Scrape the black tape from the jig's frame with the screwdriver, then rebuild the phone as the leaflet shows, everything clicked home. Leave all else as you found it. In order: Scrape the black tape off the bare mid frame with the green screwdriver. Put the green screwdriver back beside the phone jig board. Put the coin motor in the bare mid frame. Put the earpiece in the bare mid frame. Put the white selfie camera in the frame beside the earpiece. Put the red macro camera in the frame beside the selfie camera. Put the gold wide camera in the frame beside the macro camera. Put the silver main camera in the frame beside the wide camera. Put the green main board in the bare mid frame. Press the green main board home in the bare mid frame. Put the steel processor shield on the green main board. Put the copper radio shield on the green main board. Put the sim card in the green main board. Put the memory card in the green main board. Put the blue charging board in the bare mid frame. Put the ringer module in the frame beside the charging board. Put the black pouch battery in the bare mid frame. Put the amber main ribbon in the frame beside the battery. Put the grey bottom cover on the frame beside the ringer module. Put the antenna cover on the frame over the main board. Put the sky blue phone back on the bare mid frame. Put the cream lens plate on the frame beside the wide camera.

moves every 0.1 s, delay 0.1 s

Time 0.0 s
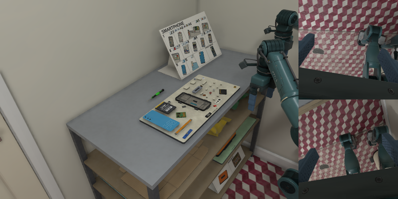C534 R637635504500600500580500560110e699613533 L591637433500600500580500560110e596614366

hold
R500498500 L500498500
R500493500e500493500 L500493500e500493500
R500486500e500486500 L500486500e500486500
R500479500e500480500 L500479500e500479500
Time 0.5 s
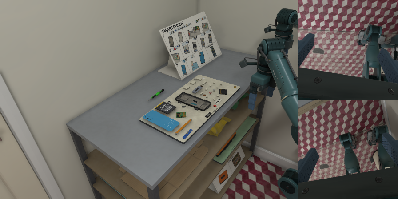C534 R637633504500600500580499560110e699612533 L591635433500600500580500560110e596613366

R500475500e500476499 L500475500e500475500
R500473500e500475499 L500473500e501473500
R500477500e500478500 L500477500e500477500
R500478500e500478500 L500478500e500478500
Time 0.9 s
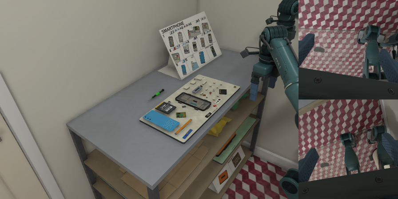C534 R638623504500600500580500560110e699602533 L591624433499600500580501560110e596603366

R500479500e500478500 L500479500e500479500
R500480500e500480500 L500480500e500480500
R500481500e500481500 L500481500e500481500
R500480500e500480500 L500480500e500480500
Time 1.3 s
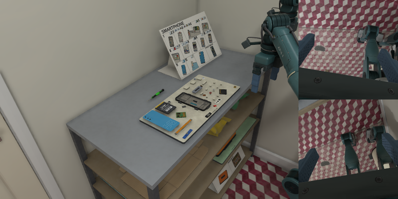C534 R638614504500600500580500560110e699593533 L591616433500600500580500560110e596595366

R500481500e500480500 L500480500e500480500
R500481500e500480500 L500480500e500481500
R500482500e500482500 L500482500e500482500
R500482500e500482500 L500483500e500482500
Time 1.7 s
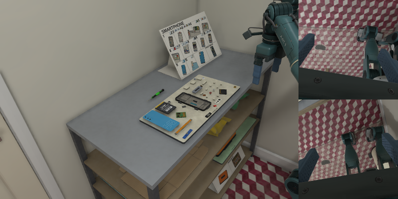C534 R637606504500600500580499560110e699585533 L591608433500600500580500560110e596586366

R500484500e500483501 L500484500e499484500
R500489500e500486502 L500489500e499489500
hold
hold
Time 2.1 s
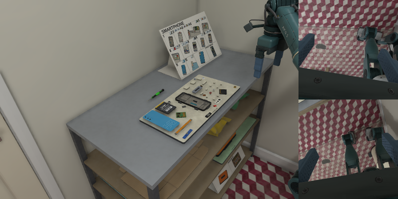C534 R637600504500600500580500560110e699578533 L591602433500600500580500559110e596580366

hold
hold
hold
R500499500
B501502501
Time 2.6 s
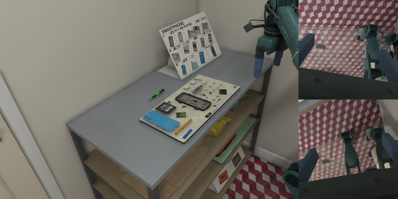C534 R638601504500600500580499560110e699578533 L591602433500600500580500560110e596580366

B502505502
B503508504
B505511505
B506514506
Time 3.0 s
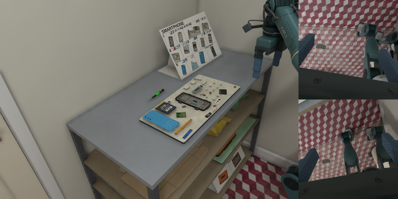C534 R635600503500600500580500560110e697578533 L589602432500600500580501560110e594580365

B507518507
B508521509
B509523511
B510525512
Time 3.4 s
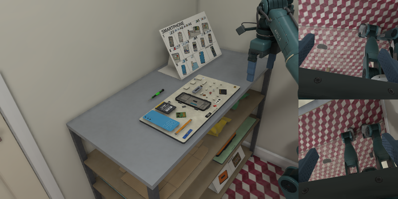C534 R627600499500600500579500562110e687578530 L582602427499600500579501562110e588580360

B511528512
B512530513
B513533514
B514534516
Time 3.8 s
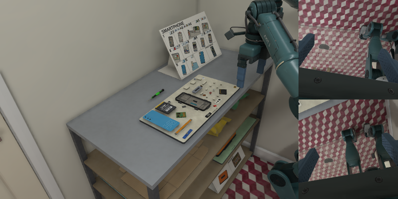C534 R613600493500600500576500564110e672578526 L571602420500600500577501564110e579580353

B515536516
B515537517
B515539517
B516540518
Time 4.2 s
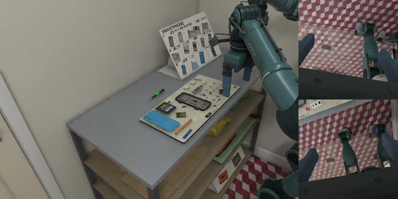C534 R595600484500600500573500568110e652578520 L556602409500600500573500568110e568580342

B516541518
B516542519
B516542519
B517542519
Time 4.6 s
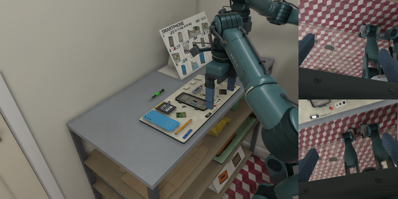C534 R574600473500600500570500572110e630578512 L540602396500600500570500572110e555580330

B517542518
B517541518
B516540518
B516540518
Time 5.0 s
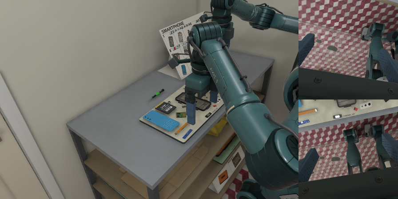C534 R554600460500600500566499575110e608578502 L524602381500600500566500575110e543580316

B515539517
B515538517
B514536516
B513534515
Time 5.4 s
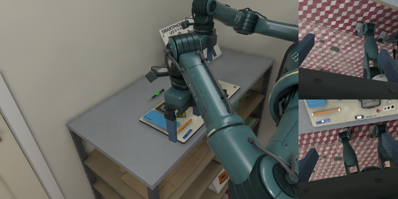C534 R536600447500600500562499579110e588578492 L510602367500600500562500579110e532580303

B513532514
B512530513
B511527512
B510525511
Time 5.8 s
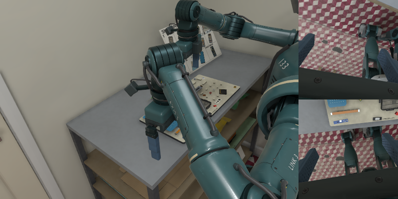C534 R522600436500600500559499581110e572578483 L499602355500600500559500581110e524580292

B509522510
B508520509
B507517508
B506514506
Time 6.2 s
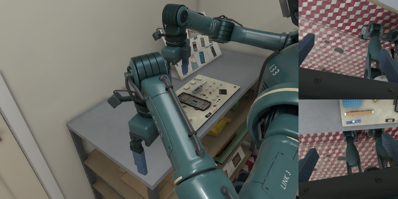C534 R512600428500600500556499583110e560578476 L492602346500600500556500583110e518580283

B504510505
B503507503
B502504502
hold
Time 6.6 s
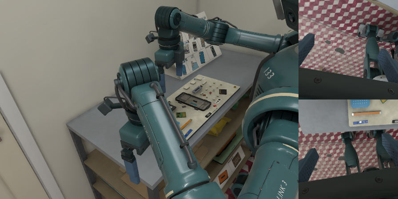C534 R507600423500600500555499584110e555578472 L488602341500600500555500584110e516580279

hold
hold
hold
hold
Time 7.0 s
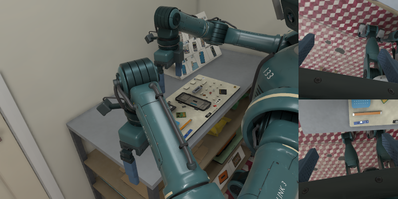C534 R507600423500600500555500584110e554578472 L488602341500600500555500584110e515580279

R499505507500504500460e504499507
R497512515499510499460e508497514
R495520527499517498460e513494521
R493526535498522498460e517491525
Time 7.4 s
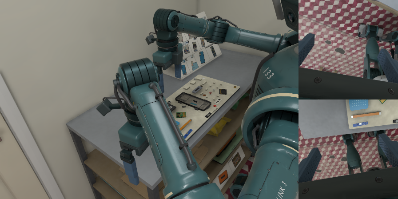C534 R506603427501600500562500578096e556577475 L488602341500600500555500584110e515580279

R492530539498524498460e519491525
R491530540497525498460e515500521
R491529540497525499462e512510519
R492530540497525499500
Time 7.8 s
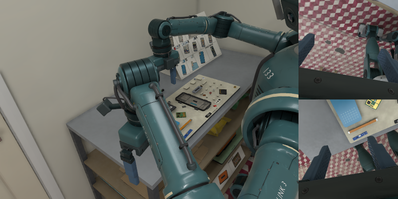C534 R502616443503600496585499552060e563575484 L488602341500600500555500584110e515580279

R492530540498525499500
R491530539498525499500
R491530539497525500500
R492531540497525500500
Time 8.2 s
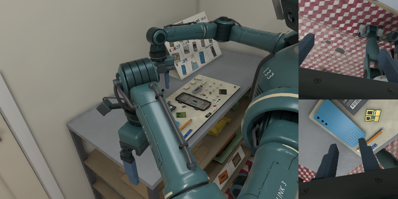C534 R499628459502600491598499518035e567582491 L488602341500600500555500584110e515580279

R491530540497525500500
R490530539498524500500
R491530540498524501500
R492530540497525501500
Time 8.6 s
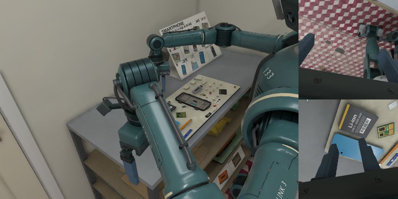C534 R495640476498599486599499483035e570590494 L488602341500600500555500584110e515580279

R491529541497525502500
R490529540498525502500
R491528538498523502500
R492525533498521501500
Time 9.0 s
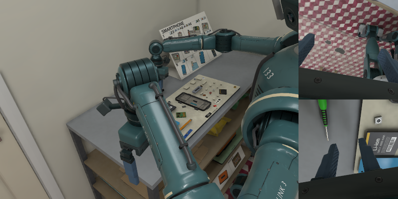C534 R491653493491598484586500449035e571596495 L488602341500600500555500584110e515580279

R494519525499516501500
R496513516500510501500
R497505508501505501500
hold
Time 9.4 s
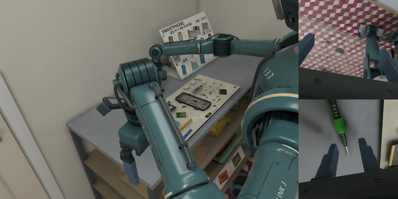C534 R489660502486598484574499433035e569601493 L488602341500600500555500584110e515580279

R499500500
R500500500
R500500500500500500488
R498501500
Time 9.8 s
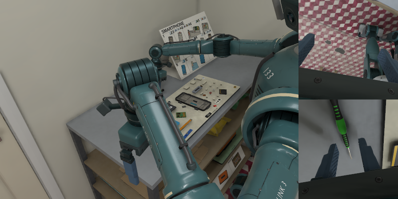C534 R488660502486598485574500432035e569601492 L488602341500600500555500584110e515580279

R496502501
R497505500
R499508500
R500510500
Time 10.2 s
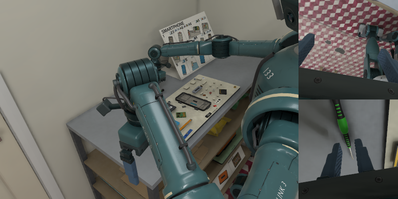C534 R487661503486598485573500432023e567601491 L488602341500600500555500584110e515580279

R500510500
R500508500
R500505500
hold
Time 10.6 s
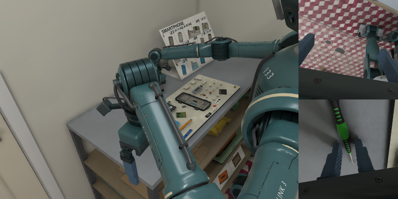C534 R487665502486598485573500432023e567603490 L488602341500600500555500584110e515580279

hold
R500500500500500501476
hold
R500500501
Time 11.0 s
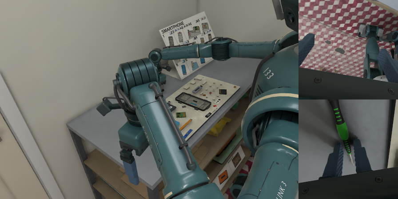C534 R487665502485598485573501432015e567603490 L488602341500600500555500584110e515580279

hold
hold
hold
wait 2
R500490500
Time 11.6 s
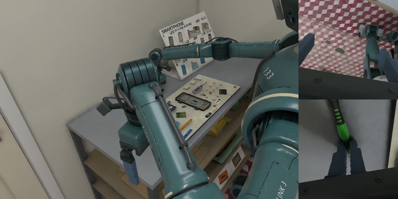C534 R487665503485598485573501432008e567603490 L488602341500600500555500584110e515580279

R501480500500500499500
R505478499502495498500
R510484497504489496500
R518485495508481494500e509486511
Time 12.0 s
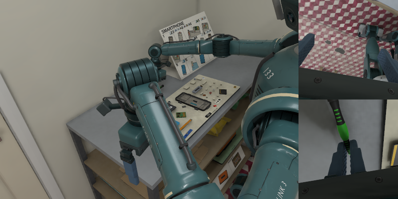C534 R489658502488598486577501436008e568600491 L488602341500600500555500584110e515580279

R524483493512475493500
R528483492514472493500
R528485493514471493500
R527487493515471495500
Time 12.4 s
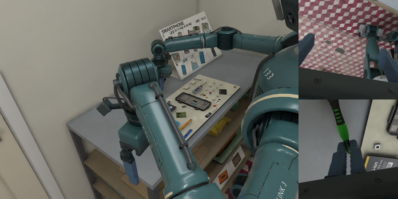C534 R498652500499600502594502466008e574595497 L488602341500600500555500584110e515580279

R527489493516471497500
R528492493516472499500e525486516
R527494493515472500500
R526497493515472501500
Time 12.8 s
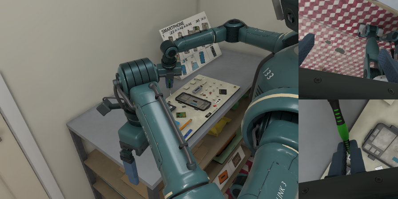C534 R510648497497597524600502507008e583589504 L488602341500600500555500584110e515580279

R526499493515471503500
R527502493514471505500
R526504493514472507500
R524506494512473508500e537501511
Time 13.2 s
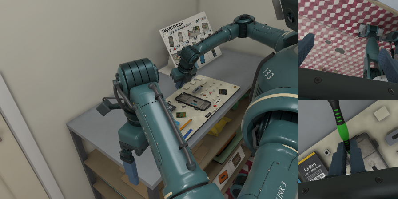C534 R521648495478589540588501547008e595587510 L488602341500600500555500584110e515580279

R522508494510475508500e537501509
R517507495507482506500e531504507
R511506496504488504500e520507503
R504503498502494502500e509502501
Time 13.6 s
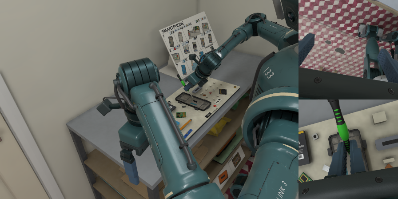C534 R529651493457580541569501572008e610588514 L488602341500600500555500584110e515580279

Re502499500
hold
R500500500
R500501500
R497504500500501500500
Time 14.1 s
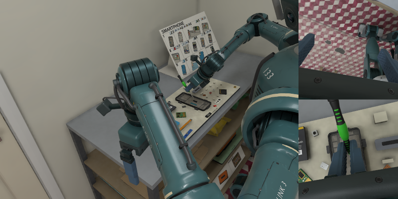C534 R530651492454579541567501574008e613589514 L488602341500600500555500584110e515580279

R495507501501502501500
R495507501
R499506500500501500500
R503503498
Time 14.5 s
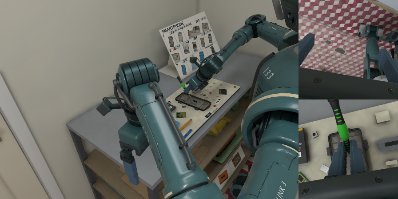C534 R528654492454578542568500573008e610590514 L488602341500600500555500584110e515580279

R506502495
R507502494
R507502494
R508502493
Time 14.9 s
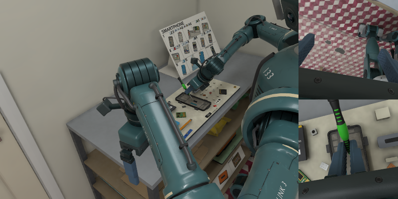C534 R529654491454578542568501573008e611591514 L488602341500600500555500584110e515580279

R508502493
R508502493
R507502494
hold
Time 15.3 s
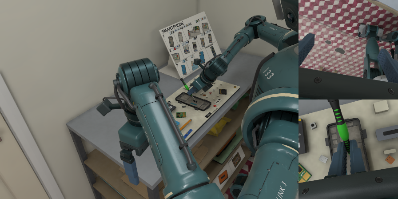C534 R532654488454578542568501573008e611591514 L488602341500600500555500584110e515580279

hold
hold
R497499504
R493497508
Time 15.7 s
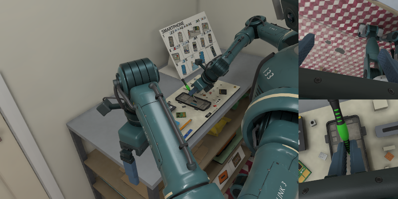C534 R533654487455579542568501573008e611591514 L488602341500600500555500584110e515580279

R488497512
R487499513
R491502509
R497504503
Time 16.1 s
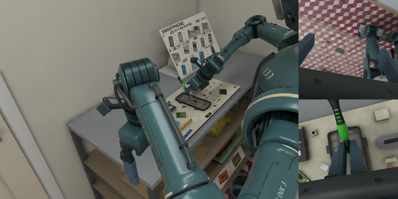C534 R529653492455579542569500573008e611591514 L488602341500600500555500584110e515580279

R502504498
R505502495e499497500
R507502494e500497500
R508502493
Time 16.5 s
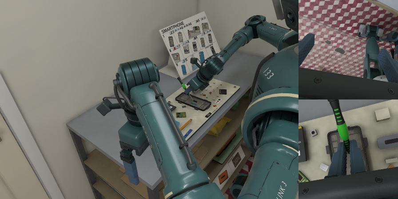C534 R529654491454578542568501573008e611591514 L488602341500600500555500584110e515580279

R508502493
R508502493
R508502494
R507502495
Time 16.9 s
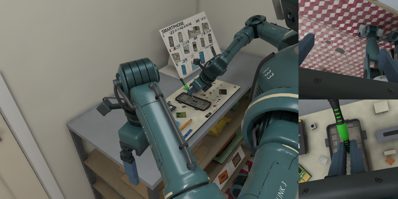C534 R532654489454579542568501573008e611591514 L488602341500600500555500584110e515580279

R501499500
R494496506
R487496512
R486499513
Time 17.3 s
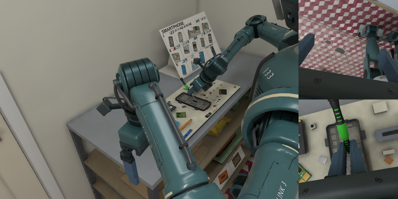C534 R531653490455579542568500573008e611591514 L488602341500600500555500584110e515580279

R491503508
R497505503
R502503498
R505502495
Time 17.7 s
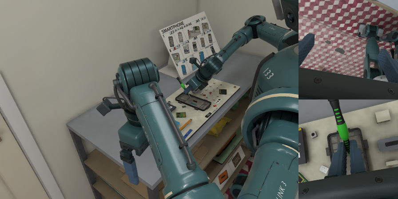C534 R528654493455579542568501573008e611591514 L488602341500600500555500584110e515580279

R507502494
R508502494
R508502493
R507502493
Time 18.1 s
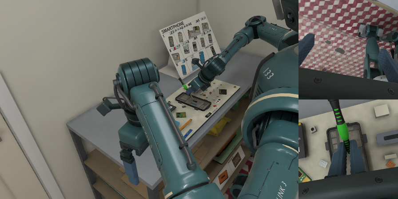C534 R531654490455579542568501573008e611591514 L488602341500600500555500584110e515580279

R507502493e499498500
R506501495
R500498500
R494496506
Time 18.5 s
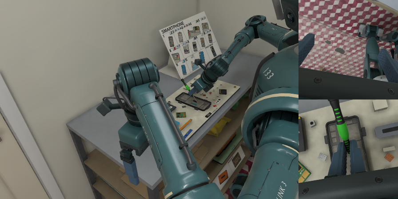C534 R533654488455579542568500573008e611591514 L488602341500600500555500584110e515580279

R488496512
R486499513
R490502509
R496504503
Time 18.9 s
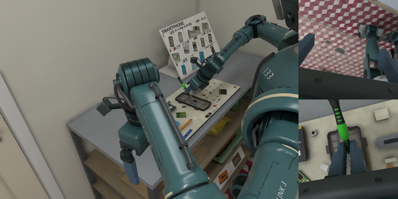C534 R528654492455579542568501573008e611590514 L488602341500600500555500584110e515580279

R502504498
R506502495
R508501494
R508502494
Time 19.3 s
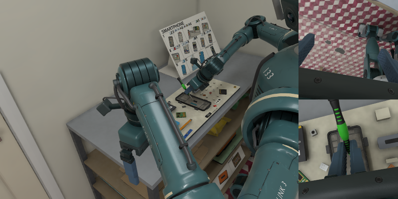C534 R529654491455579542568501573008e611591514 L488602341500600500555500584110e515580279

R507502493
R507502493
R507502493
R507502494
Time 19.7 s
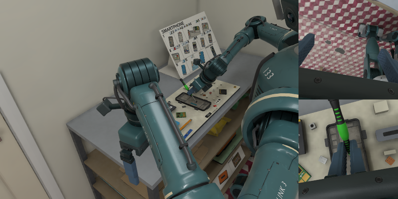C534 R532654489455579542568501573008e611592514 L488602341500600500555500584110e515580279

hold
hold
hold
hold
hold
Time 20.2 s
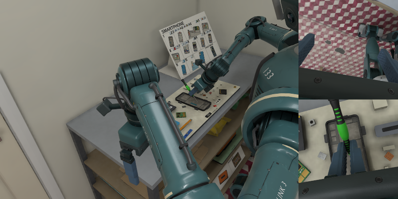C534 R533655488455579542568501573008e612592514 L488602341500600500555500584110e515580279

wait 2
R501494500e498494499
R500489500500501499500
R494488502499505498500
R489493504496511496500
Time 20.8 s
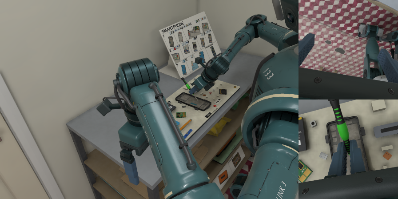C534 R534652488456579542569500572008e612590514 L488602341500600500555500584110e515580279

R481495507492519494500
R475496508489525492500
R472497509487528492500
R471500509486528493500e465499487
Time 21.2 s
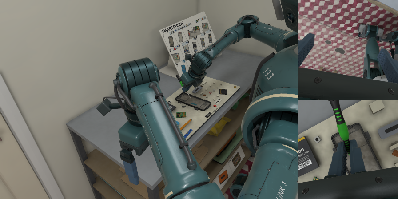C534 R525650490476588542587500549008e600589512 L488602341500600500555501584110e515580279

R472502509485528495500e470501487
R471503509485528497500
R471506510484528499500
R471508511484528500500
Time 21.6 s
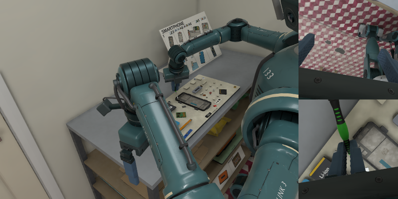C534 R513650494497596526599500510008e587590506 L488602341500600500555500584110e515580279

R471511511485528502500
R470512511485528504500
R470514511486529505500
R471516512486528506500
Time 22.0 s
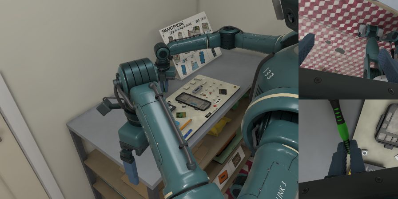C534 R501655498501600503595500470008e577595500 L488602341500600500555501584110e515580279

R472517511488527508500
R475517511490524508500
R481514508493518507500
R487511506495512505500
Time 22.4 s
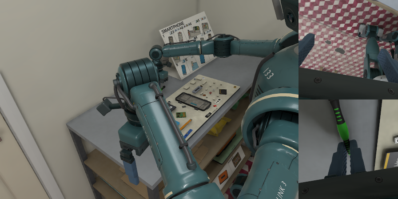C534 R490662501490599487578500438008e570601493 L488602341500600500555501584110e515580279

R493507504498506503500
R498506502
R500505500
hold
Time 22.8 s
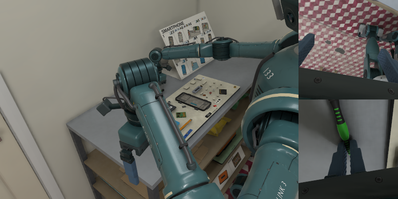C534 R487665502485598485573501432008e568604491 L488602341500600500555500584110e515580279

R500502500
R500502500500500500516
hold
hold
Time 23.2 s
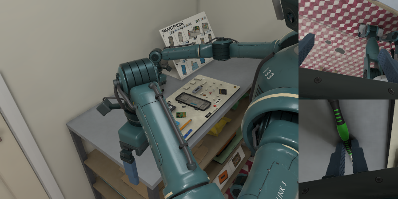C534 R488665502485598486573501432018e568604491 L488602341500600500555500584110e515580279

hold
hold
hold
R500488500
R501478501500499500500e502486506
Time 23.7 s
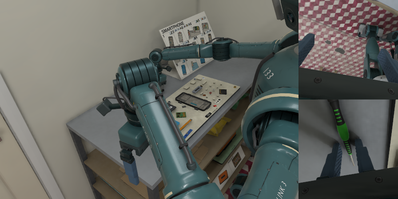C534 R488665502485598485573501432024e568604491 L488602341500600500555500584110e515580279

R506479504500494500500
R513489507501488499500
R522494511502479498500
R529493516502471498500
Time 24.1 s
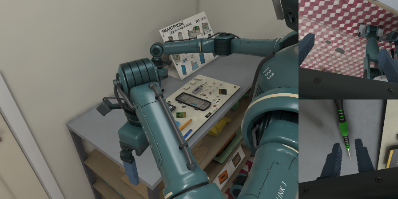C534 R491658504487598485581501441024e570600494 L488602341500600500555500584110e515580279

R533493519503467498500
R534495519503466499500
R534496519503466499500
R534497519503466499500
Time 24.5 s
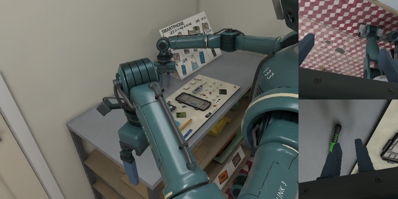C534 R505656512496599486599502485024e579599501 L488602341500600500555500584110e515580279

R533498519504467499500e524493515
R533500519504467500500
R533501519503466500500
R533502520503466500500
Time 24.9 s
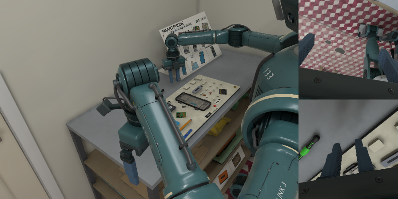C534 R518655520502600491595501532024e589597507 L488602341500600500555500584110e515580279

R532503520503466501500
R532504520503467502500
R532505519502467502500
R531507519502467502500
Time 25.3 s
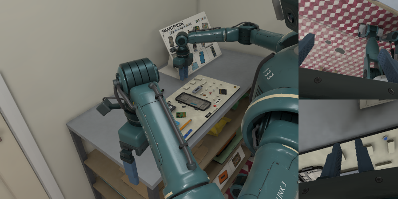C534 R532656528503600497569500572024e602597512 L488602341500600500555500584110e515580279

R530508519502468502500e528498506
R527507517502471502500
R520506512501478501500
R512505508500486501500
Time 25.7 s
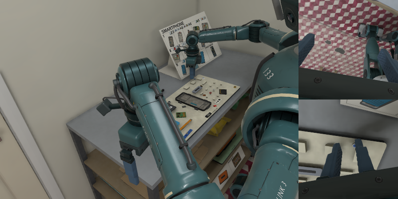C534 R543659536500600501532500595024e615597514 L488602341500600500555500584110e515580279

R505503504500493500500
hold
hold
hold
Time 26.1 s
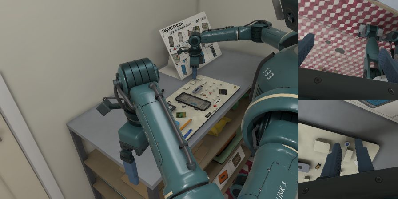C534 R546661537500600501523500597024e617597515 L488602341500600500555500584110e515580279

R499501499500500500493
R498502499
R498506499
R499508499
R500507500
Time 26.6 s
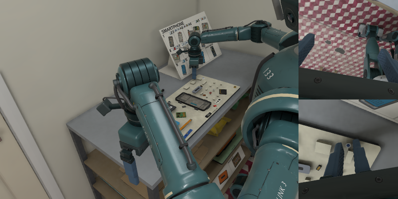C534 R545662537500600500523500597017e617598514 L488602341500600500555500584110e515580279

R500503500
R500501500
hold
hold
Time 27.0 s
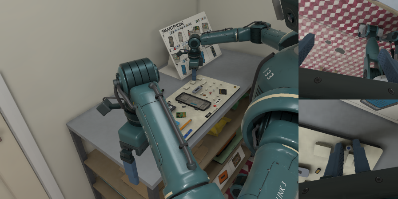C534 R545663537500600501523500597017e617598514 L488602341500600500555500584110e515580279

R500500500500499500495
hold
R500500500500500500496
R500500500500500500496
hold
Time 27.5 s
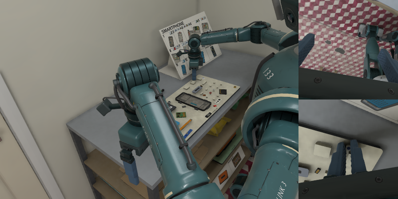C534 R545663537500600501522500597010e617598514 L488602341500600500555500584110e515580279

hold
R500497500500500500497
R500490500
R501486496500498500500
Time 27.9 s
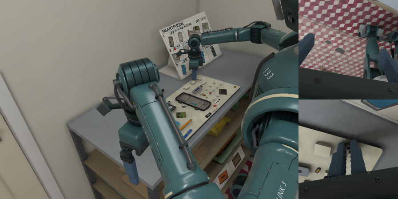C534 R545663537500600500522500598009e617598514 L488602341500600500555500584110e515580279

R501485487500494500500
R502486474500487500500
R503485461500480500500
R504485452499475500500
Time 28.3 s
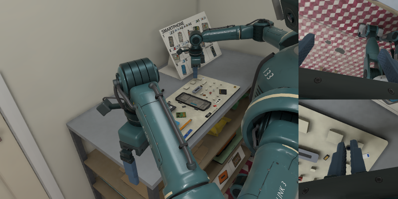C534 R546657529500600501509499600009e619596515 L488602341500600500555500584110e515580279

R504488449499474500500e509492501
R504494448499474500500e504496500
R504499448500474500500e501499500
R503504448499474500500
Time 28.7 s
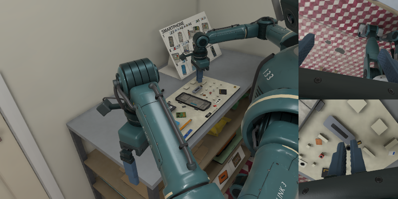C534 R547652508499600500473499596009e623594515 L488602341500600500555500584110e515580279

R503509448499474500500
R503512450499474500500
R504516453500476500500
R503516461500481500500
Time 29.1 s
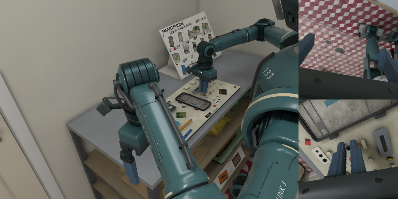C534 R549656488499600500439499579009e620596515 L488602341500600500555500584110e515580279

R502513472500486500500
R501508484499492500500
hold
R500501499
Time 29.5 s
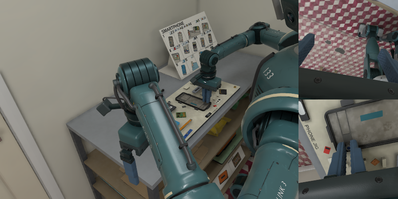C534 R550661477499600500426499568009e616599514 L488602341500600500555500584110e515580279

hold
hold
R499501501500501499500
R498502501
R498503501
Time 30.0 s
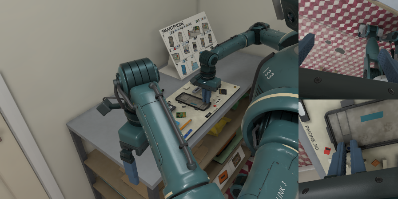C534 R549662477500600500427500568009e616599514 L488602341500600500555500584110e515580279

R499504500
R500504500
R500503500
R500502500
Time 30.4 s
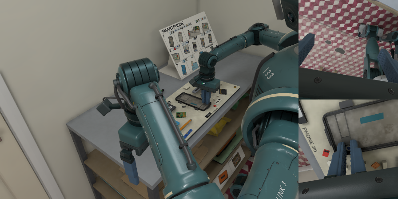C534 R549663478500600500427500568009e615600514 L488602341500600500555500584110e515580279

hold
hold
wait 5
R500500500500500500504
hold
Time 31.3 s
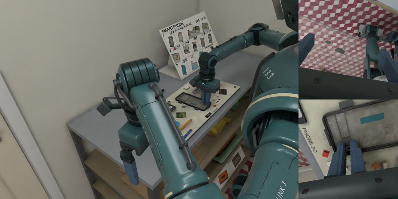C534 R549663478500600500427500568009e615600514 L488602341500600500555500584110e515580279

hold
hold
hold
hold
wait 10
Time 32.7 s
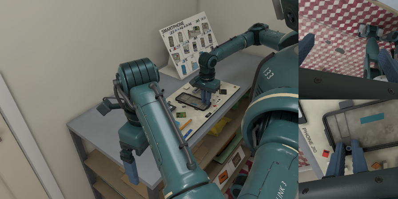C534 R549663478500600500427500568013e615600514 L488602341500600500555500584110e515580279

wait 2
R500499500
R500494500
R500488502500500500525
R501487510500502500500
R502490521500505500500
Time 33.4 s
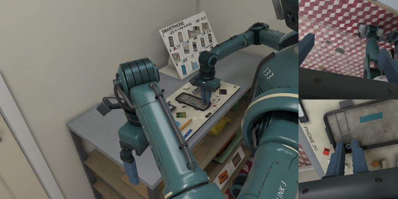C534 R549661478500600500427500568016e615599514 L488602341500600500555500584110e515580279

R503493537500509500500
R504494550500512500500e520491501
R504498557501514500500
R505502556501514500500
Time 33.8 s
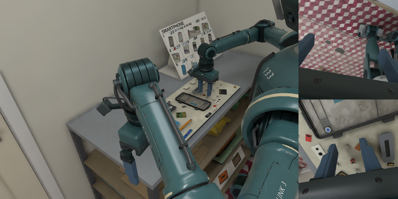C534 R550657492500600500435500576038e622596515 L488602341500600500555500584110e515580279

R505506553500513500500
R504508548500511500500
R503509536500508500500
R502507523501506500500
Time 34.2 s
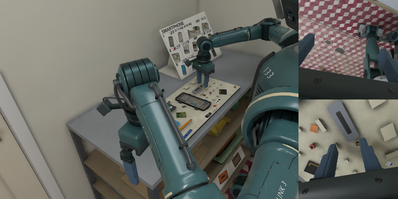C534 R552659513500600499450500587038e627596515 L488602341500600500555500584110e515580279

R501504511
hold
hold
hold
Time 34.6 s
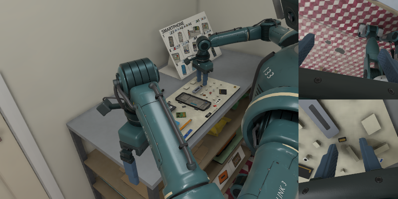C534 R552661520500600500455500589038e627596515 L488602341500600500555500584110e515580279

R500502500500500500497
R500504500
R500506500500499500500
R499506500
R499504500
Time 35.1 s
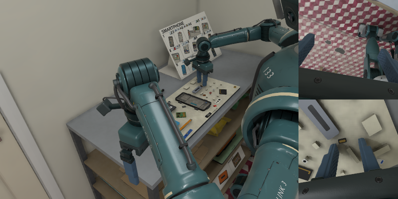C534 R552662520500600500455500589035e627597515 L488602341500600500555500584110e515580279

R500503500
hold
hold
hold
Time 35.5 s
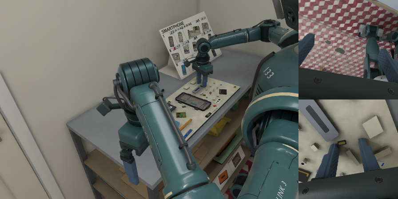C534 R552664520500600500454500589035e627597515 L488602341500600500555500584110e515580279

R499500500
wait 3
R500500499500500500495
hold
R500500500500500500495
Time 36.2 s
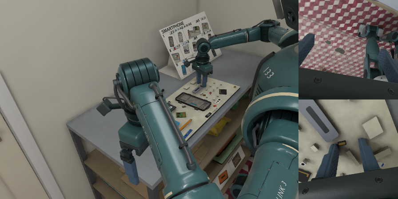C534 R552664520500600500454500589030e627597515 L488602341500600500555500584110e515580279

R500500500500500500495
hold
R500500500500500500495
hold
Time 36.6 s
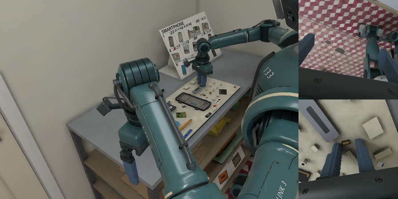C534 R552664520500600500454500589021e627597515 L488602341500600500555500584110e515580279

R500500500500500500495
hold
R500500500500500500495
hold
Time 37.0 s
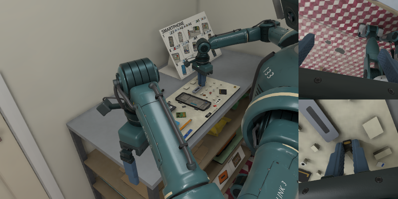C534 R552664520500600500454500589014e627597515 L488602341500600500555500584110e515580279

hold
R500496500
R500488500500500500496
R497485498500503500504
R494489495500508500500
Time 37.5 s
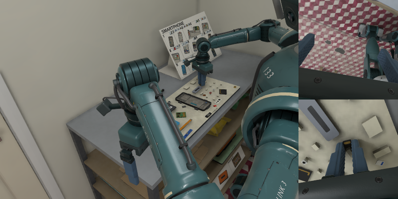C534 R552662520500600500454500589013e627597515 L488602341500600500555500584110e515580279

R488494490500515500500
R482495485500523500500e483496501
R479496482500529500500e477498500
R477496481500530500500e476501499
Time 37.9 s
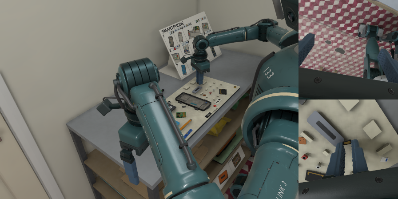C534 R548658516500600500473500596013e623596515 L488602341500600500555501584110e515580279

R478499481500530500500e476503498
R477501480500530500500e477502498
R477502480500531500500
R477503480500531500500
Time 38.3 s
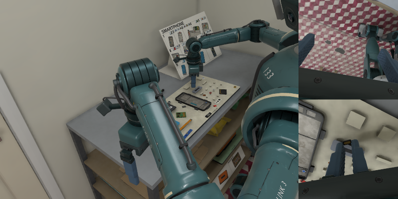C534 R538658508500600501516499599013e613596514 L488602341500600500555501584110e515580279

R477505481500529501500
R479507482500527501500
R483507486500523500500
R487505490500517500500
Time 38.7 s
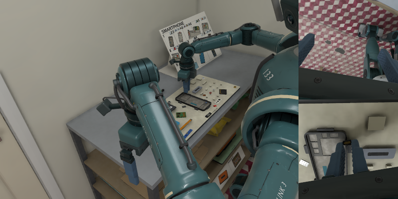C534 R529660500500600501555499583013e603599512 L488602341500600500555500584110e516580279

R493504494500509500500
R497502497500503501500
hold
hold
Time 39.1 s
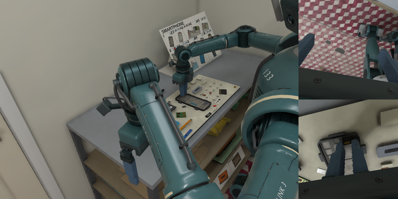C534 R525661497500600501568499573013e599600511 L488602341500600500555500584110e516580279

R499501501500501500500
R498502501500502500500
R498503500
R499504500
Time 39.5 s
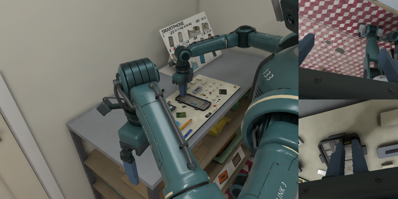C534 R525662497500600501569500572013e599600511 L488602341500600500555500584110e515580279

hold
hold
hold
R500501500
hold
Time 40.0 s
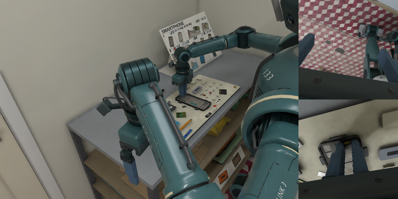C534 R525663497500600501569500572013e599601511 L488602341500600500555500584110e515580279

R500502501
hold
R500502500
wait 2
R500500500
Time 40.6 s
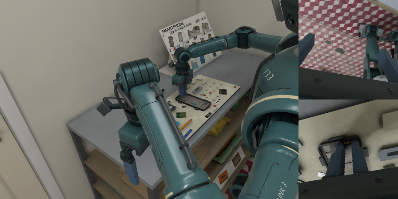C534 R525663497500600501569500572013e599601511 L488602341500600500555500584110e515580279

hold
hold
R500500500500500500515
R500500500500500500504
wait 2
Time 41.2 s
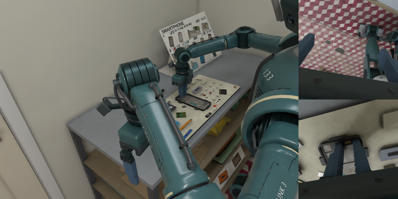C534 R525663497500600501569500572017e599601511 L488602341500600500555500584110e516580279

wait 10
R500494500
R501489501500500500504
R509488501
R521491502
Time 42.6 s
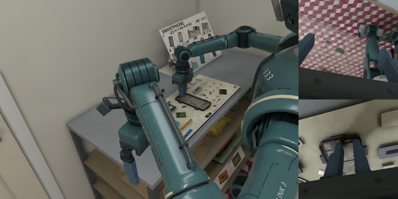C534 R525661497500600501569500572019e599600511 L488602341500600500555500584110e516580279

R536492504e535492509
R548492505e545491509
R554495506
R555500505
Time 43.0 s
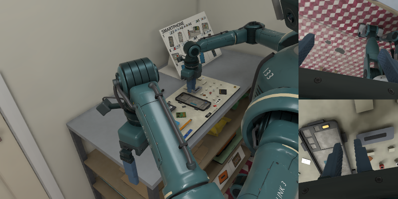C534 R538657499499600501569500572021e612597514 L488602341500600500555500584110e515580279

R551504505499500499500
R547507505
R535507504
R523506502
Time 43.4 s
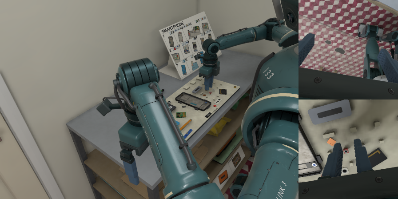C534 R559658501500600500569500572021e633596514 L488602341500600500555500584110e515580279

R510503501
hold
hold
R501503500500500500494
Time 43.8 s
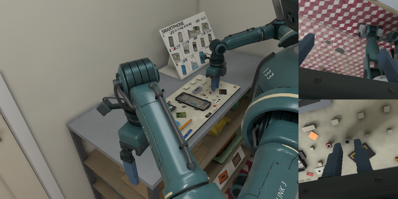C534 R565660502500600500569500572021e639595513 L488602341500600500555500584110e515580279

R502506500
R502506500
R501504500
hold
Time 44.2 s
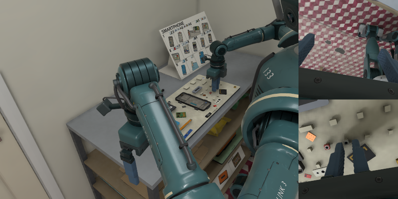C534 R566662502500600500569500572015e640596513 L488602341500600500555500584110e515580279

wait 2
R500500500500499500495
hold
R500500500500500500500
R500500500500501500497
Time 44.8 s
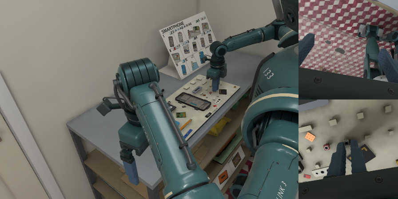C534 R566662502500600500569500573010e640596513 L488602341500600500555500584110e515580279

hold
R500500500500500500497
R500497500
R500493500
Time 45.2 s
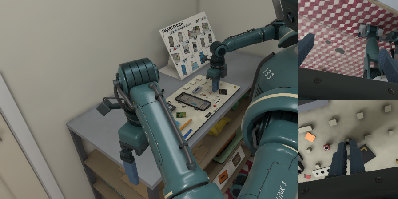C534 R566662502500600500569500572007e640596513 L488602341500600500555500584110e515580279

R495491499
R487492498
R475494496
R464494494
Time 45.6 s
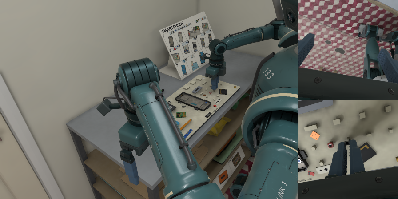C534 R564659501500600500569500572007e638596513 L488602341500600500555500584110e515580279

R457494492e456499504
R454496492e452500501
R454500492
R454504492500499500500
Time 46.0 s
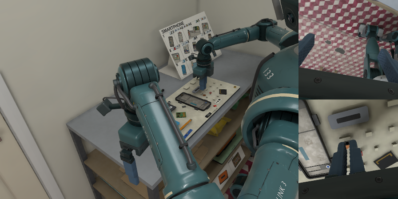C534 R547657498500600500569500572007e621596515 L488602341500600500555501584110e515580279

R455506492
R457507492
R466508494
R476507496
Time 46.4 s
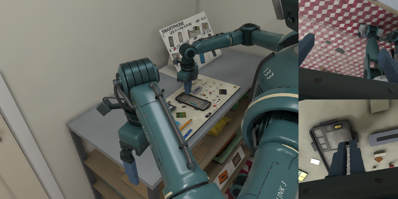C534 R529659495501600500568499573007e602599512 L488602341500600500555501584110e515580279

R486505498
hold
hold
hold
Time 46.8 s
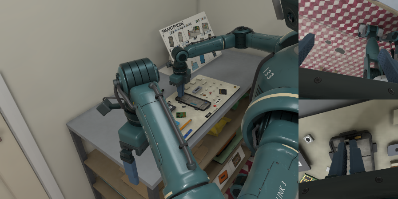C534 R522661494501600500568500573007e595600509 L488602341500600500555500584110e515580279

hold
hold
R500501500
R501503501
R501504501
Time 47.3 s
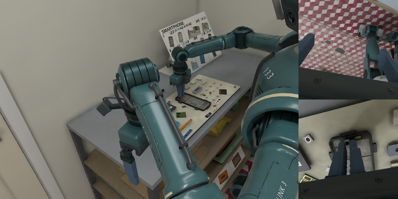C534 R522661494500600500568500573007e596600509 L488602341500600500555500584110e515580279

R501504501500501500500
R500503500
R500502500
R500501500
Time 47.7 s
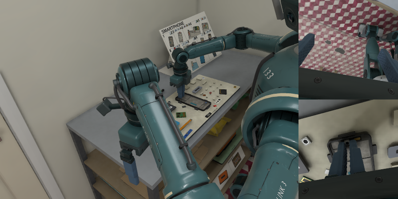C534 R522662494500600500569500572007e596601509 L488602341500600500555500584110e515580279

hold
hold
R500500500500500500504
hold
hold
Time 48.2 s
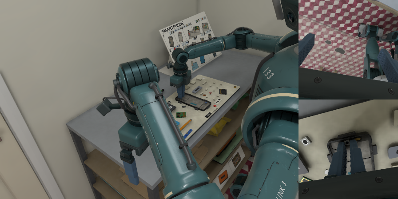C534 R522663494500600500569500572011e596601509 L488602341500600500555500584110e515580279

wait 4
R500495500
R501491500500499500511
R505491500500494500500
R511494501500488500500
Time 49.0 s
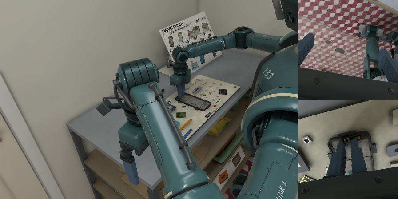C534 R522661494500600500569500573011e596601509 L488602341500600500555500584110e515580279

R518494502500479500500e518492507
R524493502500471500500
R527494502500467500500
R527496502500467500500
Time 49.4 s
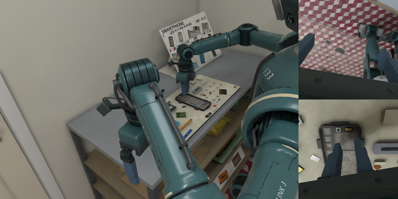C534 R529658494500600500546500589022e603598512 L488602341500600500555500584110e515580279

R527498503500467500500
R527499502500467500500
R527500502500467499500
R527501502500467499500
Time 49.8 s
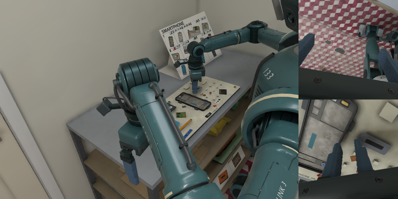C534 R540657496499600500500500600022e614597514 L488602341500600500555500584110e515580279

R527503502500467499500e524496501
R526504501500468500500e524495500
R524505501499469500500
R522506500499472500500
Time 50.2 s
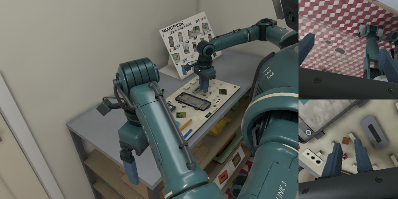C534 R551658496499600500454499589022e624596515 L488602341500600500555500584110e515580279

R517505500500479500500
R511503500500486500500
R505502501500493499500
hold
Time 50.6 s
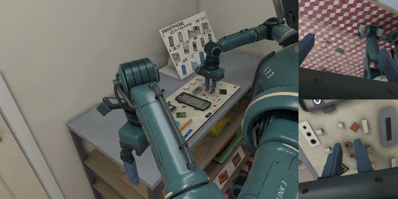C534 R559660496499600500429500570022e632595514 L488602341500600500555500584110e515580279

R500500500
hold
R500500500500500500494
R500502500
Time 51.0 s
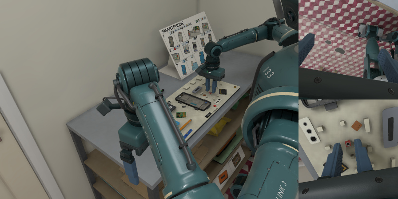C534 R559660497500600499427500569022e632595514 L488602341500600500555500584110e515580279

R500504500
R500505500
hold
R500501500
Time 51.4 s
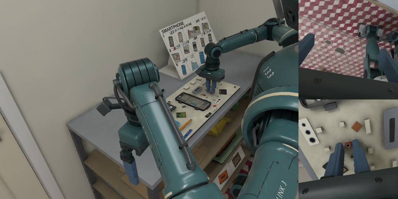C534 R559662497500600499427501569016e632596514 L488602341500600500555500584110e515580279

hold
hold
R500500500500500500495
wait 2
R500500500500500500497
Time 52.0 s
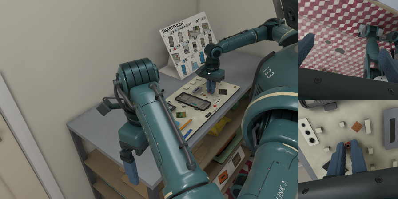C534 R559662497500600500427500569011e632596514 L488602341500600500555500584110e515580279

hold
R500500500500500500497
hold
hold
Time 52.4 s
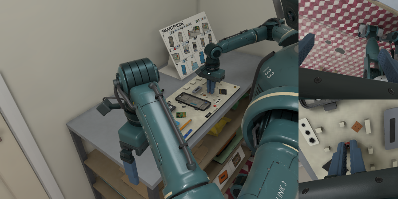C534 R559662497500600500427500569008e632596514 L488602341500600500555500584110e515580279

R500498500
R500495500
R495492499
R487492497
R475494493
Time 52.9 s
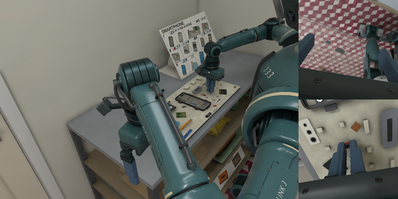C534 R558659496500600500427500569008e631596514 L488602341500600500555500584110e515580279

R463495489
R455496487
R451499486501500501500e449501495
R453504487e453500493
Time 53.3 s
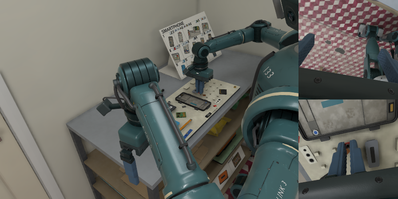C534 R542657492500600499427501569008e617597514 L488602341500600500555501584110e515580279

R457507488e457504490
R464508490e466505490
R475508492e475506491
R486506496e487504495
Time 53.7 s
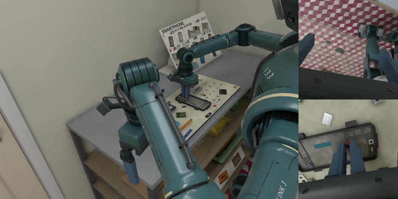C534 R525660487500600500427500569008e598598511 L488602341500600500555501584110e515580279

R494502499
hold
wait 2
R501502500
R501504500500499501500
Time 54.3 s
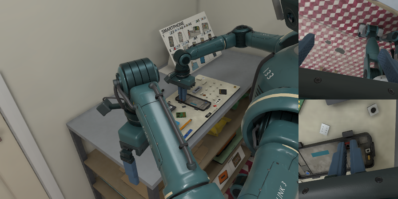C534 R523661486500600500427499569008e595599509 L488602341500600500555500584110e515580279

R501505500
R501504500500500500500
hold
R500501500
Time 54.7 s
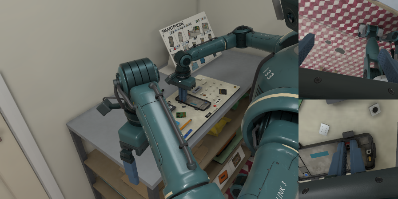C534 R523663486499600500427499568008e595600509 L488602341500600500555500584110e515580279

hold
hold
R500501500500500500504
hold
hold
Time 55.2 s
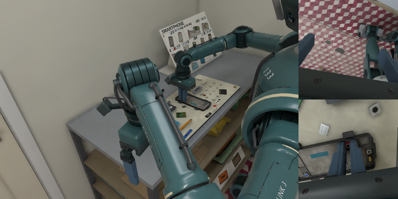C534 R523663486499600500427499568012e595600509 L488602341500600500555500584110e515580279

hold
R500494500
R501490501500500500512
R509489503500499500500
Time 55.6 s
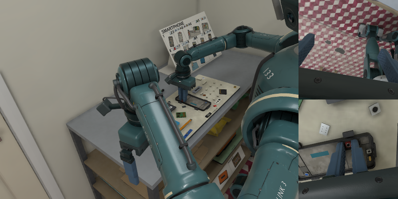C534 R523662486499600500427499568016e595600509 L488602341500600500555500584110e515580279

R519492506500498500500
R534493511500497500500
R545492514500496500500
R551493516499495500500
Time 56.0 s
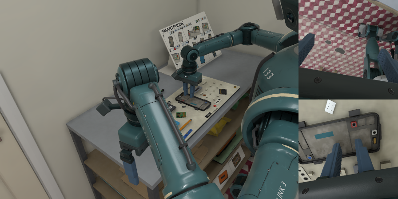C534 R533658490499600501425499566024e603598512 L488602341500600500555500584110e515580279

R551495516499495499500
R551497516500495499500
R551499516500495499500
R551502516500495499500
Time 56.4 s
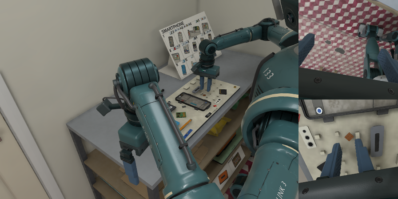C534 R555656496499600500420499560024e625596515 L488602341500600500555500584110e515580279

R551504516500495499500
R551505516500495499500
R551507515499496500500
R548509514499496500500
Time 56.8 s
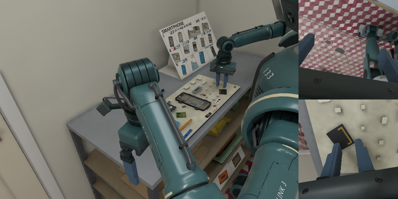C534 R576658503499600500416499554024e648593511 L488602341500600500555500584110e515580279

R543510514500496499500
R532508510500497499500
R522506507500498499500
R511503503500499500500
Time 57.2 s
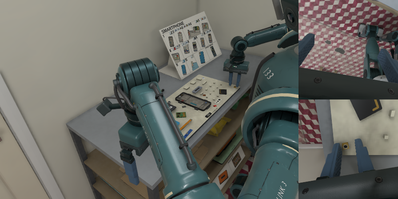C534 R592662508499600499414500550024e664590503 L488602341500600500555500584110e515580279

hold
hold
hold
R498501500501500500494
R497502500
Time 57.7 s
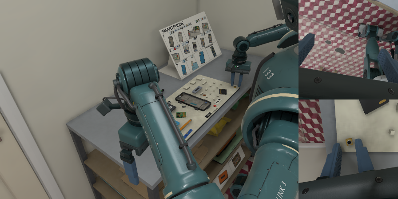C534 R593662508499600499413500550024e667589502 L488602341500600500555500584110e515580279

R497503500500501500500
R499503500
hold
R500502500
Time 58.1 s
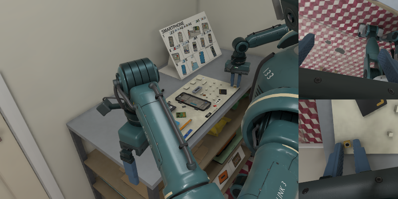C534 R592663508499600500414500551018e666590502 L488602341500600500555500584110e515580279

hold
hold
hold
R500500500500500500495
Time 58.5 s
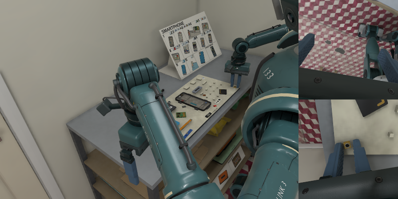C534 R592664508499600500414500551018e666590502 L488602341500600500555500584110e515580279

hold
R500500500500500500496
R500500500500500500496
R500500500500500500497
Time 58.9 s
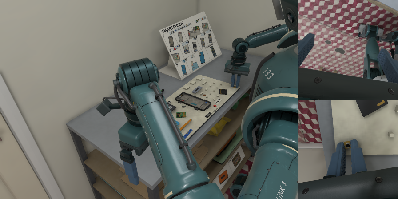C534 R592664508499600500414500551011e666590502 L488602341500600500555500584110e515580279

hold
R500496500500500500497
R500488500
R495485498
R487488496500501500500
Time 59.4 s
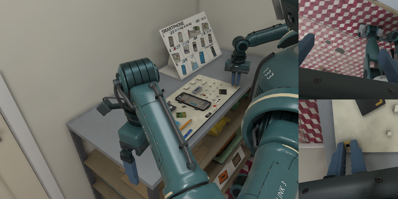C534 R592661508499600500414500551010e666589502 L488602341500600500555500584110e515580279

R473490493500502500500
R459490489500504500500
R450491486500504500500e452507523
R447493485500505500500e446505521
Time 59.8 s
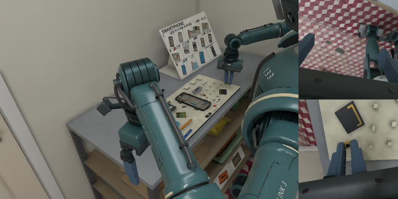C534 R580656505499600500416500554010e658592507 L488602341500600500555501584110e515580279

R447495486500505500500e445503517
R448497486500505500500
R448499486500504500500
R448503485500504501500
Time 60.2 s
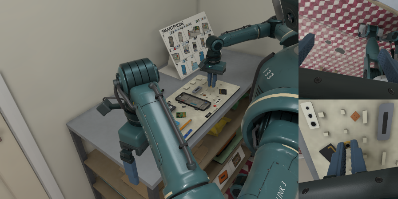C534 R558654499500600500420500560010e635593514 L488602341500600500555501584110e515580279

R448506485500504501500
R448508485500505501500
R449510486500505500500
R452511487500504500500
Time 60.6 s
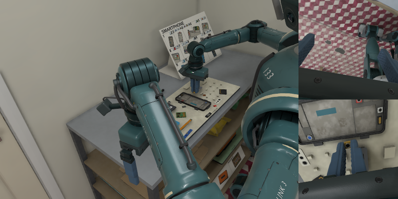C534 R536657492500600500424500565010e612596514 L488602341500600500555501584110e515580279

R461511489500503501500
R473509493500502501500e474502491
R485506497
R493502499501501501500
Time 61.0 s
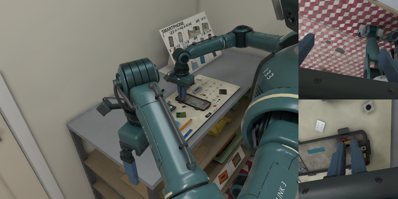C534 R522661488500600499426500568010e595599509 L488602341500600500555501584110e515580279

hold
hold
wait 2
R501501501
R501502502499500499500
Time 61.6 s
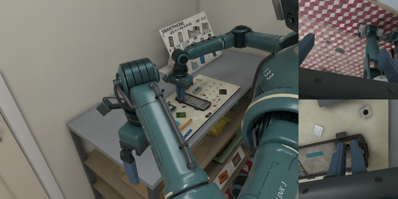C534 R521661488499600500427499568010e594599509 L488602341500600500555500584110e515580279

R501503502
R500502501
R500502500
R500502500
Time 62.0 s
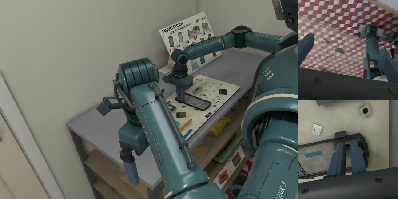C534 R521662489500600499427501568010e594599509 L488602341500600500555500584110e515580279

hold
hold
hold
hold
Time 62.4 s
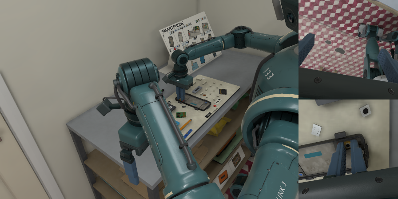C534 R521662489500600499427501568010e594600509 L488602341500600500555500584110e515580279

hold
R500500500500500500505
R500500500500500500504
hold
hold
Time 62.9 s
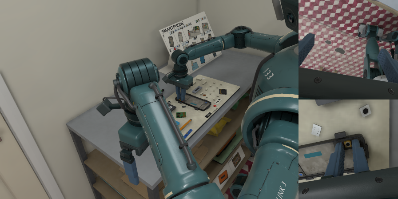C534 R521662489500600499427501568014e594600509 L488602341500600500555500584110e515580279

hold
hold
hold
hold
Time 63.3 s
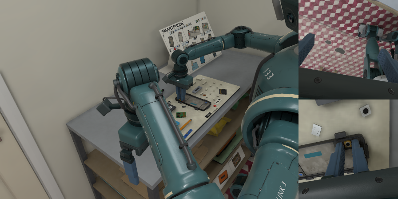C534 R521662489500600499427501568014e594600509 L488602341500600500555500584110e515580279

hold
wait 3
R500496500
R497491500500499500512
R483490497500492500500
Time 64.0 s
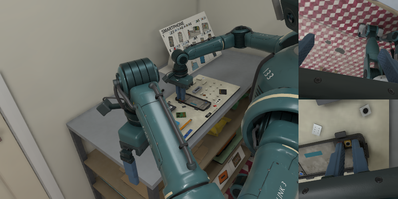C534 R521661489500600499427501568014e594599509 L488602341500600500555500584110e515580279

R468494494500485500500
R464502492500483501500
R469507493500486501500
R482507496500492501500
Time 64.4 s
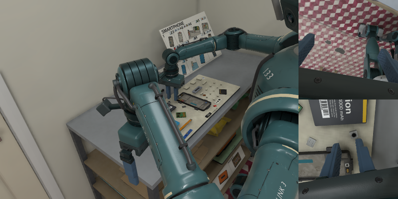C534 R509660486500600499415500553026e584599504 L488602341500600500555500584110e515580279

hold
hold
R500500500500500500500
hold
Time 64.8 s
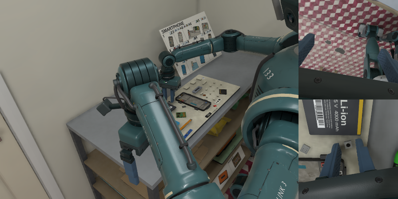C534 R506661486499600499413500549026e580600502 L488602341500600500555501584110e515580279

hold
R500502500500500500494
R500504501
R500505500
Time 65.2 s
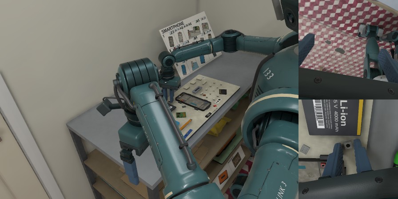C534 R506662486500600499413500549020e580600502 L488602341500600500555500584110e515580279

R500504500
hold
hold
hold
R501500500500500500495
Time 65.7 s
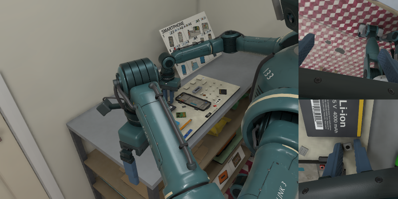C534 R506663486500600499413500549020e580601501 L488602341500600500555500584110e515580279

hold
R500500500500500500495
hold
R500500500500500500496
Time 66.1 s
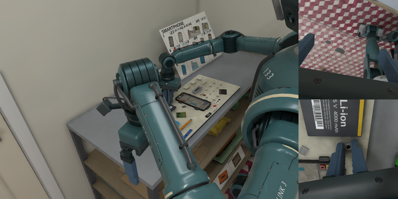C534 R506663486500600499413500549012e580601501 L488602341500600500555500584110e515580279

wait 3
R500496500
R500489500
R506485503500504500500
R518488508500512500500
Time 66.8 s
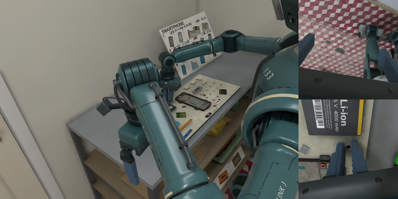C534 R506661486500600499413500549012e580600502 L488602341500600500555500584110e515580279

R526496511500516500500e525495515
R527504511500516499500
R519506508500511499500
R509504504
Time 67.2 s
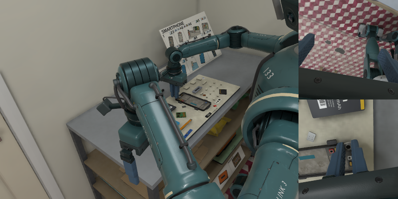C534 R515659490499600500424500565012e589598507 L488602341500600500555500584110e515580279

R502501501500502500500
hold
hold
hold
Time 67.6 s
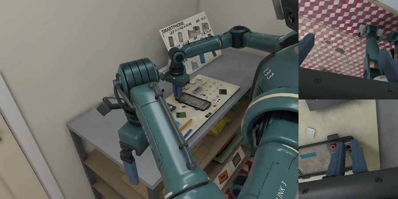C534 R518660491500600500427500569012e591599508 L488602341500600500555500584110e515580279

R500501500500499500500
R501503500
R501504500
R501504500
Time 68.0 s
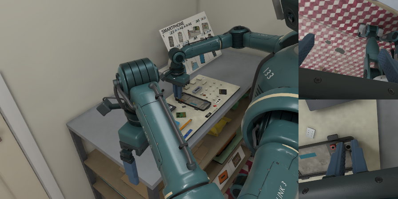C534 R518661490500600499427500568012e591599508 L488602341500600500555500584110e515580279

R500503500
R500502500
hold
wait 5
R500500500500500500514
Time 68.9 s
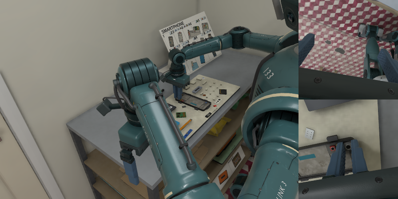C534 R518662490500600500427500568012e591599508 L488602341500600500555500584110e515580279

R500500500500500500504
hold
hold
hold
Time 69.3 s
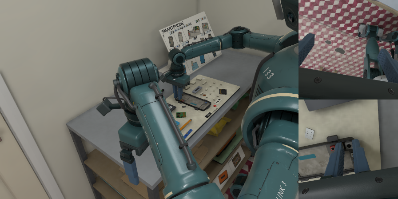C534 R518662490500600500427500568016e591599508 L488602341500600500555500584110e515580279

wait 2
R500499500
R501498500
R501498501
R501499501
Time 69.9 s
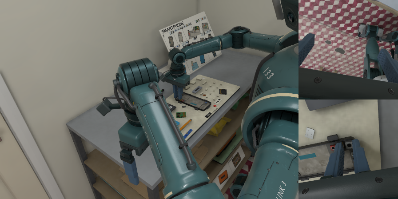C534 R518661490500600500427500568016e591599508 L488602341500600500555500584110e515580279

R501500501
R501500500500500500484
hold
R500500500
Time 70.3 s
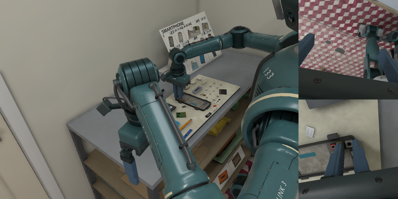C534 R518661491500600500427500568011e592599508 L488602341500600500555500584110e515580279

hold
hold
R500502500
R500503500
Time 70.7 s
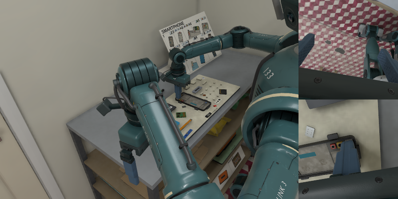C534 R518661491500600500427500568000e592599508 L488602341500600500555500584110e515580279

R500503500
R500502500
hold
hold
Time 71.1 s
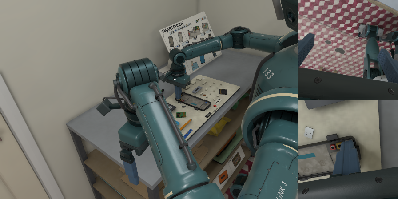C534 R518662491500600500427500568000e592600508 L488602341500600500555500584110e515580279

hold
R501502499
R502502499
R502502499
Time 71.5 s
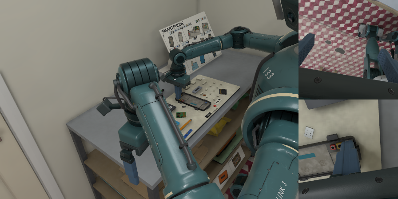C534 R518662491499600500427500568000e592600508 L488602341500600500555500584110e515580279

hold
R501501500
R501498500
R501496500
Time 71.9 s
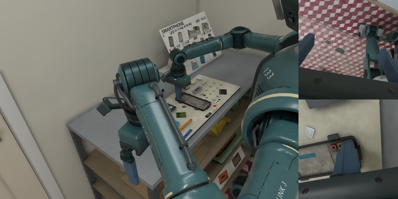C534 R519662491500600500427500568000e592600508 L488602341500600500555500584110e515580279

R500495500
R500496500500500500525
hold
hold
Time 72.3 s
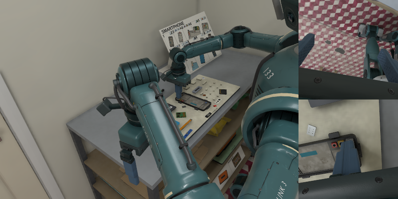C534 R519660491500600500427500568003e592599508 L488602341500600500555500584110e515580279

hold
hold
hold
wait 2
R500498493500506500524
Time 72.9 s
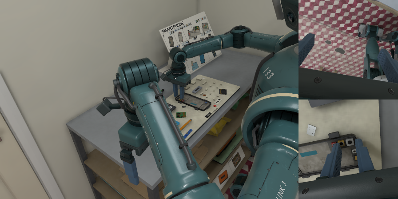C534 R519660491500600500427500568025e592599508 L488602341500600500555500584110e515580279

R500496484500513500500
R500494472500522500500
R500495464500529500500e491498496
R500499459500533500500
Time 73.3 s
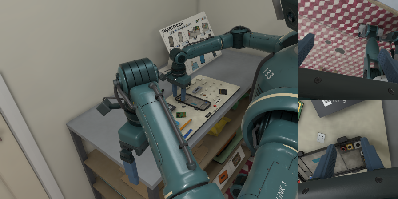C534 R519659485500600500440500580047e591599508 L488602341500600500555500584110e515580279

R500502459500534500500
R500506461500532500500
R500508465499529500500
R500508473499522500500
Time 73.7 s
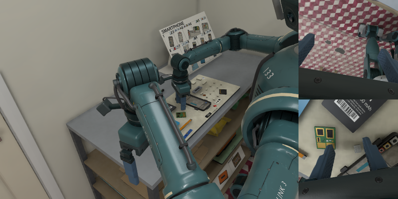C534 R519659468499600501482499598049e585600504 L488602341500600500555500584110e515580279

R500505482499515500500
R500503492500507500500
hold
hold
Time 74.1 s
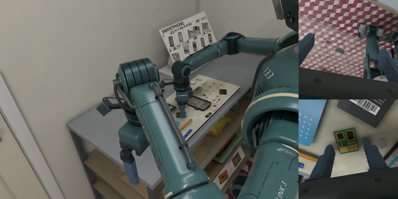C534 R519662460500600500505500600049e582603502 L488602341500600500555500584110e515580279

R500500500
R500501500500500500494
R500503500
R500505499
R500505499
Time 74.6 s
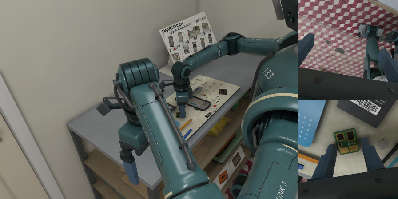C534 R519663460500600500505500600043e582603502 L488602341500600500555500584110e515580279

R500503500
hold
R500501500
hold
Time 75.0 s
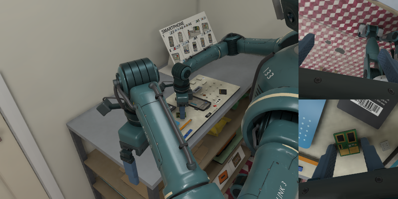C534 R519664460500600500505500600043e582604502 L488602341500600500555500584110e515580279

hold
R500500500500500499495
Re498495500
R500499500500500500495
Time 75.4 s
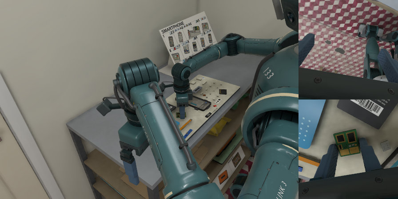C534 R519664460500600500505500600038e582604502 L488602341500600500555500584110e515580279

R500499500
R500500500500500500495
hold
R500499500
R500492500
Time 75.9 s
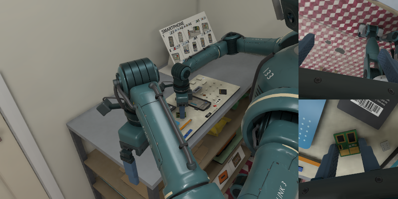C534 R519664460500600500505500600036e581603502 L488602341500600500555500584110e515580279

R500485502500499500500
R502485509500494500500
R505490518500488500500
R508494531500479500500
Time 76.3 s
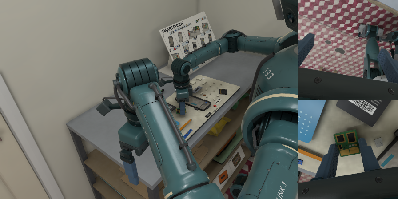C534 R519659462500600500499500600036e582601503 L488602341500600500555500584110e515580279

R510495540500471500500
R512498546500467500500
R512502546500467500500
R511506543500468500500
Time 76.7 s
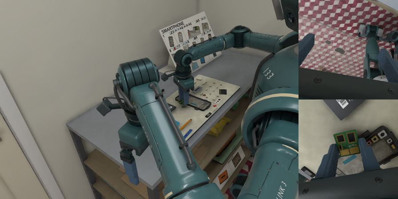C534 R524657479500600500460500592036e592599508 L488602341500600500555500584110e515580279

R510508538500471500500
R508508530501478500500
R505506519501486500500
R502504509500493500500
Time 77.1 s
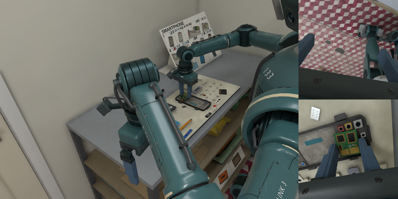C534 R527660493500600500430500571036e600599511 L488602341500600500555500584110e515580279

hold
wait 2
R501500500
R501502501500499500500
R501504501
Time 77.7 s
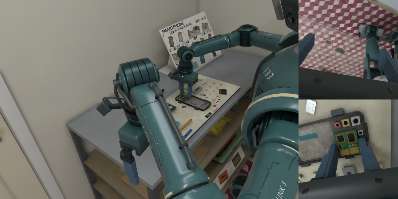C534 R528661494500600500427500569036e601599511 L488602341500600500555500584110e515580279

R500505500
R500504500
hold
hold
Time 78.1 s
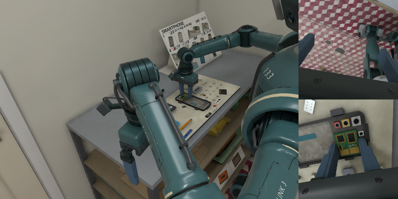C534 R528663494500600499427500568036e601600511 L488602341500600500555500584110e515580279

hold
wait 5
R500501500500500499514
R500501500500500499503
R500501501500500500500
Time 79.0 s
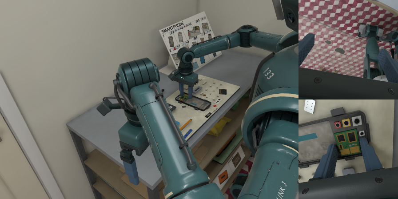C534 R528663494501600499427501568044e601600511 L488602341500600500555500584110e515580279

R498499502e501494501
R500495500e501494501
R498494499
R497497497
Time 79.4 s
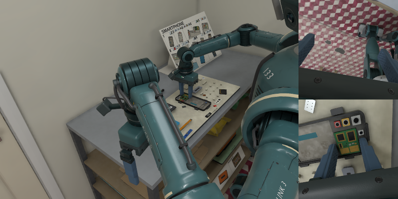C534 R528661494500600499427501568039e601599512 L488602341500600500555500584110e515580279

R497500497
hold
hold
R500500500500500500471
hold
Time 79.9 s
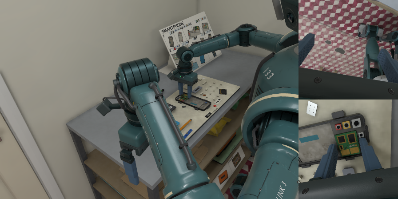C534 R527661494500600499427501568039e600599511 L488602341500600500555500584110e515580279

hold
hold
hold
hold
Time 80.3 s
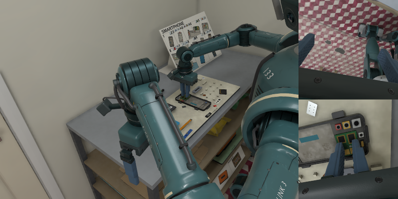C534 R527661494500600499427501568010e600599511 L488602341500600500555500584110e515580279

hold
R500502500
R500504500
R500505500
R500504500
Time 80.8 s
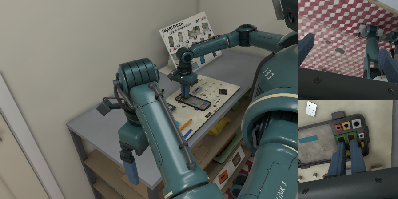C534 R527662494500600499427501568009e600599511 L488602341500600500555500584110e515580279

hold
hold
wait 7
R500495500
R500490499500501500516
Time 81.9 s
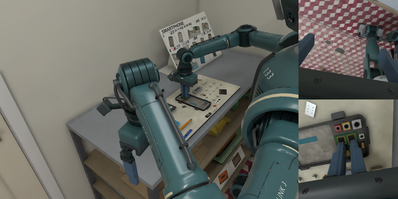C534 R527663494500600500427501568009e600599511 L488602341500600500555500584110e515580279

R498489494500506500500
R497492487500512500500
R494495477500522500500
R493496470500529500500
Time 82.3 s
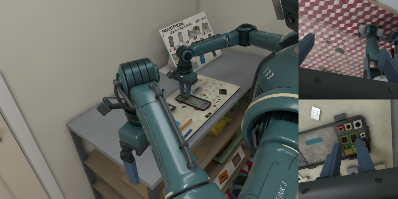C534 R527659491500600499433501574025e599598511 L488602341500600500555500584110e515580279

R493500468500531500500
R493504470500528500500e485501494
R495506477500522500500e486501494
R497505485500514500500
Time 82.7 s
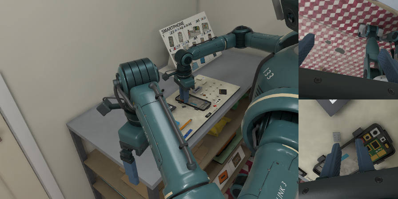C534 R524659479500600500468500595025e593599509 L488602341500600500555500584110e515580279

R499503493500507500500
hold
hold
hold
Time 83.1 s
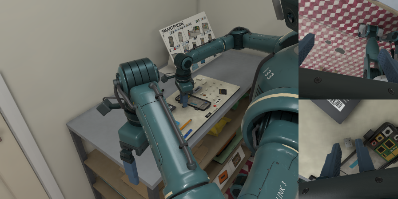C534 R523660475500600500481500598025e591600507 L488602341500600500555500584110e515580279

R500504500500500500492
R500507500
R500508500
R500507500
R500506500
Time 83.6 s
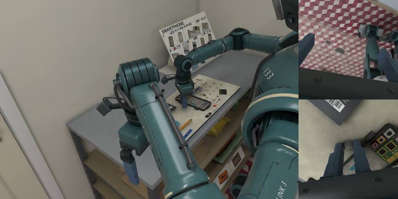C534 R523663475500600500481500598017e591601507 L488602341500600500555500584110e515580279

R500504500
hold
hold
R500501500500500500494
hold
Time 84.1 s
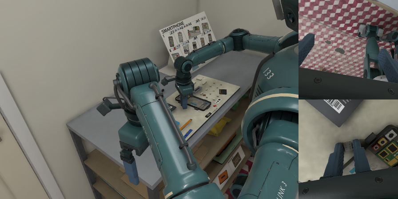C534 R523664475500600500481500598017e591602507 L488602341500600500555500584110e515580279

hold
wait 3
R500493500
R500486501500499500496
R500485506500495500500
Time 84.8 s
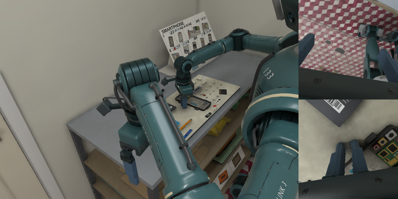C534 R523663475500600500481500598013e591601507 L488602341500600500555500584110e515580279

R501491513500488500500
R501497523500479500500
R501500530500471500500
R501503531500469500500
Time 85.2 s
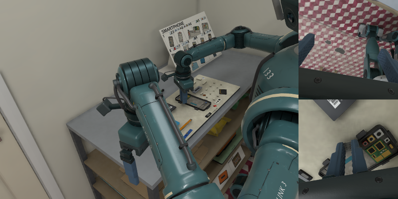C534 R523659480500600500464500593012e593599509 L488602341500600500555500584110e515580279

R501506528500472500500
R501507521500479500500
R500506514501486501500
R500504507501493501500
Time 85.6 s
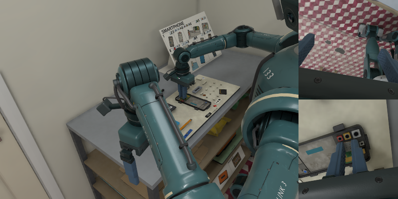C534 R524661491500600499432501573012e597599510 L488602341500600500555500584110e515580279

hold
hold
hold
hold
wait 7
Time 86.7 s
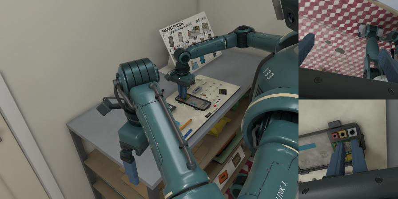C534 R524662493499600500427499569012e597600510 L488602341500600500555500584110e515580279

R500501500
R500501501500499499500
hold
R500501500
hold
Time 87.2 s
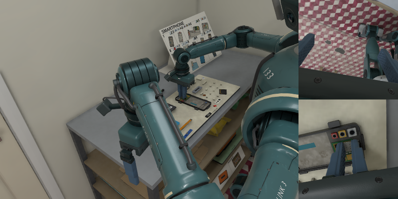C534 R524662493500600500427500568012e597600510 L488602341500600500555500584110e515580279

hold
R500500500500500500514
R500500500500500500504
hold
R500499500
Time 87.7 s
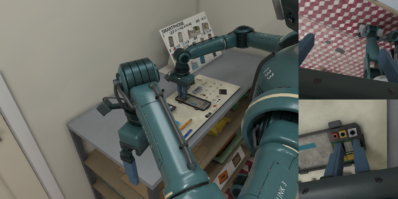C534 R524662493500600500427500568016e597600510 L488602341500600500555500584110e515580279

R501497500
hold
hold
hold
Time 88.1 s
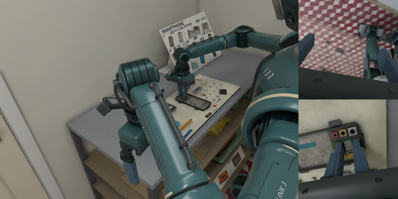C534 R524662493500600500427500568016e597600510 L488602341500600500555500584110e515580279

R499500500500500500484
hold
R500500500
hold
hold
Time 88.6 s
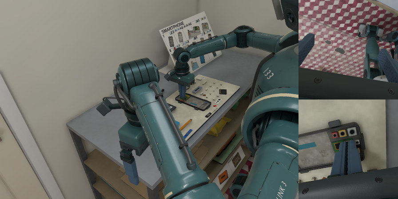C534 R524662493500600500427500568000e597600510 L488602341500600500555500584110e515580279

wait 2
R500502500
R500503500
R500503500
R500502500
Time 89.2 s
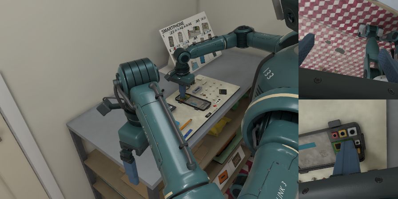C534 R524662493500600500427500568000e597600510 L488602341500600500555500584110e515580279

R500502500
hold
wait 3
R500496500e498495500
R501491500500501500530
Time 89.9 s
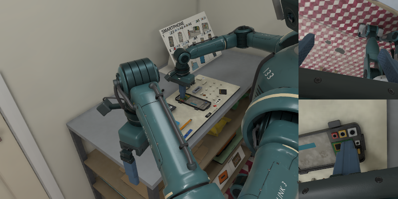C534 R524662493500600500427500568000e597600510 L488602341500600500555500584110e515580279

R506490501500506500500
R515493502500513500500
R525494502500522500500
R533495503500530500500
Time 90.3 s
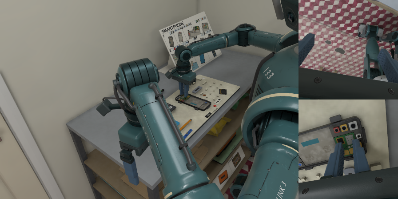C534 R527659493500600500433500574021e600598511 L488602341500600500555500584110e515580279

R537498503500533500500
R537501502499533500500
R536505502499532500500e534498504
R532507502500529500500e530498502
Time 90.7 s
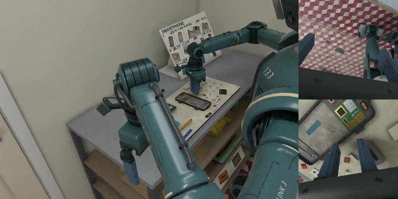C534 R541658494500600500471500596030e614598514 L488602341500600500555500584110e515580279

R524506501500522500500e523498501
R515505501500514500500
R507503500500507500500
hold
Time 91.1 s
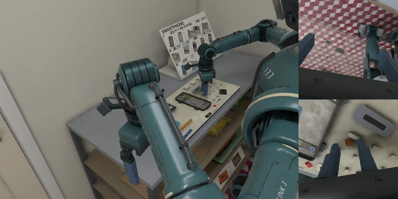C534 R551661495499600500504500600030e624597515 L488602341500600500555500584110e515580279

hold
hold
R500501499500500499470
hold
R500504499
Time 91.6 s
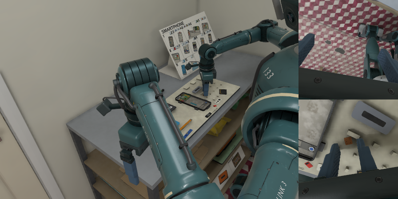C534 R552661495500600500506500600030e624597515 L488602341500600500555500584110e515580279

R500508500
R500508500
R500505500
R499502500500501500500
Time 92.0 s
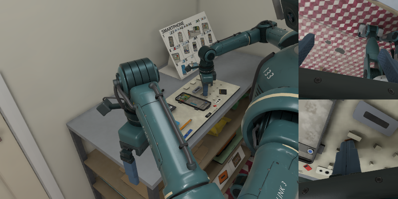C534 R552664495500600500506500600000e624598515 L488602341500600500555500584110e515580279

hold
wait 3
R500501500
R502501502
R505501503
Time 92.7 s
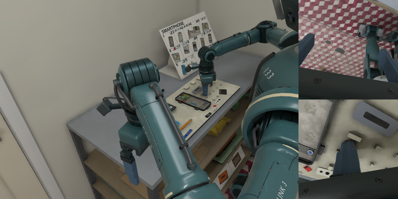C534 R552664495500600500507500600000e624598515 L488602341500600500555500584110e515580279

R507501505
R507501504
R505501503
hold
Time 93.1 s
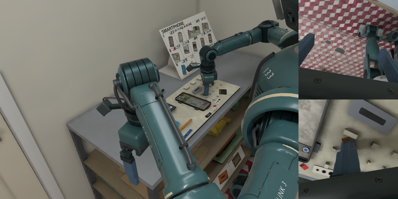C534 R554664496500600500507500600000e626598515 L488602341500600500555500584110e515580279

R501496501
R500491500500500500530
R499492500
hold
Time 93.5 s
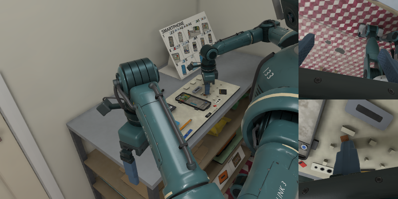C534 R554662496500600500507500600000e627597515 L488602341500600500555500584110e515580279

R500499500
hold
hold
hold
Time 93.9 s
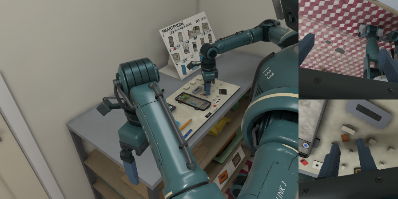C534 R554661496500600500507500600030e627597515 L488602341500600500555500584110e515580279

hold
R498501499500500500496
R497501498
hold
hold
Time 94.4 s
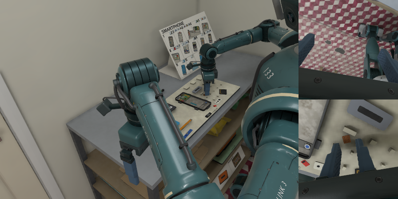C534 R554661496500600500507500600026e626597515 L488602341500600500555500584110e515580279

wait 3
R499502500500500500491
R499505500
R499506500
R499506500
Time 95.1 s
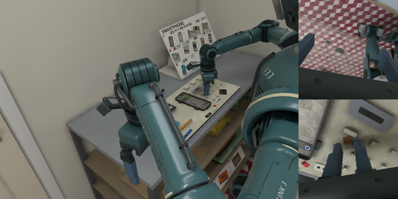C534 R553662496500600500507500600017e626598515 L488602341500600500555500584110e515580279

R500505500
hold
hold
R500501500
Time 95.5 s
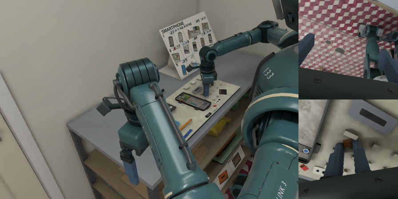C534 R553664496500600500507500600017e626598515 L488602341500600500555500584110e515580279

hold
hold
R500501500500500500495
hold
R500501501
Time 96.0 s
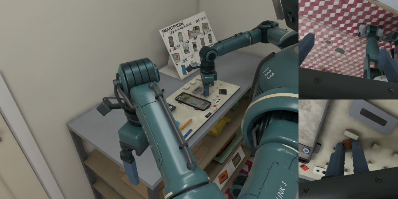C534 R553664496500600500507500600013e626598515 L488602341500600500555500584110e515580279

R500501501500500500497
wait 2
R500499501500500500496
R500498501500500500509
hold
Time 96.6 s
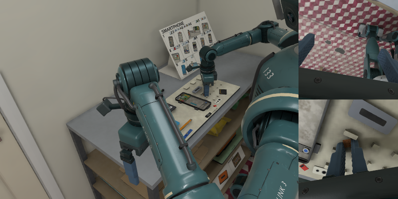C534 R553664496500600500507500600012e626598515 L488602341500600500555500584110e515580279

R500499500500500500514
R500500500500500500505
R500499500
R500495497
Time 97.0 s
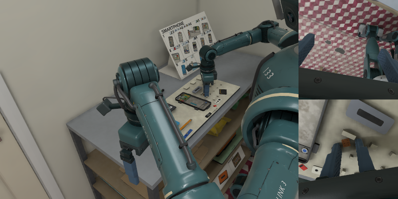C534 R553664496500600500507500600021e626598515 L488602341500600500555500584110e515580279

R500491499
hold
R500497500
hold
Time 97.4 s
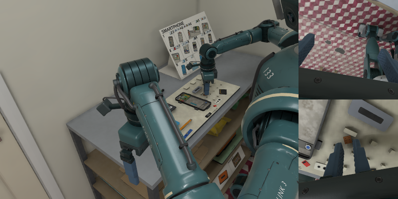C534 R553661496500600500507500600017e626597515 L488602341500600500555500584110e515580279

hold
R500503500
R499505501
R499507501
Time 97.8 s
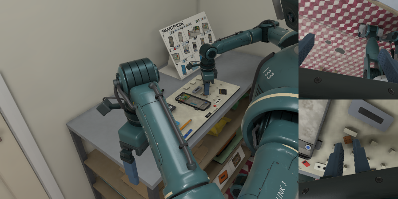C534 R553662496500600500507500600017e626598515 L488602341500600500555500584110e515580279

R500506500
R500505500
R500504500
hold
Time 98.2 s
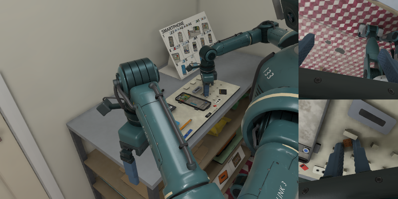C534 R553664496500600500507500600017e626598515 L488602341500600500555500584110e515580279

hold
R500501500500500500494
hold
hold
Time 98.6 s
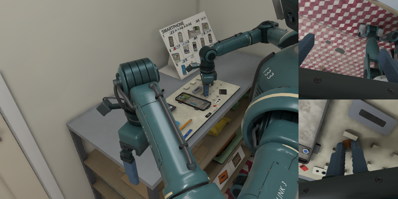C534 R553664496500600500507500600013e626599515 L488602341500600500555500584110e515580279

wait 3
R500493500
R499486500500499500496
R494486500500494500500
R487491498500487500500
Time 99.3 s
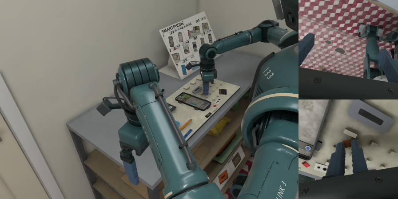C534 R553661496500600500506500600012e626598515 L488602341500600500555500584110e515580279

R478495496500478500500
R470497494500471500500e469498499
R466499493500467500500
R466502492500466501504
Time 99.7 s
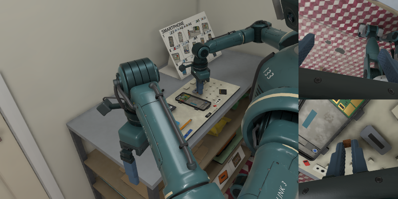C534 R543659494500600500472500596012e617597515 L488602341500600500555501584110e515580279

R468505493500468501500
R471507494500471501500
R478507495500478500500
R486506496500486500500
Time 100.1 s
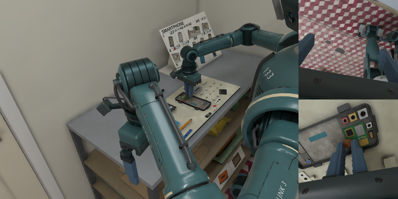C534 R530661491500600499434500575012e604599512 L488602341500600500555501584110e515580279

R493503498500493500500
R498501500
hold
hold
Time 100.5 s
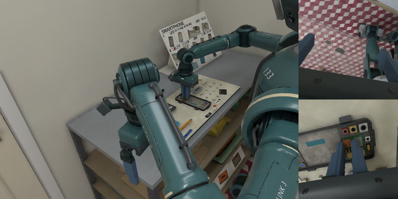C534 R527662491500600499427501568012e600599511 L488602341500600500555500584110e515580279

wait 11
R500501500
R500502500
hold
R500501500
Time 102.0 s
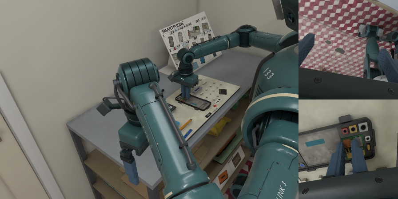C534 R528662491500600499427501569012e600600511 L488602341500600500555500584110e515580279

hold
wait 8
R500500500501500500514
R500500500501500500504
hold
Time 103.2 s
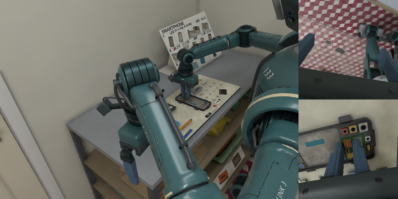C534 R528662491500600500427500569021e600600511 L488602341500600500555500584110e515580279

R500499501
R500498500
R499497499
R497498497
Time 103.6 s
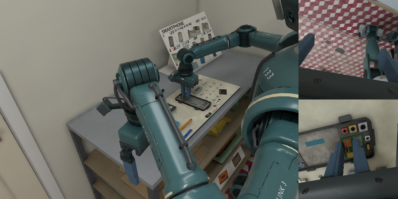C534 R528662491500600500427500569016e600600511 L488602341500600500555500584110e515580279

R497499496
hold
hold
R500501500499499500484
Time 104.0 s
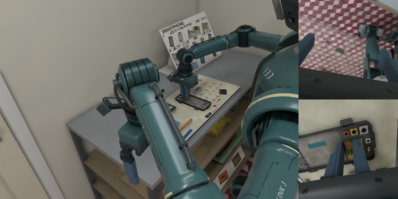C534 R527661490500600500427500569016e599599511 L488602341500600500555500584110e515580279

hold
R500500501500500500500
hold
hold
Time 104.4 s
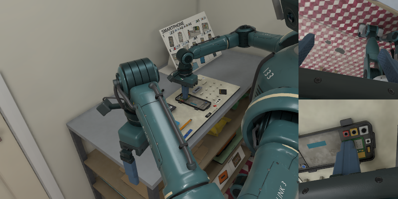C534 R527662490500600500427500568000e599600511 L488602341500600500555500584110e515580279

R500501500
R500502500
R500503500
R500503500
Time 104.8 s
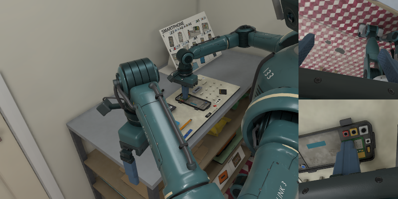C534 R527662490500600500427500568000e599600511 L488602341500600500555500584110e515580279

R500503500
hold
hold
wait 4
R500501500
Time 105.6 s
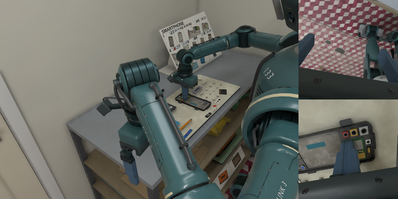C534 R527662490500600500427500568000e599600511 L488602341500600500555500584110e515580279

R500495500
R501490501500501500528
R505488507500504500500e506491503
R510491515500508500500
R517493527500513500500
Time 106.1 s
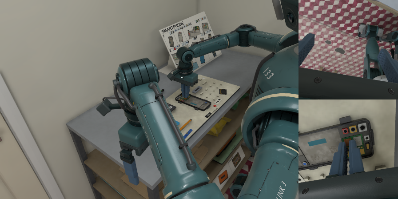C534 R527659491500600500428500570010e600598511 L488602341500600500555500584110e515580279

R524493536500517500500
R527494541500520500500
R527496541500521500500
R527499541500521500500
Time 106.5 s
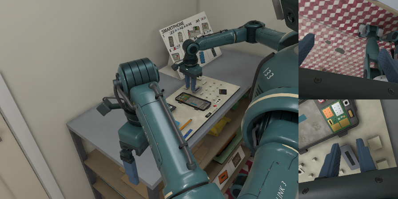C534 R536656504500600500446500584028e611596514 L488602341500600500555500584110e515580279

R527501542500520500500e528497502
R527504541500520500500e525497501
R526506540500520500500e522499500
R525508538500519500500e516500500
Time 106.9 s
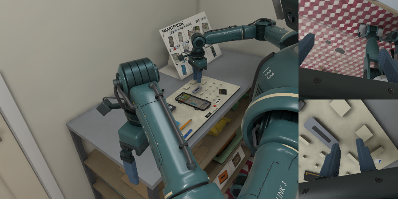C534 R547657521500600499473500596028e623595515 L488602341500600500555500584110e515580279

R522509535500517500500
R517509526501513500500
R511507517501508500500
R505503508500504499500
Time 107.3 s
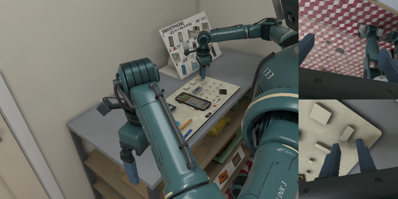C534 R556660535499600499497501600028e629596515 L488602341500600500555500584110e515580279

hold
R500500500500500500500
hold
hold
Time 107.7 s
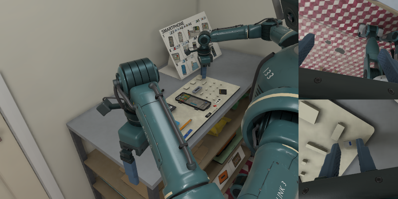C534 R557661537500600499501501600028e629596515 L488602341500600500555500584110e515580279

R499503499501500500491
R499505499
R499506499
R500506499
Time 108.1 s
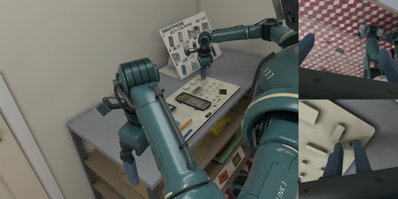C534 R557662537500600500501500600019e629596515 L488602341500600500555500584110e515580279

R500505499
R500503500
hold
R500501500
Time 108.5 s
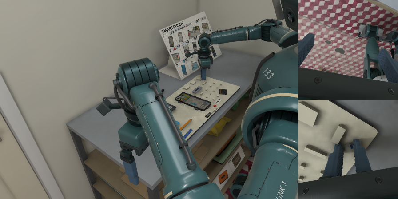C534 R557664537500600500501500600019e629597515 L488602341500600500555500584110e515580279

hold
hold
R500501500500499500494
hold
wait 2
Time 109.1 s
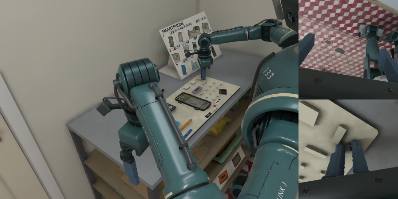C534 R557664537500600500500500600014e629597515 L488602341500600500555500584110e515580279

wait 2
R500499501
R500498501
hold
R500499500500500500507
hold
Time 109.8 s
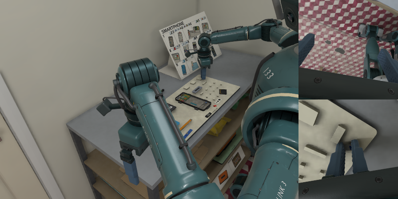C534 R557664537500600500500500600013e629597515 L488602341500600500555500584110e515580279

hold
hold
R500499500
R500495500
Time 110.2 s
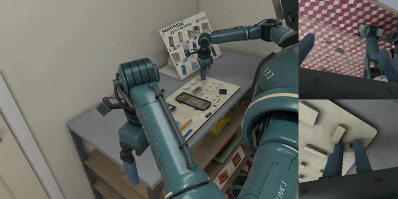C534 R557663537500600500500500600020e629597515 L488602341500600500555500584110e515580279

R500492500
R500493500
hold
hold
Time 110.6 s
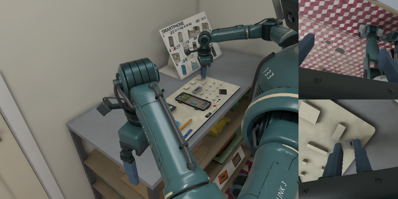C534 R557661537500600500500500600020e629596515 L488602341500600500555500584110e515580279

hold
R500503500
R500506500500501500500
R500507500
R500506500
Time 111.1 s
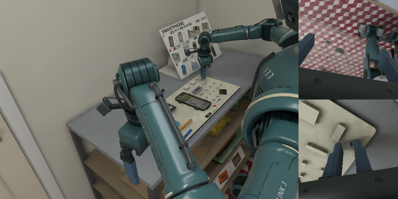C534 R557662537500600500501500600020e629597515 L488602341500600500555500584110e515580279

R500505500
hold
R500502500
hold
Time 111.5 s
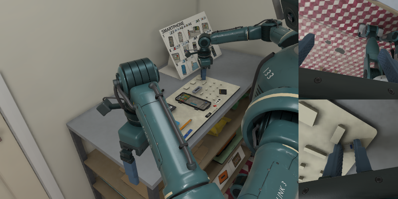C534 R557664537500600500501500600020e629597515 L488602341500600500555500584110e515580279

hold
R500501500500500500495
hold
R500501500500500500495
hold
R500501500500500500497
hold
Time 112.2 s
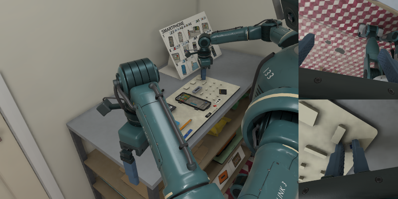C534 R557664537500600500501500600015e629597515 L488602341500600500555500584110e515580279

R500501501500500500496
R500501501500500500509
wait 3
R500494500
R499487499500499500500
R494486493500496500500
R488490484500491500500
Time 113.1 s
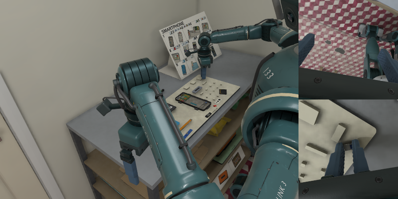C534 R557662537500600500500500600015e629597515 L488602341500600500555500584110e515580279

R479492472500484500500e488495501
R472492463500478500500
R469494459500475500500
R468497458500475500500
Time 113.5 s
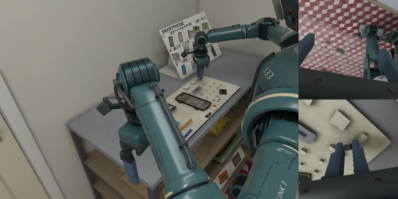C534 R550658527500600500480500598015e624595515 L488602341500600500555501584110e515580279

R469501458500476500500
R469504458500476500500
R471507460499477500500
R473508464499479500500e470503494
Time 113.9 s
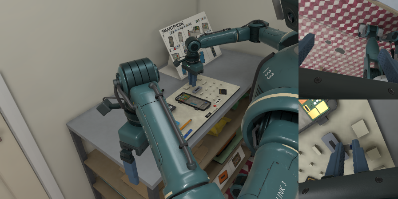C534 R537658509500600500447500585015e612597514 L488602341500600500555501584110e515580279

R480508473500484500500
R487506482500490501500
R494504491500495501500
hold
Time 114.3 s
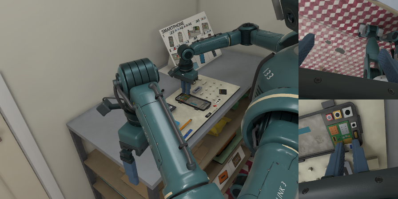C534 R528661497500600500428500570015e602598512 L488602341500600500555500584110e515580279

hold
hold
R500501501
R499502502500501499500
R499503502
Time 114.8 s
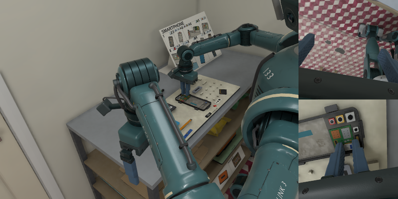C534 R528661497499600500427499568015e602598512 L488602341500600500555500584110e515580279

R500503500
hold
R500501500
hold
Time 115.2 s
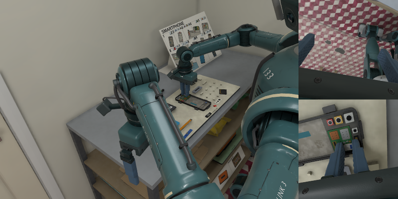C534 R527662497500600500428500569015e601599511 L488602341500600500555500584110e515580279

hold
R500501500
R501501501
R501501501
hold
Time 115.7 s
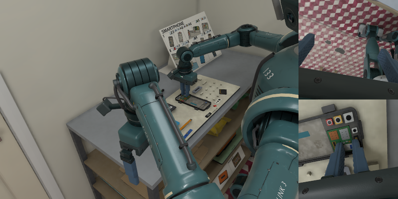C534 R528663497500600500428500569015e601599511 L488602341500600500555500584110e515580279

R500501500
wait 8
R500500500
R500499499
hold
R500500500
R500501500499500500500
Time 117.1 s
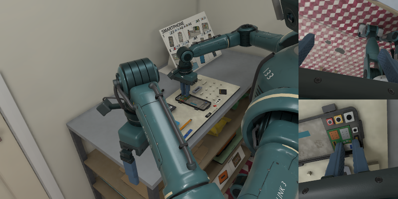C534 R528663497500600500428500569015e601599511 L488602341500600500555500584110e515580279

hold
hold
hold
hold
R500501500500500500515
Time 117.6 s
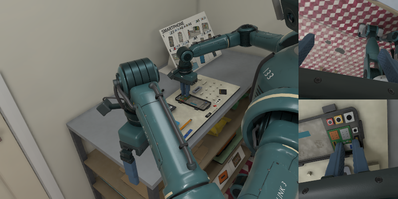C534 R528663497500600499428501569015e601599511 L488602341500600500555500584110e515580279

R500501500500500500503
hold
hold
hold
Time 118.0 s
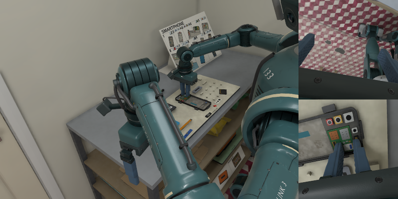C534 R528663497500600499428501569018e601599511 L488602341500600500555500584110e515580279

hold
R500498500
R500495500
hold
R501498500
hold
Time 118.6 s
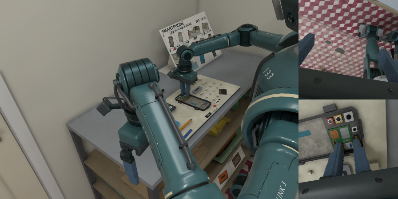C534 R528661497500600499428501569018e601599512 L488602341500600500555500584110e515580279

R501500501500500500482
hold
R500500500
hold
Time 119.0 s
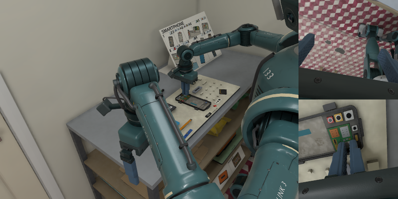C534 R528661497500600499428501569003e602599512 L488602341500600500555500584110e515580279

R500501500
R500503500
R500504500
R500503500
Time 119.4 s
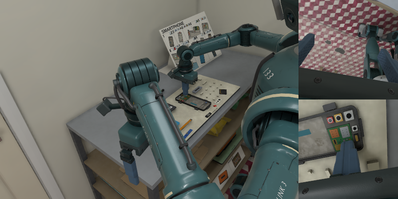C534 R528662497500600499428501569000e602599512 L488602341500600500555500584110e515580279

R500502500
hold
hold
R499501500
R499501501
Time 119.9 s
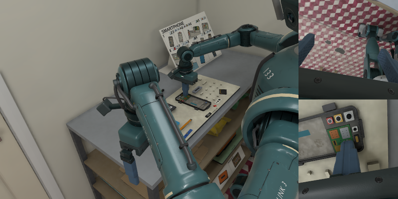C534 R528663497500600499428501569000e602599512 L488602341500600500555500584110e515580279

hold
hold
hold
R500499501
R500496501
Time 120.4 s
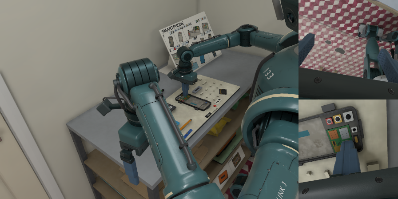C534 R528663497500600499428501569000e601599511 L488602341500600500555500584110e515580279

R500494500
R500495499
R500497500500500500527
hold
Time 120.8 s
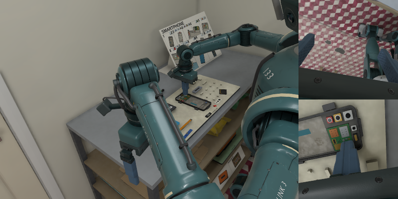C534 R528661497500600499428501569000e602599512 L488602341500600500555500584110e515580279

hold
hold
hold
hold
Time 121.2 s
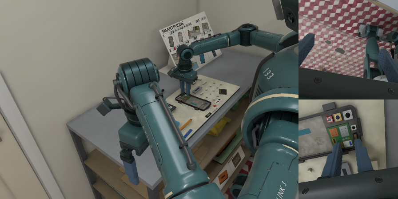C534 R528661498500600499428501569027e602599512 L488602341500600500555500584110e515580279

hold
hold
R505498495500495500500
R512495489500489500500
R522492481500480500500
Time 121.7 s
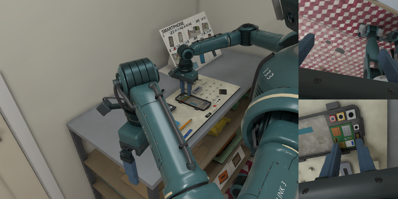C534 R529660496500600499425501566027e602598512 L488602341500600500555500584110e515580279

R529492475500474500500e520494505
R532494472500471500500e522494505
R532497472500470500500e521496504
R532501471499470500500e517499502
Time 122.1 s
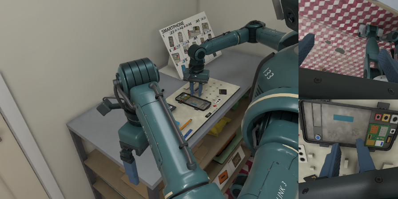C534 R541657486500600500406500534027e610596514 L488602341500600500555500584110e515580279

R532503471499470500500
R531505473500472500500
R528507476500475499500
R521507481500481499500
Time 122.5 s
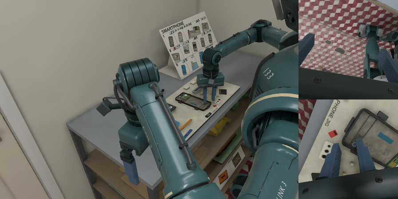C534 R554659475500600500400500493027e617596515 L488602341500600500555500584110e515580279

R514505488499487500500
R507503494499494500500
hold
hold
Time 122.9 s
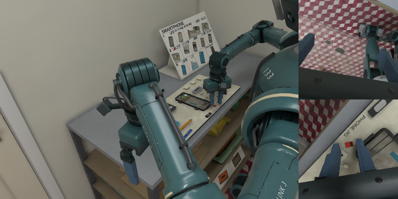C534 R559661471500600499403500477027e620598515 L488602341500600500555500584110e515580279

R500500500
R500500500500500500491
R500503500
R500506500
R499508500
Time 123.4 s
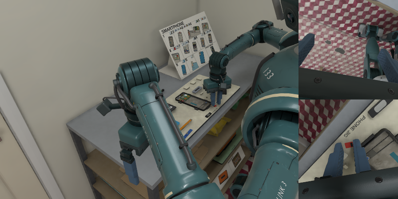C534 R559661470500600499403500477018e620598515 L488602341500600500555500584110e515580279

R499508500
R500506500
R500504500
R500502500501500500500
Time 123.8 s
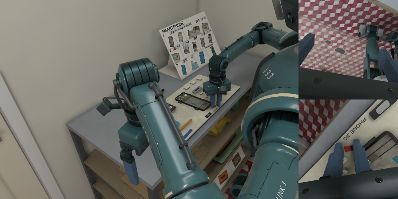C534 R559664470500600499403500477018e620599514 L488602341500600500555500584110e515580279

hold
hold
R500502500500500500495
hold
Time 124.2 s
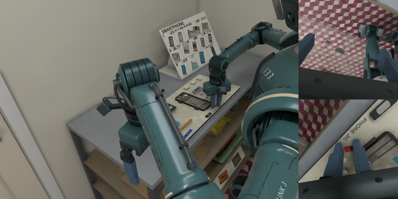C534 R559664470500600500403500477018e619599514 L488602341500600500555500584110e515580279

hold
hold
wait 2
R500493500
R499485501500501500500
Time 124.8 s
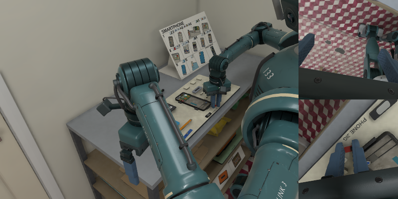C534 R559664470500600500403500477015e619599514 L488602341500600500555500584110e515580279

R494484505500505501500
R489491510499511500500
R480494517499520501500
R473495522500526501500e490496500
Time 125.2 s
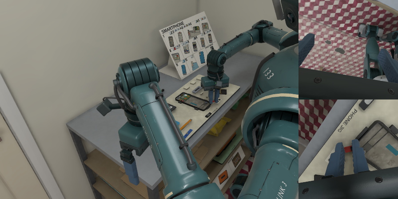C534 R556659473500600499401500488015e619597515 L488602341500600500555500584110e515580279

R470497524500529502500e487497499
R470499525500530502500e487498499
R470502525501530502500
R470504525501529502500
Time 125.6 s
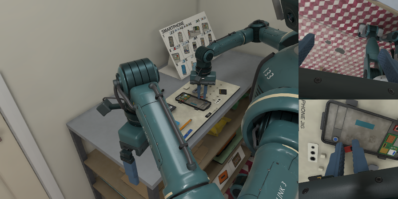C534 R543658483497600500405497530015e614596514 L488602341500600500555500584110e515580279

R472507523501528502500
R475508521501525501500
R482508515501519501500
R488506510501512501500
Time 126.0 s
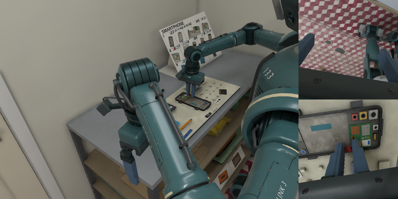C534 R532661492496600502422496563015e607598513 L488602341500600500555500584110e515580279

R494503505501506501500
R498501502
hold
hold
R501502499
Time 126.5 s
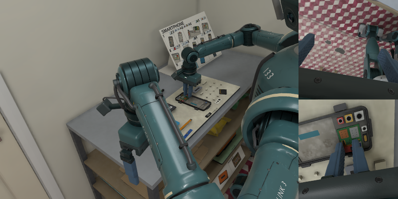C534 R530662494495600504428494569015e605599512 L488602341500600500555500584110e515580279

R501503499
R501503499
hold
hold
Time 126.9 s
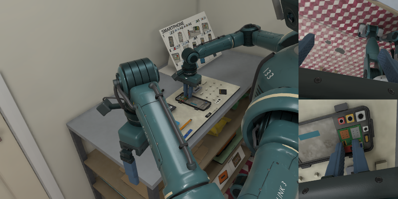C534 R530663494495600504428494569015e605600512 L488602341500600500555500584110e515580279

R500500499500499500500
hold
hold
R500501500
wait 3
R500500500
hold
R500500500500500500503
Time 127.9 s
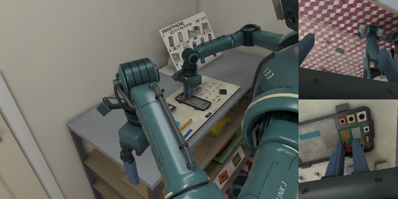C534 R530663494495600504427494568015e605600512 L488602341500600500555500584110e515580279

hold
hold
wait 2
R500498500
R500496500500500499500
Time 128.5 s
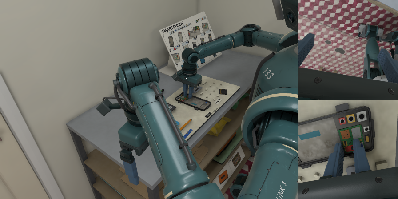C534 R530663494495600504427494568018e605600512 L488602341500600500555500584110e515580279

R501496502498500497500
R502499503496500496500
R502500503497500497500
hold
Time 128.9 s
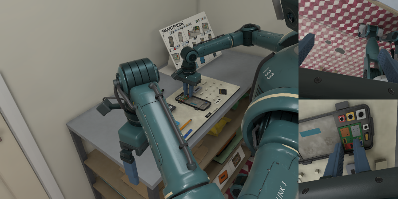C534 R531662494499600501427498568018e604599512 L488602341500600500555500584110e515580279

hold
R500500500500500500482
hold
hold
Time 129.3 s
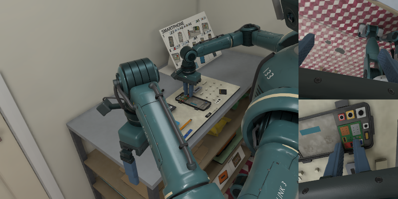C534 R531662494500600500427500568014e604599512 L488602341500600500555500584110e515580279

hold
hold
R500502500
R500504500
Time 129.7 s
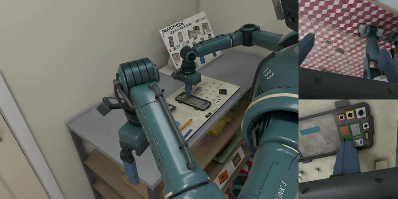C534 R531662494500600500427500568000e604599512 L488602341500600500555500584110e515580279

R500504500
hold
R500501500
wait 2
R500501499
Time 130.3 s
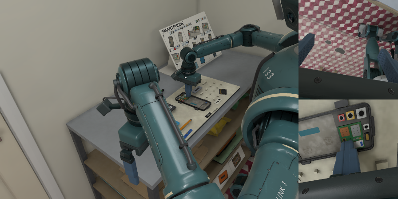C534 R531663494500600500427500568000e604600512 L488602341500600500555500584110e515580279

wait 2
R501501499
hold
R500498499
R500495500
R500494500
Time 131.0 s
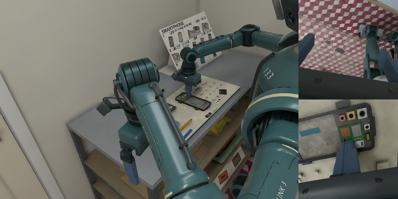C534 R531663494500600500427500568000e604600512 L488602341500600500555500584110e515580279

R500496500500500500527
hold
R499499500
hold
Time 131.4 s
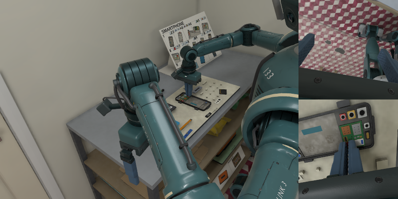C534 R531661494500600500427500568008e604599512 L488602341500600500555500584110e515580279

hold
hold
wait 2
R500498500
R500496499500501500495
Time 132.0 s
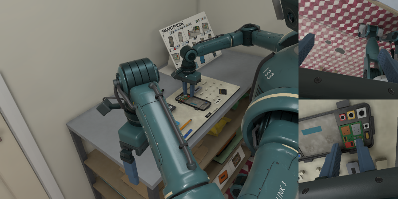C534 R531661494500600500427500568027e604599512 L488602341500600500555500584110e515580279

R499495492500505500500
R498494482500512500500e494496499
R496493468500521500500e487496497
R494492458500528500500
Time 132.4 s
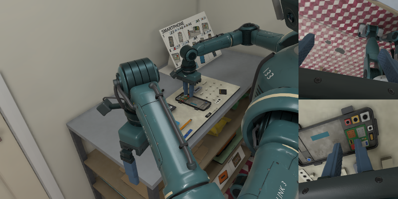C534 R531658489500600500435500576022e603598512 L488602341500600500555500584110e515580279

R494493452500531500500
R494495452500532500500
R494498452499532500500
R493500451499532500500
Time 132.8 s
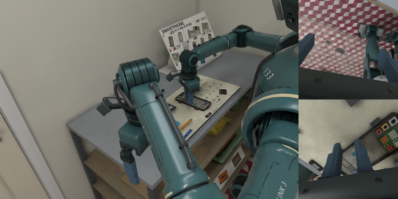C534 R528656470500600501474499597022e594598509 L488602341500600500555500584110e515580279

R493502451500533500500e470505484
R493503451500533500500e468504481
R493505452500532500500
R493508452499532500500
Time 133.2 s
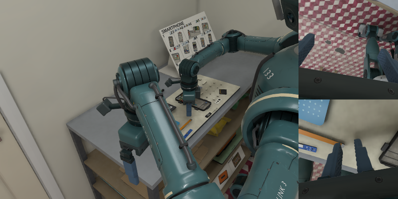C534 R525657449500600501520499598022e582601502 L488602341500600500555501584110e515580279

R493509454499530500500
R494509458500528500500
R495508469500521500500
R497507480500514501500
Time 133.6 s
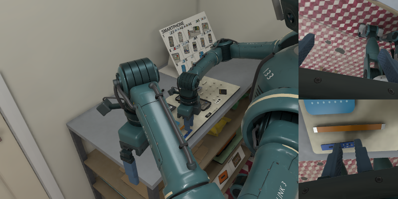C534 R523661431501600501558499582022e570605492 L488602341500600500555501584110e515580279

R499504491
R500501497499502500500
hold
hold
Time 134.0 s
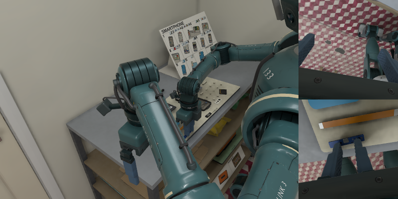C534 R522662428500600500564500576022e567607488 L488602341500600500555500584110e515580279

R498501500500499500494
R497502500
R497503500500499500500
R499503500
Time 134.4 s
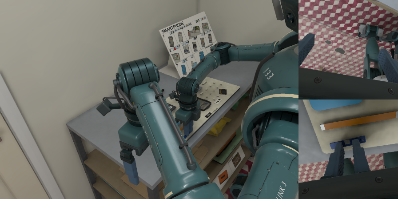C534 R521662428500600500564500577016e567608488 L488602341500600500555500584110e515580279

R500503500
R500503500
hold
hold
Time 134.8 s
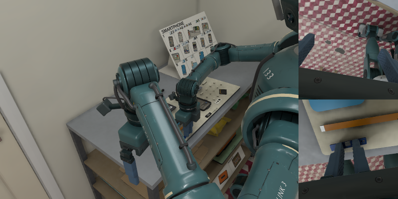C534 R521664428500600500563500577016e567608488 L488602341500600500555500584110e515580279

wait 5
R500500500500500500495
hold
hold
R500500500500500500497
hold
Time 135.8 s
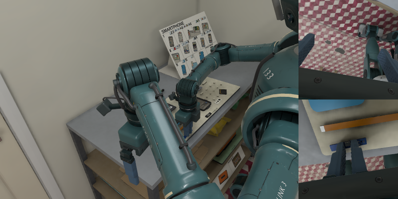C534 R521664428500600500563500577011e567608488 L488602341500600500555500584110e515580279

R500500500500500500497
hold
hold
R500498500
R500491500
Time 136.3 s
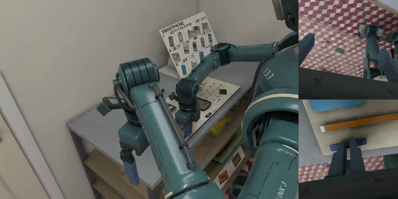C534 R521664428500600500563500577008e567608488 L488602341500600500555500584110e515580279

R500487501500498500500
R502489504500493500500
R505494508500486500500
R508496513500476500500e509491512
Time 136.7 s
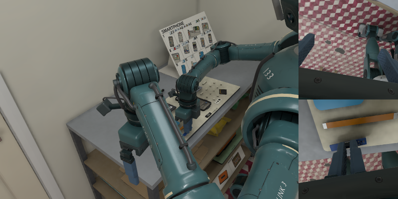C534 R522660428500600500560500580008e567606489 L488602341500600500555500584110e515580279

R510496516500469500500
R511496518500466500500
R510496518500467500500
R510497518500467500500
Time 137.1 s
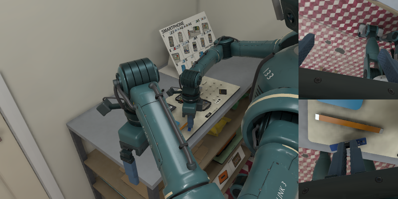C534 R525658434500600500524500597008e572603494 L488602341500600500555500584110e515580279

R510497517500466500500
R510497518500466499500
R510498518500466499500
R510499517500466500500e515492511
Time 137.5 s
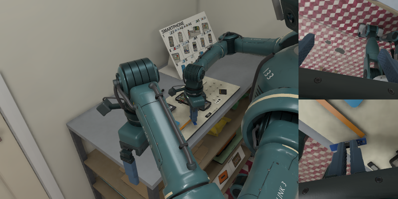C534 R529657442500600500476500597008e578601500 L488602341500600500555500584110e515580279

R510499517500466500500
R509499517500466500500
R509500516500466500500
R509500516500466500500
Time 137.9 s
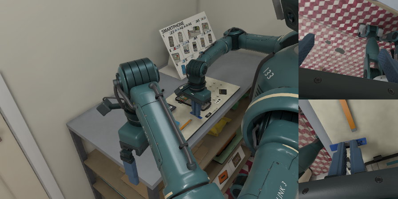C534 R533656449501600500434501575008e585599504 L488602341500600500555500584110e515580279

R510501516500466500500
R510502516500466500500
R510502516501466500500
R510502516500466500500
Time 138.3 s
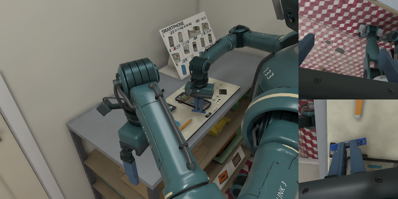C534 R537657456501600500406501535008e592598508 L488602341500600500555500584110e515580279

R510503515500466500500
R510504516500466500500e518496507
R510504515500466500500e518495507
R510503515500466500500e518497506
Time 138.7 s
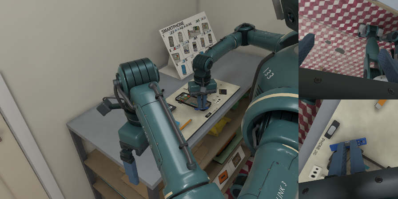C534 R542658462501600500401501487008e599597511 L488602341500600500555500584110e515580279

R510504514500467500500e517498505
R510504514500469500500e516498504
R509505513500472500500e515497504
R506504509500479501500e511500502
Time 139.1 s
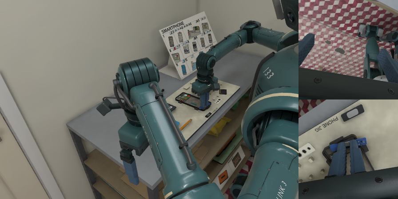C534 R546659468501600500417500443008e606596513 L488602341500600500555500584110e515580279

R504503505500487501500
R502501502500494500500
hold
hold
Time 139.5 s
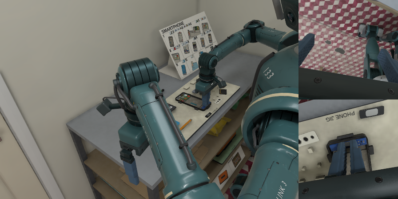C534 R548661471500600500432500427008e609596514 L488602341500600500555500584110e515580279

R500501502
R501502503500499500500
R501504502
R501505500
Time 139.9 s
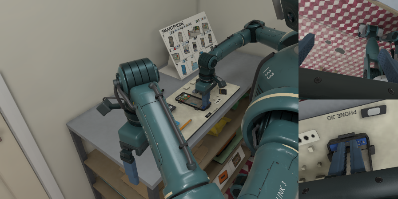C534 R548661472500600500432500426008e610596514 L488602341500600500555500584110e515580279

R500504500
hold
hold
hold
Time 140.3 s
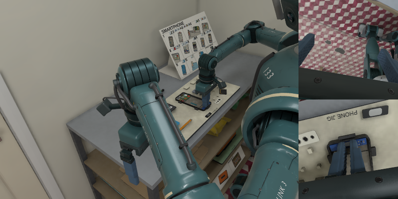C534 R548662472500600500432500426008e610596514 L488602341500600500555500584110e515580279

hold
R500502500500501500500
R500504500
R500504499500501501500
hold
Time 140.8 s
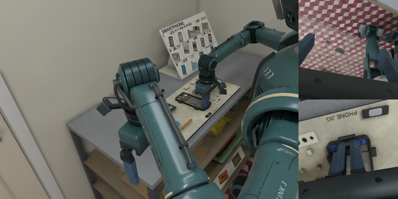C534 R548663472500600500432500427008e610597514 L488602341500600500555500584110e515580279

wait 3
R500501500
hold
hold
R500501500500500500504
hold
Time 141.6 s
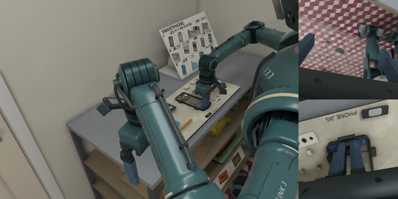C534 R548663472499600500432500427008e610597514 L488602341500600500555500584110e515580279

hold
hold
hold
hold
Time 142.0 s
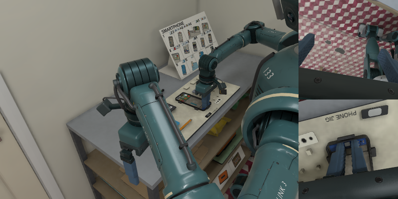C534 R548663472499600500432500427012e610597514 L488602341500600500555500584110e515580279

hold
hold
hold
hold
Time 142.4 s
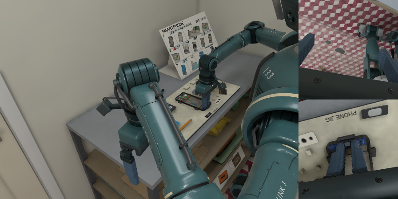C534 R548663472499600500432500427012e610597514 L488602341500600500555500584110e515580279

hold
hold
R501495500
R501490500500501500513
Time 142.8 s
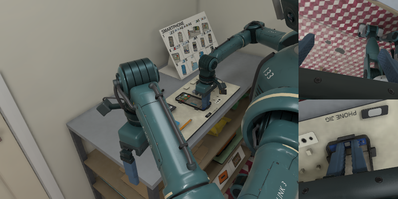C534 R548663472499600500432500427012e610597514 L488602341500600500555500584110e515580279

R499490498500506500500
R498494496500513500500
R498497492500522500500
R499498490500529500500
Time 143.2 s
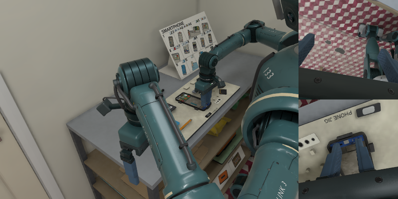C534 R548660470499600500423500436025e610596514 L488602341500600500555500584110e515580279

R498498488500533500500e490500498
R498498488500534500500e490499498
R499499488500534500500
R499500488499534500500
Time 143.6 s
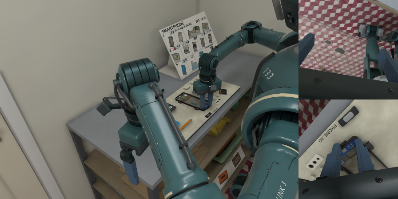C534 R547659466499600501402500478025e606596513 L488602341500600500555500584110e515580279

R499501488499534500500
R499502488500534500500
R499503488500534500500
R499504487500534500500
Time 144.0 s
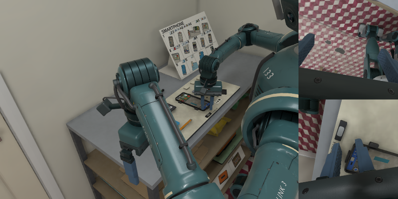C534 R547660461499600501404499527025e603598512 L488602341500600500555500584110e515580279

R500505488500532499500e490503497
R500505489500529500500
R499503492500522500500
R500503494499514500500
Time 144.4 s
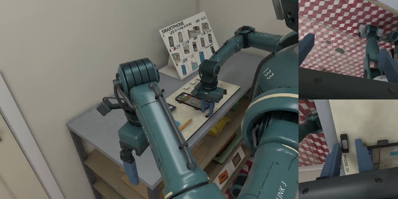C534 R546661456500600501424499565025e599600510 L488602341500600500555500584110e515580279

R500502497499507500500
R500501499500502500500
hold
hold
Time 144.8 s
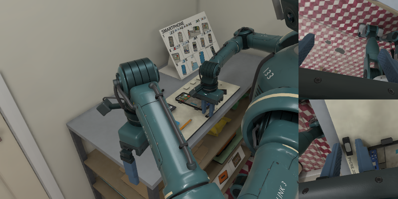C534 R546662455500600501430499572025e598602510 L488602341500600500555500584110e515580279

R501502500500500500494
R502503500
R502504499
R501503500
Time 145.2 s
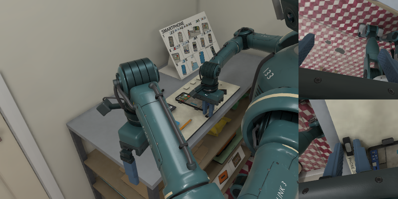C534 R547663455500600501430499572019e598602510 L488602341500600500555500584110e515580279

R500502500
hold
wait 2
R500501500
hold
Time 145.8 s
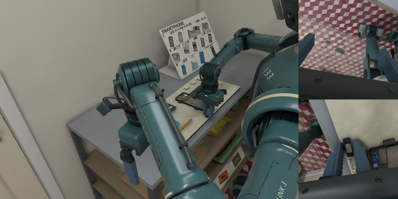C534 R547664455500600501430499571019e598602510 L488602341500600500555500584110e515580279

hold
hold
R500500500500500500495
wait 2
R500500500500500500496
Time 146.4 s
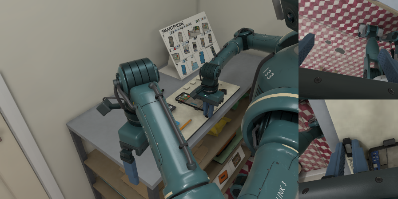C534 R547664455500600501430499571014e598602510 L488602341500600500555500584110e515580279

hold
R500500500500500500497
hold
R500500500500500500497
R500495500500500500497
R500488500500500500497
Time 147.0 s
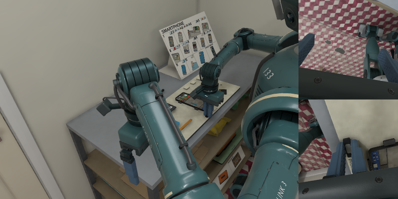C534 R547664455500600501430499571011e598602510 L488602341500600500555500584110e515580279

R497485510500500500497
R493490527500498500497
R490499538500497500497
R490508537499497500497
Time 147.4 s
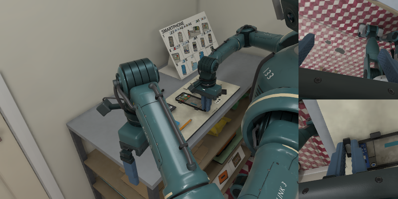C534 R545659462500600501429499570011e600600511 L488602341500600500555500584110e515580279

R493510526500498500497
R497506513500499500497
R499501503500499500497
R500500500500500500497
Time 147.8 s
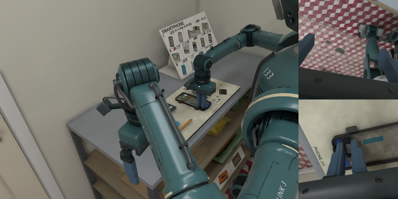C534 R543662471500600500427500568011e605600512 L488602341500600500555500584110e515580279

R500500500501500500497
R500500499501500500497
R500500499500500500497
R500500500500500500497
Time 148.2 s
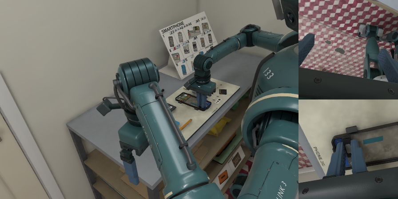C534 R543662470500600500427500568011e605600512 L488602341500600500555500584110e515580279

R500500500500500500497
R500501499500500500497
R501502499500499500497
R501504499500499500497
R501505500500500500504
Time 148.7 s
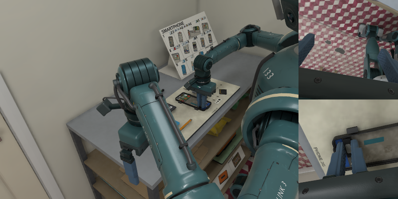C534 R543662470500600500426500568011e605600512 L488602341500600500555500584110e515580279

hold
hold
hold
R500501500500500500515
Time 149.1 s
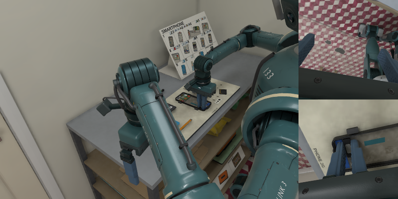C534 R543663470500600500427500568011e605601512 L488602341500600500555500584110e515580279

R500501500500500500504
hold
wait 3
R500498499
R501495500
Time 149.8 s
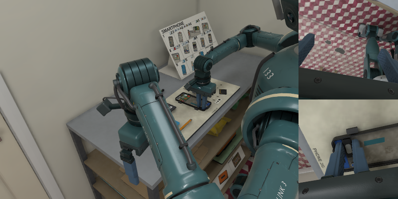C534 R543663470500600500427500568015e605601512 L488602341500600500555500584110e515580279

R501495501
R502498503
hold
hold
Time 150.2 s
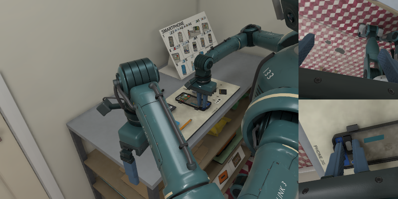C534 R543662471500600500427500568015e606600513 L488602341500600500555500584110e515580279

hold
R500500500500500500485
hold
hold
hold
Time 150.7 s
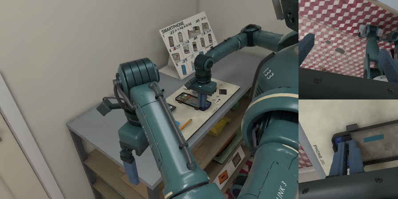C534 R543662471500600500427500568001e606600513 L488602341500600500555500584110e515580279

hold
R500501501
R500503501
R500504500
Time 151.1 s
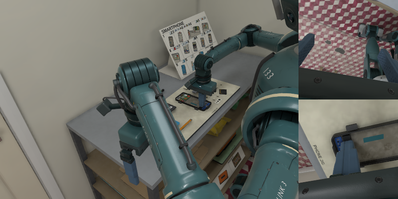C534 R543662471500600500427500568000e606600513 L488602341500600500555500584110e515580279

hold
hold
hold
hold
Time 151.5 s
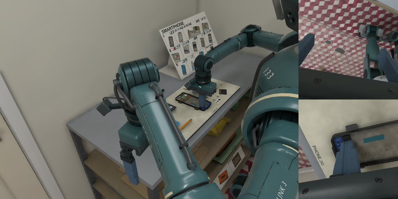C534 R543663471500600501427500568000e606600513 L488602341500600500555500584110e515580279

R500502500
hold
hold
hold
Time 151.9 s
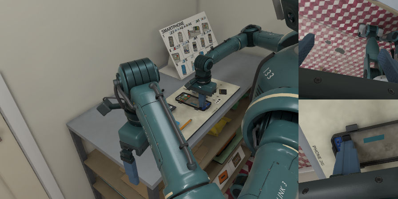C534 R543663471500600501427500568000e606600513 L488602341500600500555500584110e515580279

hold
hold
hold
hold
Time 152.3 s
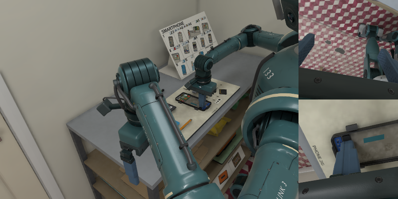C534 R543663471500600501427500568000e606600513 L488602341500600500555500584110e515580279

R500496500
R498490500500500500540
R490488501500500500540
R480490503500500500540
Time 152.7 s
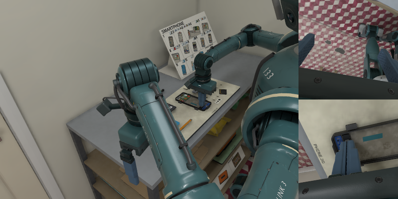C534 R543660471500600500427500568005e606600513 L488602341500600500555500584110e515580279

R465492505500500500540e473494493
R454492506500500500540e465495489
R448495506500500500540e460497485
R448499506500500500540e462499483
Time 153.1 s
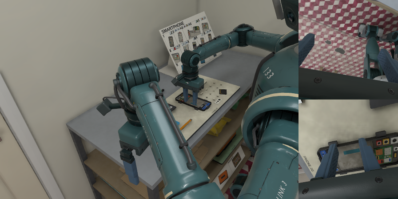C534 R528657473501600500427500568041e596598510 L488602341500600500555501584110e515580279

R451504507500500501540
R455507506500501501539
R466508504
R478506503
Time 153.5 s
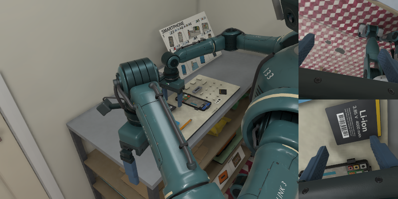C534 R508658475501600499427501569077e581598502 L488602341500600500555501584110e515580279

R490504502
hold
hold
hold
R500502500500500500494
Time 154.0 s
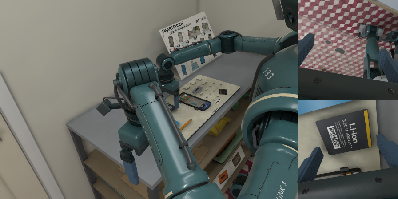C534 R504660476500600500427500569093e576599499 L488602341500600500555500584110e515580279

R500504500
R500505500
hold
hold
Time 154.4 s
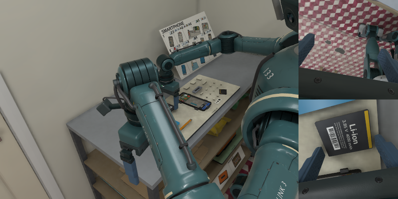C534 R504661476500600500427500569087e576600499 L488602341500600500555500584110e515580279

hold
R500501500
R500502500
hold
hold
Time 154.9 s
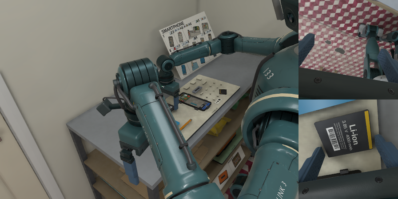C534 R504661476500600500427500569087e576600499 L488602341500600500555500584110e515580279

hold
R500500500500500500495
hold
R500500500500500500495
hold
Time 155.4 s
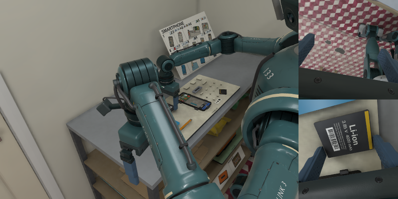C534 R504662476500600500427500569082e576600499 L488602341500600500555500584110e515580279

R500500500500500500495
hold
R500498500500500500495
R500494500
R504491501
R512492503
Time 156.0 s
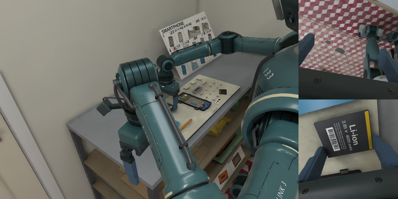C534 R504661476500600500427500569079e576600499 L488602341500600500555500584110e515580279

R524493506
R537493510
R545495512e541495523
R547500512500500500500e543494521
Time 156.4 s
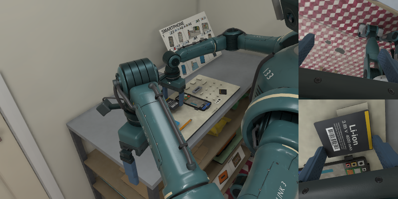C534 R513658478500600500427500569079e585599504 L488602341500600500555500584110e515580279

R546504511e542498517
R543507510e540502513
R536508508e534503509
R525508506e523502505
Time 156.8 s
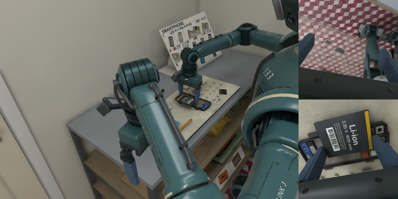C534 R532659483499600500427499569079e602598512 L488602341500600500555500584110e515580279

R514506503e514501503
R506502502
hold
R500500500
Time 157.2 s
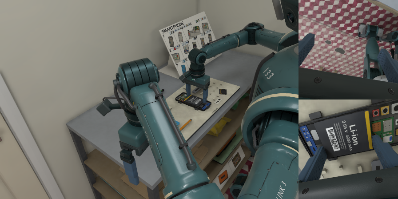C534 R539661485500600500427500569079e609598513 L488602341500600500555500584110e515580279

hold
hold
R500502500
R500503500
R500504500
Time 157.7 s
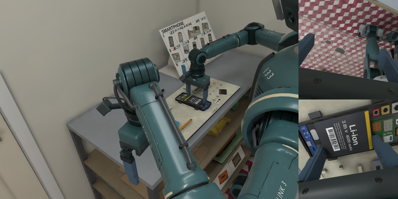C534 R540662485500600500427500569079e609598513 L488602341500600500555500584110e515580279

R500503500
R500502500
R500501500
hold
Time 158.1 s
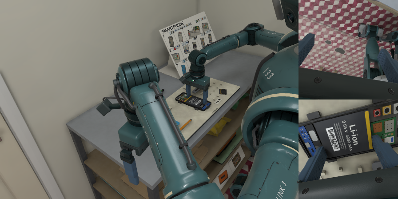C534 R539663485500600500427500569079e609599513 L488602341500600500555500584110e515580279

hold
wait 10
R501499499
hold
R500500500
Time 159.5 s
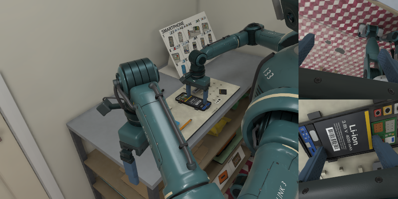C534 R540663485500600500427500569079e609599513 L488602341500600500555500584110e515580279

R499501500
hold
hold
hold
R500501500500500500514
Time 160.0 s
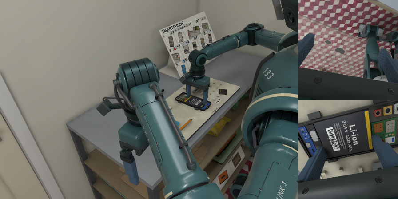C534 R540663485500600500427500569079e609599513 L488602341500600500555500584110e515580279

R500501500500500500504
hold
hold
hold
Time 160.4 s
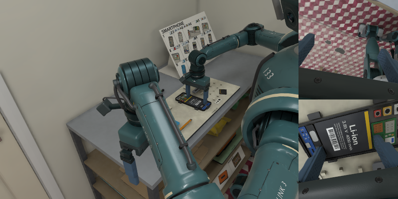C534 R539663485500600500427500568083e609599513 L488602341500600500555500584110e515580279

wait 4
R501496500
R500491499500500500460
R496489492500500500460
R491491482500500500460
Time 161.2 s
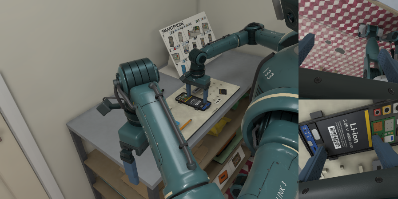C534 R540661484500600500427500569075e609599513 L488602341500600500555500584110e515580279

R484492468500500500460
R480492457500500500461
R478493452e458499486
R477496451e456499482
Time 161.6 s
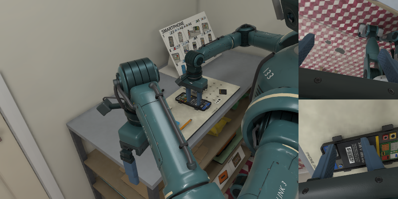C534 R533657470500600500427500568039e599599511 L488602341500600500555501584110e515580279

R477500451e457502479
R478504451e459505476
R479507454e463506475
R481508459
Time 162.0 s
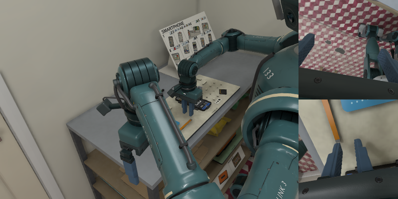C534 R524658450500600500427500568022e581599502 L488602341500600500555501584110e515580279

R486508469
R491506480
R496504491
R498501497
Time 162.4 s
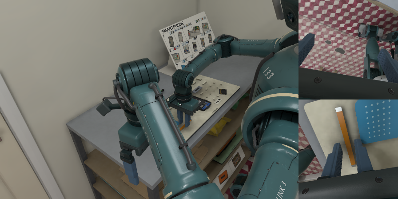C534 R519660438500600500427500568022e571602493 L488602341500600500555501584110e515580279

hold
R500500500
R500501500500500501494
R500503500
R499504501
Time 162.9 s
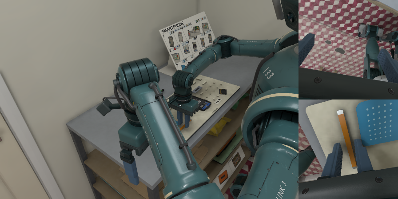C534 R518661438500600500427500568020e570602493 L488602341500600500555500584110e515580279

R499504501
R500503500
hold
hold
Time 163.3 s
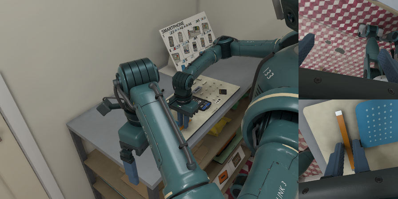C534 R518662438499600500427499568016e570603493 L488602341500600500555500584110e515580279

hold
R500501500
hold
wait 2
R500500500500500500495
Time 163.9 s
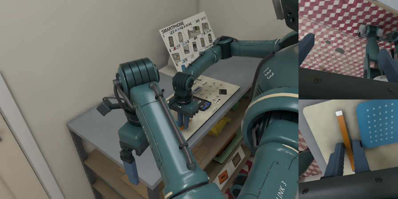C534 R518663438499600500427499568016e570603493 L488602341500600500555500584110e515580279

hold
R500500500500500500496
R500500500500500500497
R500500500500500500497
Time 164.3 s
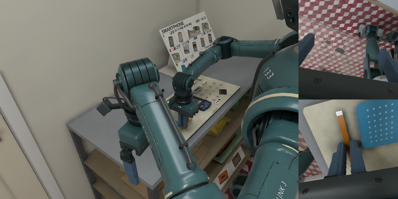C534 R518663438499600500427499568009e570603493 L488602341500600500555500584110e515580279

hold
R500497500
R500493500
R501490503500497500500
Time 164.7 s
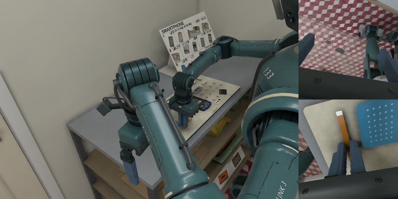C534 R518662438499600500427499568008e570603493 L488602341500600500555500584110e515580279

R504492509500491500500
R508493518500483500500
R512494526500474500500
R515494531500469500500
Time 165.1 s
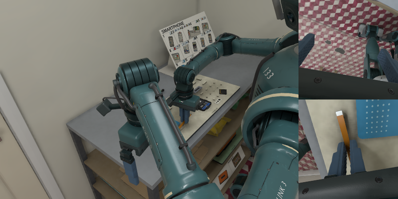C534 R520659443499600500416499555008e573601496 L488602341500600500555500584110e515580279

R516495532500467499500
R516496533500467499500
R516498533500467500500e528492517
R516501532500467500500
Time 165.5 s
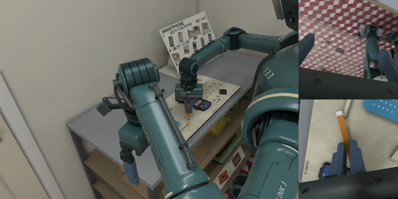C534 R527657457500600500401500511008e584598504 L488602341500600500555500584110e515580279

R516502532500467500500
R516504532501467500500
R517505532501467500500
R517507530500468500500
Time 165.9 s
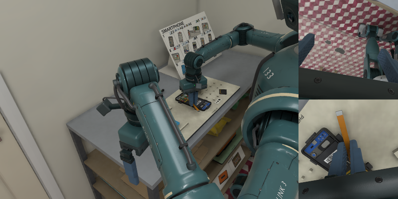C534 R534658470500600500406500465008e596597510 L488602341500600500555500584110e515580279

R515508528500470500500
R512508523500475500500
R509506517501482500500
R506504510501490500500
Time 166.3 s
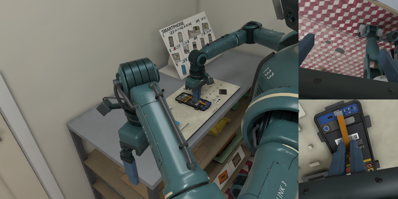C534 R539661481500600500427500432008e606597513 L488602341500600500555500584110e515580279

R502502504500496500500
hold
hold
hold
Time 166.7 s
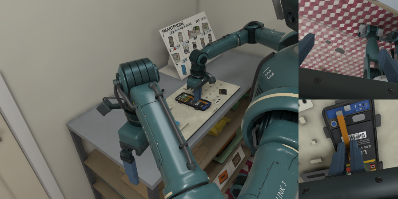C534 R540662483500600500431500427008e609597513 L488602341500600500555500584110e515580279

R500501500500499500500
R500503500
R500503500
R500502500
hold
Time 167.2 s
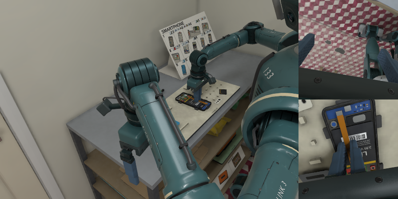C534 R540662483500600500432500427008e609597513 L488602341500600500555500584110e515580279

hold
hold
R500500500500500500504
hold
R500499500
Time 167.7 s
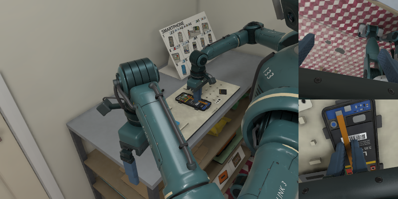C534 R540663483500600500432500427012e609597513 L488602341500600500555500584110e515580279

R500497500
hold
R500498500
hold
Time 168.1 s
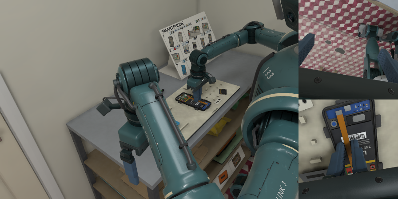C534 R540662482500600500432500427012e609597513 L488602341500600500555500584110e515580279

R500500500500500500488
R500500500
hold
hold
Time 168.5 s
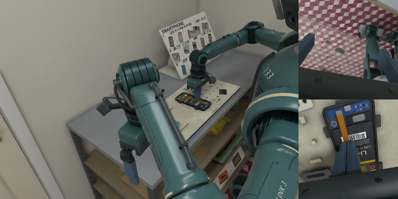C534 R540662482500600500432500427000e609597513 L488602341500600500555500584110e515580279

R500501500
R500502499
R500503499
R500503500
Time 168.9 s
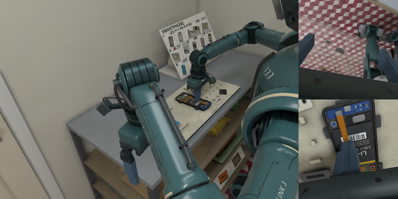C534 R540662482500600500432500427000e609597513 L488602341500600500555500584110e515580279

hold
R500502500
R500502500
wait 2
R500496500
R500491502500500499540e500492501
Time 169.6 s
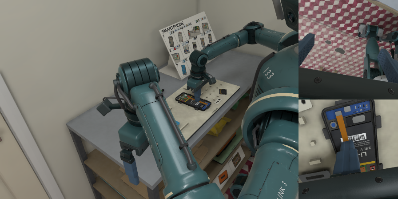C534 R540662482500600500432500427000e609597513 L488602341500600500555500584110e515580279

R501489509500500500540
R502491517500500500540
R504494530500500500540
R506496539500500500540
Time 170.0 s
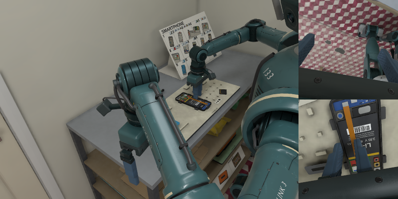C534 R541658487500600500432500427025e610595514 L488602341500600500555500584110e515580279

R507501542500500500540
R507505539500500500540
R505507529
R503506519
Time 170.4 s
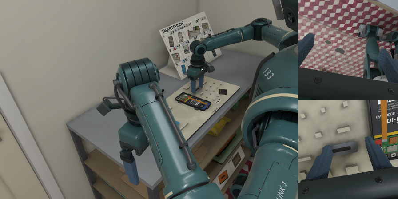C534 R543659504500600499432500427061e617595515 L488602341500600500555500584110e515580279

R501503509
hold
R500500500
hold
R500501500500500500494
R500503500
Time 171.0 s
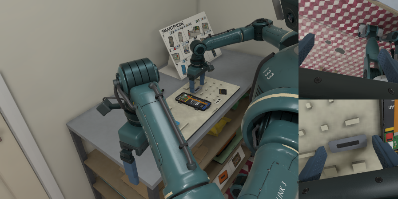C534 R544660507500600499432500427079e618595515 L488602341500600500555500584110e515580279

R500505500500501500500
R501505500
hold
R500502500
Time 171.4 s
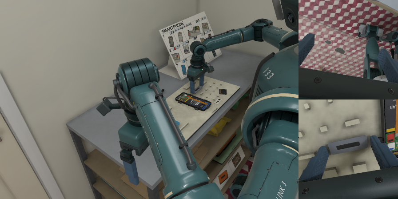C534 R544662507500600499431500427073e618596515 L488602341500600500555500584110e515580279

hold
hold
hold
R500499500500500500495
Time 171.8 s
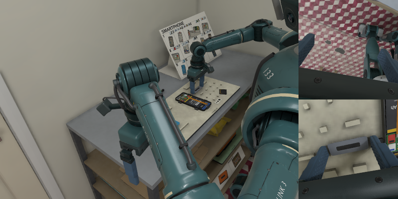C534 R544662507500600499431500427073e618596515 L488602341500600500555500584110e515580279

hold
R500500500500500500495
hold
hold
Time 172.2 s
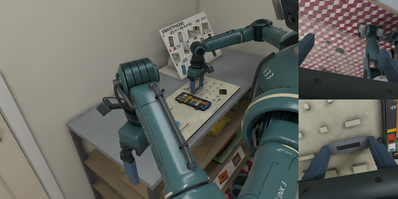C534 R544662507500600499431500427066e618596515 L488602341500600500555500584110e515580279

hold
R500499500500500500495
R500495500
R500491498
R501490491
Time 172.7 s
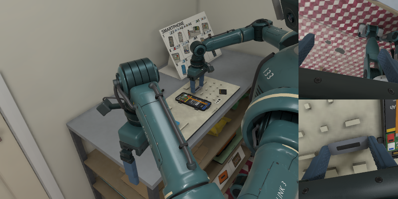C534 R544661507500600499431500427066e618596515 L488602341500600500555500584110e515580279

R501492483
R502494470e496495500
R502495459
R503498454
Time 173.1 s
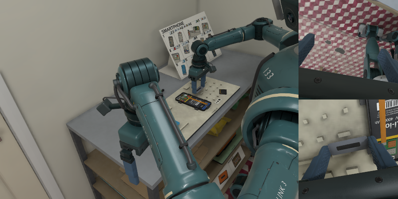C534 R545658498500600500431500427066e618594515 L488602341500600500555500584110e515580279

R504501454
R504505456
R503508461
R502509470
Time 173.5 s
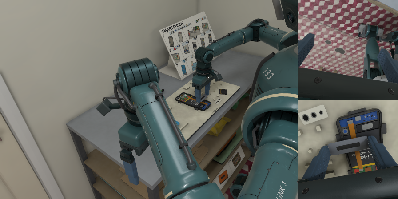C534 R546659479500600500431500427066e614595514 L488602341500600500555500584110e515580279

R501507481
R501503491
R500501497
hold
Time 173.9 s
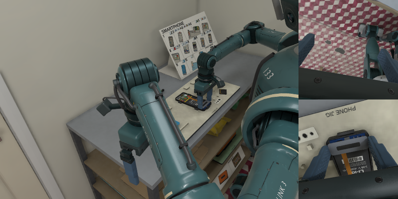C534 R547661472500600500431500427066e609597514 L488602341500600500555500584110e515580279

R500500500
hold
R500501500
hold
R500502500501499501500
hold
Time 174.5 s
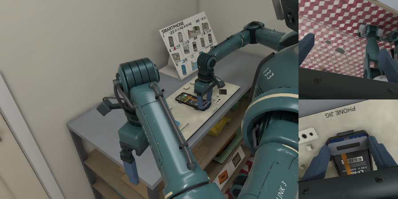C534 R547662472500600500431500427066e609597514 L488602341500600500555500584110e515580279

R500501500500500500500
hold
hold
R500500500500500500514
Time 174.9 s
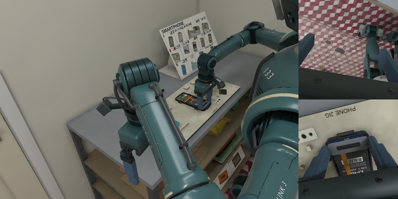C534 R547662472500600500432500427066e609597514 L488602341500600500555500584110e515580279

R500500500500500500503
hold
R500499500
R500498500
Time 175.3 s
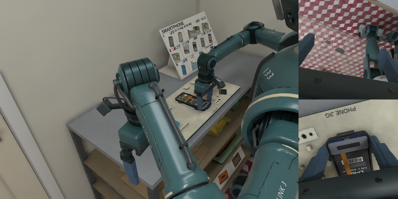C534 R547662472500600500432500427069e609597514 L488602341500600500555500584110e515580279

hold
hold
R500500500500500500471
hold
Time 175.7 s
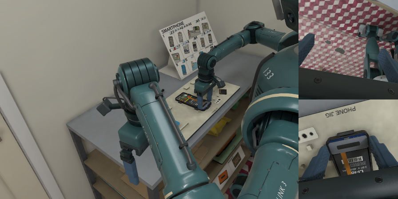C534 R547661472500600500432500427069e609597514 L488602341500600500555500584110e515580279

hold
hold
hold
hold
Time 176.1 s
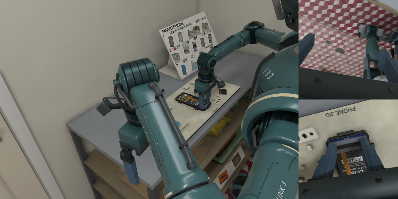C534 R547661472500600500432500427040e609597514 L488602341500600500555500584110e515580279

hold
R500501500
R500503500
R500504500
R500503500
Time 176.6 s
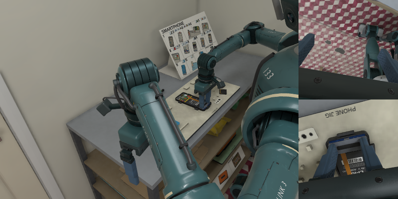C534 R547662472500600500432500427040e609597514 L488602341500600500555500584110e515580279

hold
R500502500
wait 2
R500497500
R501492501500501500509
R505491505500506500500
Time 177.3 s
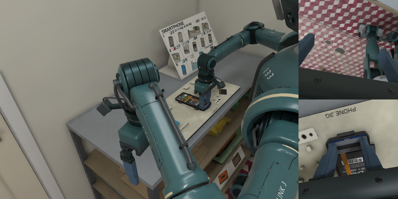C534 R547662472500600500432500427040e609598514 L488602341500600500555500584110e515580279

R510493511500512500500
R519495519500521500500e528492504
R526495525500528500500
R529496528500532500500
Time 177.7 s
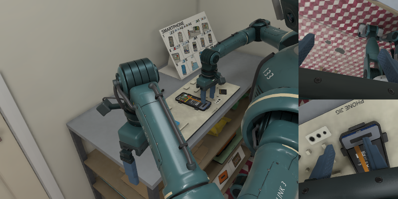C534 R552659478500600500417500444049e616595515 L488602341500600500555500584110e515580279

R529499528499532500500
R529502528500532500500
R529505528500532499500
R528507526500530499500
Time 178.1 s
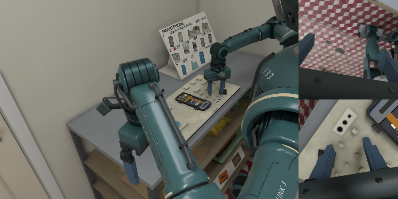C534 R564658490499600500401499487049e634594514 L488602341500600500555500584110e515580279

R525509524500527500500
R519508518500520500500
R513506512500514500500
R506503505
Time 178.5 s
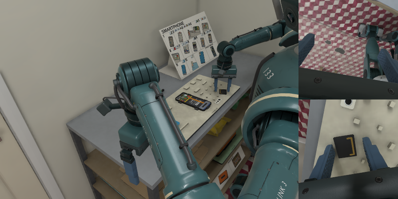C534 R574662499500600499402500521049e647593511 L488602341500600500555500584110e515580279

hold
R500500500
hold
R500500500500500499494
R500502500
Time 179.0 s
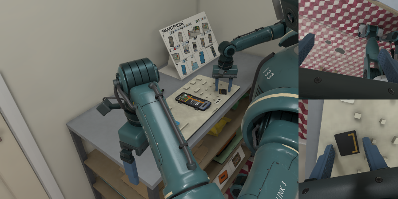C534 R575662499500600500403500525049e648593511 L488602341500600500555500584110e515580279

R500504500
R501505499
hold
R500502500
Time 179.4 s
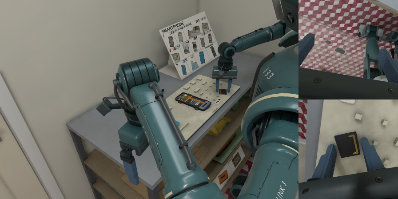C534 R575664499500600500403500525043e648594511 L488602341500600500555500584110e515580279

hold
hold
hold
R500500500500500500495
hold
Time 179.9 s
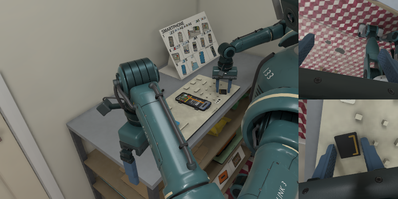C534 R575664499500600500403500525043e648594511 L488602341500600500555500584110e515580279

R500500500500500500495
R500500500500500500495
hold
R500500500500500500495
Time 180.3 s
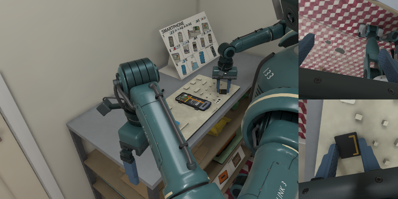C534 R575664499500600500403500525035e648594511 L488602341500600500555500584110e515580279

hold
R500499500500500500495
R500495500
R500488500
R495486500500502500500
R487489498500504500500
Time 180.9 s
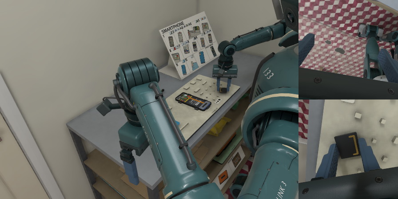C534 R575661499500600500403500525035e648593511 L488602341500600500555500584110e515580279

R474492497500508500500
R461493496500512500500e460500510
R452494495500514500500
R449496494501514501500
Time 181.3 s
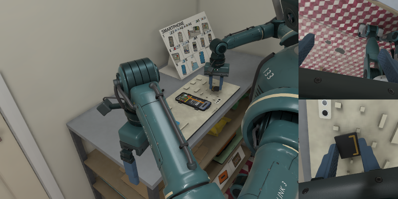C534 R563657498500600500407501538035e638594513 L488602341500600500555501584110e515580279

R450500494500515501500
R450504494500515501500
R452507494500515500500
R455509494501514500500
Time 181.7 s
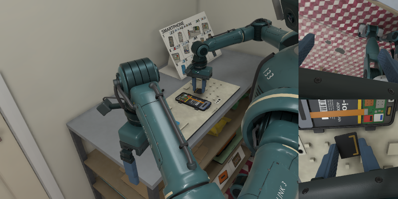C534 R542658495500600500417500556035e617595515 L488602341500600500555501584110e515580279

R463509496500511501500
R474508497500507501500
R485505499500504501500
hold
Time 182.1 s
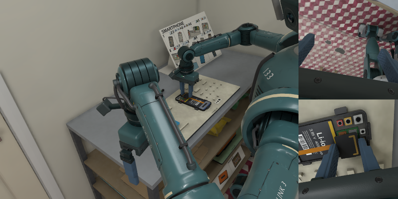C534 R528661493500600500426500568035e602598512 L488602341500600500555501584110e515580279

R499500500
hold
R500500500
hold
R501502500
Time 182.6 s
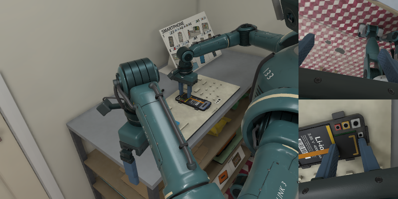C534 R527661493500600500427500568035e600598511 L488602341500600500555500584110e515580279

hold
R501502500
Re499496500
hold
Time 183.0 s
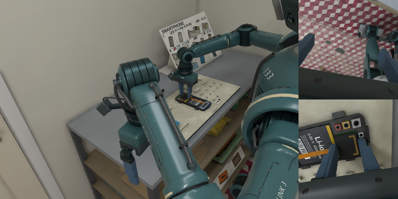C534 R527662493500600500427500568035e601599511 L488602341500600500555500584110e515580279

hold
hold
hold
R500500500500500500515
R500500500500500500504
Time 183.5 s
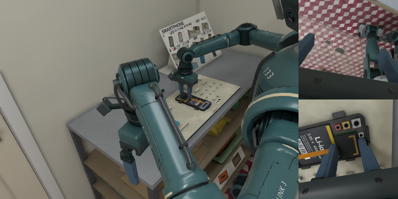C534 R527662493500600500427500568035e600598511 L488602341500600500555500584110e515580279

hold
R500498500
hold
R499498500
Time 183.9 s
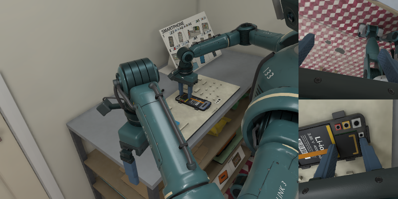C534 R527661493500600500427500568039e600598511 L488602341500600500555500584110e515580279

hold
R500500500500500499471
R500500500
hold
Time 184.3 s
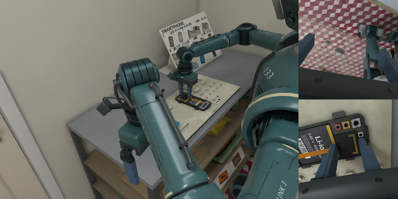C534 R527661493500600500427500568031e600597511 L488602341500600500555500584110e515580279

hold
hold
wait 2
R500502500
R500503500
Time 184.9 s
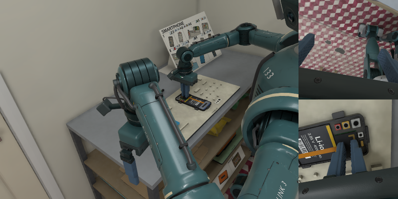C534 R527661493500600500427500568010e600597511 L488602341500600500555500584110e515580279

R500504500
hold
hold
R500497500
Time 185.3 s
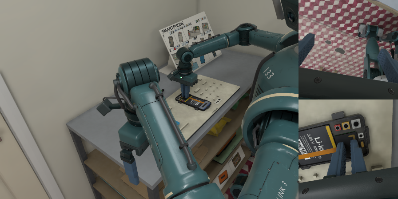C534 R527662493500600500427500568010e600598511 L488602341500600500555500584110e515580279

R500492499500501500540
R496491495500506501540
R491493489500512500540
R485493480500521500540
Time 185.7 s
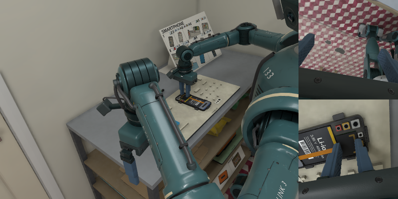C534 R526659492500600500431500572028e600597511 L488602341500600500555500584110e515580279

R480492474500529500540
R477493470500533500540
R476496469500533500533e470499486
R476498469500533500500e472500485
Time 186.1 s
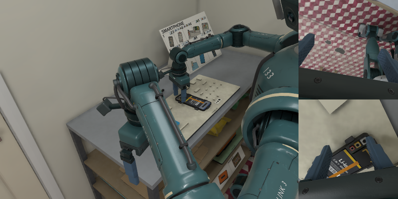C534 R518657481500600500465500594064e590597508 L488602341500600500555501584110e515580279

R477498470500533500500e473500484
R477500470500534500500e473502482
R476502469500534501500e472502480
R476504469500533501500
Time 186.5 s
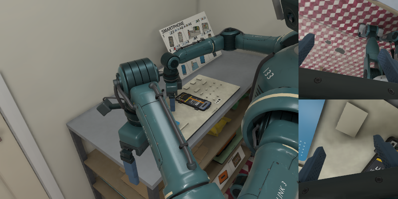C534 R508656468500600500512500599083e578597501 L488602341500600500555501584110e515580279

R476506470500532500500
R478507471500531500500
R480508473500528500500
R485507480500521501500
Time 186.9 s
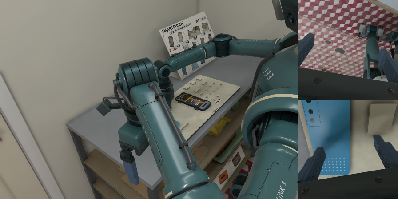C534 R499659456501600500555499584083e567599491 L488602341500600500555501584110e515580279

R489505487500514501500
R494502494500507501500
hold
hold
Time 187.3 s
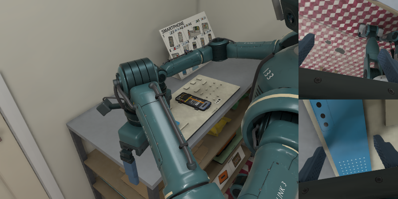C534 R495660451500600501569500573083e562601485 L488602341500600500555500584110e515580279

hold
R500503500500500500494
R500505499
R500505499
hold
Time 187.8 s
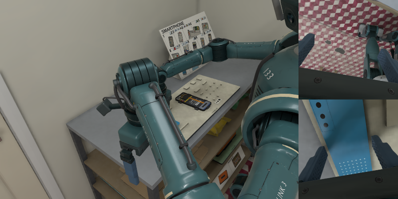C534 R495661451500600500569500573077e562602485 L488602341500600500555500584110e515580279

R500501500
hold
hold
R500500500500500500495
hold
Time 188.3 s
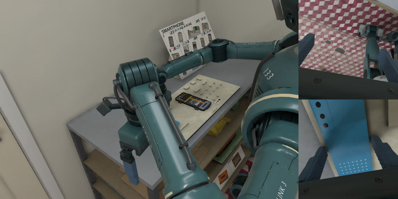C534 R495662451500600500568500573077e562602484 L488602341500600500555500584110e515580279

R500500500500500500495
hold
R500500500500500500495
hold
R500500500500500500495
hold
R500498500
R500495500
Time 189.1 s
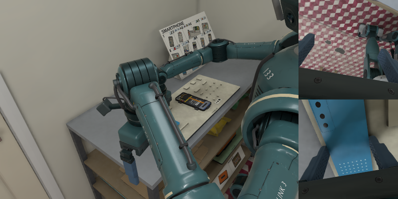C534 R495662451500600500568500573069e562602484 L488602341500600500555500584110e515580279

R504492504
R511491509
R521491517e518493522
R532491526e529493531
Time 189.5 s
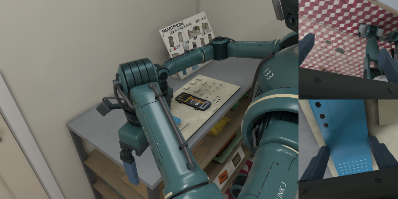C534 R498659453500600501568500573069e564601487 L488602341500600500555500584110e515580279

R540492532e537495535
R543495534e542497534
R543499534e543497530
R543502534
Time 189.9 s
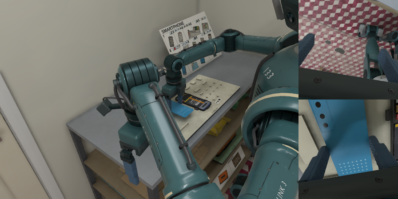C534 R514656466499600501568500573069e579599500 L488602341500600500555500584110e515580279

R541506532
R538508530
R531508525
R523507518
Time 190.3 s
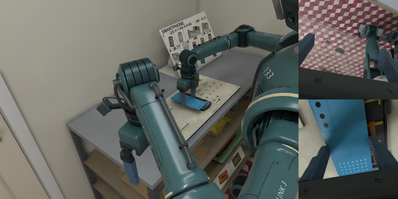C534 R530659480499600500568500573069e597599510 L488602341500600500555500584110e515580279

R513505510
hold
hold
R500500500
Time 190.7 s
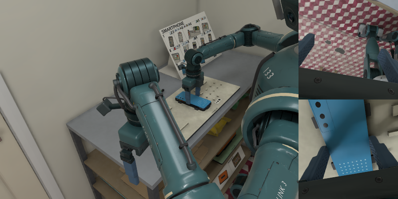C534 R535661483500600500568500573069e605599512 L488602341500600500555500584110e515580279

hold
R500501500
R499503500
R499504500500500499500
R500503500
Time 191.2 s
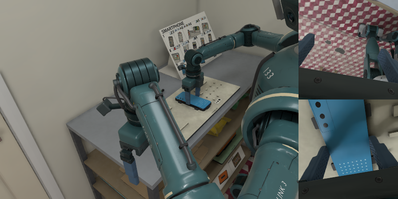C534 R535661483500600500568500573069e604600512 L488602341500600500555500584110e515580279

hold
hold
hold
R501500499
hold
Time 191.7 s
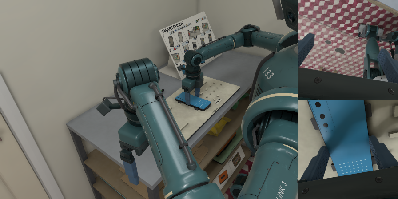C534 R535662483501600500568499573069e604600512 L488602341500600500555500584110e515580279

R500501500
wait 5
R500500501
R500501501
hold
R500502501
hold
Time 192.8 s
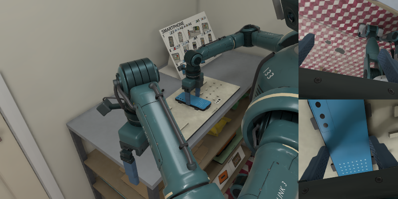C534 R535662483500600500568500573069e604600512 L488602341500600500555500584110e515580279

hold
R500501500501500500490
R500500500
hold
R500500501500500500514
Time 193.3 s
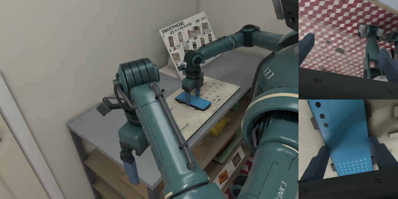C534 R535662483500600501568499573069e604600512 L488602341500600500555500584110e515580279

R500500501500500500504
hold
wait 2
R500499499
R500497499
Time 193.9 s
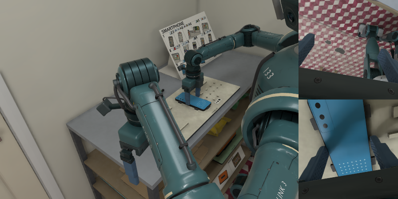C534 R535662484500600501568499573073e604600512 L488602341500600500555500584110e515580279

hold
hold
hold
R500500500499500500471
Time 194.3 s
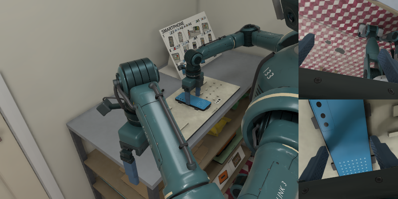C534 R535661483500600501568499573073e604600512 L488602341500600500555500584110e515580279

hold
hold
hold
hold
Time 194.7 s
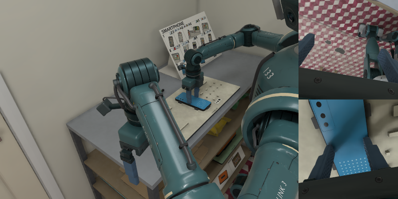C534 R535661483500600500568500573046e604600512 L488602341500600500555500584110e515580279

hold
R500501500
R500502500
R500503500
R500503500
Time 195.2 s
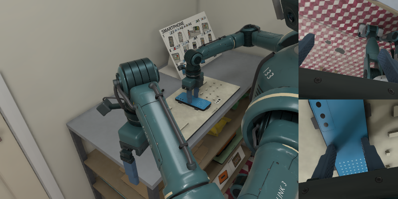C534 R535661483500600500568500573044e604600512 L488602341500600500555500584110e515580279

R500503500
hold
hold
hold
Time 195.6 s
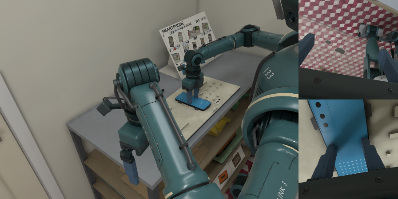C534 R535662483500600500568500573044e604600512 L488602341500600500555500584110e515580279

R500498500
R502494500500500500515
R509492499e508492503
R520492497500499500500
R536493496500497500500
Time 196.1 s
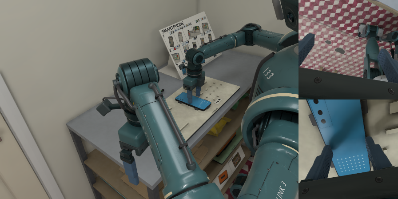C534 R537660483500600500568500573059e606599513 L488602341500600500555500584110e515580279

R548496495500497500500
R551502495500497500500
R547506495500497499500
R535508496500497499500
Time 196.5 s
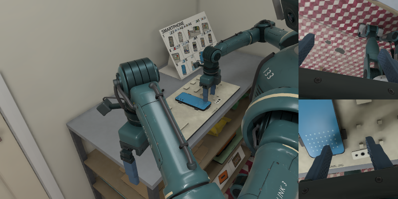C534 R556659481500600500565500576059e621597515 L488602341500600500555500584110e515580279

R523507497
R511504498
hold
R500500500
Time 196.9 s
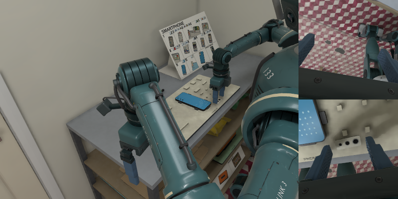C534 R564661480500600500563500577059e631597514 L488602341500600500555500584110e515580279

hold
R500501500500500500494
R500503500
R500505500
R499507500
R499507500
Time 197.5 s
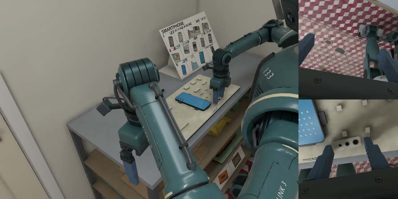C534 R564662480500600501563499577053e631598514 L488602341500600500555500584110e515580279

R500505500
R500503501
hold
hold
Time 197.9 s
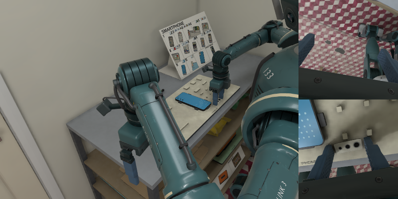C534 R564664480500600500563500577053e631598514 L488602341500600500555500584110e515580279

hold
R500501501500500500495
hold
R500501500500500500495
R500501500500500500497
hold
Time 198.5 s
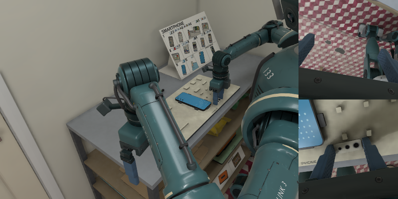C534 R564664480500600500563500577047e631598514 L488602341500600500555500584110e515580279

hold
R500493500
R499485500500499500495
R494485501500494500500
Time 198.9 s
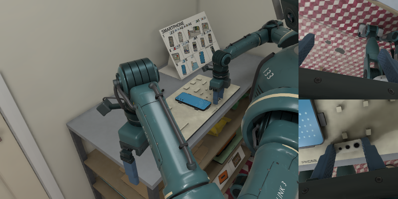C534 R564663480500600500563500578046e631598514 L488602341500600500555500584110e515580279

R488491502500488500495
R479494504500480500500e482497502
R472494506500473500500e474497501
R469495506500469500500e471497500
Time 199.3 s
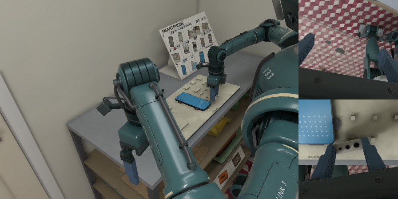C534 R558658482500600500545500589045e627597515 L488602341500600500555501584110e515580279

R468496506500469501504e472497499
R468498506500469501500
R468499506500469501500
R468501506500468500500
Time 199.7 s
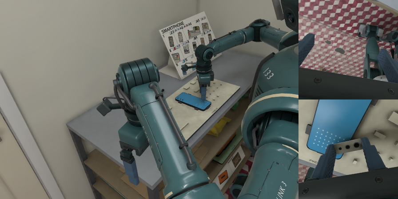C534 R545657484500600500502500600045e615596515 L488602341500600500555501584110e515580279

R468502506500468500500
R468504505501468501500
R468505505501469501500
R469506505500471501500
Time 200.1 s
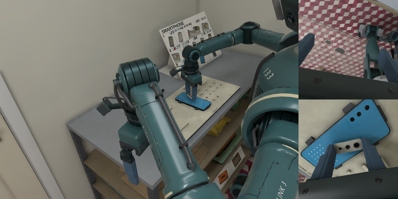C534 R531658486500600500458500591045e604597512 L488602341500600500555501584110e515580279

R472507505500474500500
R479506503500480500500
R487505502501486500500
R494502501500493501500
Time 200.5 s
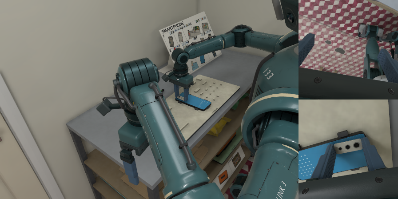C534 R521661488501600499430501572045e594598509 L488602341500600500555501584110e515580279

hold
hold
hold
hold
R500501501501501500500
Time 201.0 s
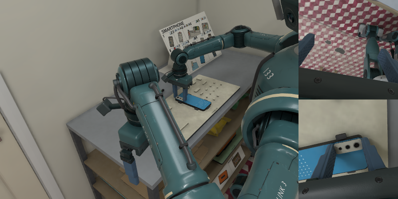C534 R520661488500600499427500569045e593599509 L488602341500600500555500584110e515580279

R501502501
hold
R500501500
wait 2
R500500500500500499514
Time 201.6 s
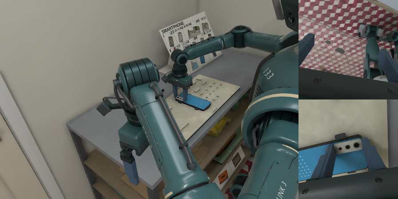C534 R520661488500600500428500569045e593599509 L488602341500600500555500584110e515580279

R500500500500500499504
hold
R500498500
R500496500
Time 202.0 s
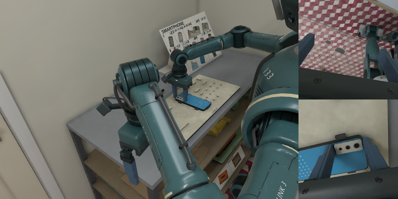C534 R520661488501600500428500569049e592599508 L488602341500600500555500584110e515580279

Re501494501
R500499501
hold
hold
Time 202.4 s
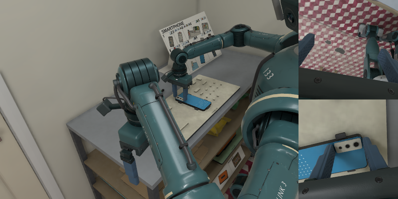C534 R520660488500600500428500569049e592597508 L488602341500600500555500584110e515580279

R500500500500500500471
hold
hold
hold
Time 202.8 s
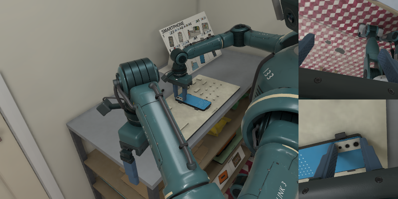C534 R520660488501600500428500569035e592597508 L488602341500600500555500584110e515580279

hold
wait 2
R500501500
R500502500
R500503500
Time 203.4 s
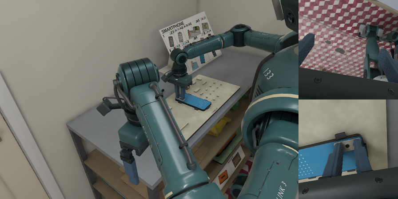C534 R520660488501600500428500569020e592597508 L488602341500600500555500584110e515580279

R500503500
R500503500
hold
hold
R500492500
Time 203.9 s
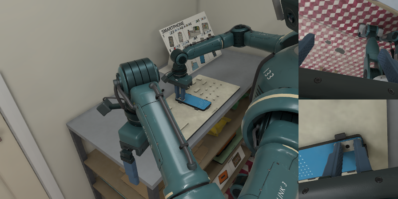C534 R520661488500600500428500569020e592598508 L488602341500600500555500584110e515580279

R500482499500500500540
R503479495500501500540
R508482489500500500540
R515480481500500500536
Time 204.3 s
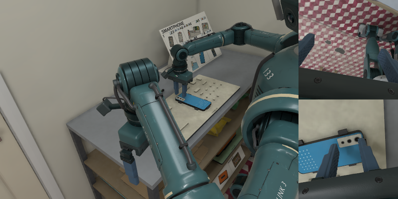C534 R521655487501600500428500570039e593595509 L488602341500600500555500584110e515580279

R519474474
R522470471
R521471471
R520472472
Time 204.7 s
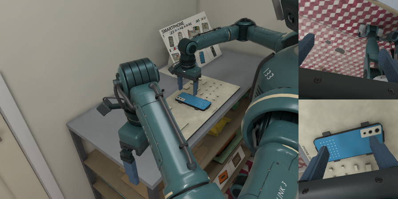C534 R529644476500600501428499570070e596592510 L488602341500600500555500584110e515580279

R519475475e503486501
R514481481
R509489488
R504495494
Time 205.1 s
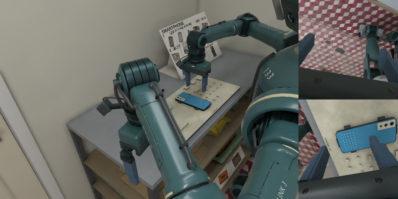C534 R536635467500600501428499570070e597587511 L488602341500600500555500584110e515580279

hold
hold
R500500500
hold
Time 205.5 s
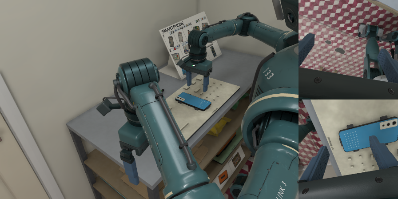C534 R537634466500600501428500570070e597586511 L488602341500600500555500584110e515580279

hold
hold
hold
hold
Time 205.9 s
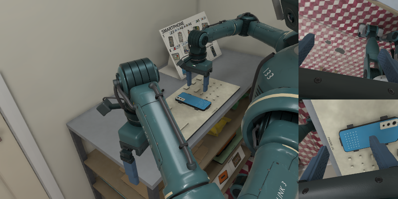C534 R537634466501600501428500570070e597586511 L488602341500600500555500584110e515580279

hold
hold
hold
hold
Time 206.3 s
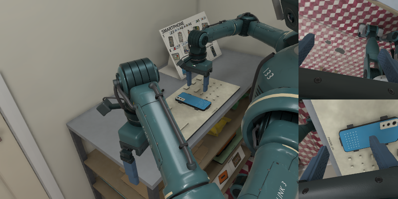C534 R537634466501600501428500570070e597586511 L488602341500600500555500584110e515580279

done
